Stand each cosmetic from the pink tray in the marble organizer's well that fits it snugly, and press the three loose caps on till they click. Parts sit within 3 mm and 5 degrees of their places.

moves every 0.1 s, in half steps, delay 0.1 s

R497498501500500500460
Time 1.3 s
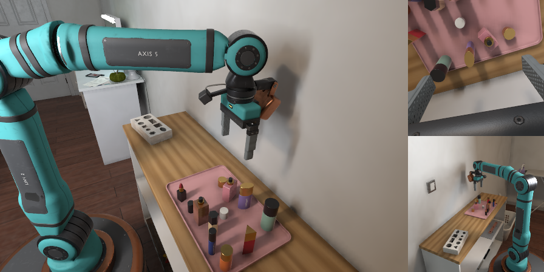C532 R523583375500600500461500592110

R491502500500500500460
R478512501501500498460
R459526498503496495460
R439540498505490489473
R426550498509484480500
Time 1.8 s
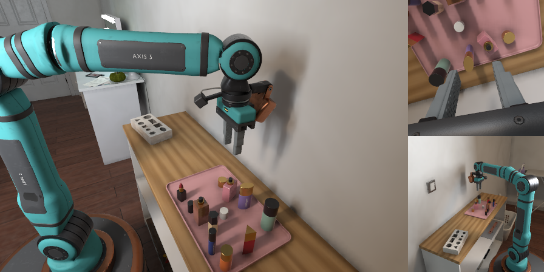C532 R518586375502600501460500591035

R419556499513478473500
R416558500515474467500
R418558501518472466500
R418558501520472467500
R420558502522472468500
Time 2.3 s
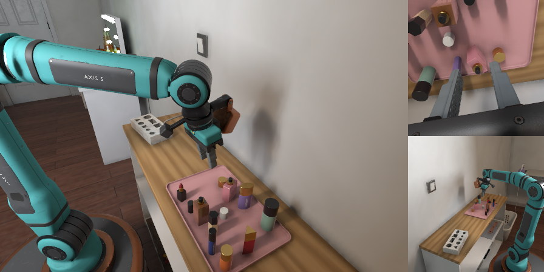C532 R503597374519597512446500584035

R417558503523472469500
R414560504523472471500
R417560503520476476500
R422558501515482483500
R437552501510490489500
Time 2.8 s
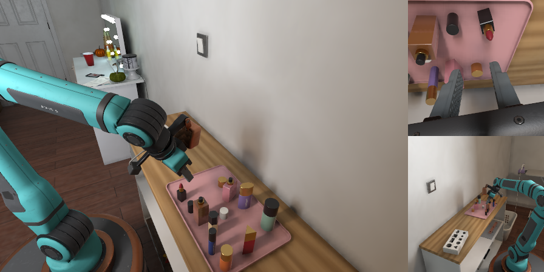C532 R485611375534588533430500571035

R453544502
R470532503
hold
hold
hold
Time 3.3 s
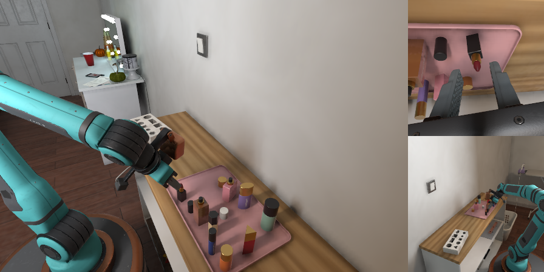C532 R479617375536586536429501570035

hold
hold
hold
R496496498
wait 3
R500500500
R505510503
R512524508
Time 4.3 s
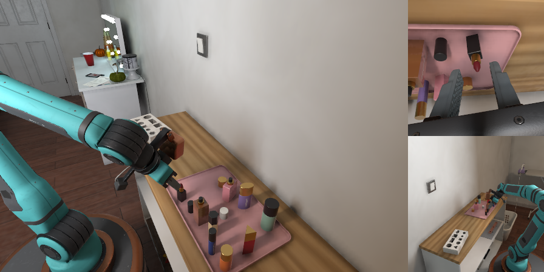C532 R479617375536586535429501570035

R516538514502498501500
R518544517
R516544518
R515540516500500500500
R511532514
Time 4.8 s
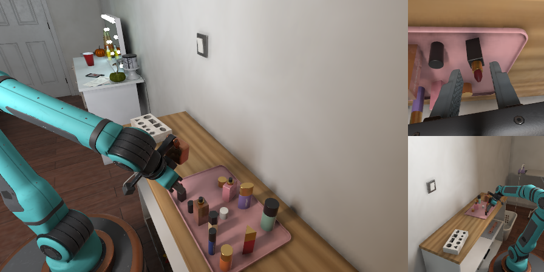C532 R482624378535586536428500570035

R510526511
R507518508
R505512504
R501506503
hold
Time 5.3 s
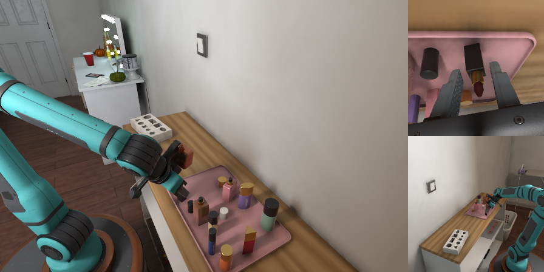C532 R484630380535587536428500570035

hold
R498498499500500500477
hold
hold
hold
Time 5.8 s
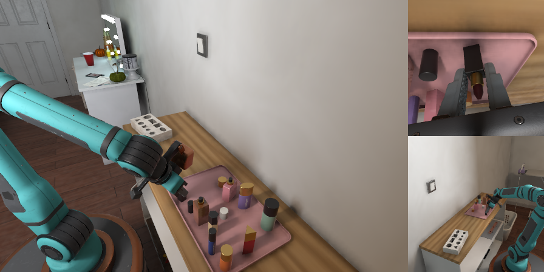C532 R484630381535587536428500570020

R498496499
R498492499500500500491
R498484499
R498470499
R497458501
R497454501
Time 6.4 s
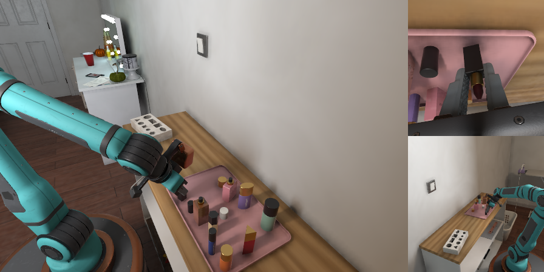C532 R484628380535587536428500570020

R497460501
R498474499
hold
hold
hold
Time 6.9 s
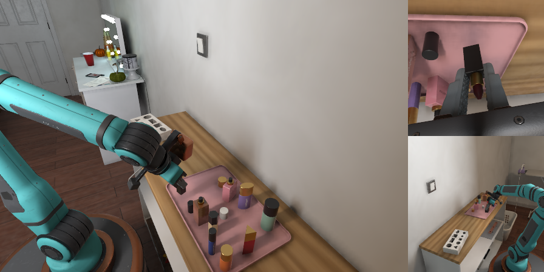C532 R484622381535587536428500570020

hold
R493482510
R486466524
R470456554
R457456581
R446466605500502500500
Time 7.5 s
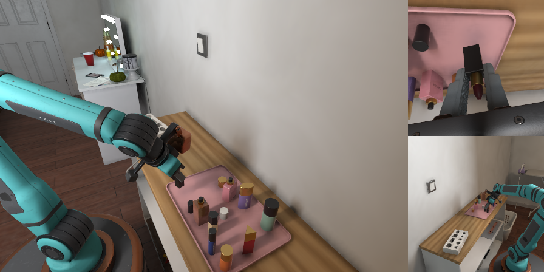C532 R482617385535587536428500570020

R439476615
R438484617503504499500
R439488615503504499500
R443492612503504499500
R444494609502504501500
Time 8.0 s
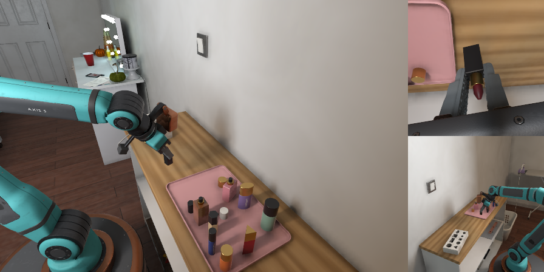C532 R470613408536587534430501572020

R445494607502504501500
R446494605502506501500
R446494605
R448496606504504500500
R447496608504504500500
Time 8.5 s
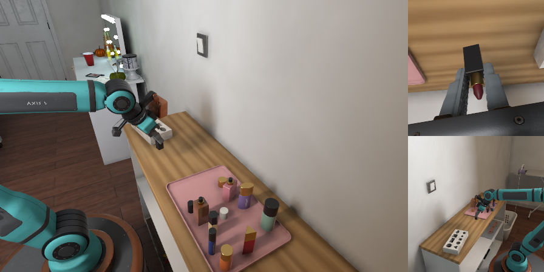C532 R459612430537587533433501574020

R447496608502504501500
R443494610502506501500
R443494612
R439496619502506501500
R437496625
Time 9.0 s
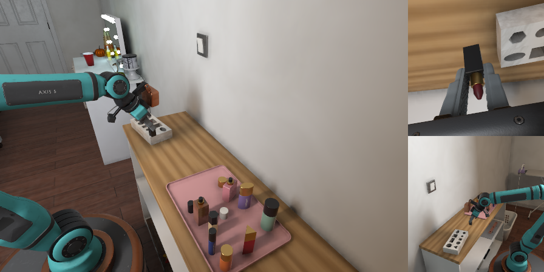C532 R447611454539586532436500577020

R437500629502504501500
R437504625
R443510612
R450518596
R462524571
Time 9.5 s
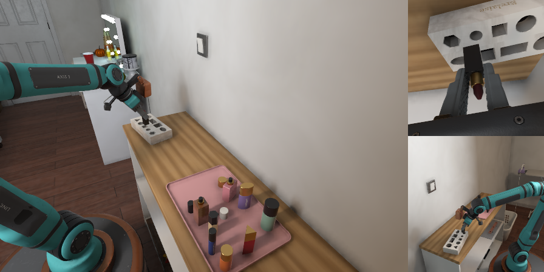C532 R436612477539586531438500578020

R473528547
R486522524
R493512510
hold
R498500499
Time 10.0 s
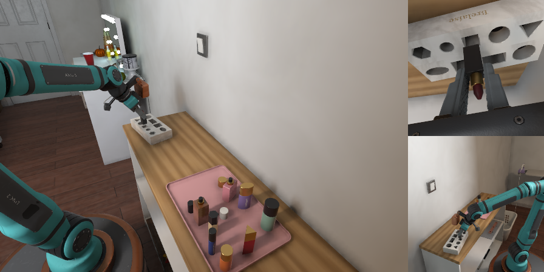C532 R432616484539586532438499578020

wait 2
R498508499500502500500
R498518499
R498524499
R498524499
R498524499
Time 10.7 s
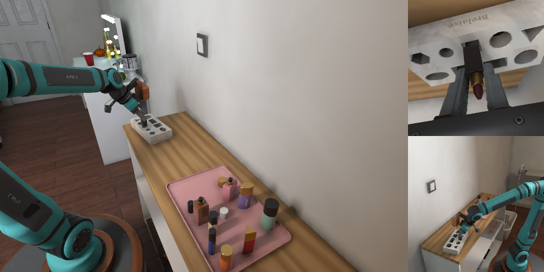C532 R432619484539586531438499579020

R498524499
R498526499499500502500
R499526497
R499524497
R498518499
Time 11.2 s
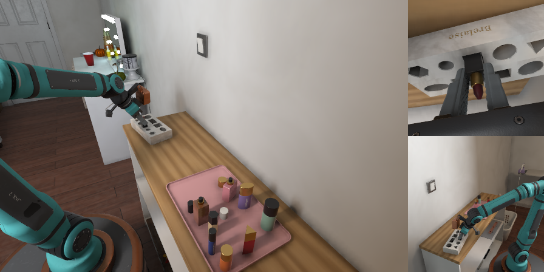C532 R432625484538587531438499579020

R498510499
hold
hold
R500500500500500500510
R500500500500500500509
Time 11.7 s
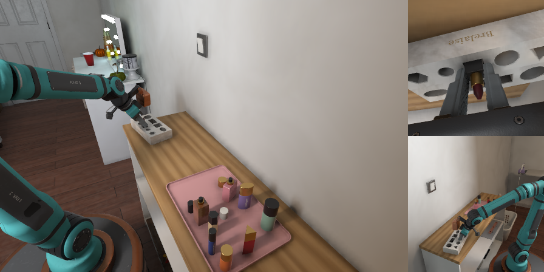C532 R432627484539587531438499579020

hold
hold
R497496496
R492484494
R486470487
R482448476
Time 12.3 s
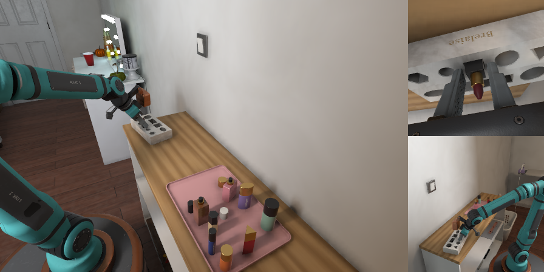C532 R432626483539587531438499579029

R486434460
R505430438500502500500
R530438417500506500500
R561454403500514500500
R581470394501524498500
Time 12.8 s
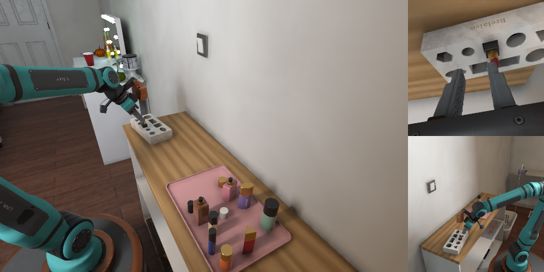C532 R433614473539587531440499580029

R592484393499534497500
R596494395499542497533
R595500401499546497500
R594502405499550497500
R592502408499550497500
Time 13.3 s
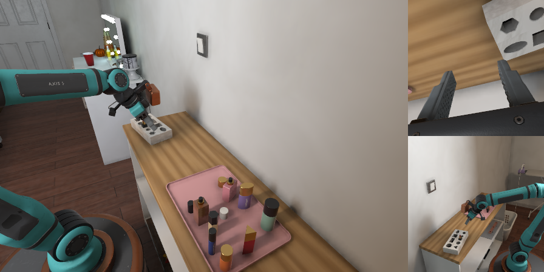C532 R454612450546587519464498593062

R590502408497550496500
R590502408497550496500
R588502407497550496500
R589504409499550497500
R587504409498550499500
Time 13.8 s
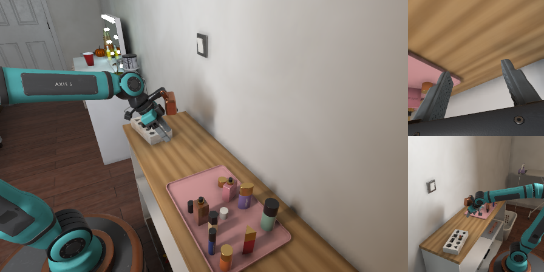C532 R472613432551586502497499600062

R587502409498550499500
R587502409496550498500
R588502407497550496500
R588502407497550496500
R590504403497550496500
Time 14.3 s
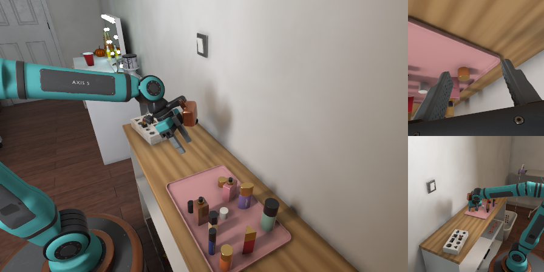C532 R490613414549586485531499595062

R593504402496548498500
R595504401496542498500
R594506403498534499500
R587508410498522499500
R574510422498514499500
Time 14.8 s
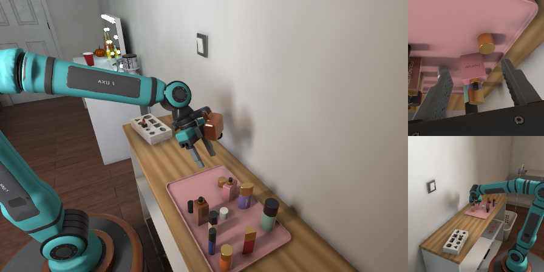C532 R508615395543586472556500583062

R559510441
R544510459
R527508475
hold
hold
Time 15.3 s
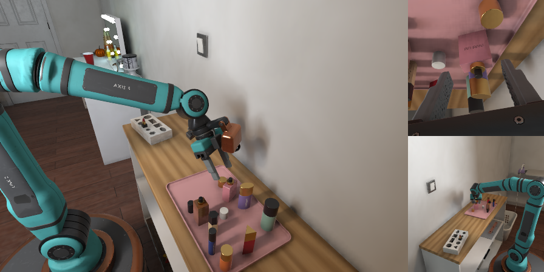C532 R517617386542586470558500581062

hold
hold
R504510495
R511524492
R518538486
R521544483
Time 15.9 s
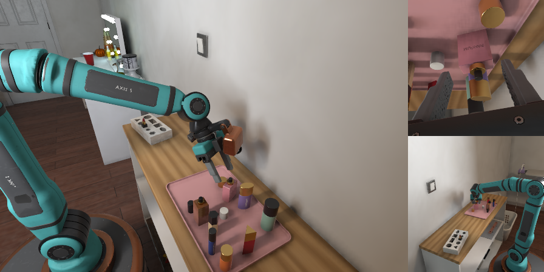C532 R518619385542585470558500581062

R521542483
R518538486501502498500
R514530489
R511526490
R508518493
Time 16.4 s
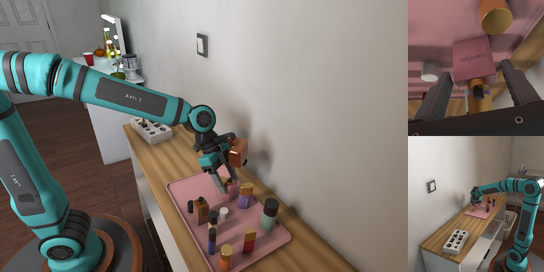C532 R523627382542585470559500581062

R505512494
hold
hold
hold
R497498501500500500477
hold
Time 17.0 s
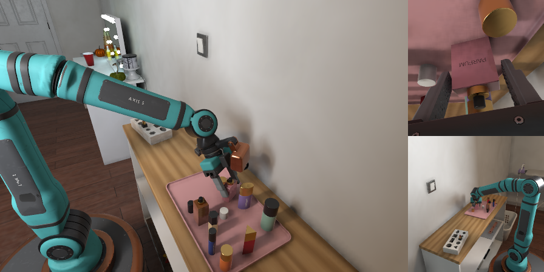C532 R524630382542585470559499581062

hold
hold
R498494499
R498488499
R498476499
R498462499
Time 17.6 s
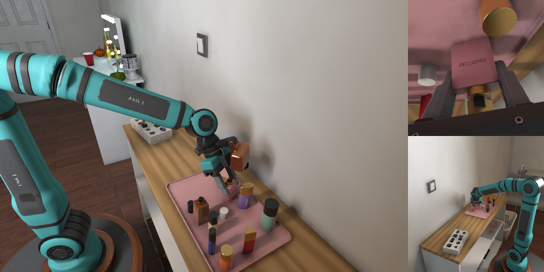C532 R524629382542585470559500581048

R498454499
R499454502
R497466501
hold
R498490499
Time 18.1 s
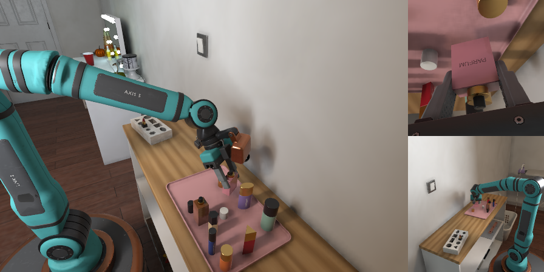C532 R524621382542585470559500581048

hold
hold
R491482509
R483466523500498500500
R464456547500496500500
R447458570500492500500
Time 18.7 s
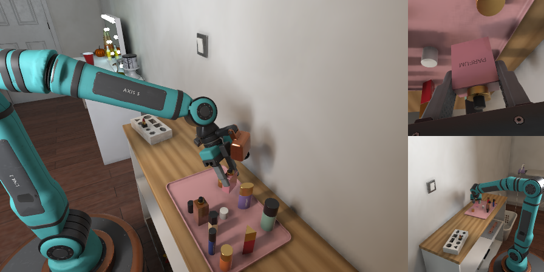C532 R522618383542585470559500581048

R430466593500486500500
R421476606500480500500
R418484614500470500500
R418490618502462501500
R419492616502456501500
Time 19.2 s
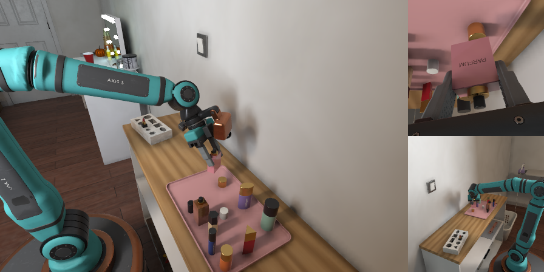C532 R510613400545585473550500586048

R420494613502454501500
R421494611502452501500
R421496611502452501500
R421494611502452501500
R421494611502450501500
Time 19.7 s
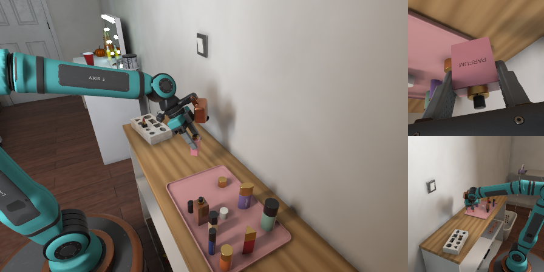C532 R493612425552585490518501598048

R421494611502450501500
R421496611502450501500
R418496612502452501500
R418494612502452501500
R418494612502450501500
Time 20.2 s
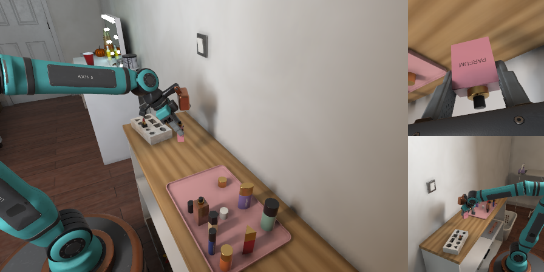C532 R477611448552585508485501599048

R418494612502450501500
R416494613502452501500
R415494615502452501500
R412494616502458501500
R412496616501462503500
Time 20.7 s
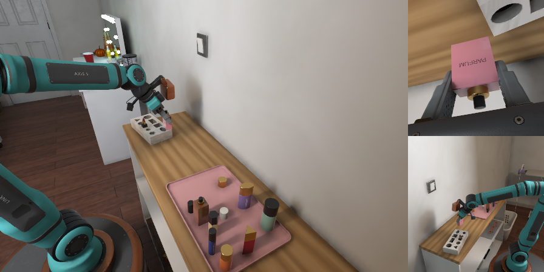C532 R460611470547585524453501588048

R413500614501472503500
R418506607501480503500
R430512593502488501500
R440518576
R457524553
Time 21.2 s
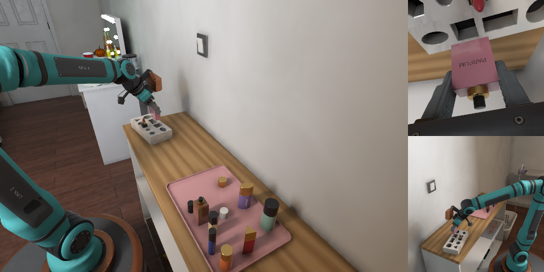C532 R444612492542585531439500580048

R474526532
R486520516
hold
hold
hold
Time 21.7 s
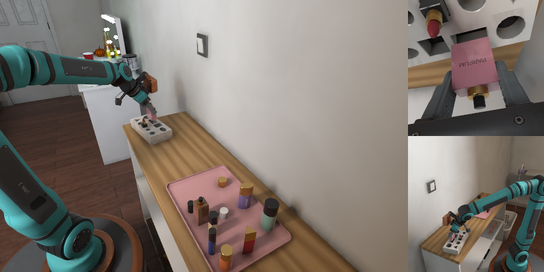C532 R440616498541585532439500579048

hold
R501506498
R501516498
R501522498
R499522497
R499522497
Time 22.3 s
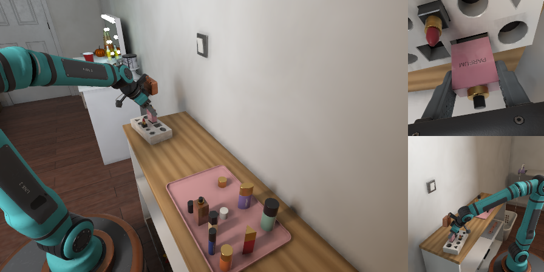C532 R440619498541585532439500579048

R499524497
R498526499
R498526499
R498522499
R499516497
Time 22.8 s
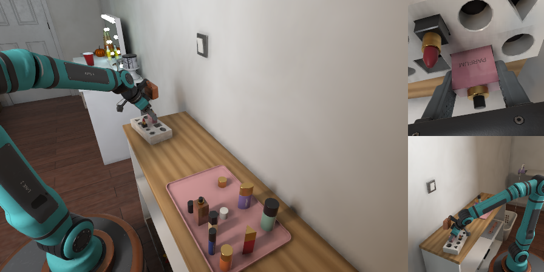C532 R440625498541585532439500579048

R499508497
hold
hold
R498498499500498500510
R498498499500498500508
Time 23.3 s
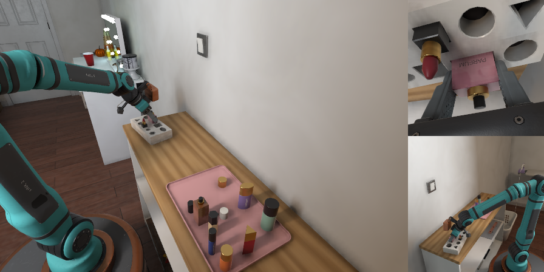C532 R440626498541585532439500579048

hold
hold
R499496497
R493484492
R485468484
R478446467
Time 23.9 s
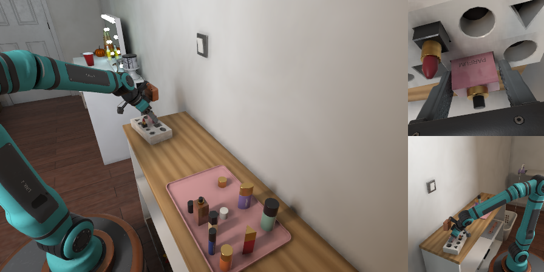C532 R440626498541585532438500579056

R477430450
R490426418
R507434391500502500500
R527450369
R539466361500504500491
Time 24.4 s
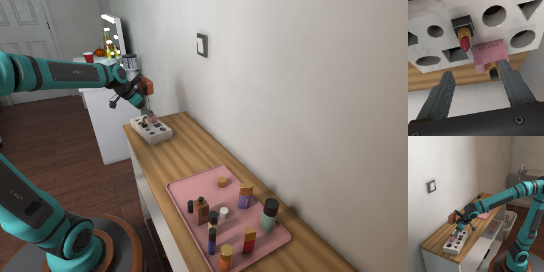C532 R437614486541585533438500579056

R550480358499506502500
R556488358
R557492361497508501500
R558494364498508499500
R555494369498508499500
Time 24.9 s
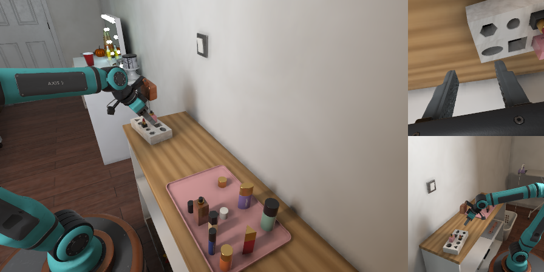C532 R448609455541586531441499581047

R556494372498508499500
R554496377498508499500
R552496381496508498500
R550496384
R549496386496506498500
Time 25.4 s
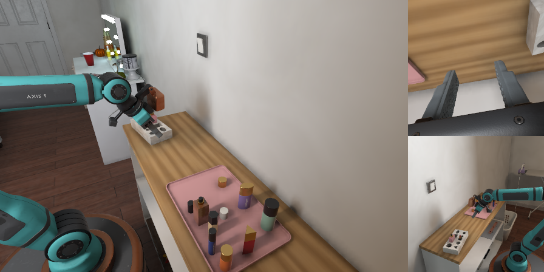C532 R459608430542586529445499583047

R551496387498508499500
R551496387498508499500
R552496385497508501500
R552496381497508501500
R554496377497508501500
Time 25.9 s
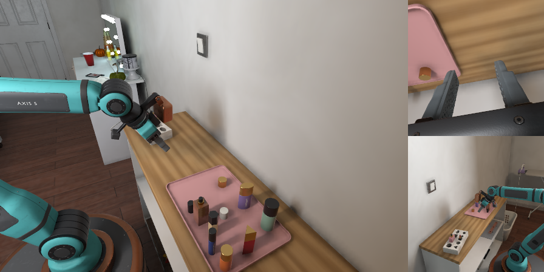C532 R468608410543586527448499585047

R556496372497508501500
R561496367497508501500
R562498363
R563498362498506499500
R561500365
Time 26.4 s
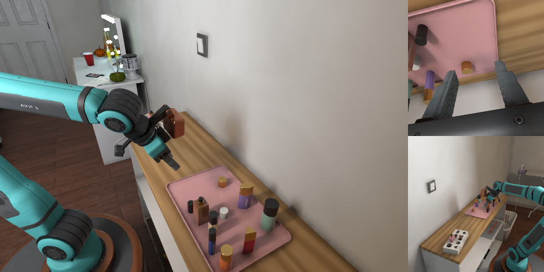C532 R481607382544586525452499588047

R556502376497504501500
R550504393
R541508418497502501500
R532508442
R518508466
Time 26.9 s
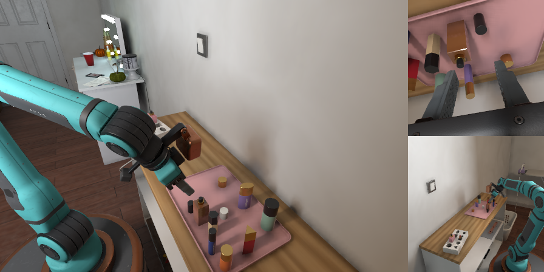C532 R492607360544586524454499589047

hold
R503500495
hold
hold
R505512503
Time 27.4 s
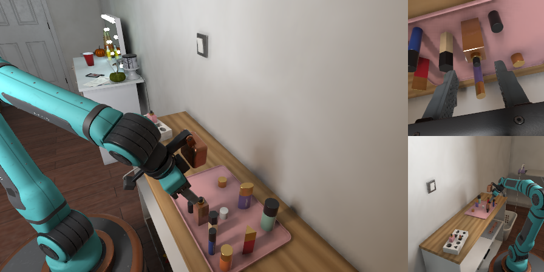C532 R493608357544587523454500589047

R513524506
R520540509
R521544512
R521544512
R519540511
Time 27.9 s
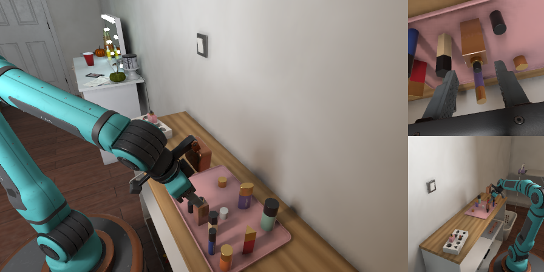C532 R497615358544587523454500589047

R516532508
R512526508
R507518503
R505512504
hold
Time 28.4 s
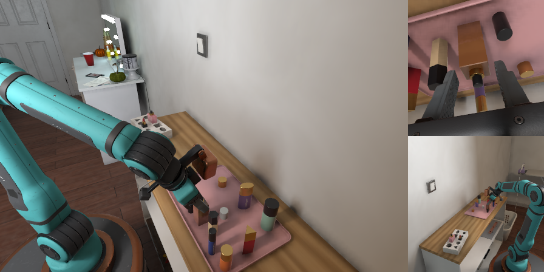C532 R500621360544587523454500589047

hold
hold
R500498500500500500477
hold
hold
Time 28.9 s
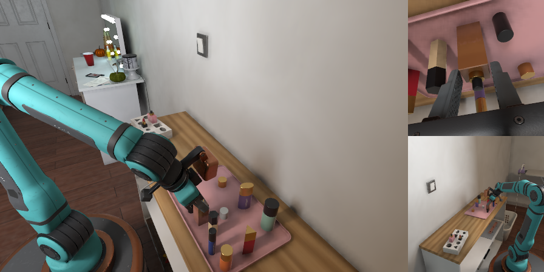C532 R500621360544587523454500589032

R498498499
R498494499
R498490499
R498476499
R497462501
R497454501
R497456501
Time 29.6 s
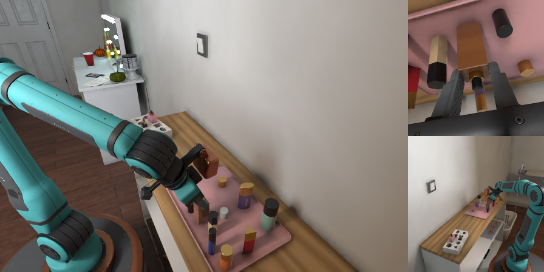C532 R500619360544587523454500589032

R498466499
hold
hold
R498494499
hold
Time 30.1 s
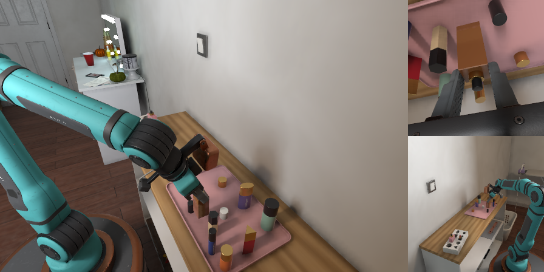C532 R500613360544587523454500589032

hold
R496476505
R491458514
R481440540
R469436570
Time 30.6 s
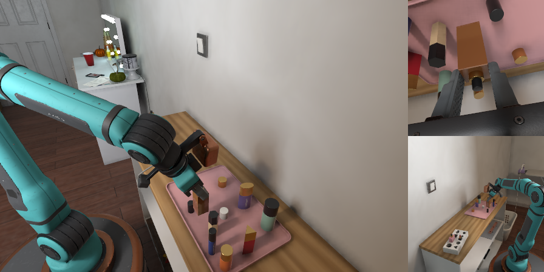C532 R500609361544587523454500589032

R458448599
R448460619501498498500
R443476630501494498500
R440486636
R441494638502492501500
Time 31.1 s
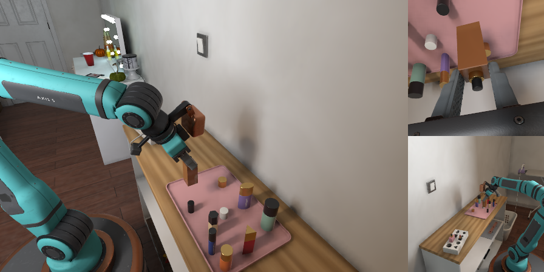C532 R491601382544587523453501588032

R441498638502492501500
R441500638502490501500
R442500636502490501500
R443500635503490499500
R444500633503490499500
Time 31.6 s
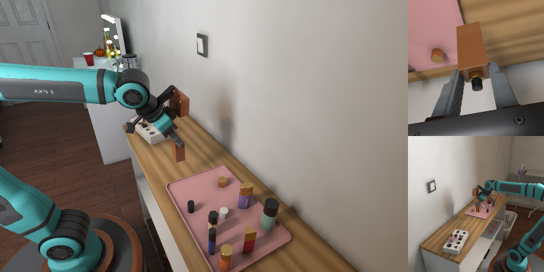C532 R480601410543587525449501586032

R443500635502490501500
R442500636502490501500
R441500638502490501500
R441500638502490501500
R441500638502490501500
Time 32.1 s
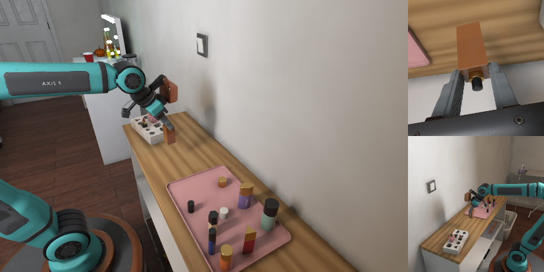C532 R467601440542587527443501582032

R441500638504492502500
R441502638504492502500
R441504638502492501500
R443506635
R446510629
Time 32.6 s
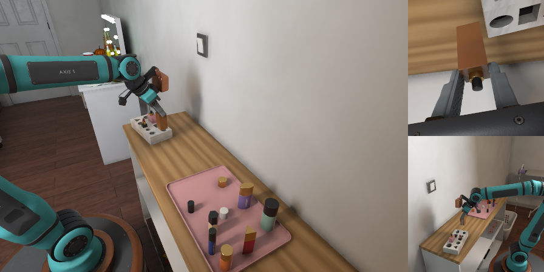C532 R456601467540587530439501579032

R451516614
R459520596502498501500
R470526568
R480528542
R491522520
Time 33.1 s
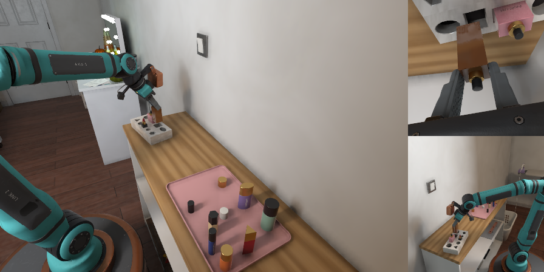C532 R448606486540586531438501578032

R495512506
hold
hold
hold
R498508499
R499516497
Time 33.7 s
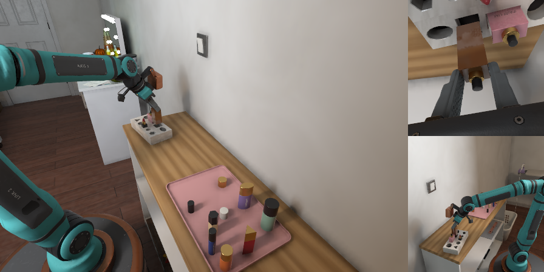C532 R448608487539587531438500578032

R499522497
R499522497
R498524499
R498526499499500502500
R498526499
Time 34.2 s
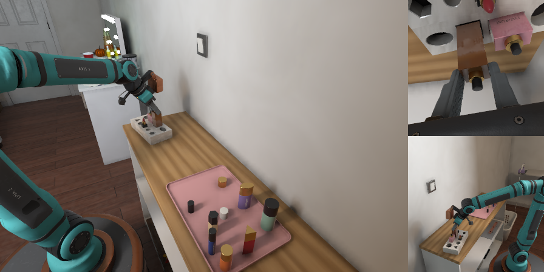C532 R448613487539587531438500578032

R498526499
R499522497
R499516497
R499508497
hold
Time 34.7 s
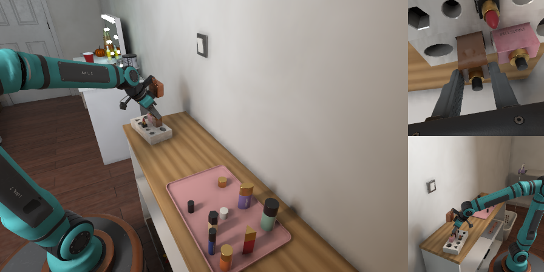C532 R448618487539587531438500578032

hold
R498500499500500500510
R498500499500500500509
hold
hold
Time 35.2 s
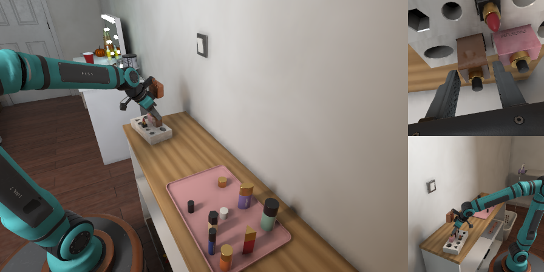C532 R448618487539587531438500578041

R499494497
R494482495
R486468487
R479446470
R478432452
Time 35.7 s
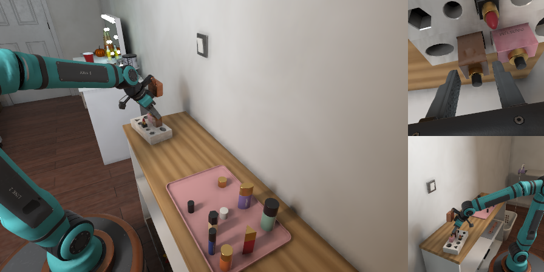C532 R446614485539587531438500578041

R491432421
R507440395500502500500
R528460371500506500500
R540476364500510500500
R551492358500512500500
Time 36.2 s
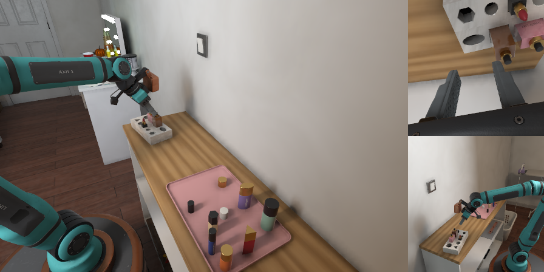C532 R448604465539587530440499580041

R558502359498516499496
R559506360499518497500
R561508361499520497500
R560508363498520499500
R560508363498520499500
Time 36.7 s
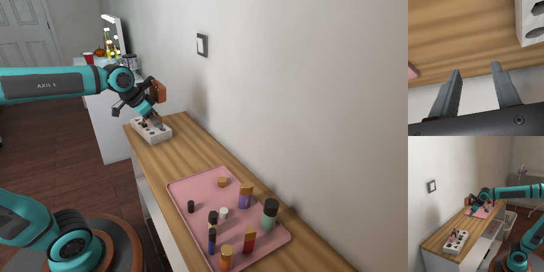C532 R460605437543587526449499586037

R561508365498520499500
R561508365498522499500
R561508365498522499500
R560510364496522498500
R560510363496520498500
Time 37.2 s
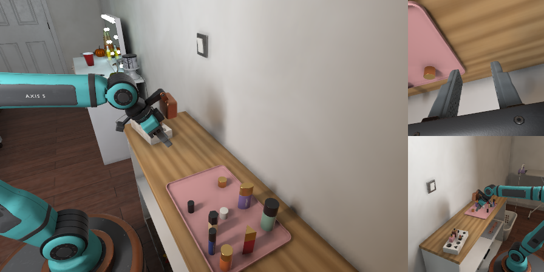C532 R471606413545587521460499592037

R561510361496522498500
R564508360498522499500
R564508360498522499500
R565510358498520499500
R563510357498518499500
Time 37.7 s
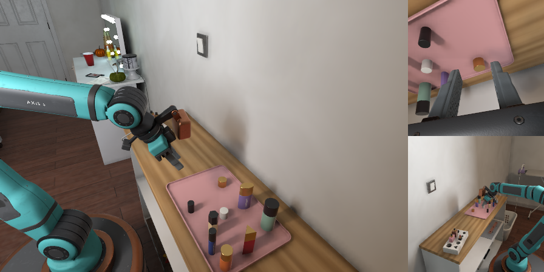C532 R485608382548586514475499597037

R562512359498516499500
R560512363498514499500
R556512376
R551512391
R543514414
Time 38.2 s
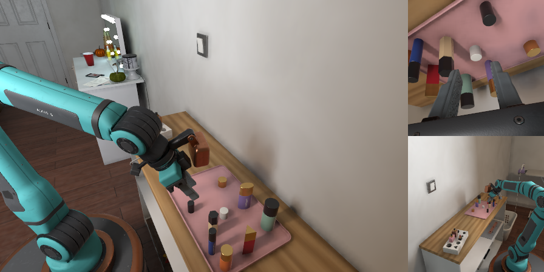C532 R497611357549586510482499598037

R534514437
R521512459498502499500
hold
hold
hold
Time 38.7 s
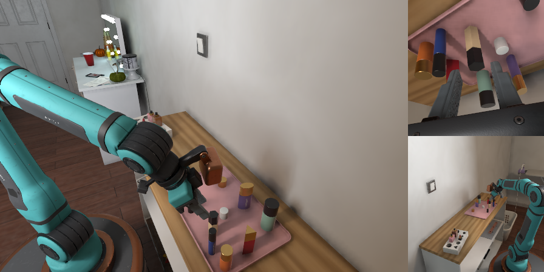C532 R502613348550586509483500599037

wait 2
R506512501
R514526502
R522540504499500502500
R524544505
R524544505
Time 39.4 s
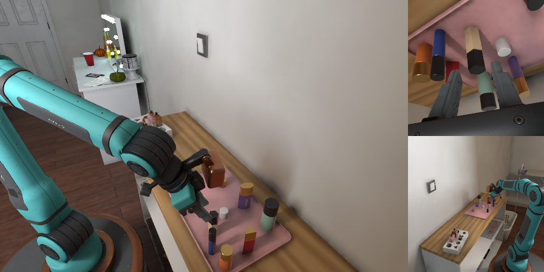C532 R505617348549587508483500599037

R522538506
R518532504
R514526502
R509518500
R506512501
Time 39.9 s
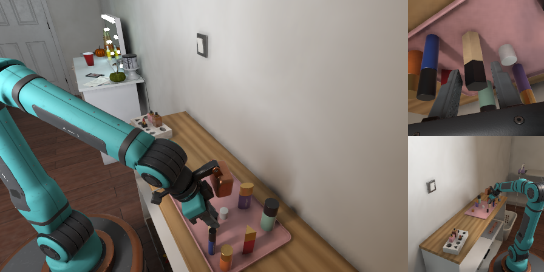C532 R509624349549587508483500599037

hold
hold
hold
R497498501500500500477
hold
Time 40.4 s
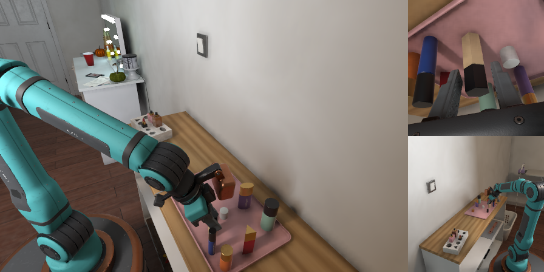C532 R510626349549587508483500599037

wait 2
R498496499
R498492499
R498484499
R497470501
R497458501
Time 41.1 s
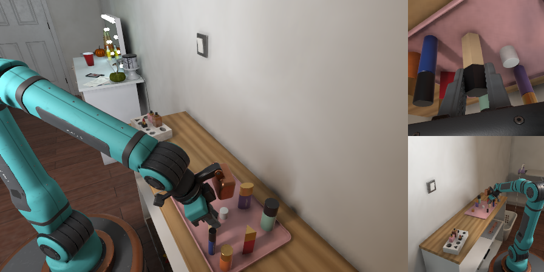C532 R510626349549587508483500599023

R497454501
R498458499
R498472499
hold
hold
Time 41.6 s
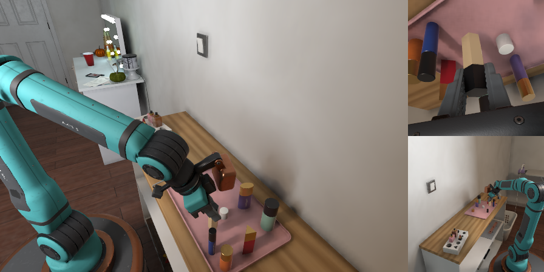C532 R510618349549587508483500599023

hold
hold
R493482510
R486468524
R471456553501498498500
R456458579501496498500
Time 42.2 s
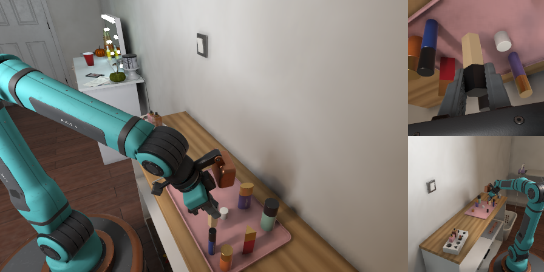C532 R509615351549587508483500599023

R443468601500488500500
R436476618500482500500
R434484626502474501500
R432488629502468501500
R430492630502462501500
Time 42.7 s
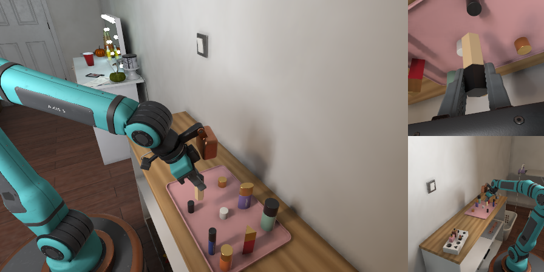C532 R497610372548587512473501596023

R430492630502458501500
R429494632502454501500
R430494630502454501500
R430494630502454501500
R428494630502456501500
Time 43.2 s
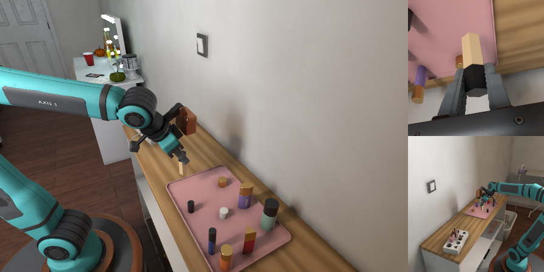C532 R484608399543587525447501585023

R428494630502456501500
R428494630504454502500
R428496630504454502500
R428496630504454502500
R428494630502456501500
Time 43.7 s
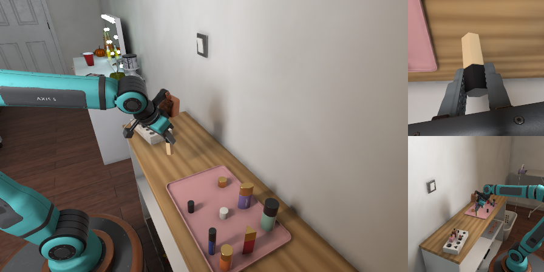C532 R469608425533587537424501565023

R428494630502458501500
R428496630502462501500
R430498629502468501500
R432502625502476501500
R436504616502482501500
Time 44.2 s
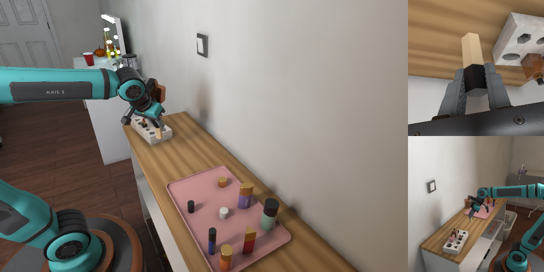C532 R455607451522587544410501543023

R443510601
R454516584
R468524558
R480526537502498501500
R490520517
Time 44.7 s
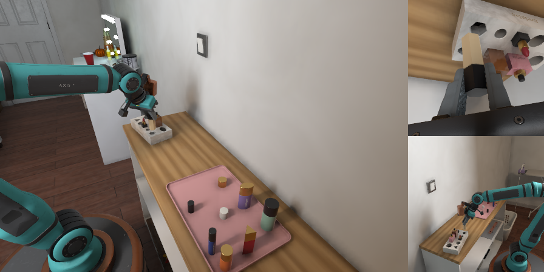C532 R445610468519587545407501537023

hold
hold
hold
R498510499
R498518499
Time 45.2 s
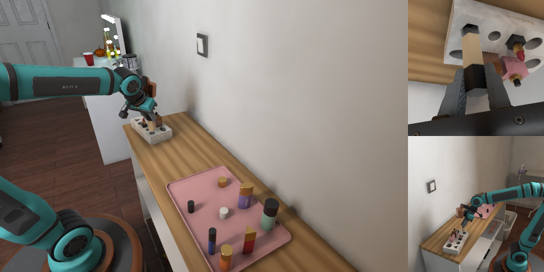C532 R445613470519587546407501537023

R498524499
R498524499
R498524499
R498526499
R498526499
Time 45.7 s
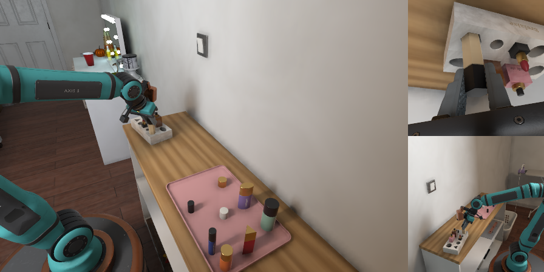C532 R445618470519587546407501537023

R498526499
R498522499
R498518499
hold
hold
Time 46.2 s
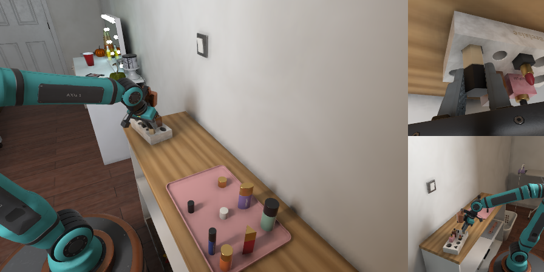C532 R445623470519587546407501537023

hold
R498500499499500502510
R498500499499500502508
R499498497
R495484491
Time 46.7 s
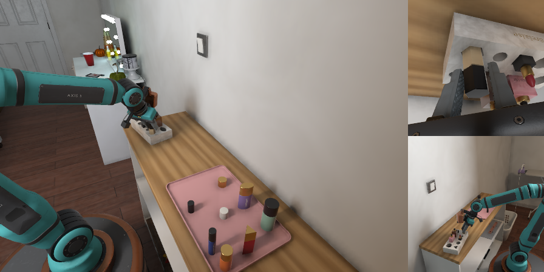C532 R445623470518587546407500537031

R492468483
R489444466
R489426448
R496418423500504500500
R509422400500506500500
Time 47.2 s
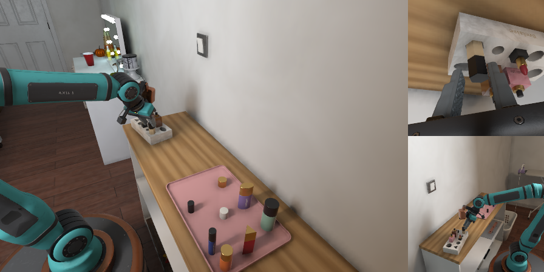C532 R443613463518587546407500537031

R525438381500514500500
R541456371500522500500
R552474367500532500500
R558488368498540499500
R560498373498546499500
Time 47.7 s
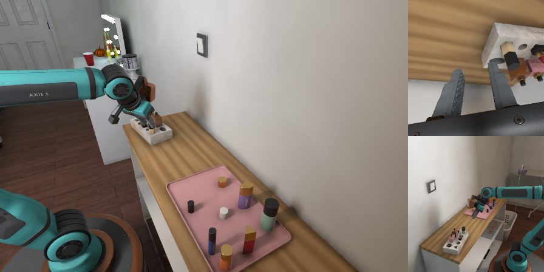C532 R450604440523587544413499548031

R559504380498548499500
R557506383498550499500
R558506386498550499500
R556506385496552498500
R556506385496552498500
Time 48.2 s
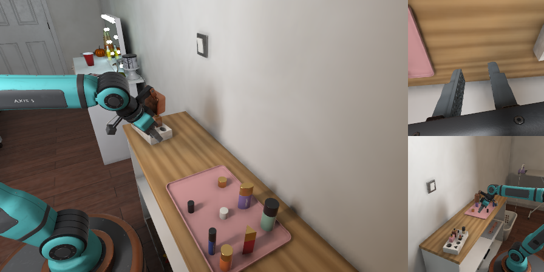C532 R463604414538587533436499577031

R556506385498552499500
R556506385498550499500
R557508383498550499500
R555508382498550499500
R555508382498550499500
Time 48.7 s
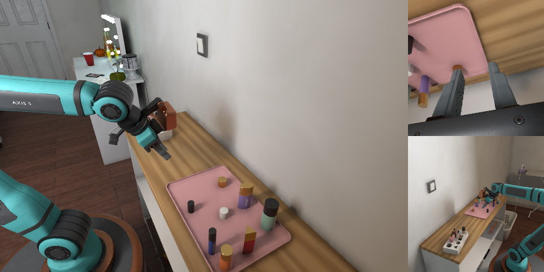C532 R473606394546587520462499593031

R555506384498550499500
R555506384498550499500
R555506382496550498500
R556506376498550499500
R559508371498548499500
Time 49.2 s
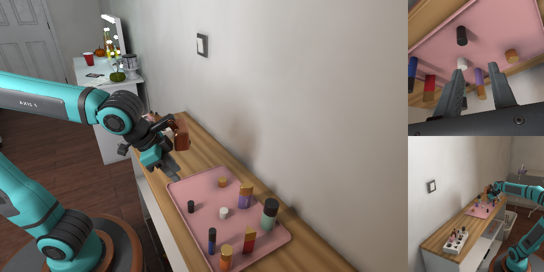C532 R485607368550586501499499600031

R561508367497542501500
R561510372497534501500
R555510384497522501500
R549512401498514499500
R539512423
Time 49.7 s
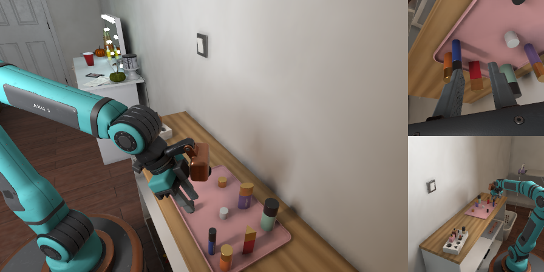C532 R497609344549587490521499598031

R530514446
R518510466
hold
hold
hold
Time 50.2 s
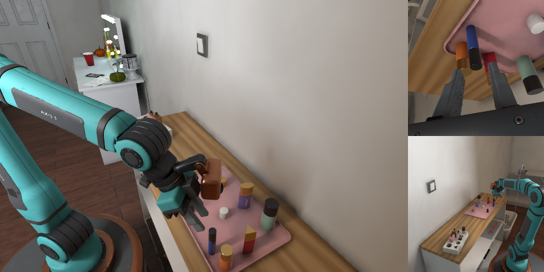C532 R501611337549587489522500598031

hold
R505512498
R512526497
R520540494
R525544494
R523542493
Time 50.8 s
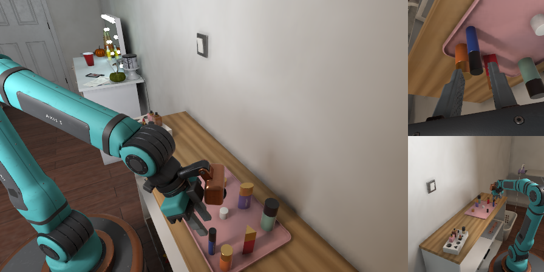C532 R504616336549586489522500597031

R520540494
R518532495
R512526497
R510518498
R505510498
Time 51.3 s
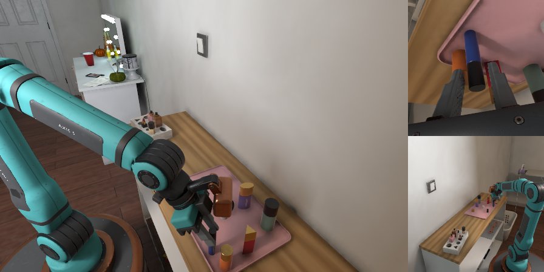C532 R508623335549587489522500597031

R503504499
hold
hold
R497498501500500500479
hold
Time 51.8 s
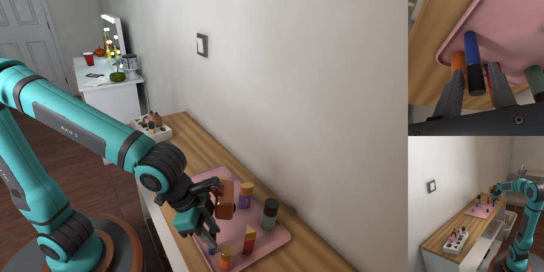C532 R508624335549587489522500597021

hold
hold
R498494499
R498488499
R498476499
R499462502
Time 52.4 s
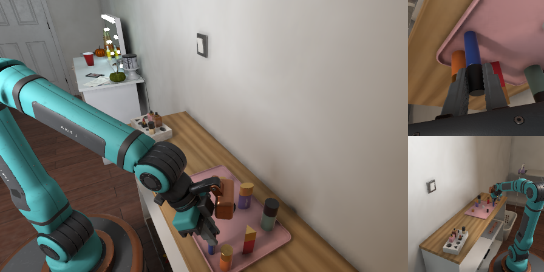C532 R508623335549587489522500597018

R497456501
R497456501
R497466501
hold
hold
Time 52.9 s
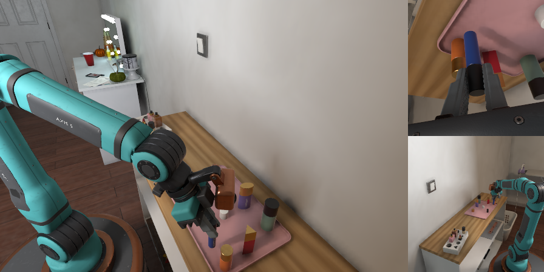C532 R508616335549587489522500597018

hold
R498498499
hold
R497496501
R492480512
R485464526
R472452555
R458450584500496500500
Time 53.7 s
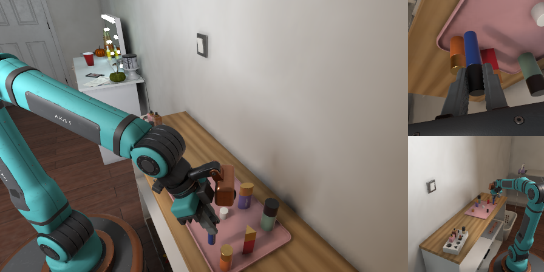C532 R507613337549587489522500597018

R445454611500492500500
R436462627500486500500
R432470634500480500500
R432476638502476501500
R432478638502472501500
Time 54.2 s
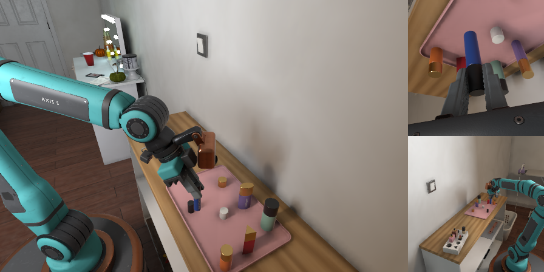C532 R498605357550586491517501599018

R432480640503470499500
R432482640503468499500
R432480640503466499500
R432480640504466502500
R432482640504466502500
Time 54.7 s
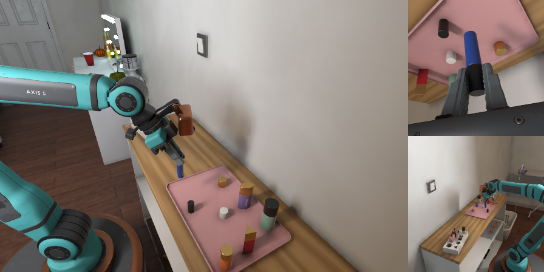C532 R483601388551586502494501600018

R432482640504466502500
R432482640502466501500
R432480640502466501500
R432480640504466502500
R432482640504466502500
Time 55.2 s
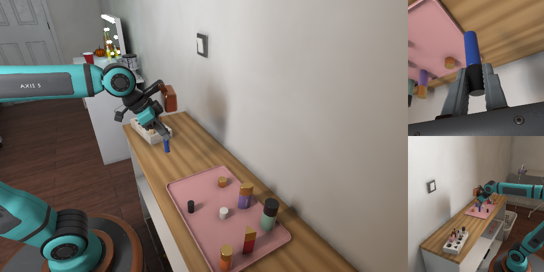C532 R469597416549586513472501596018

R431482642504466502500
R431482642502468501500
R431480642502470501500
R431482642501474503500
R432484640501478503500
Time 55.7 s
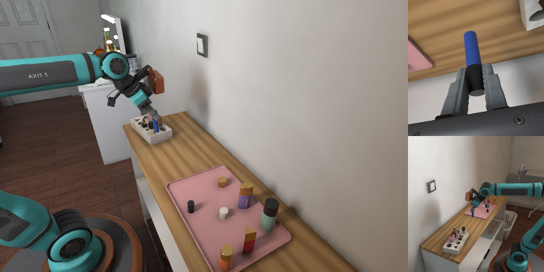C532 R455594444545586524452501588018

R432494640501484503500
R432506636
R441532620502494501500
R451556599
R467576564
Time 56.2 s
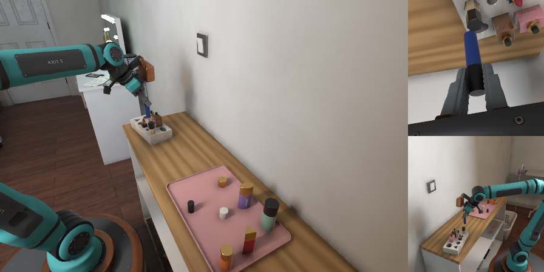C532 R442595471542586528445500583018

R481582535
R491572514
R496558505
R497534501
hold
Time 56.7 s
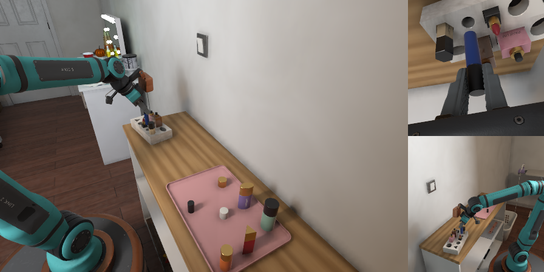C532 R439609477542586528444500583018

hold
hold
R499508497
R499518497
R497524496
R497524496
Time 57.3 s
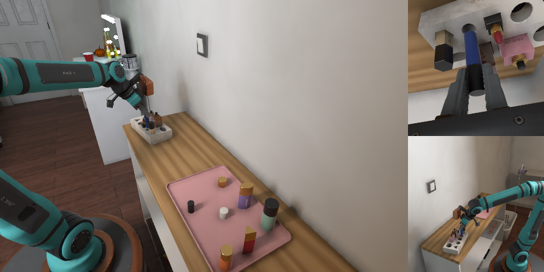C532 R439612477541586528444500583018

R498522499
R498524499
R498526499
R498528499
R498524499
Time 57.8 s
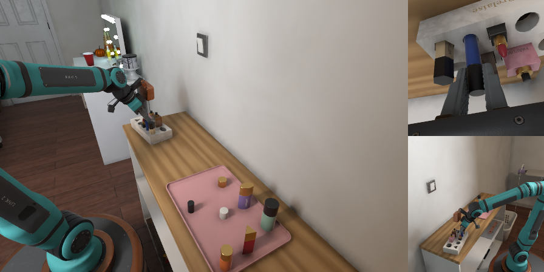C532 R439617477541586528444500583018

R498518499
hold
hold
hold
R498500499500500500510
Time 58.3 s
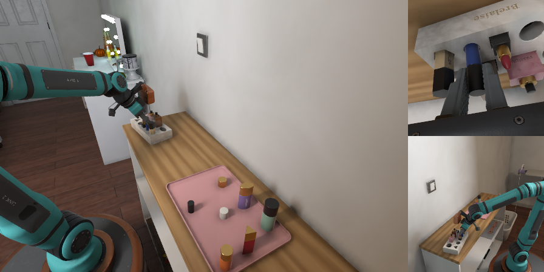C532 R439621477542586528444500583018

R498500499500500500505
hold
hold
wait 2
R495490496
R488478492
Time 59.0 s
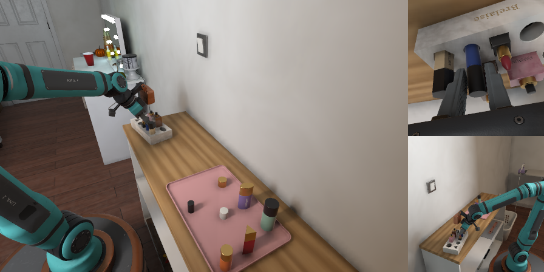C532 R439621477542586528444500583023

R482460483
R477440469
R485432447
R504432422
R526446397500502500500
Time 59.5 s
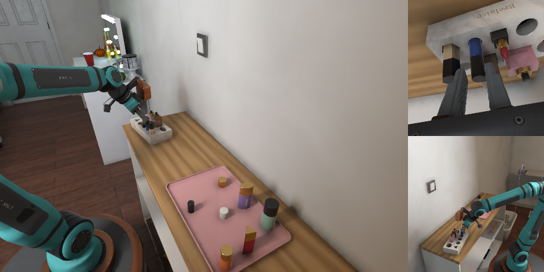C532 R436613473542586528444500583023

R547462383500504500500
R560478378500506500500
R567490381501506498500
R570498385499508497516
R573502388499510497500
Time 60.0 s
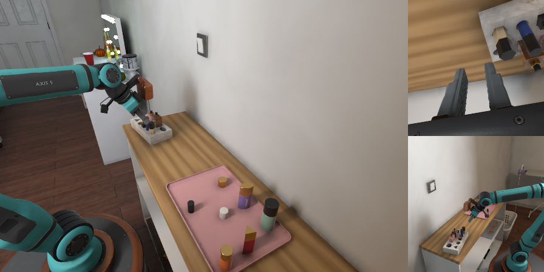C532 R447606449542586528446498584023

R573502388499512497500
R574504389498514499500
R573504387499514497500
R573504387498514499500
R573504387499514497500
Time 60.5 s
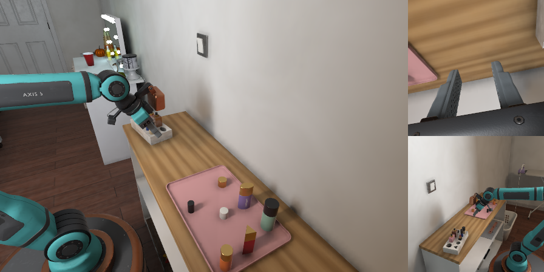C532 R461606426544586525453499588039

R575504387499514497500
R577504384499514497500
R579504380496514498500
R580504378496514498500
R582504377496514498500
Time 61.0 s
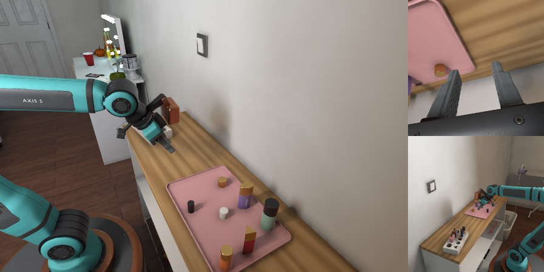C532 R477607403547586521461499592039

R583504376498514499500
R583504376498514499500
R581506375498514499500
R581506375499514497500
R582504373499514497500
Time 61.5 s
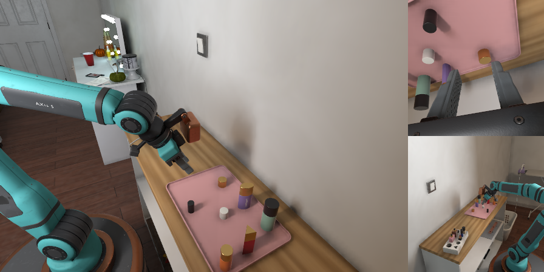C532 R493608379549585517469499595039

R581504375498514499500
R581504375498512499500
R580506378498510499500
R579506380498508499500
R572508390
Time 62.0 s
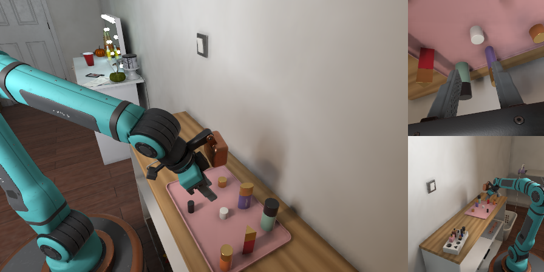C532 R508609356551585513476499597039

R564510406498504499500
R552510427
R541512446
R527510466
hold
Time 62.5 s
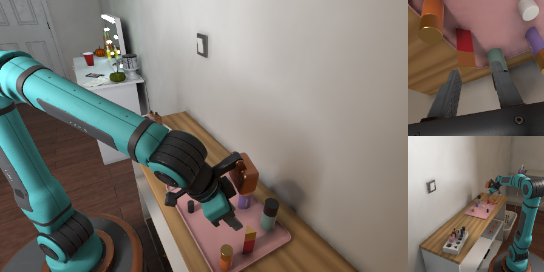C532 R521611338551585512479500598039

hold
hold
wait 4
R496496503
hold
hold
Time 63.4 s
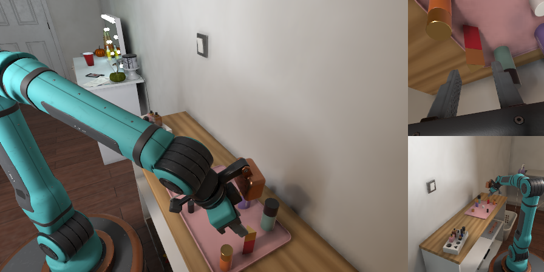C532 R523612336552585511479500598039

hold
R499500502
R505510503
R514524504
R522536504
R526542506
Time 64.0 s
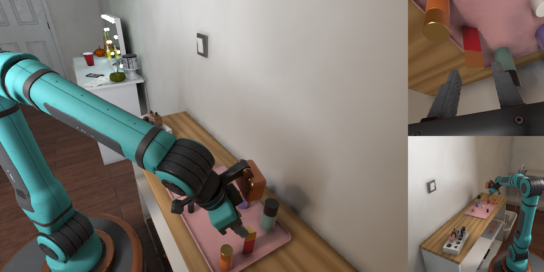C532 R525615337552585511479500598039

R524542505
R522538506
R517530506
R514524504
R509516504
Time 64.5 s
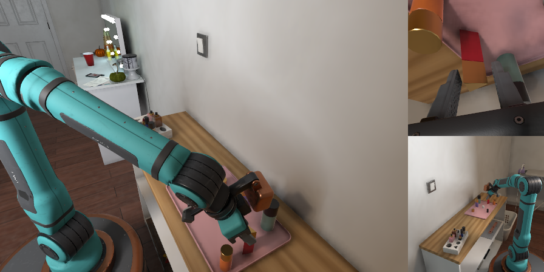C532 R530623338551585511479500598039

R505510503
hold
hold
R499498502
R497498501500500500477
hold
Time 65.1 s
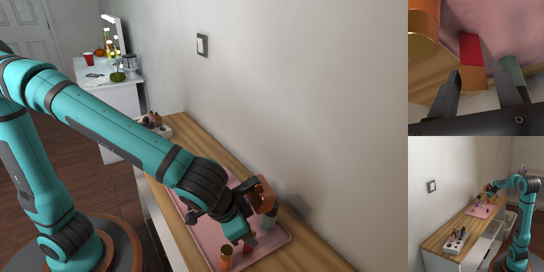C532 R530625338552585511479500598039

hold
hold
R499494502
R499488502
R499476502500500500490
R497462501
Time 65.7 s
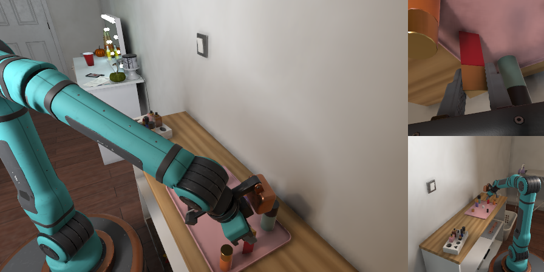C532 R531624338551585511479500598024

R497456501
R497456501
R497466501
R497478501
hold
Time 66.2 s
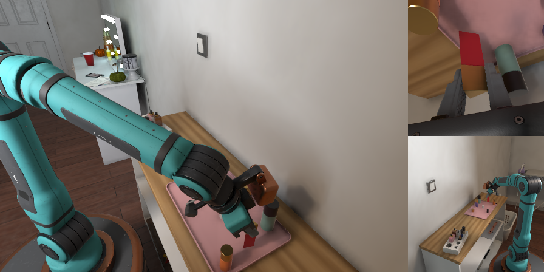C532 R531617338551585511479500598024

hold
hold
R491480509
R483464523
R465452550
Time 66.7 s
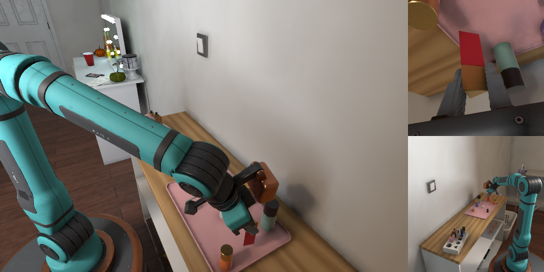C532 R530615338551585511479500598024

R447452575500496500500
R432460598500494500500
R423466612500490500500
R419474619500488500500
R417478620500484500500
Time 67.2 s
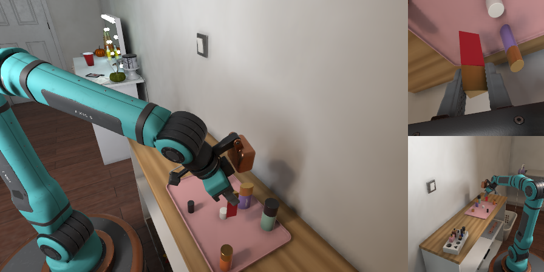C532 R517607357551585513475501597024

R416482622502480501500
R415484624502476501500
R417484624502472501500
R415484624502470501500
R415484624502470501500
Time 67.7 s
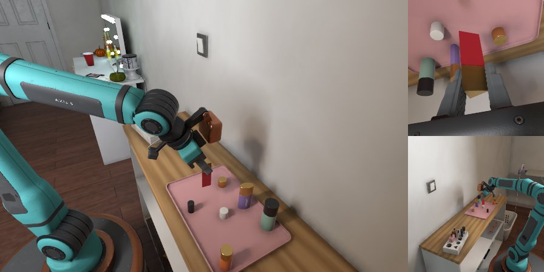C532 R502604380549585519462501592024

R415484624503470499500
R414484625503470499500
R415484624502470501500
R415484624502470501500
R415484624502470501500
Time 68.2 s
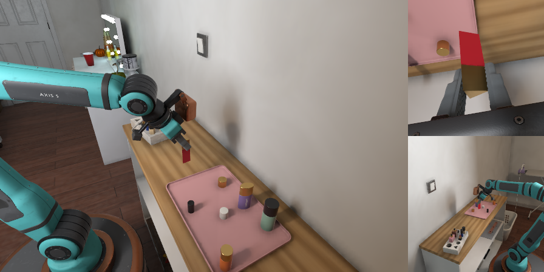C532 R484601407543585530442501582024

R415484624502470501500
R414482625502470501500
R415484624502468501500
R415484624502468501500
R415484624504468502500
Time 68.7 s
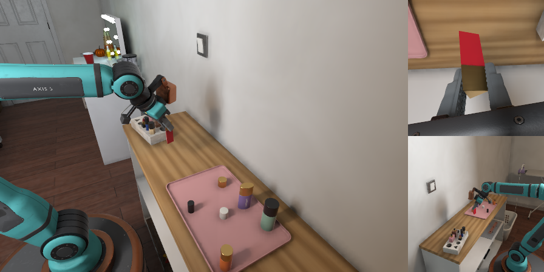C532 R467598432537585538427501568024

R414484625504470502500
R414484625504470502500
R414484625502470501500
R415484624501470503500
R413484623501472503500
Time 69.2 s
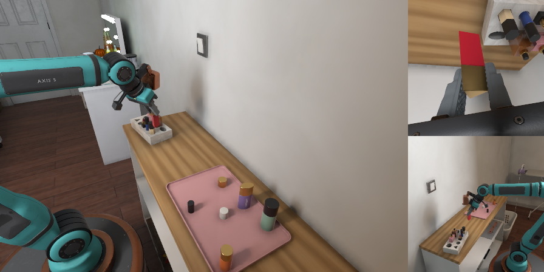C532 R451595454529585544416501554024

R413484623501476503500
R415484624502480501500
R415486624502484501500
R415488624502486501500
R416500622
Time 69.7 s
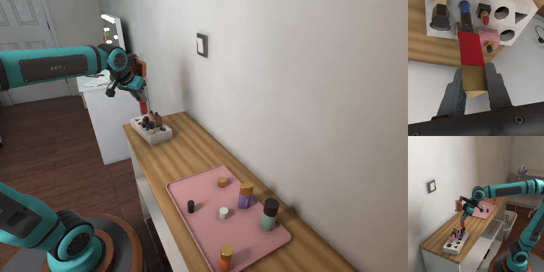C532 R435593479522585548409501541024

R419514619502492501500
R430538602
R444562582
R464576552
R480580528
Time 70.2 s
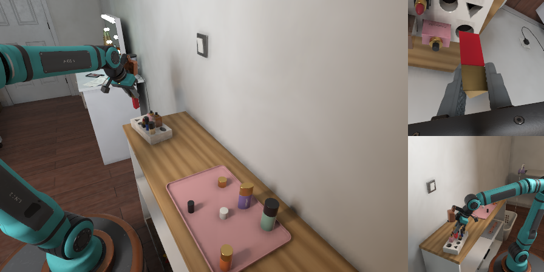C532 R420599500520585549407501537024

R492570512
R496554503
R498530499
R499514497
hold
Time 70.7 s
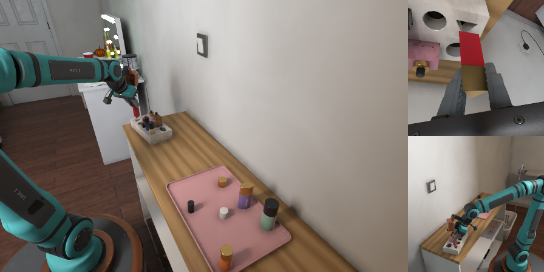C532 R419611502520585549407500537024

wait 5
R499498497
hold
hold
R497506496
R498516495
R498522495
R499522497
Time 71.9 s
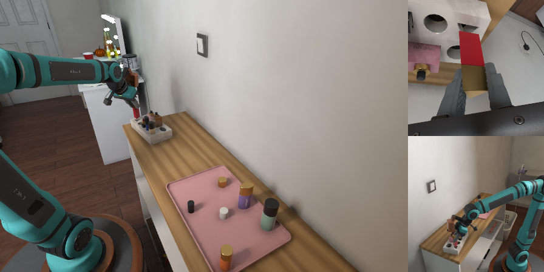C532 R419612502520585549407500537024

R499524497
R498526499
R498526499
R498526499
R499522497
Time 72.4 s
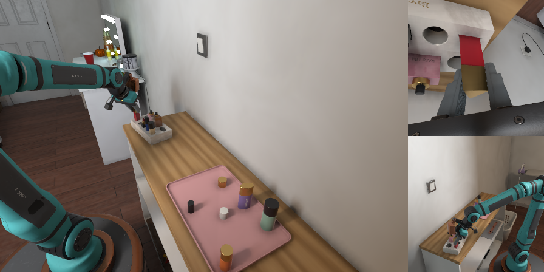C532 R419618502520585549407500537024

R499518497
hold
hold
hold
R498498499500500500510
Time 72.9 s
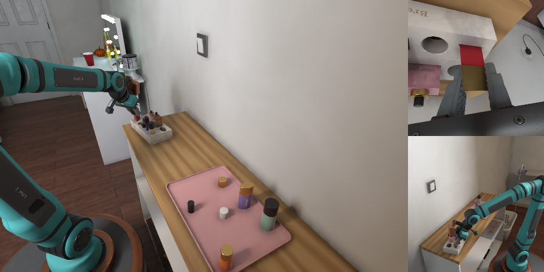C532 R419621502520585549407500537024

R498498499500500500509
R499496497
R495486491
R493470481
R491450463
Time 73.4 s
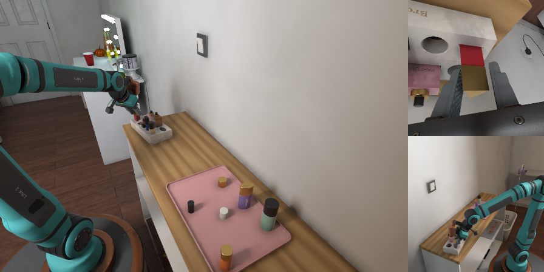C532 R419621501520585549407500537033

R493434444
R507432415500502500500
R524440394500504500500
R542458378500510500500
R554474371500514500500
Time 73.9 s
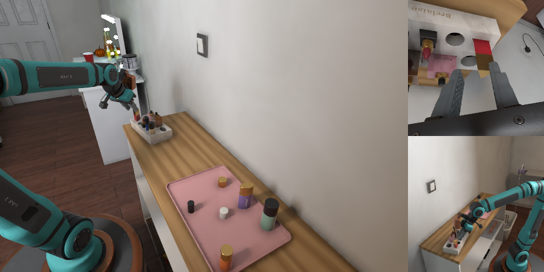C532 R419610489520585549407500538033

R563488371498520499500
R568496371498526499510
R572502370498532499500
R572504370498536499500
R575506369498540499500
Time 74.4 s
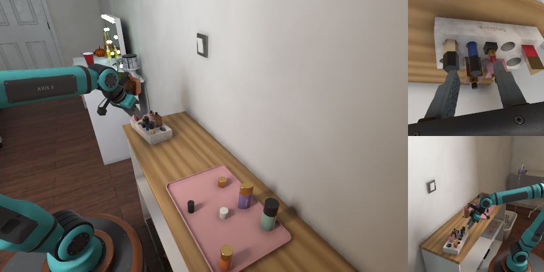C532 R433607461527585546415499552043

R575506369498544499500
R575506369498546499500
R575508369498546499500
R576508368498546499500
R576508368496546498500
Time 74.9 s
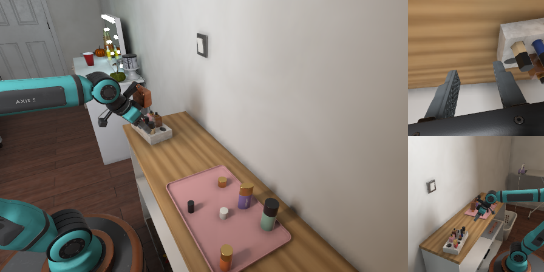C532 R447608437537585537431499572043

R576506368496546498500
R574506367496546498500
R574506367497546501500
R575508365497546501500
R575508365497546501500
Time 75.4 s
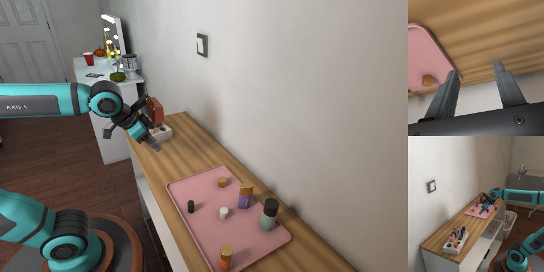C532 R462609411547585524456499590043

R575508365496546498500
R575506365496546498500
R574506367496546498500
R575506365497546501500
R572508366497544501500
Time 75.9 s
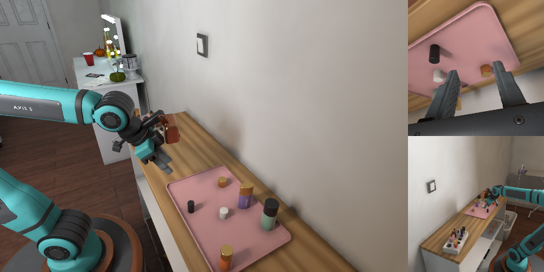C532 R477611385551585508486499599043

R571508363497542501500
R570506365498540499500
R570506365498534499500
R571508368498530499500
R570508371498524499500
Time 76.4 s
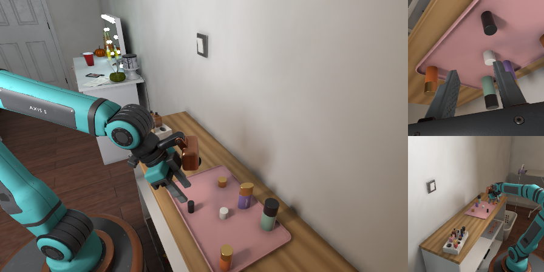C532 R491612358551586494514499599043

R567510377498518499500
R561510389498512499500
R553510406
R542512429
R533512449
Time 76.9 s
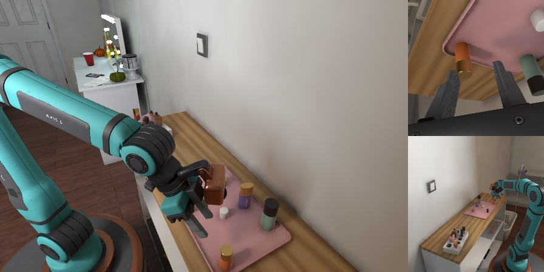C532 R504614335550586488526499597043

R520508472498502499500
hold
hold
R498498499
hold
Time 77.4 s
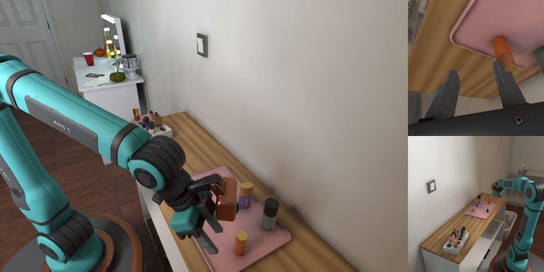C532 R509616328550586487527500596043

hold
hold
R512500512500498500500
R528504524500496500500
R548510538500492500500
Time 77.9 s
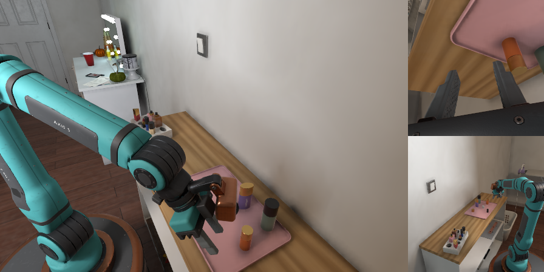C532 R510616329550586487526500596043

R561516544500488500500
R564524541498486499500
R560532533499488497500
R548540520501492498500
R538540509
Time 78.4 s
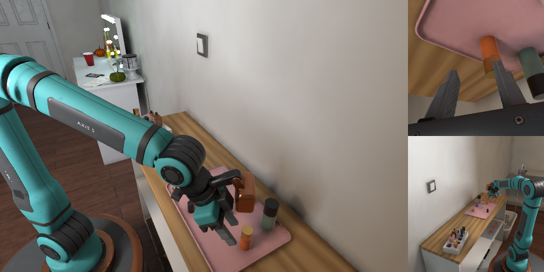C532 R522621336551586490519500598043

R528538502
R521538499
R517542497
R513546495497500505477
R512546494
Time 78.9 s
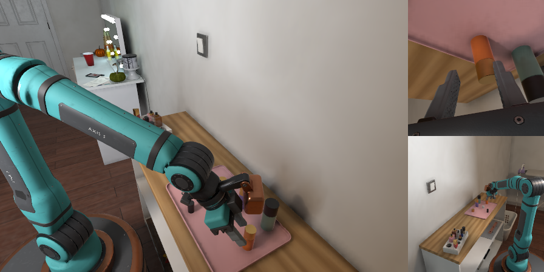C532 R526623338554584492517498598043

hold
hold
hold
R506538492
R505532494
R503516493
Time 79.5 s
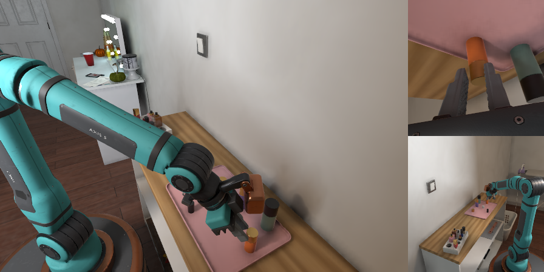C532 R527623338555583492517498599021

R503500493
R503488493
R503480495
R497480496
hold
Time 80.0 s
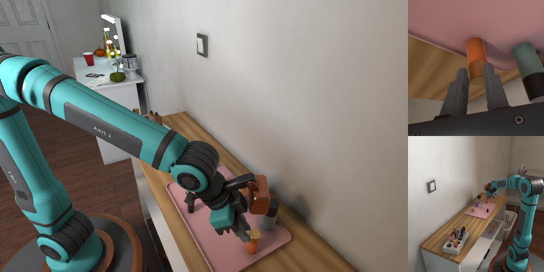C532 R528622337551585491517500598020

hold
hold
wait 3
R496496503
hold
hold
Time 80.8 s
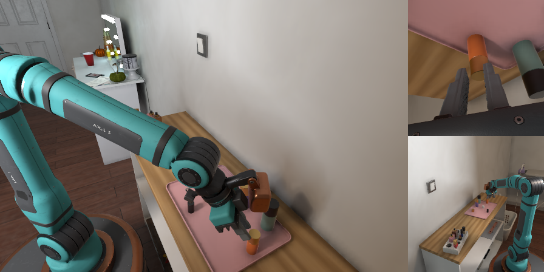C532 R528621337551586491518500598020

hold
hold
R497498501500500500523
hold
hold
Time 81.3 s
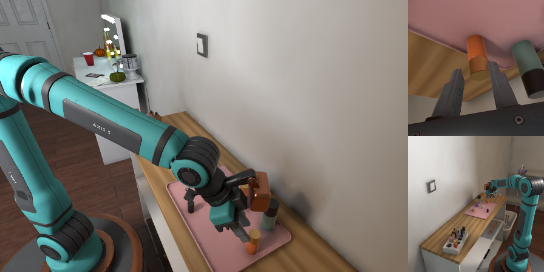C532 R527621337551586491518500598043

hold
R504500502
R514508502501498498500
R523518502
R526530501
R525532499
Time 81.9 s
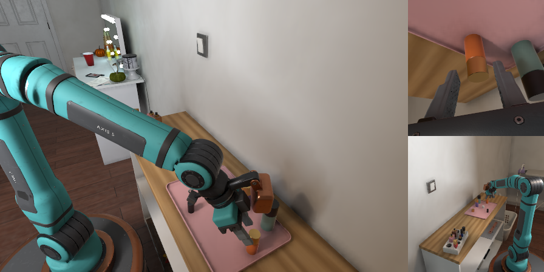C532 R531623337551585492517500599043

R521532499
R514524498
R509516500
R504510500
hold
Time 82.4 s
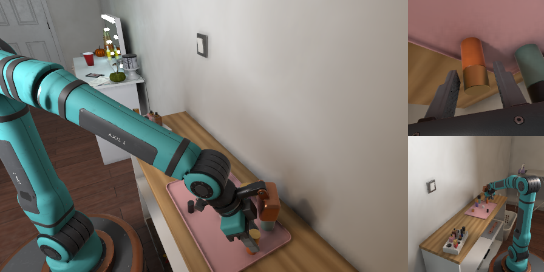C532 R534628337551585492517500599043

hold
hold
R497496501498500499477
hold
hold
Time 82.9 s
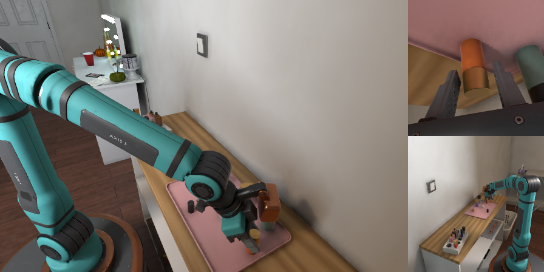C532 R534629337552585491517500599028

hold
R500494500
R497488501
R497478501501500498490
R497462501
R497454501
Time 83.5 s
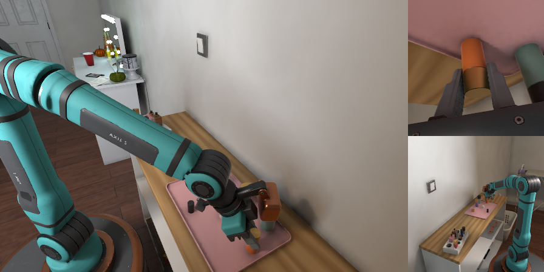C532 R534627337552585491517500599028

R498454499
R498466499
R497480501
hold
hold
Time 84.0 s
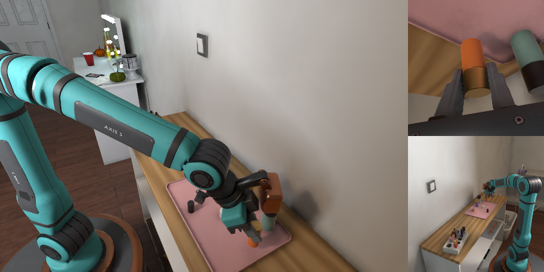C532 R534621337552585491517500599028

hold
R490480511
R482462525
R462450553500496500500
R445448580500492500500
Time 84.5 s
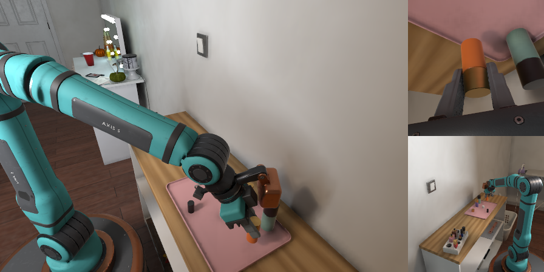C532 R533618339552585491517500599028

R429458604500486500500
R419464619500480500500
R414474625502470501500
R415478628502462501500
R416482626502456501500
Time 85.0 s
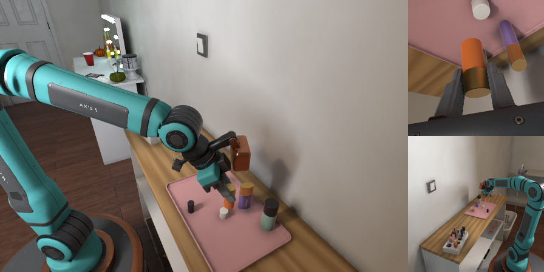C532 R518610360553585497504500600028

R420484622502452501500
R423486616502450501500
R425486613502448501500
R426486611502448501500
R426484611502448501500
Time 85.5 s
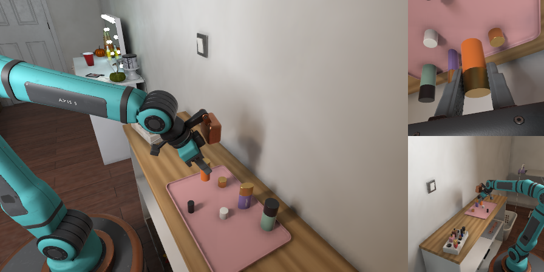C532 R501607386550585516468501595028

R424486610502448501500
R424486610502446501500
R425486608502446501500
R425484608502446501500
R423484607502448501500
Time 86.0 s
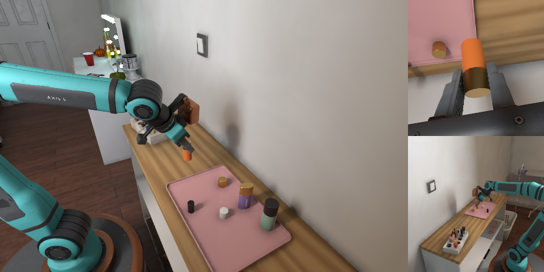C532 R486605408541585533437501577028

R423484607502448501500
R422484609502448501500
R423486607502448501500
R423486607504448502500
R421486606502448501500
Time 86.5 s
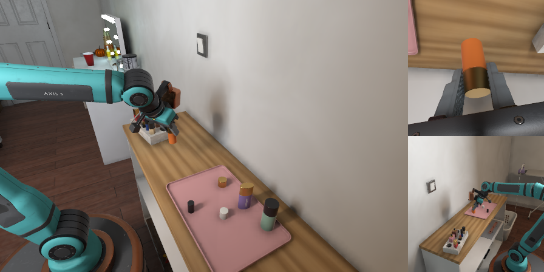C532 R472602428529585544416501553028

R421484606502448501500
R421484606502448501500
R421484606501448503500
R419486610501448503500
R414484616501450503500
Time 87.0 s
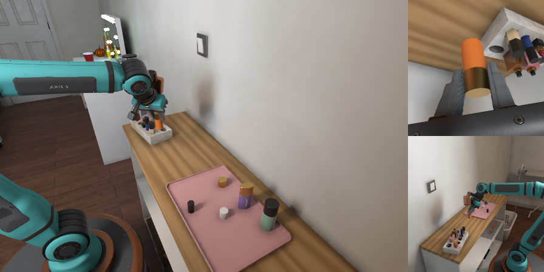C532 R455599451509586551401501517028

R412484622504454502500
R408482625504460502500
R410486626502468501500
R411494624502476501500
R414508621502484501500
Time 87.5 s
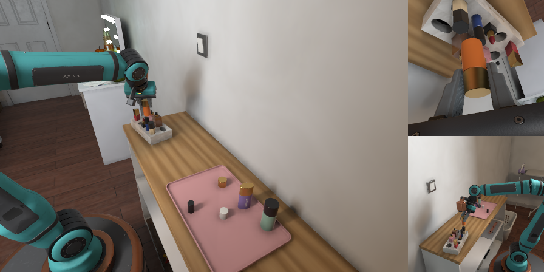C532 R437597476496586552400501491028

R425532608
R438556588
R459574558
R476582533
R490572513
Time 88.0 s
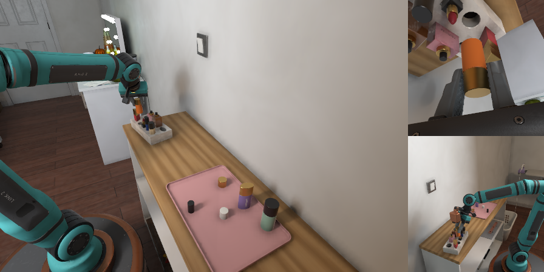C532 R426607492493585552401500487028

R496558505
R498534499
hold
hold
hold
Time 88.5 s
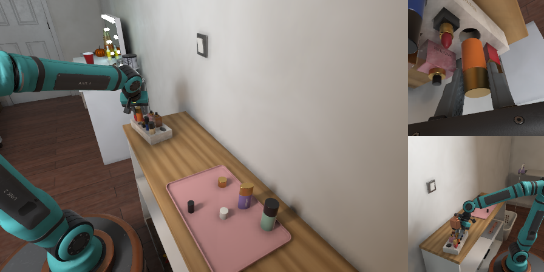C532 R425615493493585552401500487028

hold
hold
hold
R501498498
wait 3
R499508497
R499516497500498500500
R499522497
R499522497
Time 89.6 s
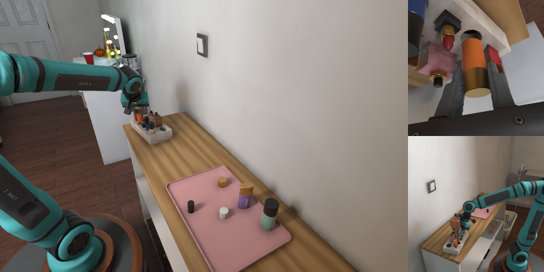C532 R426617493493585552401500487028

R498524499
R498526499
R498528499
R498528499
R499524497
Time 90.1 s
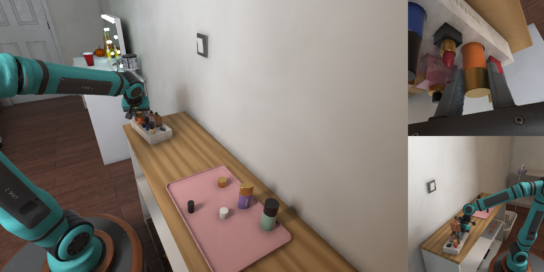C532 R426622493493585552401500486028

R499518497
hold
hold
hold
R498500499500500500510
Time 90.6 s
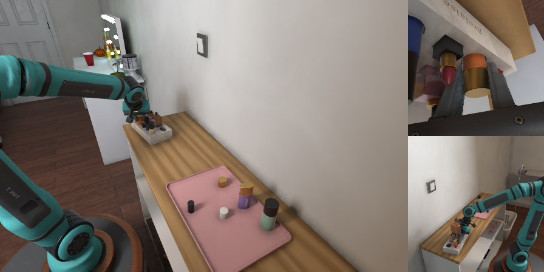C532 R426626493493585552401500486028

R498500499500500500509
hold
hold
R499494497
R501484489
R502466481
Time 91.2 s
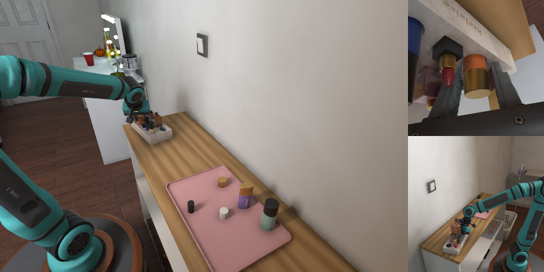C532 R425626493493585552401500486037

R504442464
R506420450
R515402430
R527396415500502500500
R542404401500506500500
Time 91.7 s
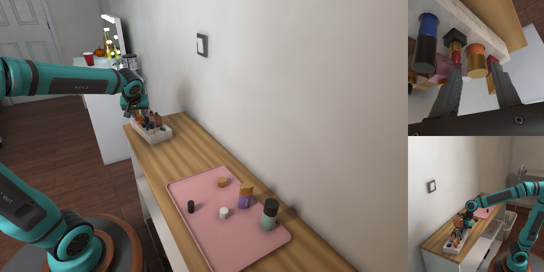C532 R427612484493585552401500486037

R557420392498510499515
R573444387498518499500
R585464385498526499500
R595484388500536500500
R599496390500544500500
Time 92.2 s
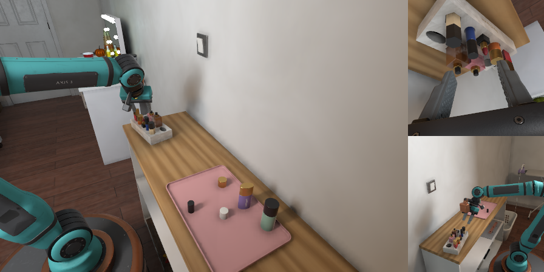C532 R441599462498585553400500497052

R598506396498548499500
R595510401498550499500
R592510404498552499500
R591510406499552497500
R589508405499552497500
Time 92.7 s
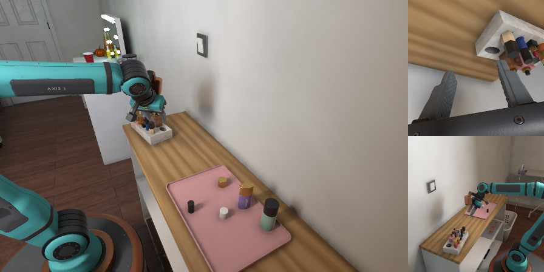C532 R458600444513584552403499526052

R589508405499552497500
R589508405498552499500
R589508405498552499500
R589508405498552499500
R587508404499552497500
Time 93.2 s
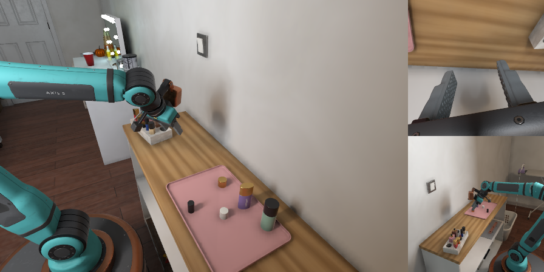C532 R478601423532584543421499561052

R588508402499552497500
R586508401499552497500
R588510402498552499500
R586508401498552499500
R586508401498552499500
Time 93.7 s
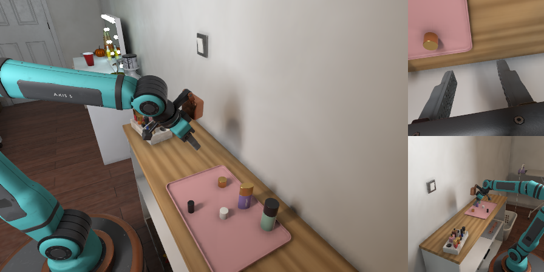C532 R494603406544584531444499583052

R585508401499552497500
R587508400499552497500
R589508396499552497500
R593508391498550499500
R598510387498546499500
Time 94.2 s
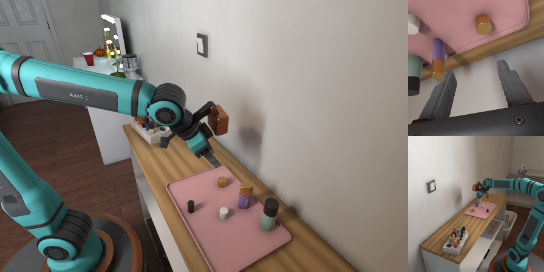C532 R514605384553584512480499598052

R599510388498538499500
R596512390496530498500
R588514402496520498500
R577514417498512499500
R561514436
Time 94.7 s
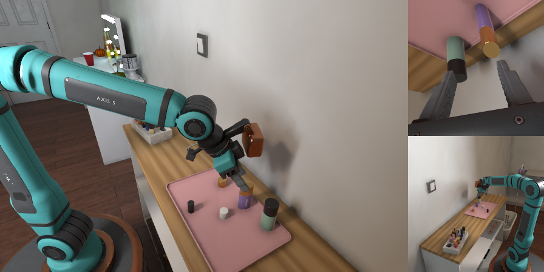C532 R533607363554584499503500600052

R546514455
R525510474
hold
hold
hold
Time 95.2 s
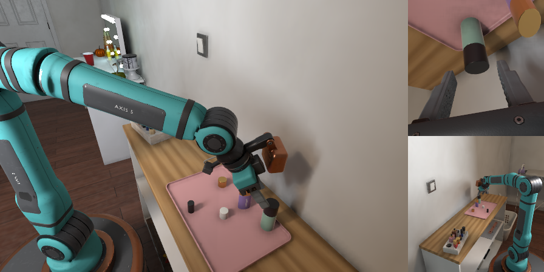C532 R540610355554584498504499600052

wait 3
R498498504
hold
hold
R497496501
hold
hold
R504510500
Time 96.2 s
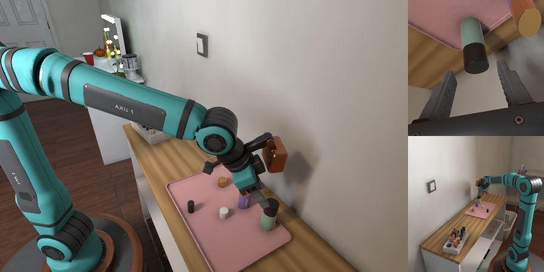C532 R540610355554584498504500600052

R513522500499502497500
R522536499
R527542499
R527542499500500500500
R525538499
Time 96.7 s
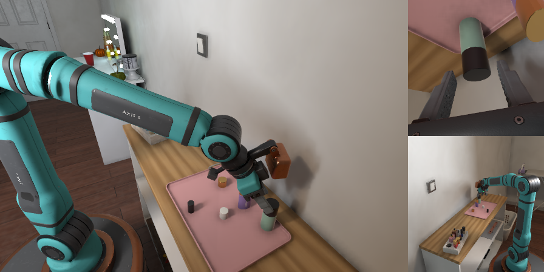C532 R545617355555584497505500600052

R520530500
R515522501
R509516500
R504510500
R502504501
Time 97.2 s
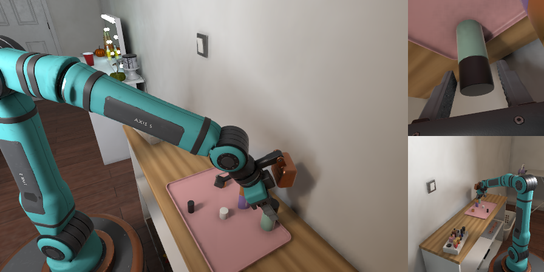C532 R548622355554584497505500600052

hold
hold
R497498501500500500477
hold
hold
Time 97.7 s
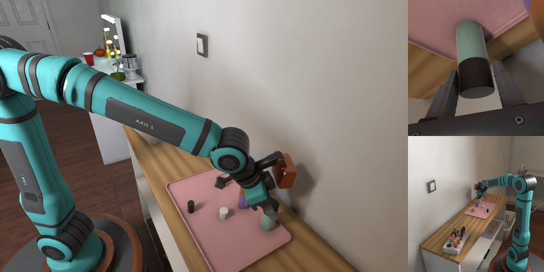C532 R549622355555584497505500600037

hold
R498496499
R498492499
R498484499
R497468501
R497456501
R497452501
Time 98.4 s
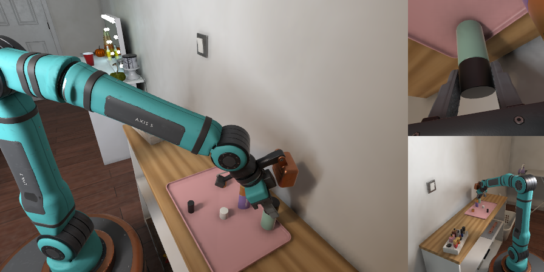C532 R549619355554584497505500600037

R497458501
R497472501
hold
hold
hold
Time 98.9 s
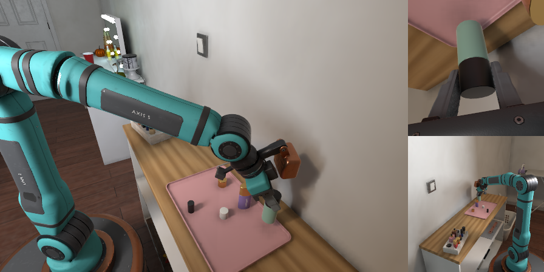C532 R549614355554584497505500600037

hold
R497474501
R496450503
R491418509
R481400522
R463398546500498500500
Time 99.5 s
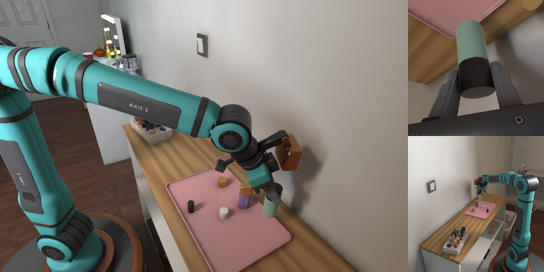C532 R548604356554584497505500600037

R443408573500496500500
R425432597501490498500
R417456611501486498500
R411476619500480500500
R409486623500474500500
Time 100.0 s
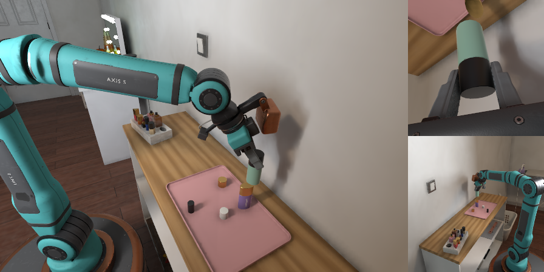C532 R534591374555583501498500600037

R406494624502468501500
R406496624502464501500
R405496626502460501500
R405496626502458501500
R405494626502458501500
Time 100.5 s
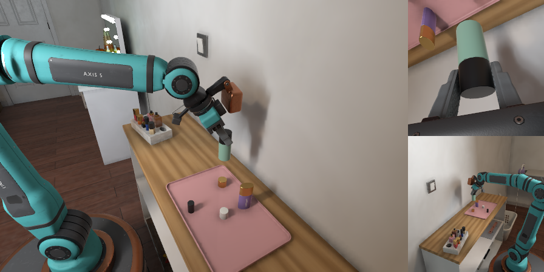C532 R516590399553584514474501597037

R404496625502458501500
R405496626502458501500
R404496625502456501500
R405496626502456501500
R404494625502456501500
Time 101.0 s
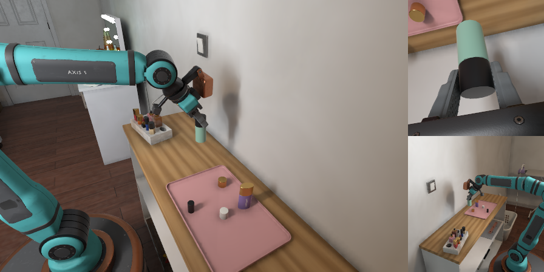C532 R497589424547584528448501585037

R404496625502458501500
R402496624502458501500
R402496624502456501500
R402496624502456501500
R404496625501456503500
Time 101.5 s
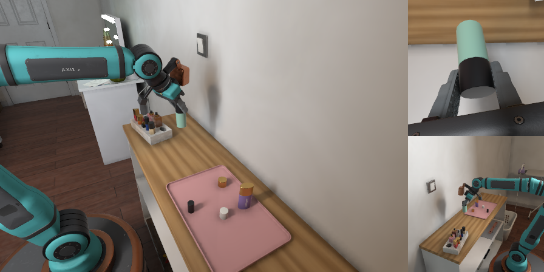C532 R479589447538584539427501569037

R404496625501458503500
R403494622501458503500
R403496622502460501500
R401494621502462501500
R403496622502468501500
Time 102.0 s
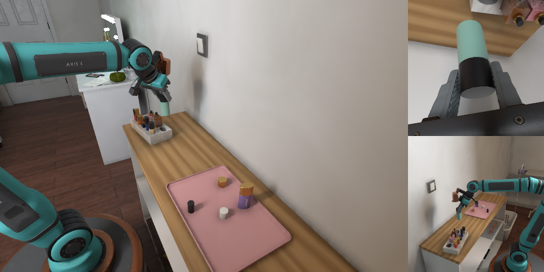C532 R458588474524584548410501543037

R403496622502472501500
R404500623502478501500
R405508621504484502500
R410520617502490501500
R419544601
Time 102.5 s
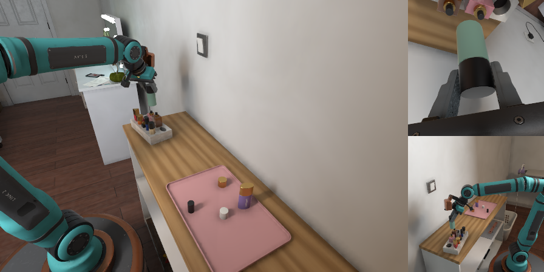C532 R439589498517584552405501530037

R435566582
R457582553
R476584528
R490574511
R496556503
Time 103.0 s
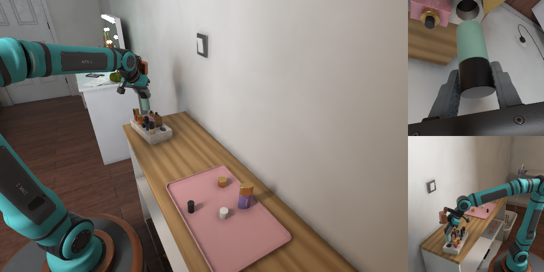C532 R430604509516584552404501529037

R498532499
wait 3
R498498499
hold
hold
R499498497
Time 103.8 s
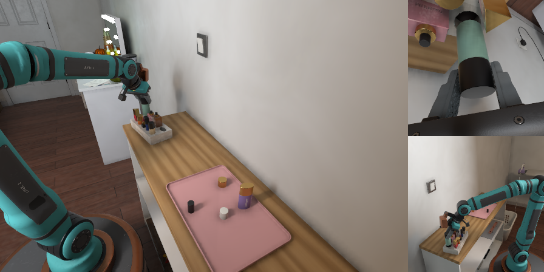C532 R430609510516584552404500529037

R500498496
hold
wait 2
R499506497
R500516496
R500522496501498503500
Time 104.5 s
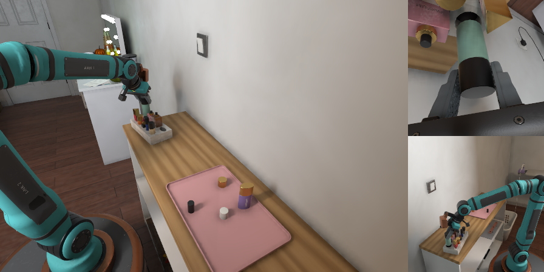C532 R430609509516584552404500529037

R499522497
R499522497
R499524497500500500500
R499526497
R498526499
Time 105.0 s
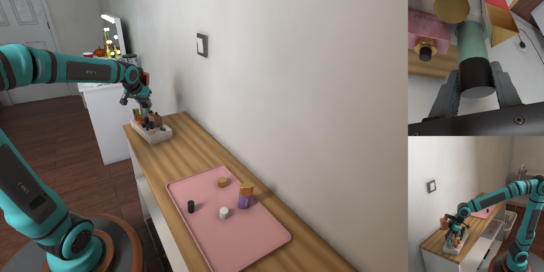C532 R430614509515584553404499528037

R498522499
R498516499
R499508497
R499502497
hold
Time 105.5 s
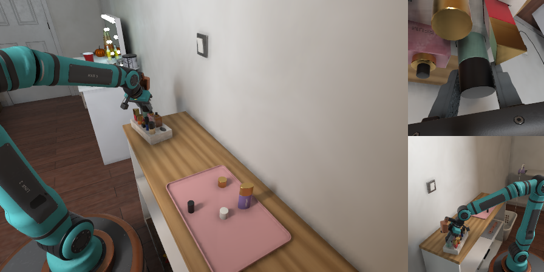C532 R430619509515584552404500528037

hold
R499498497500500500510
R499498497500500500509
hold
hold
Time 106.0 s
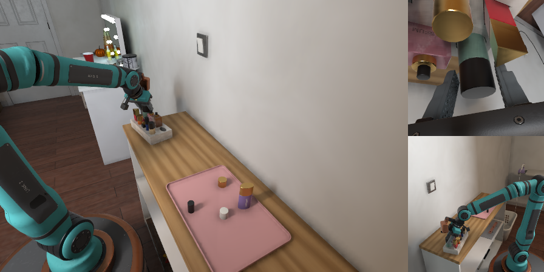C532 R430619509515584552404499528046

R498490495
R495478487
R495458469
R498438448
R513430422500502500500
R533434398500504500500
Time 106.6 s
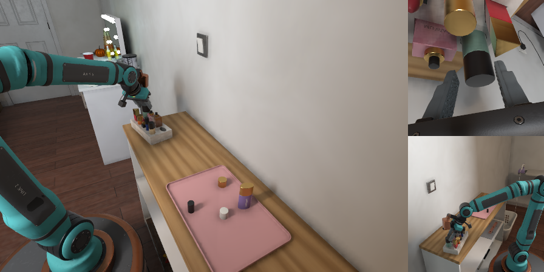C532 R430612504515584552404499528046

R554450382500508500500
R571468374500514500500
R580482372498520499491
R588494374498526499500
R592500375498532499500
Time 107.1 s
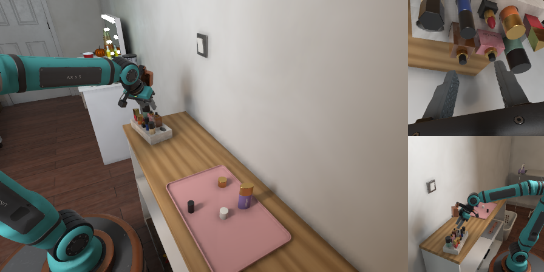C532 R444604478519584551407499537037

R594504376498536499500
R595504374498538499500
R595504374496540498500
R597504373496540498500
R595506374496542498500
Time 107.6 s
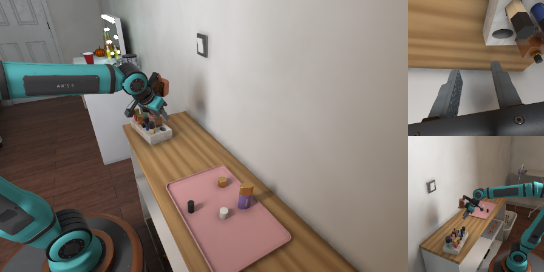C532 R463605453531584544419499559037

R596506373498542499500
R596506373498542499500
R596504373498540499500
R596504373496540500500
R596504373496542500500
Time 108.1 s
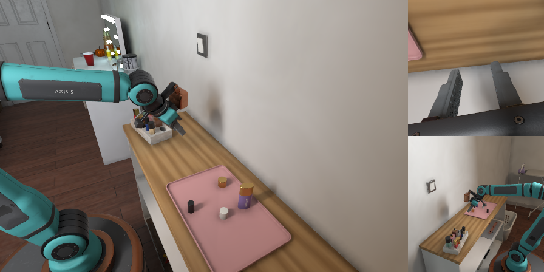C532 R483606428542584534439499579037

R596506373496542500500
R596506373498542499500
R594504372498540499500
R594506372498538499500
R592504371497534501500
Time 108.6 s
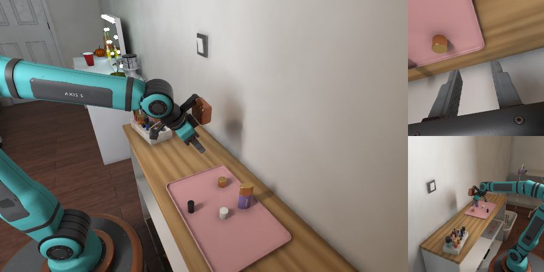C532 R502607403549585521463499593037

R593506374498530499500
R591506377498524499500
R586506388498518499500
R576508401
R564510422
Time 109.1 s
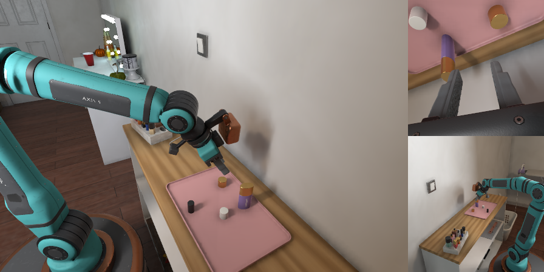C532 R520608379551585513478499597037

R550512442
R535510463498502499500
R518508480
hold
hold
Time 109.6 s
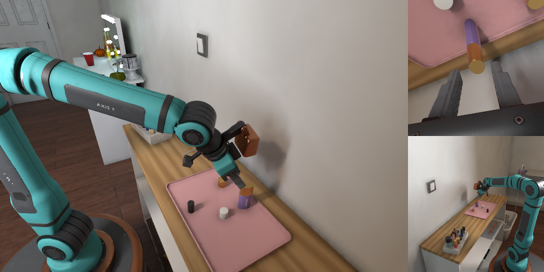C532 R527611371551585512479499598037

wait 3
R499496502
R498496504
hold
R497498501
hold
hold
R505510503
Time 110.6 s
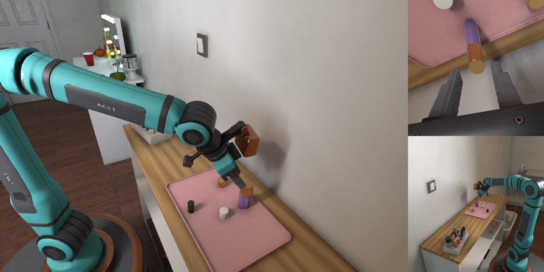C532 R527611371551585511479500598037

R514524504
R522538506
R526544506
R524542505
R522536504
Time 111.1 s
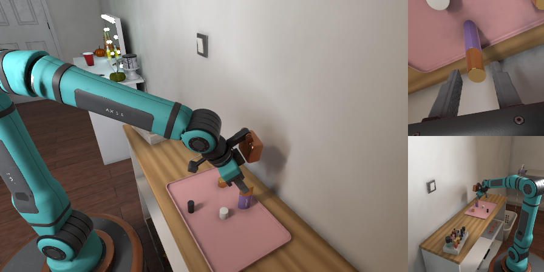C532 R531617372551585511479500598037

R518530504
R514524504
R509516504
R505510503
hold
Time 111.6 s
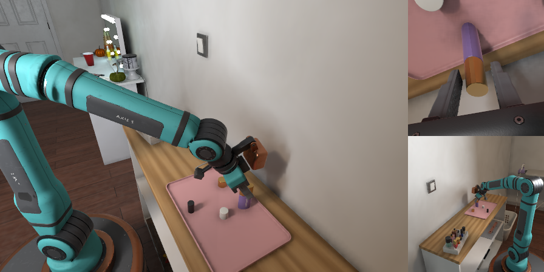C532 R535623373551585511479500598037

R500502500
hold
R497498501498500499477
R497498501
hold
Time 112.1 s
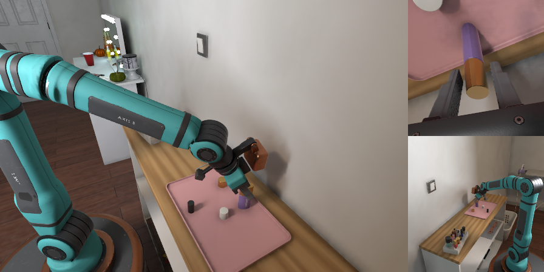C532 R535624373551585511479500598025

hold
R498494499
R498488499
R497476501
R497462501
R499454502
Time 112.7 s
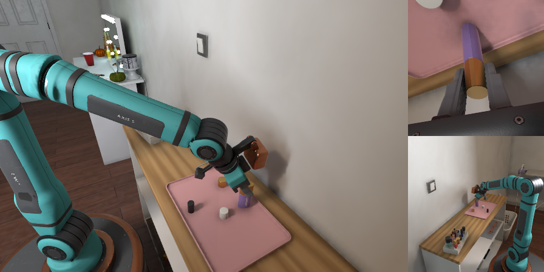C532 R535621373551585511479500598023

R500456500
R497466501
hold
hold
hold
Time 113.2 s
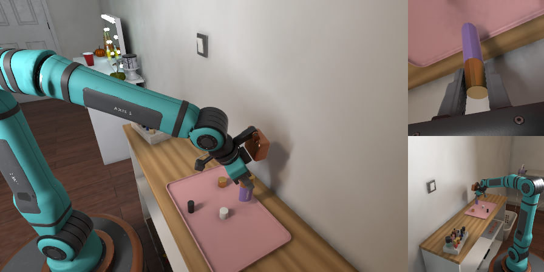C532 R535615373551585511479500598023

hold
R491482509
R483466523
R464456549500494500500
R445456574500488500500
R431468594500476500500
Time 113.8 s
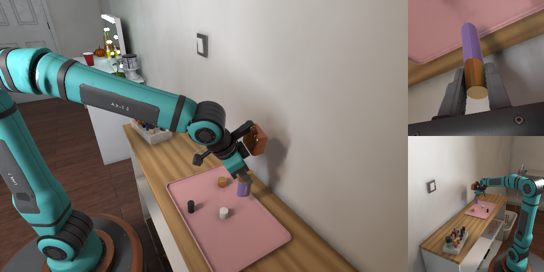C532 R533611376551585511478500598023

R425476602503466499500
R430484597503456499500
R434490588502452501500
R441492578502450501500
R445494574502450501500
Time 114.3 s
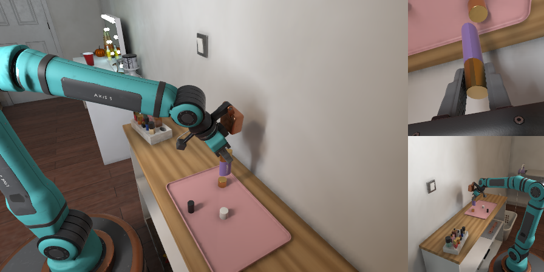C532 R519607395548585522457501590023

R450494569502450501500
R451496567502450501500
R449496566500450500500
R449496566500452500500
R447496566500452500500
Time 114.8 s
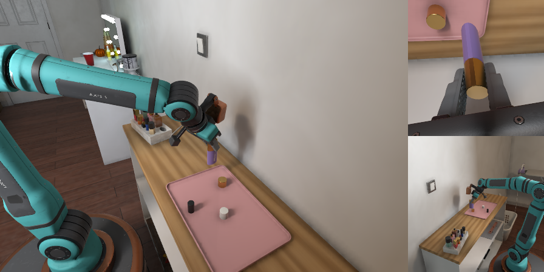C532 R508606410536585538427501568023

R447496566502450501500
R448496564502450501500
R448496564502450501500
R448496564502450501500
R448496564502450501500
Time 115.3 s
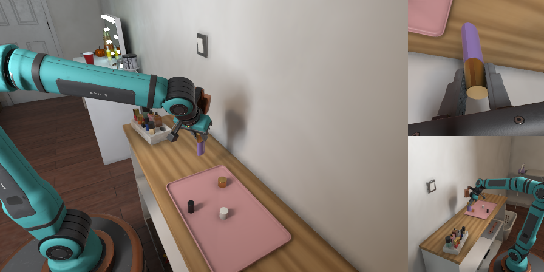C532 R498606422523585547410501543023

R448496564502450501500
R448496564502452501500
R447496561502452501500
R447496561500450500500
R447496561500450500500
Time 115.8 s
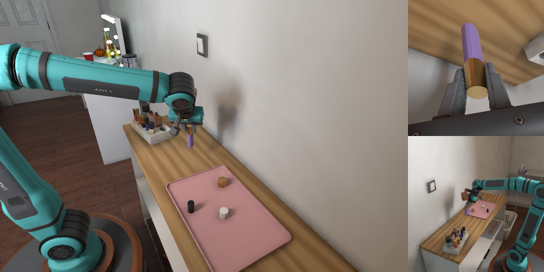C532 R487605436504585552400501507023

R447496561500450500500
R447494561501450503500
R448494559501452503500
R447496561501450503500
R445496565502450501500
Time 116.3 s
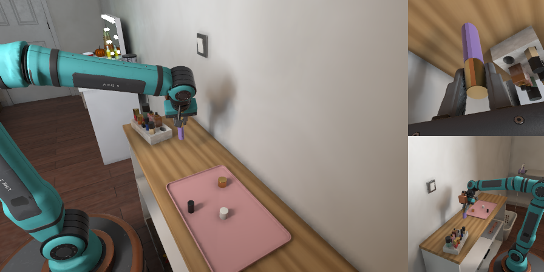C532 R476605449486585550404500473023

R438496575502450501500
R431496585502452501500
R425500593502460501500
R423504597502468501500
R430510588502480501500
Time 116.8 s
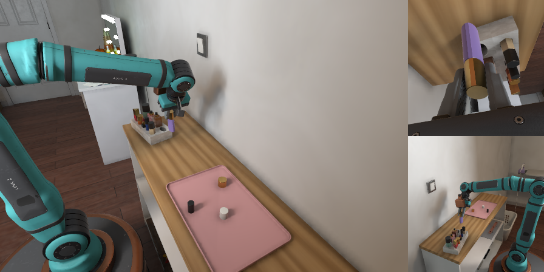C532 R463605465471585543417500444023

R440516576502488501500
R457522553
R474526532
R488520516
hold
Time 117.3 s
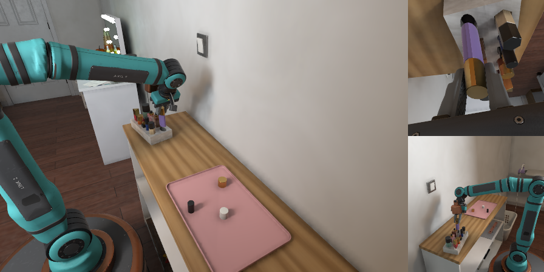C532 R453609477468585541422500438023

R499502502500500500500
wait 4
R499498497
hold
hold
R499506497
R500516496
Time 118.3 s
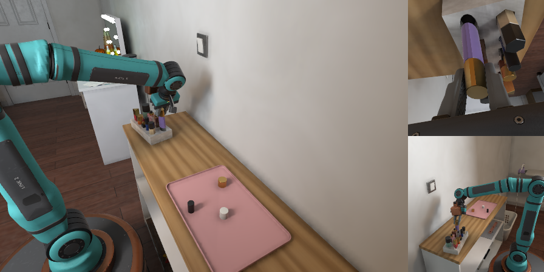C532 R453610478468585541422500438023

R499522497
R499522497
R498524499
R499526497
R499528497
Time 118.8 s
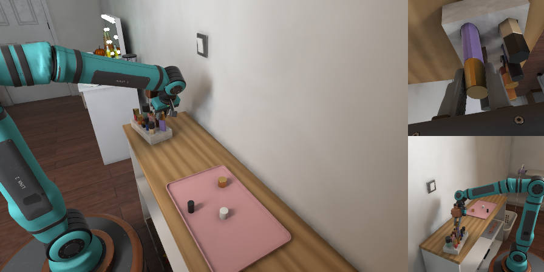C532 R453615478467585541422500438023

R499526497
R498522499
R498516499
hold
R499502497
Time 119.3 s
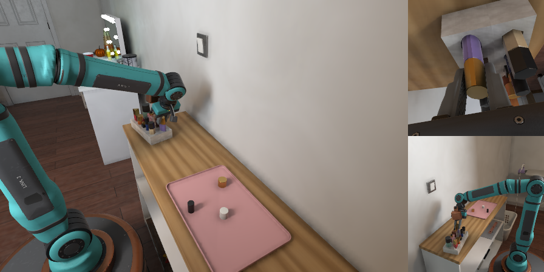C532 R453620478467585541422500438023

hold
hold
R498500499498500499510
R498500499498500499509
hold
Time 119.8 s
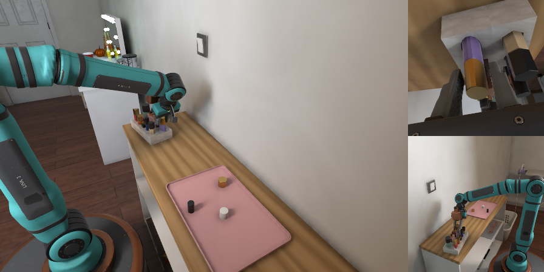C532 R453620478468585541422500438032

hold
R503490495
R508476488
R515458474
R523440456
R530436432500506500500
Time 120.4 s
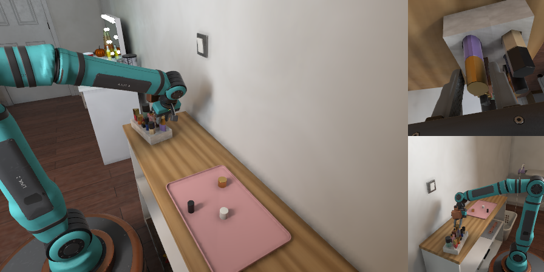C532 R455617476468585541422500438032

R537442407500516500500
R536460395500526500500
R532476396500538500500
R526490408500544500500
R522498420498548499500
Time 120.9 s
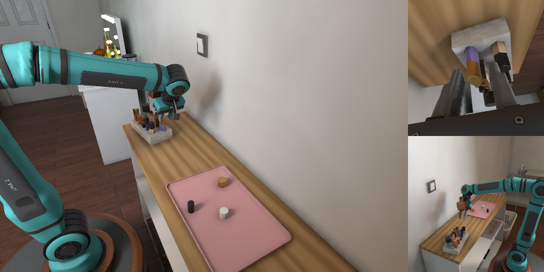C532 R462607457474585546413500450032

R519502432498550499500
R516504437498550499500
R517506441498550499500
R517506441498550499500
R517506441498550499503
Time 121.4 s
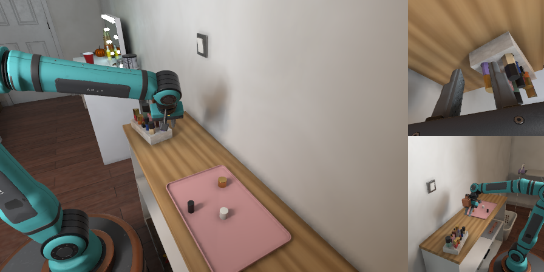C532 R466608445489585551402500479032

R515506441498550499500
R515506441498550499500
R515506441498550499500
R515508441498550499500
R515506441498550499500
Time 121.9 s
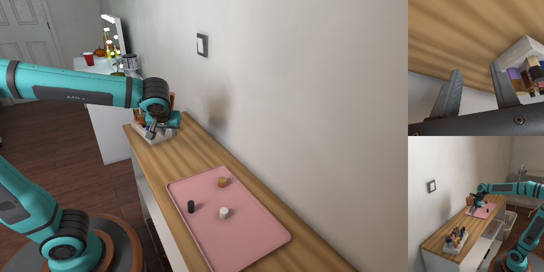C532 R470610432508586551402499517035

R515508441498550499500
R516506439499550497500
R516506439499550497500
R514506438498550499500
R514506438498550499500
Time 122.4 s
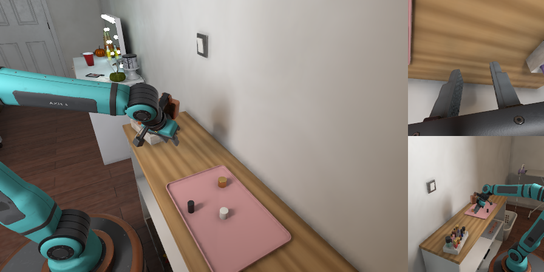C532 R473611420526586545414500550035

R514506438498550499500
R514506438498550499500
R512508437500550500500
R513508435500550500500
R513508435498550499500
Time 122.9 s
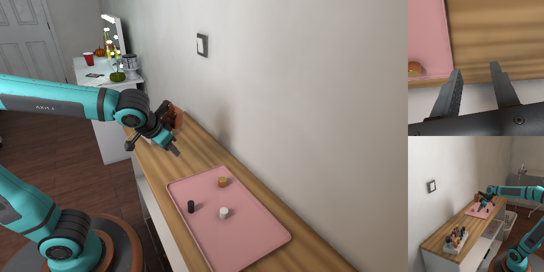C532 R476613409538586534434500575035

R513506435497550501500
R513506435497550501500
R514508433499550502500
R514508429498550499500
R515510421498548499500
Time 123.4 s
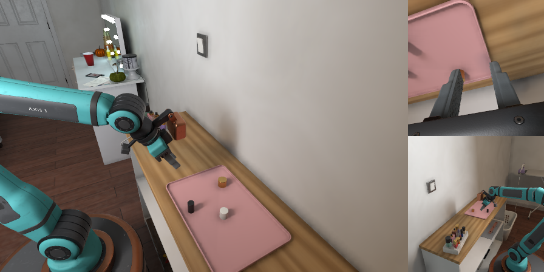C532 R479615394547586518467499594035

R517512408498548499500
R518516400500542500500
R519518398499534502500
R519518412497522501500
R517518431
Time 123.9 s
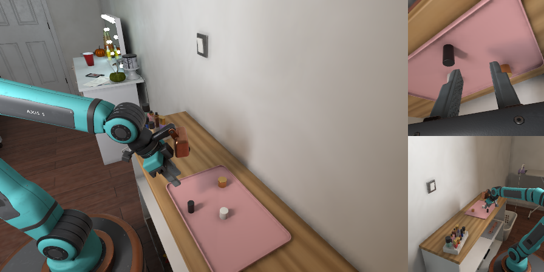C532 R482617378550586504494499600035

R513516453
hold
R503504488
hold
hold
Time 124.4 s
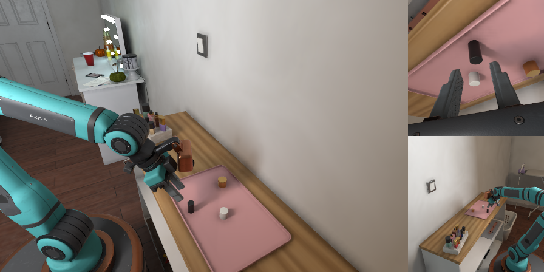C532 R485620368550587501499500600035

hold
R506510501
R513524500
R522538499
R527546499
R526544501
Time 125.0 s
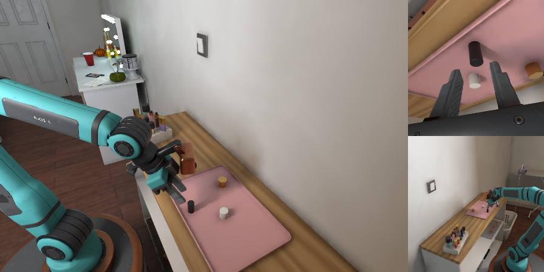C532 R487625368550587501499500600035

R522538501
R518532500
R513526500
R510518498
R506512501
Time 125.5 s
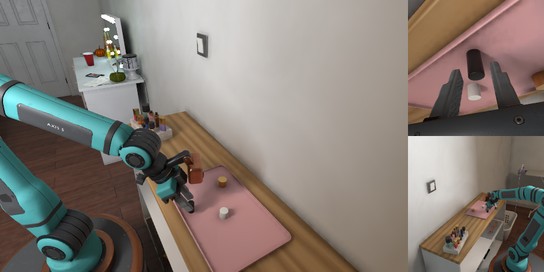C532 R492632368550587501499500600035

hold
hold
R498498499
R498498499500502500476
hold
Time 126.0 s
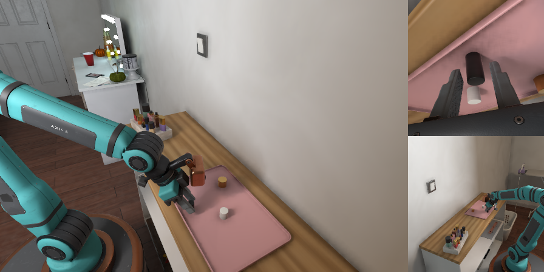C532 R493633369550587501499500600035

hold
hold
R498496499
R498492499
R498484499
R498470499
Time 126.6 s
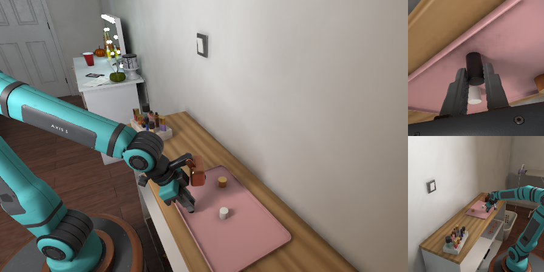C532 R493633369550587500499500600020

R498458499
R498456499
R498460499
R498474499
hold
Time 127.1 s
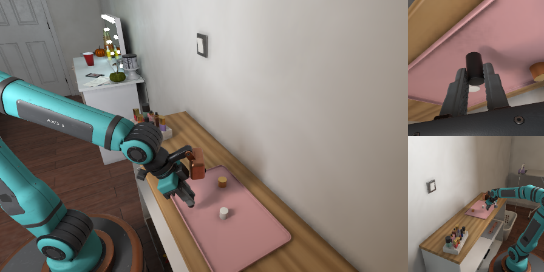C532 R493626368550587500499500600020

hold
hold
hold
R493480510
R484462524501498498500
R468448554
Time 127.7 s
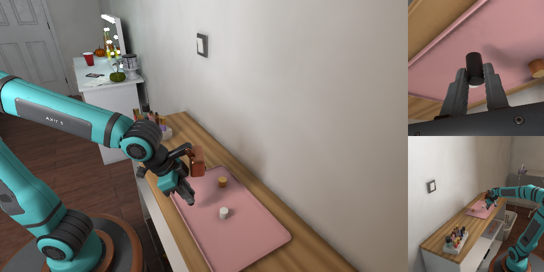C532 R493625369550587500499500600020

R454446582501496498500
R443454608502492501500
R436460622502486501500
R431470631502480501500
R430474635502476501500
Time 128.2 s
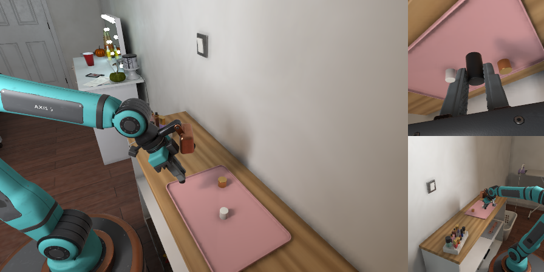C532 R483614387550586502495501600020

R430478635502474501500
R431478633502472501500
R431478631502472501500
R431478631504472502500
R431480631503472504500
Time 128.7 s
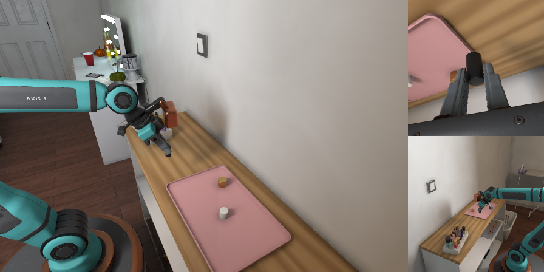C532 R469610414550586510477501597020

R431480631503472504500
R431480633501472503500
R429478637502472501500
R428478639502472501500
R428478639502474501500
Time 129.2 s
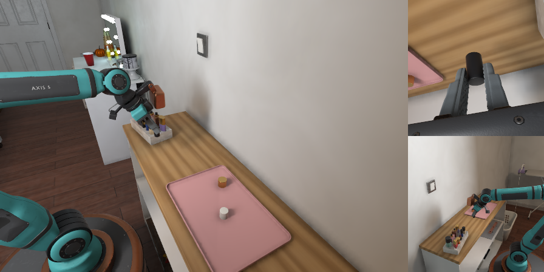C532 R457606438547586519461501592020

R428480639501476503500
R428484639501478503500
R429488637501484503500
R431498631502488501500
R439514615
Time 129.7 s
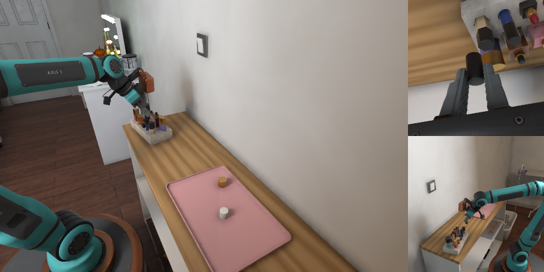C532 R441602468543587526447501585020

R449530593
R466540563
R478544536
R491534515
hold
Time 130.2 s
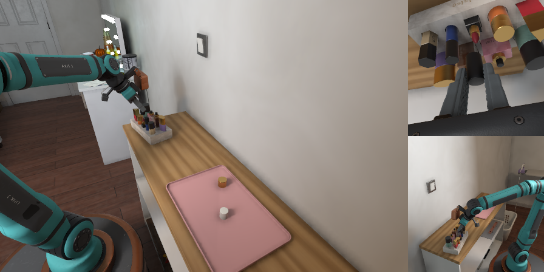C532 R433608483542586527445500584020

hold
hold
hold
R498508499
R498518499
R498528499
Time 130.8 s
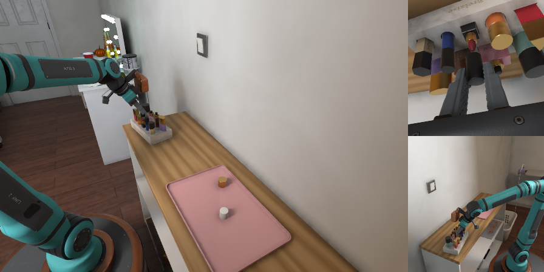C532 R433611484542586528445500584020

R498530499
R498526499
R499524497
R499520497
R498518499
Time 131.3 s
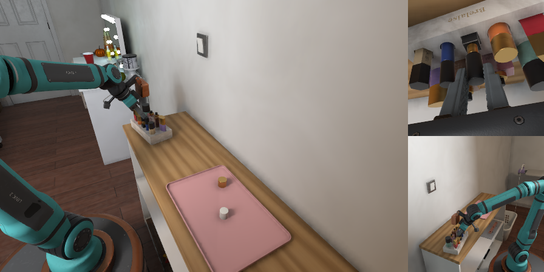C532 R433616484542586528445500584020

R498514499
R498514499
R498514499
R498514499
R498514499
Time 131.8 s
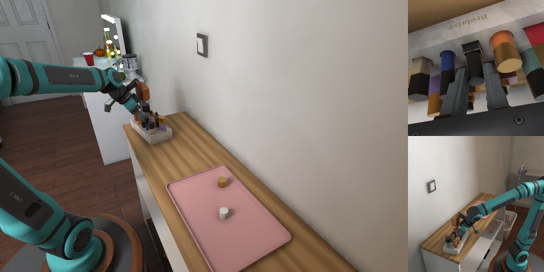C532 R433620484542586528445500584020

R498516499
R498514499499500502500
hold
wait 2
R500506500
R500500500499500502510
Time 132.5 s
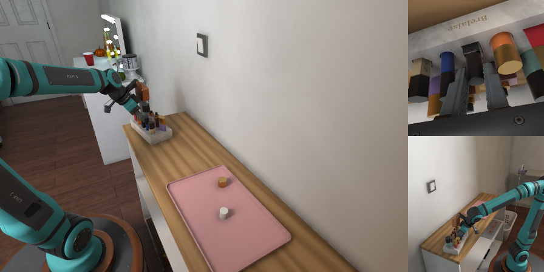C532 R433620484542586528445500583020

R500498500499500502505
hold
hold
R497494496
R490484493
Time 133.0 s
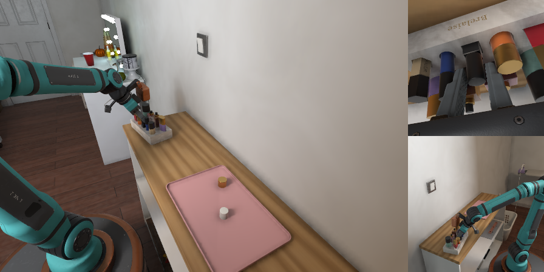C532 R433620484542586528445500583025

R484468488
R481448475
R483434461
R505436438
R530448417500502500500
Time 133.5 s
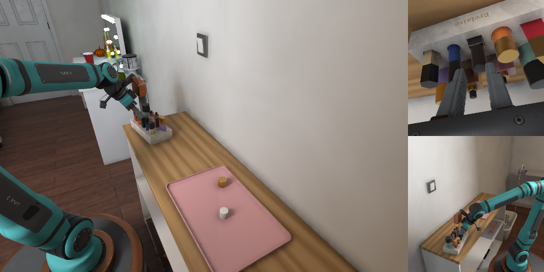C532 R430612480542586528445500583025

R563470399500506500500
R582488393500508500500
R596504390500512500500
R602512391499514497520
R605518390499516497500
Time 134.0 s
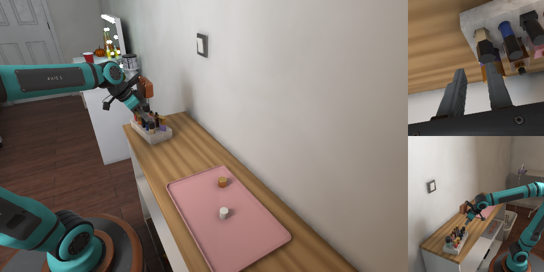C532 R446608458542587526449499586035

R606520393499518497500
R606522393499520497500
R608522394499520497500
R607522391499520497500
R608522392499518497500
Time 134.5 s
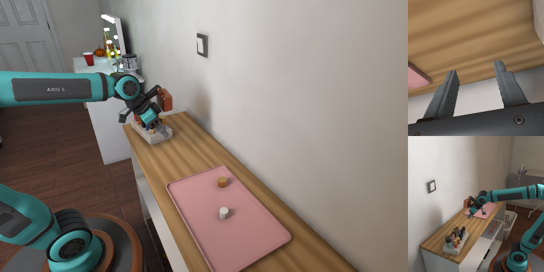C532 R468613436546586521460499592045

R607522391499518497500
R607522391497518496500
R607522391497518496500
R606522393497518496500
R605522395499516497500
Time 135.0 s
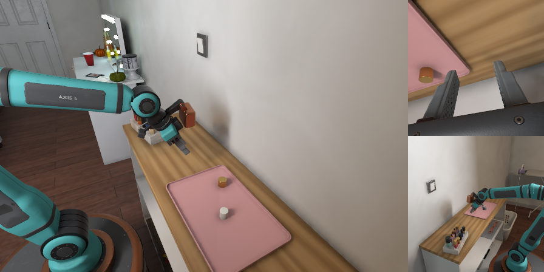C532 R489617415549586515471499596045

R602522400499512497500
R594522409499508497500
R581522423498506499500
R563520441
R546518460
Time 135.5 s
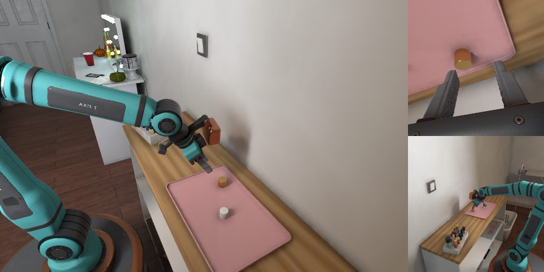C532 R508622398550586513477499597045

R528512478
R514506489
hold
hold
hold
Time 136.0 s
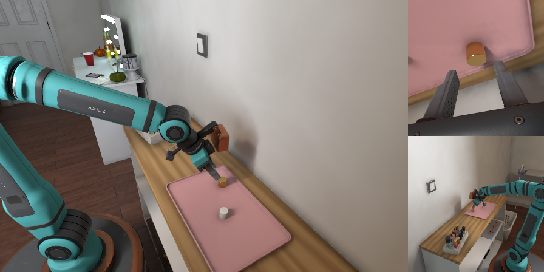C532 R511624395550586512477500597045

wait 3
R497498501
hold
hold
R504510502
R512524503
R522538506
R525544507
R525542507
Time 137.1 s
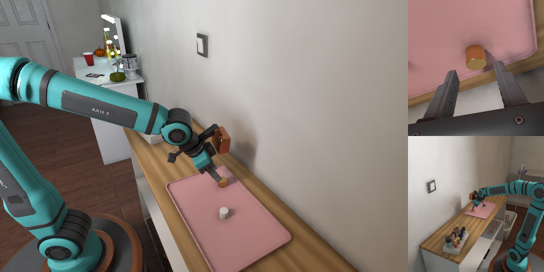C532 R514628396550586512477500597045

R522538506
R518530504
R514524502
R510518502
R506512501
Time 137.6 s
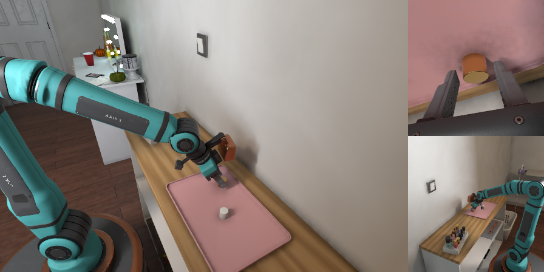C532 R518635397550586512477500597045

hold
hold
hold
R498498499501500498477
hold
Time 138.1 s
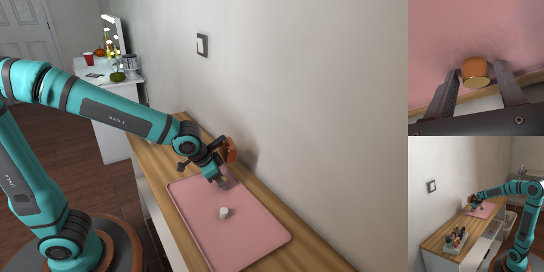C532 R519636397550586512477500597045

hold
R497498501500500500500
R497496501
R497492501500500500492
R498484499
R498470499
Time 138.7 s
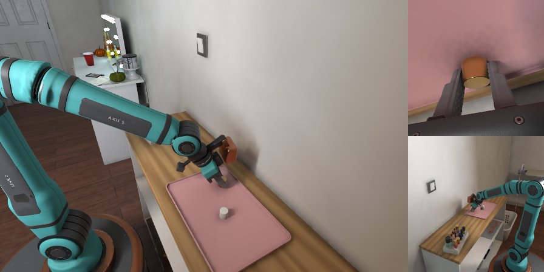C532 R519636397551585512477500597030

R498458499
R498454499
R498460499
R500472500
hold
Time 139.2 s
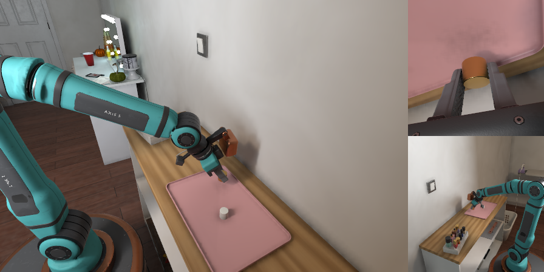C532 R519628397551585512477500597030

hold
hold
hold
R491480509
R481464522
R460448547500498500500
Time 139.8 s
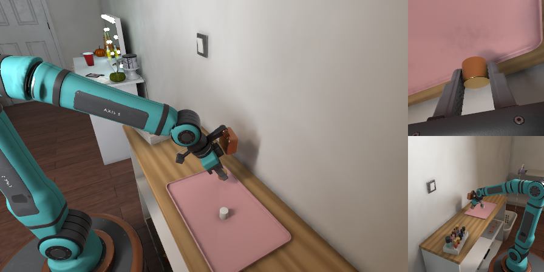C532 R518627397551585512477500597030

R442444572500496500500
R424448595500490500500
R414456608500486500500
R409464614502480501500
R407470618502476501500
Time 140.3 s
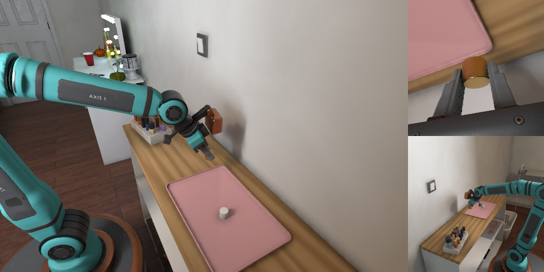C532 R506617413550585514473501596030

R406472619502472501500
R405472621502470501500
R405474621502468501500
R403474620501468503500
R403474620501470503500
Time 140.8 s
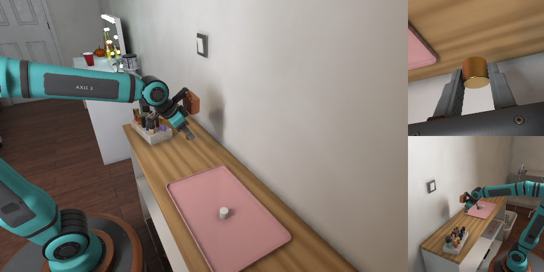C532 R487612437547585523455501589030

R403474620501470503500
R403472620502470501500
R404472618502468501500
R403472620502470501500
R404474618501470503500
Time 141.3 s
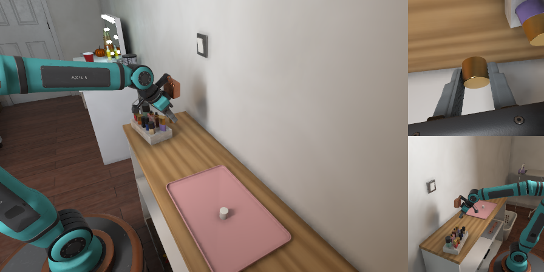C532 R466606464541585532436501577030

R403476620501474503500
R404480618501478503500
R405488617
R410496610502490501500
R423516594
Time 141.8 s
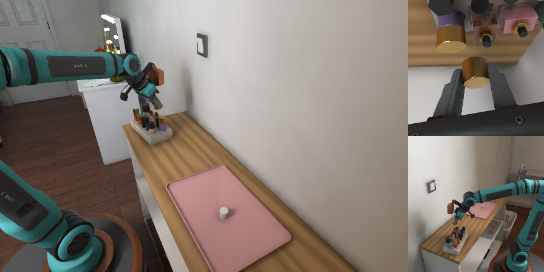C532 R447603487536586537426501568030

R441530574
R463540546
R480540524
R491528509
hold
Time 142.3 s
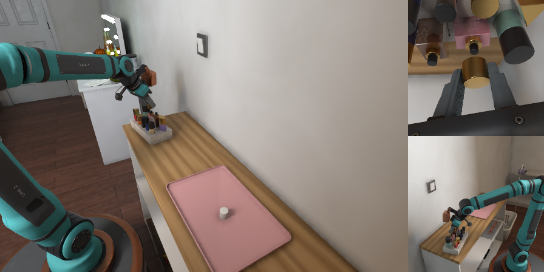C532 R440609497535586538425501567030

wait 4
R499498497
hold
R500498496
hold
hold
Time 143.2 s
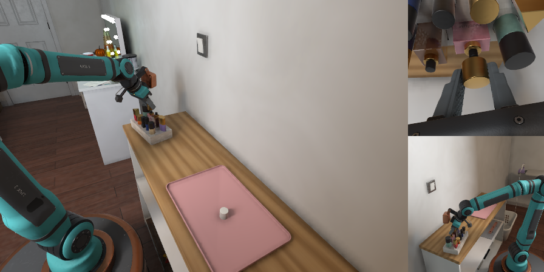C532 R440610497535586538425500567030

hold
R498506499502500501500
R497516501
R497522501
R499522502
R498520499
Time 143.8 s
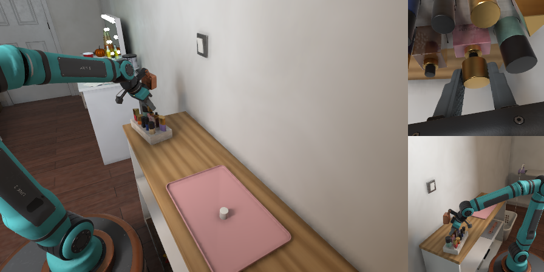C532 R439613498534586539425500567030

R498518499
R499516497
R499516497
R499514497
R498514499
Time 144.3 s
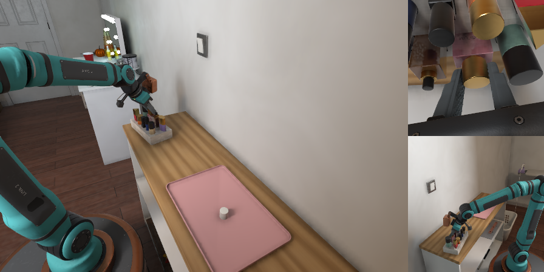C532 R439617498534586539425500567030

R498512499
R498514499
hold
hold
R498506499
R498498499499500502510
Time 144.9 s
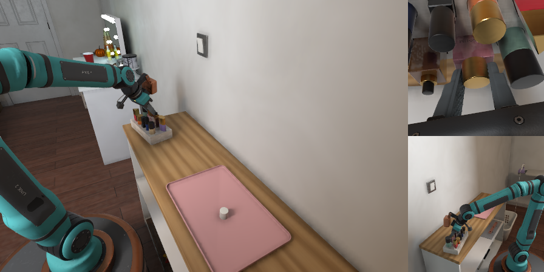C532 R439617498535585540425500567030

R498498499499500502509
hold
R499494497
R499492497
R494484493
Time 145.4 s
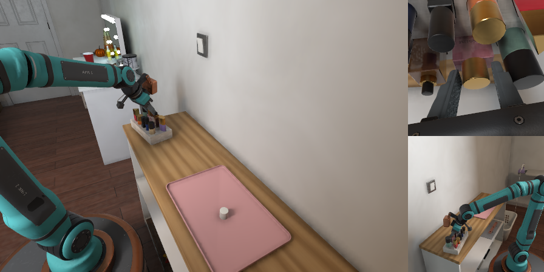C532 R439618498534585539425499567039

R489470486
R483450470
R483436452
R496436425500502500500
R514446400
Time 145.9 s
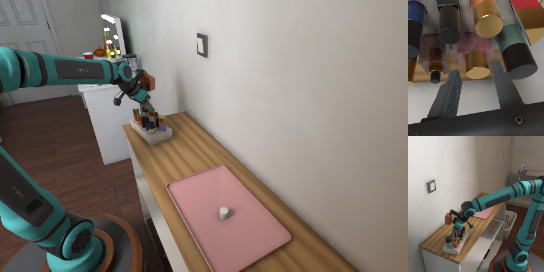C532 R437610493534585539425499567039

R535466384500506500500
R550482375500510500500
R562498374498516499500
R567510372498520499500
R571516372498524499500
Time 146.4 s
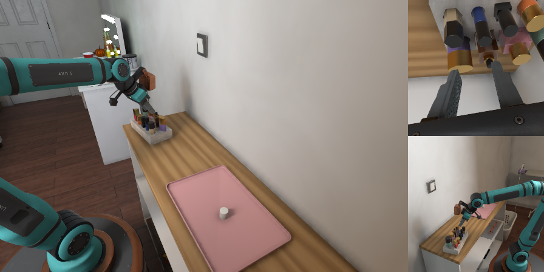C532 R446605470536586537429499571039

R573518373498526499500
R573518373498528499500
R573518373498530499500
R573520373498530499500
R573520373498532499500
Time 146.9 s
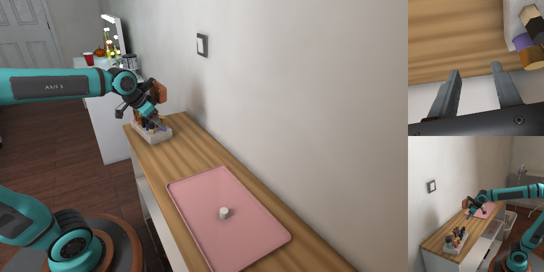C532 R461608444542586530443498582039

R573518373496530498500
R574518371496530498500
R574518371496530498500
R576520372498530499500
R575520374498532499500
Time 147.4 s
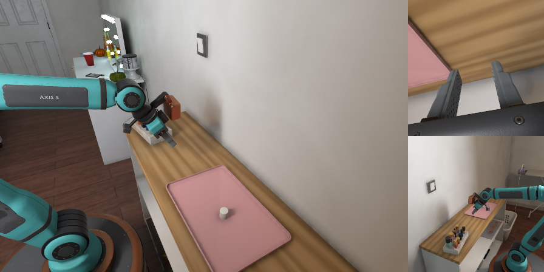C532 R474612421546586522459499591039

R574520371498530499500
R574518371498530499500
R574518371498530499500
R573518373498528499500
R573520373496524498500
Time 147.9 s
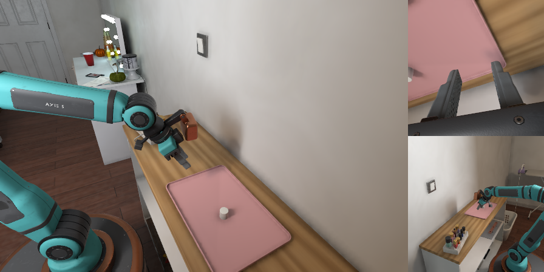C532 R490616394550586511480498598039

R571520377496518498500
R569522382498514499500
R562520397498510499500
R555520411
R542518434498504499500
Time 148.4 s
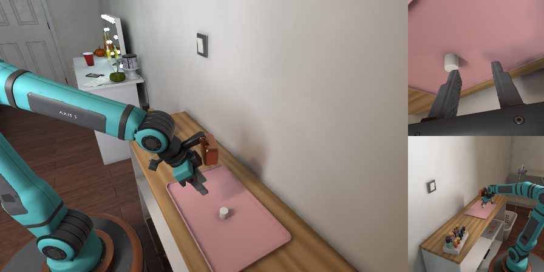C532 R503620372551586506491499600039

R534518452
R519512474
R509506486
hold
hold
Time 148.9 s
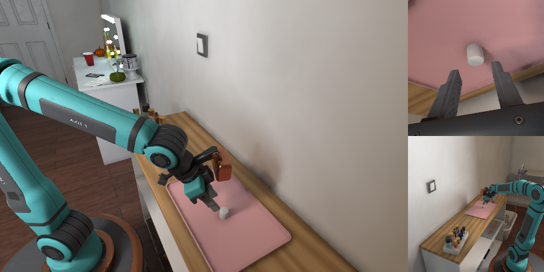C532 R510624363551586504492499600039

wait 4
R499496502
hold
hold
R497498501
hold
hold
R504510500
R513524502
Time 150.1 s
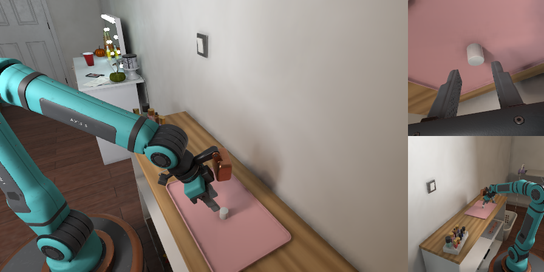C532 R510624363551586504492500600039

R522538501
R526544501
R526542501
R522538501
R517532501
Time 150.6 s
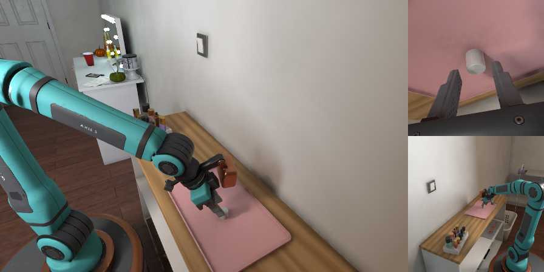C532 R515631363551586504492500600039

R513526502
R510518502
R508512502
hold
hold
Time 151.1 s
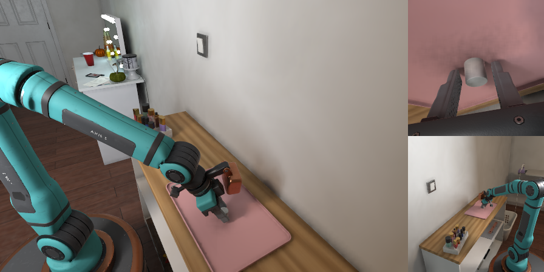C532 R518636363551586504492500600039

hold
R497498501500500500478
hold
hold
hold
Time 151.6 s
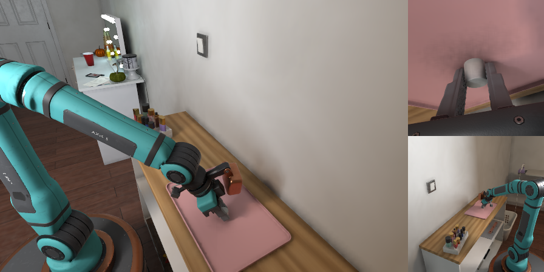C532 R518637364551586504492500600025

R498496499
R498492499
R498484499
R497470501
R497456501
R497454501
R498460499
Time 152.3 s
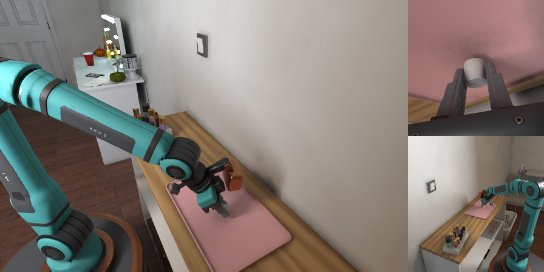C532 R518632364551586504492500600025

R498474499
hold
hold
hold
hold
R493482510
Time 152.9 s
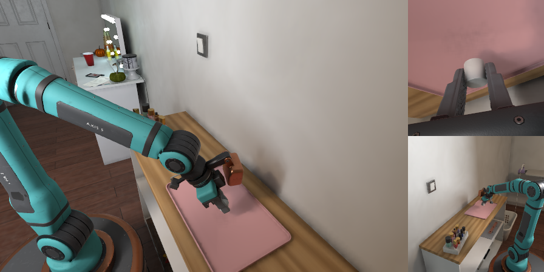C532 R518628363551586504492500600025

R487464523
R472450549500498500500
R458448575500494500500
R445454598500486500500
R435460613500478500500
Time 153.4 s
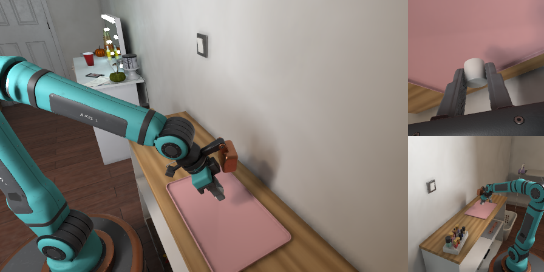C532 R512620374551586505490500599025

R431468622500470500500
R429474626502462501500
R430478624502456501500
R431480622502452501500
R432478621502452501500
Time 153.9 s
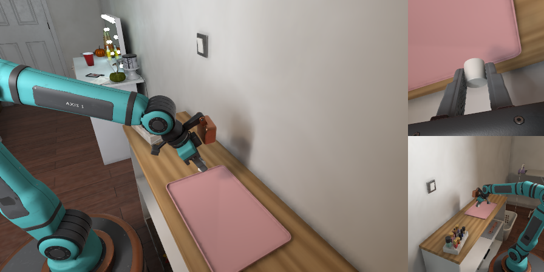C532 R498615398548586517465501594025

R432480621502452501500
R430480620502452501500
R430480620504450502500
R430480620504450502500
R430478620504450502500
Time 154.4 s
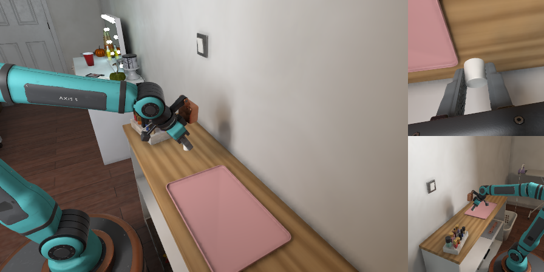C532 R485611422540586532437501577025

R431478618502450501500
R429478617502450501500
R429480617502450501500
R428480619502450501500
R428480619502452501500
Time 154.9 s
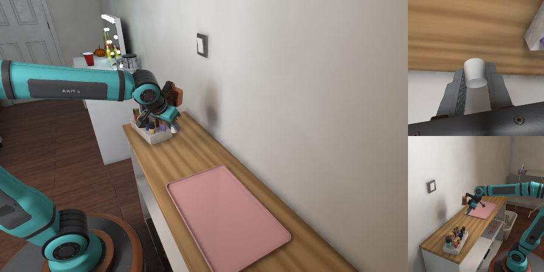C532 R471607446527586543414501552025

R428478621502454501500
R427480622502458501500
R426482624502462501500
R428486621502472501500
R433490614504480502500
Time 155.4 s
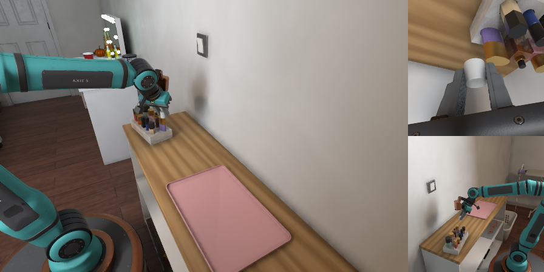C532 R457604471514586549403501526025

R441498601504488502500
R452504583
R466516559
R478522538
R487518518
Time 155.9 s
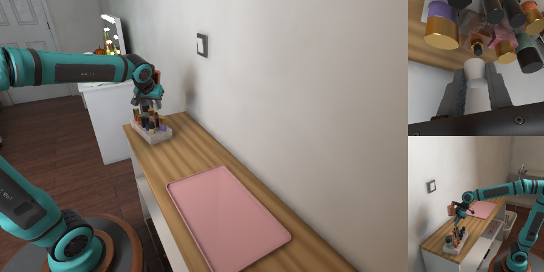C532 R448605486511586550402500521025

hold
R497502501500500500500
hold
hold
hold
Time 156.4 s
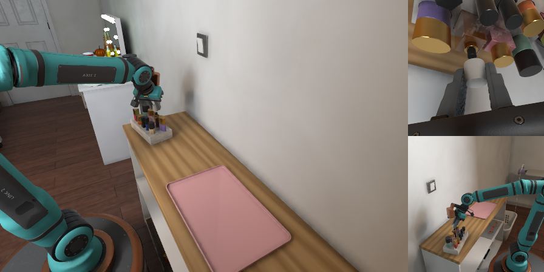C532 R447607488511586550402500521025

R499508497
R499518497498500499500
R501524498
R501524498
R499520497
R499518497
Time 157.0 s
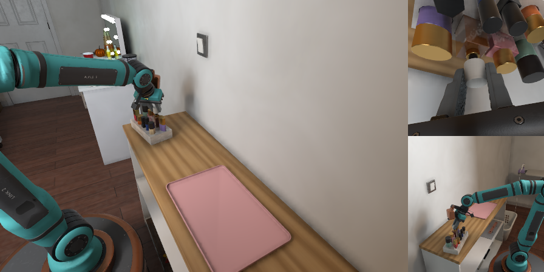C532 R447611488511586550402500521025

R498516499
R498516499
R498516499
R498514499
R498512499
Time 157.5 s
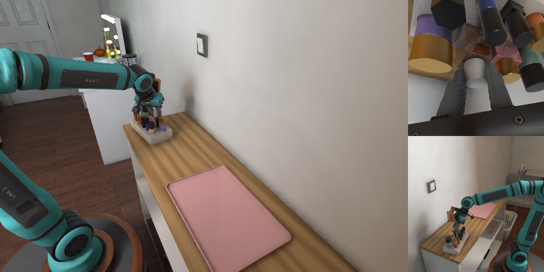C532 R447614487511586550402500521025

R498514499
R500514500
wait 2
R498506499
R498500499497500501510
R498498499497500501509
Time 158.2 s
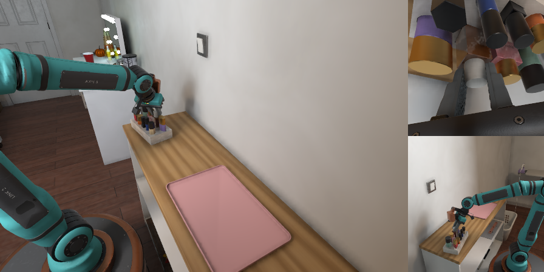C532 R447615487511586550402500521025

hold
R498494499
R499494497
R497486492
R496472485
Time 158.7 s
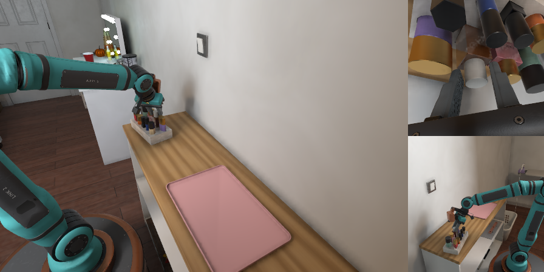C532 R447615487511586549402500521034

R493452472
R491434463
R489414453
R485400447500500500536
R487396448
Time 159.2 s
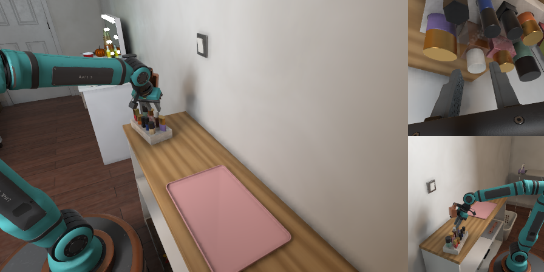C532 R446603481511586549402500521034

R487400452
R491414463
R492428470
R495446478
R494460484
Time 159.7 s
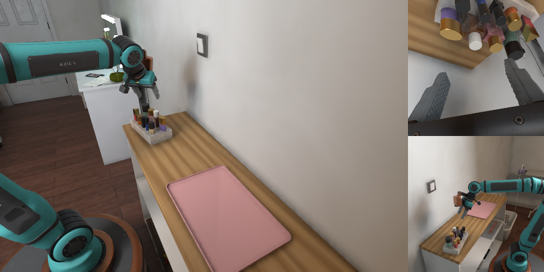C532 R444585473511586549402500521070

R495474491
hold
hold
R498498499
hold
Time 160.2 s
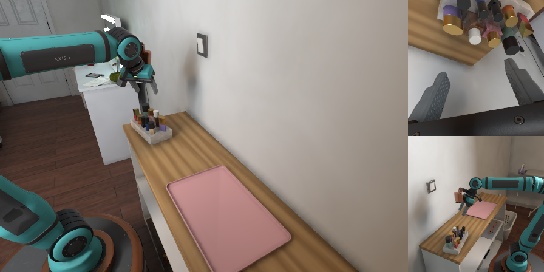C532 R444581471511586549402500521070

hold
hold
hold
hold
hold
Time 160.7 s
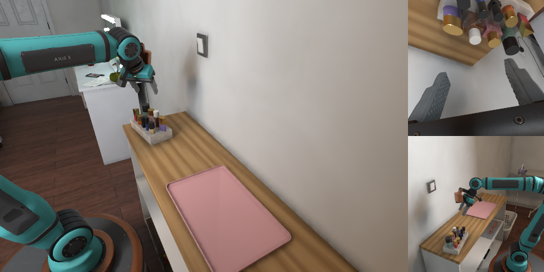C532 R444582471511586549402500521070

hold
hold
hold
hold
hold
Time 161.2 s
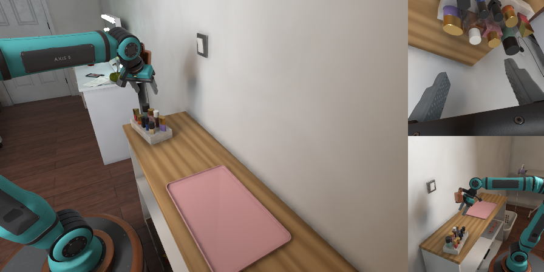C532 R444582471511586549402500521070

done
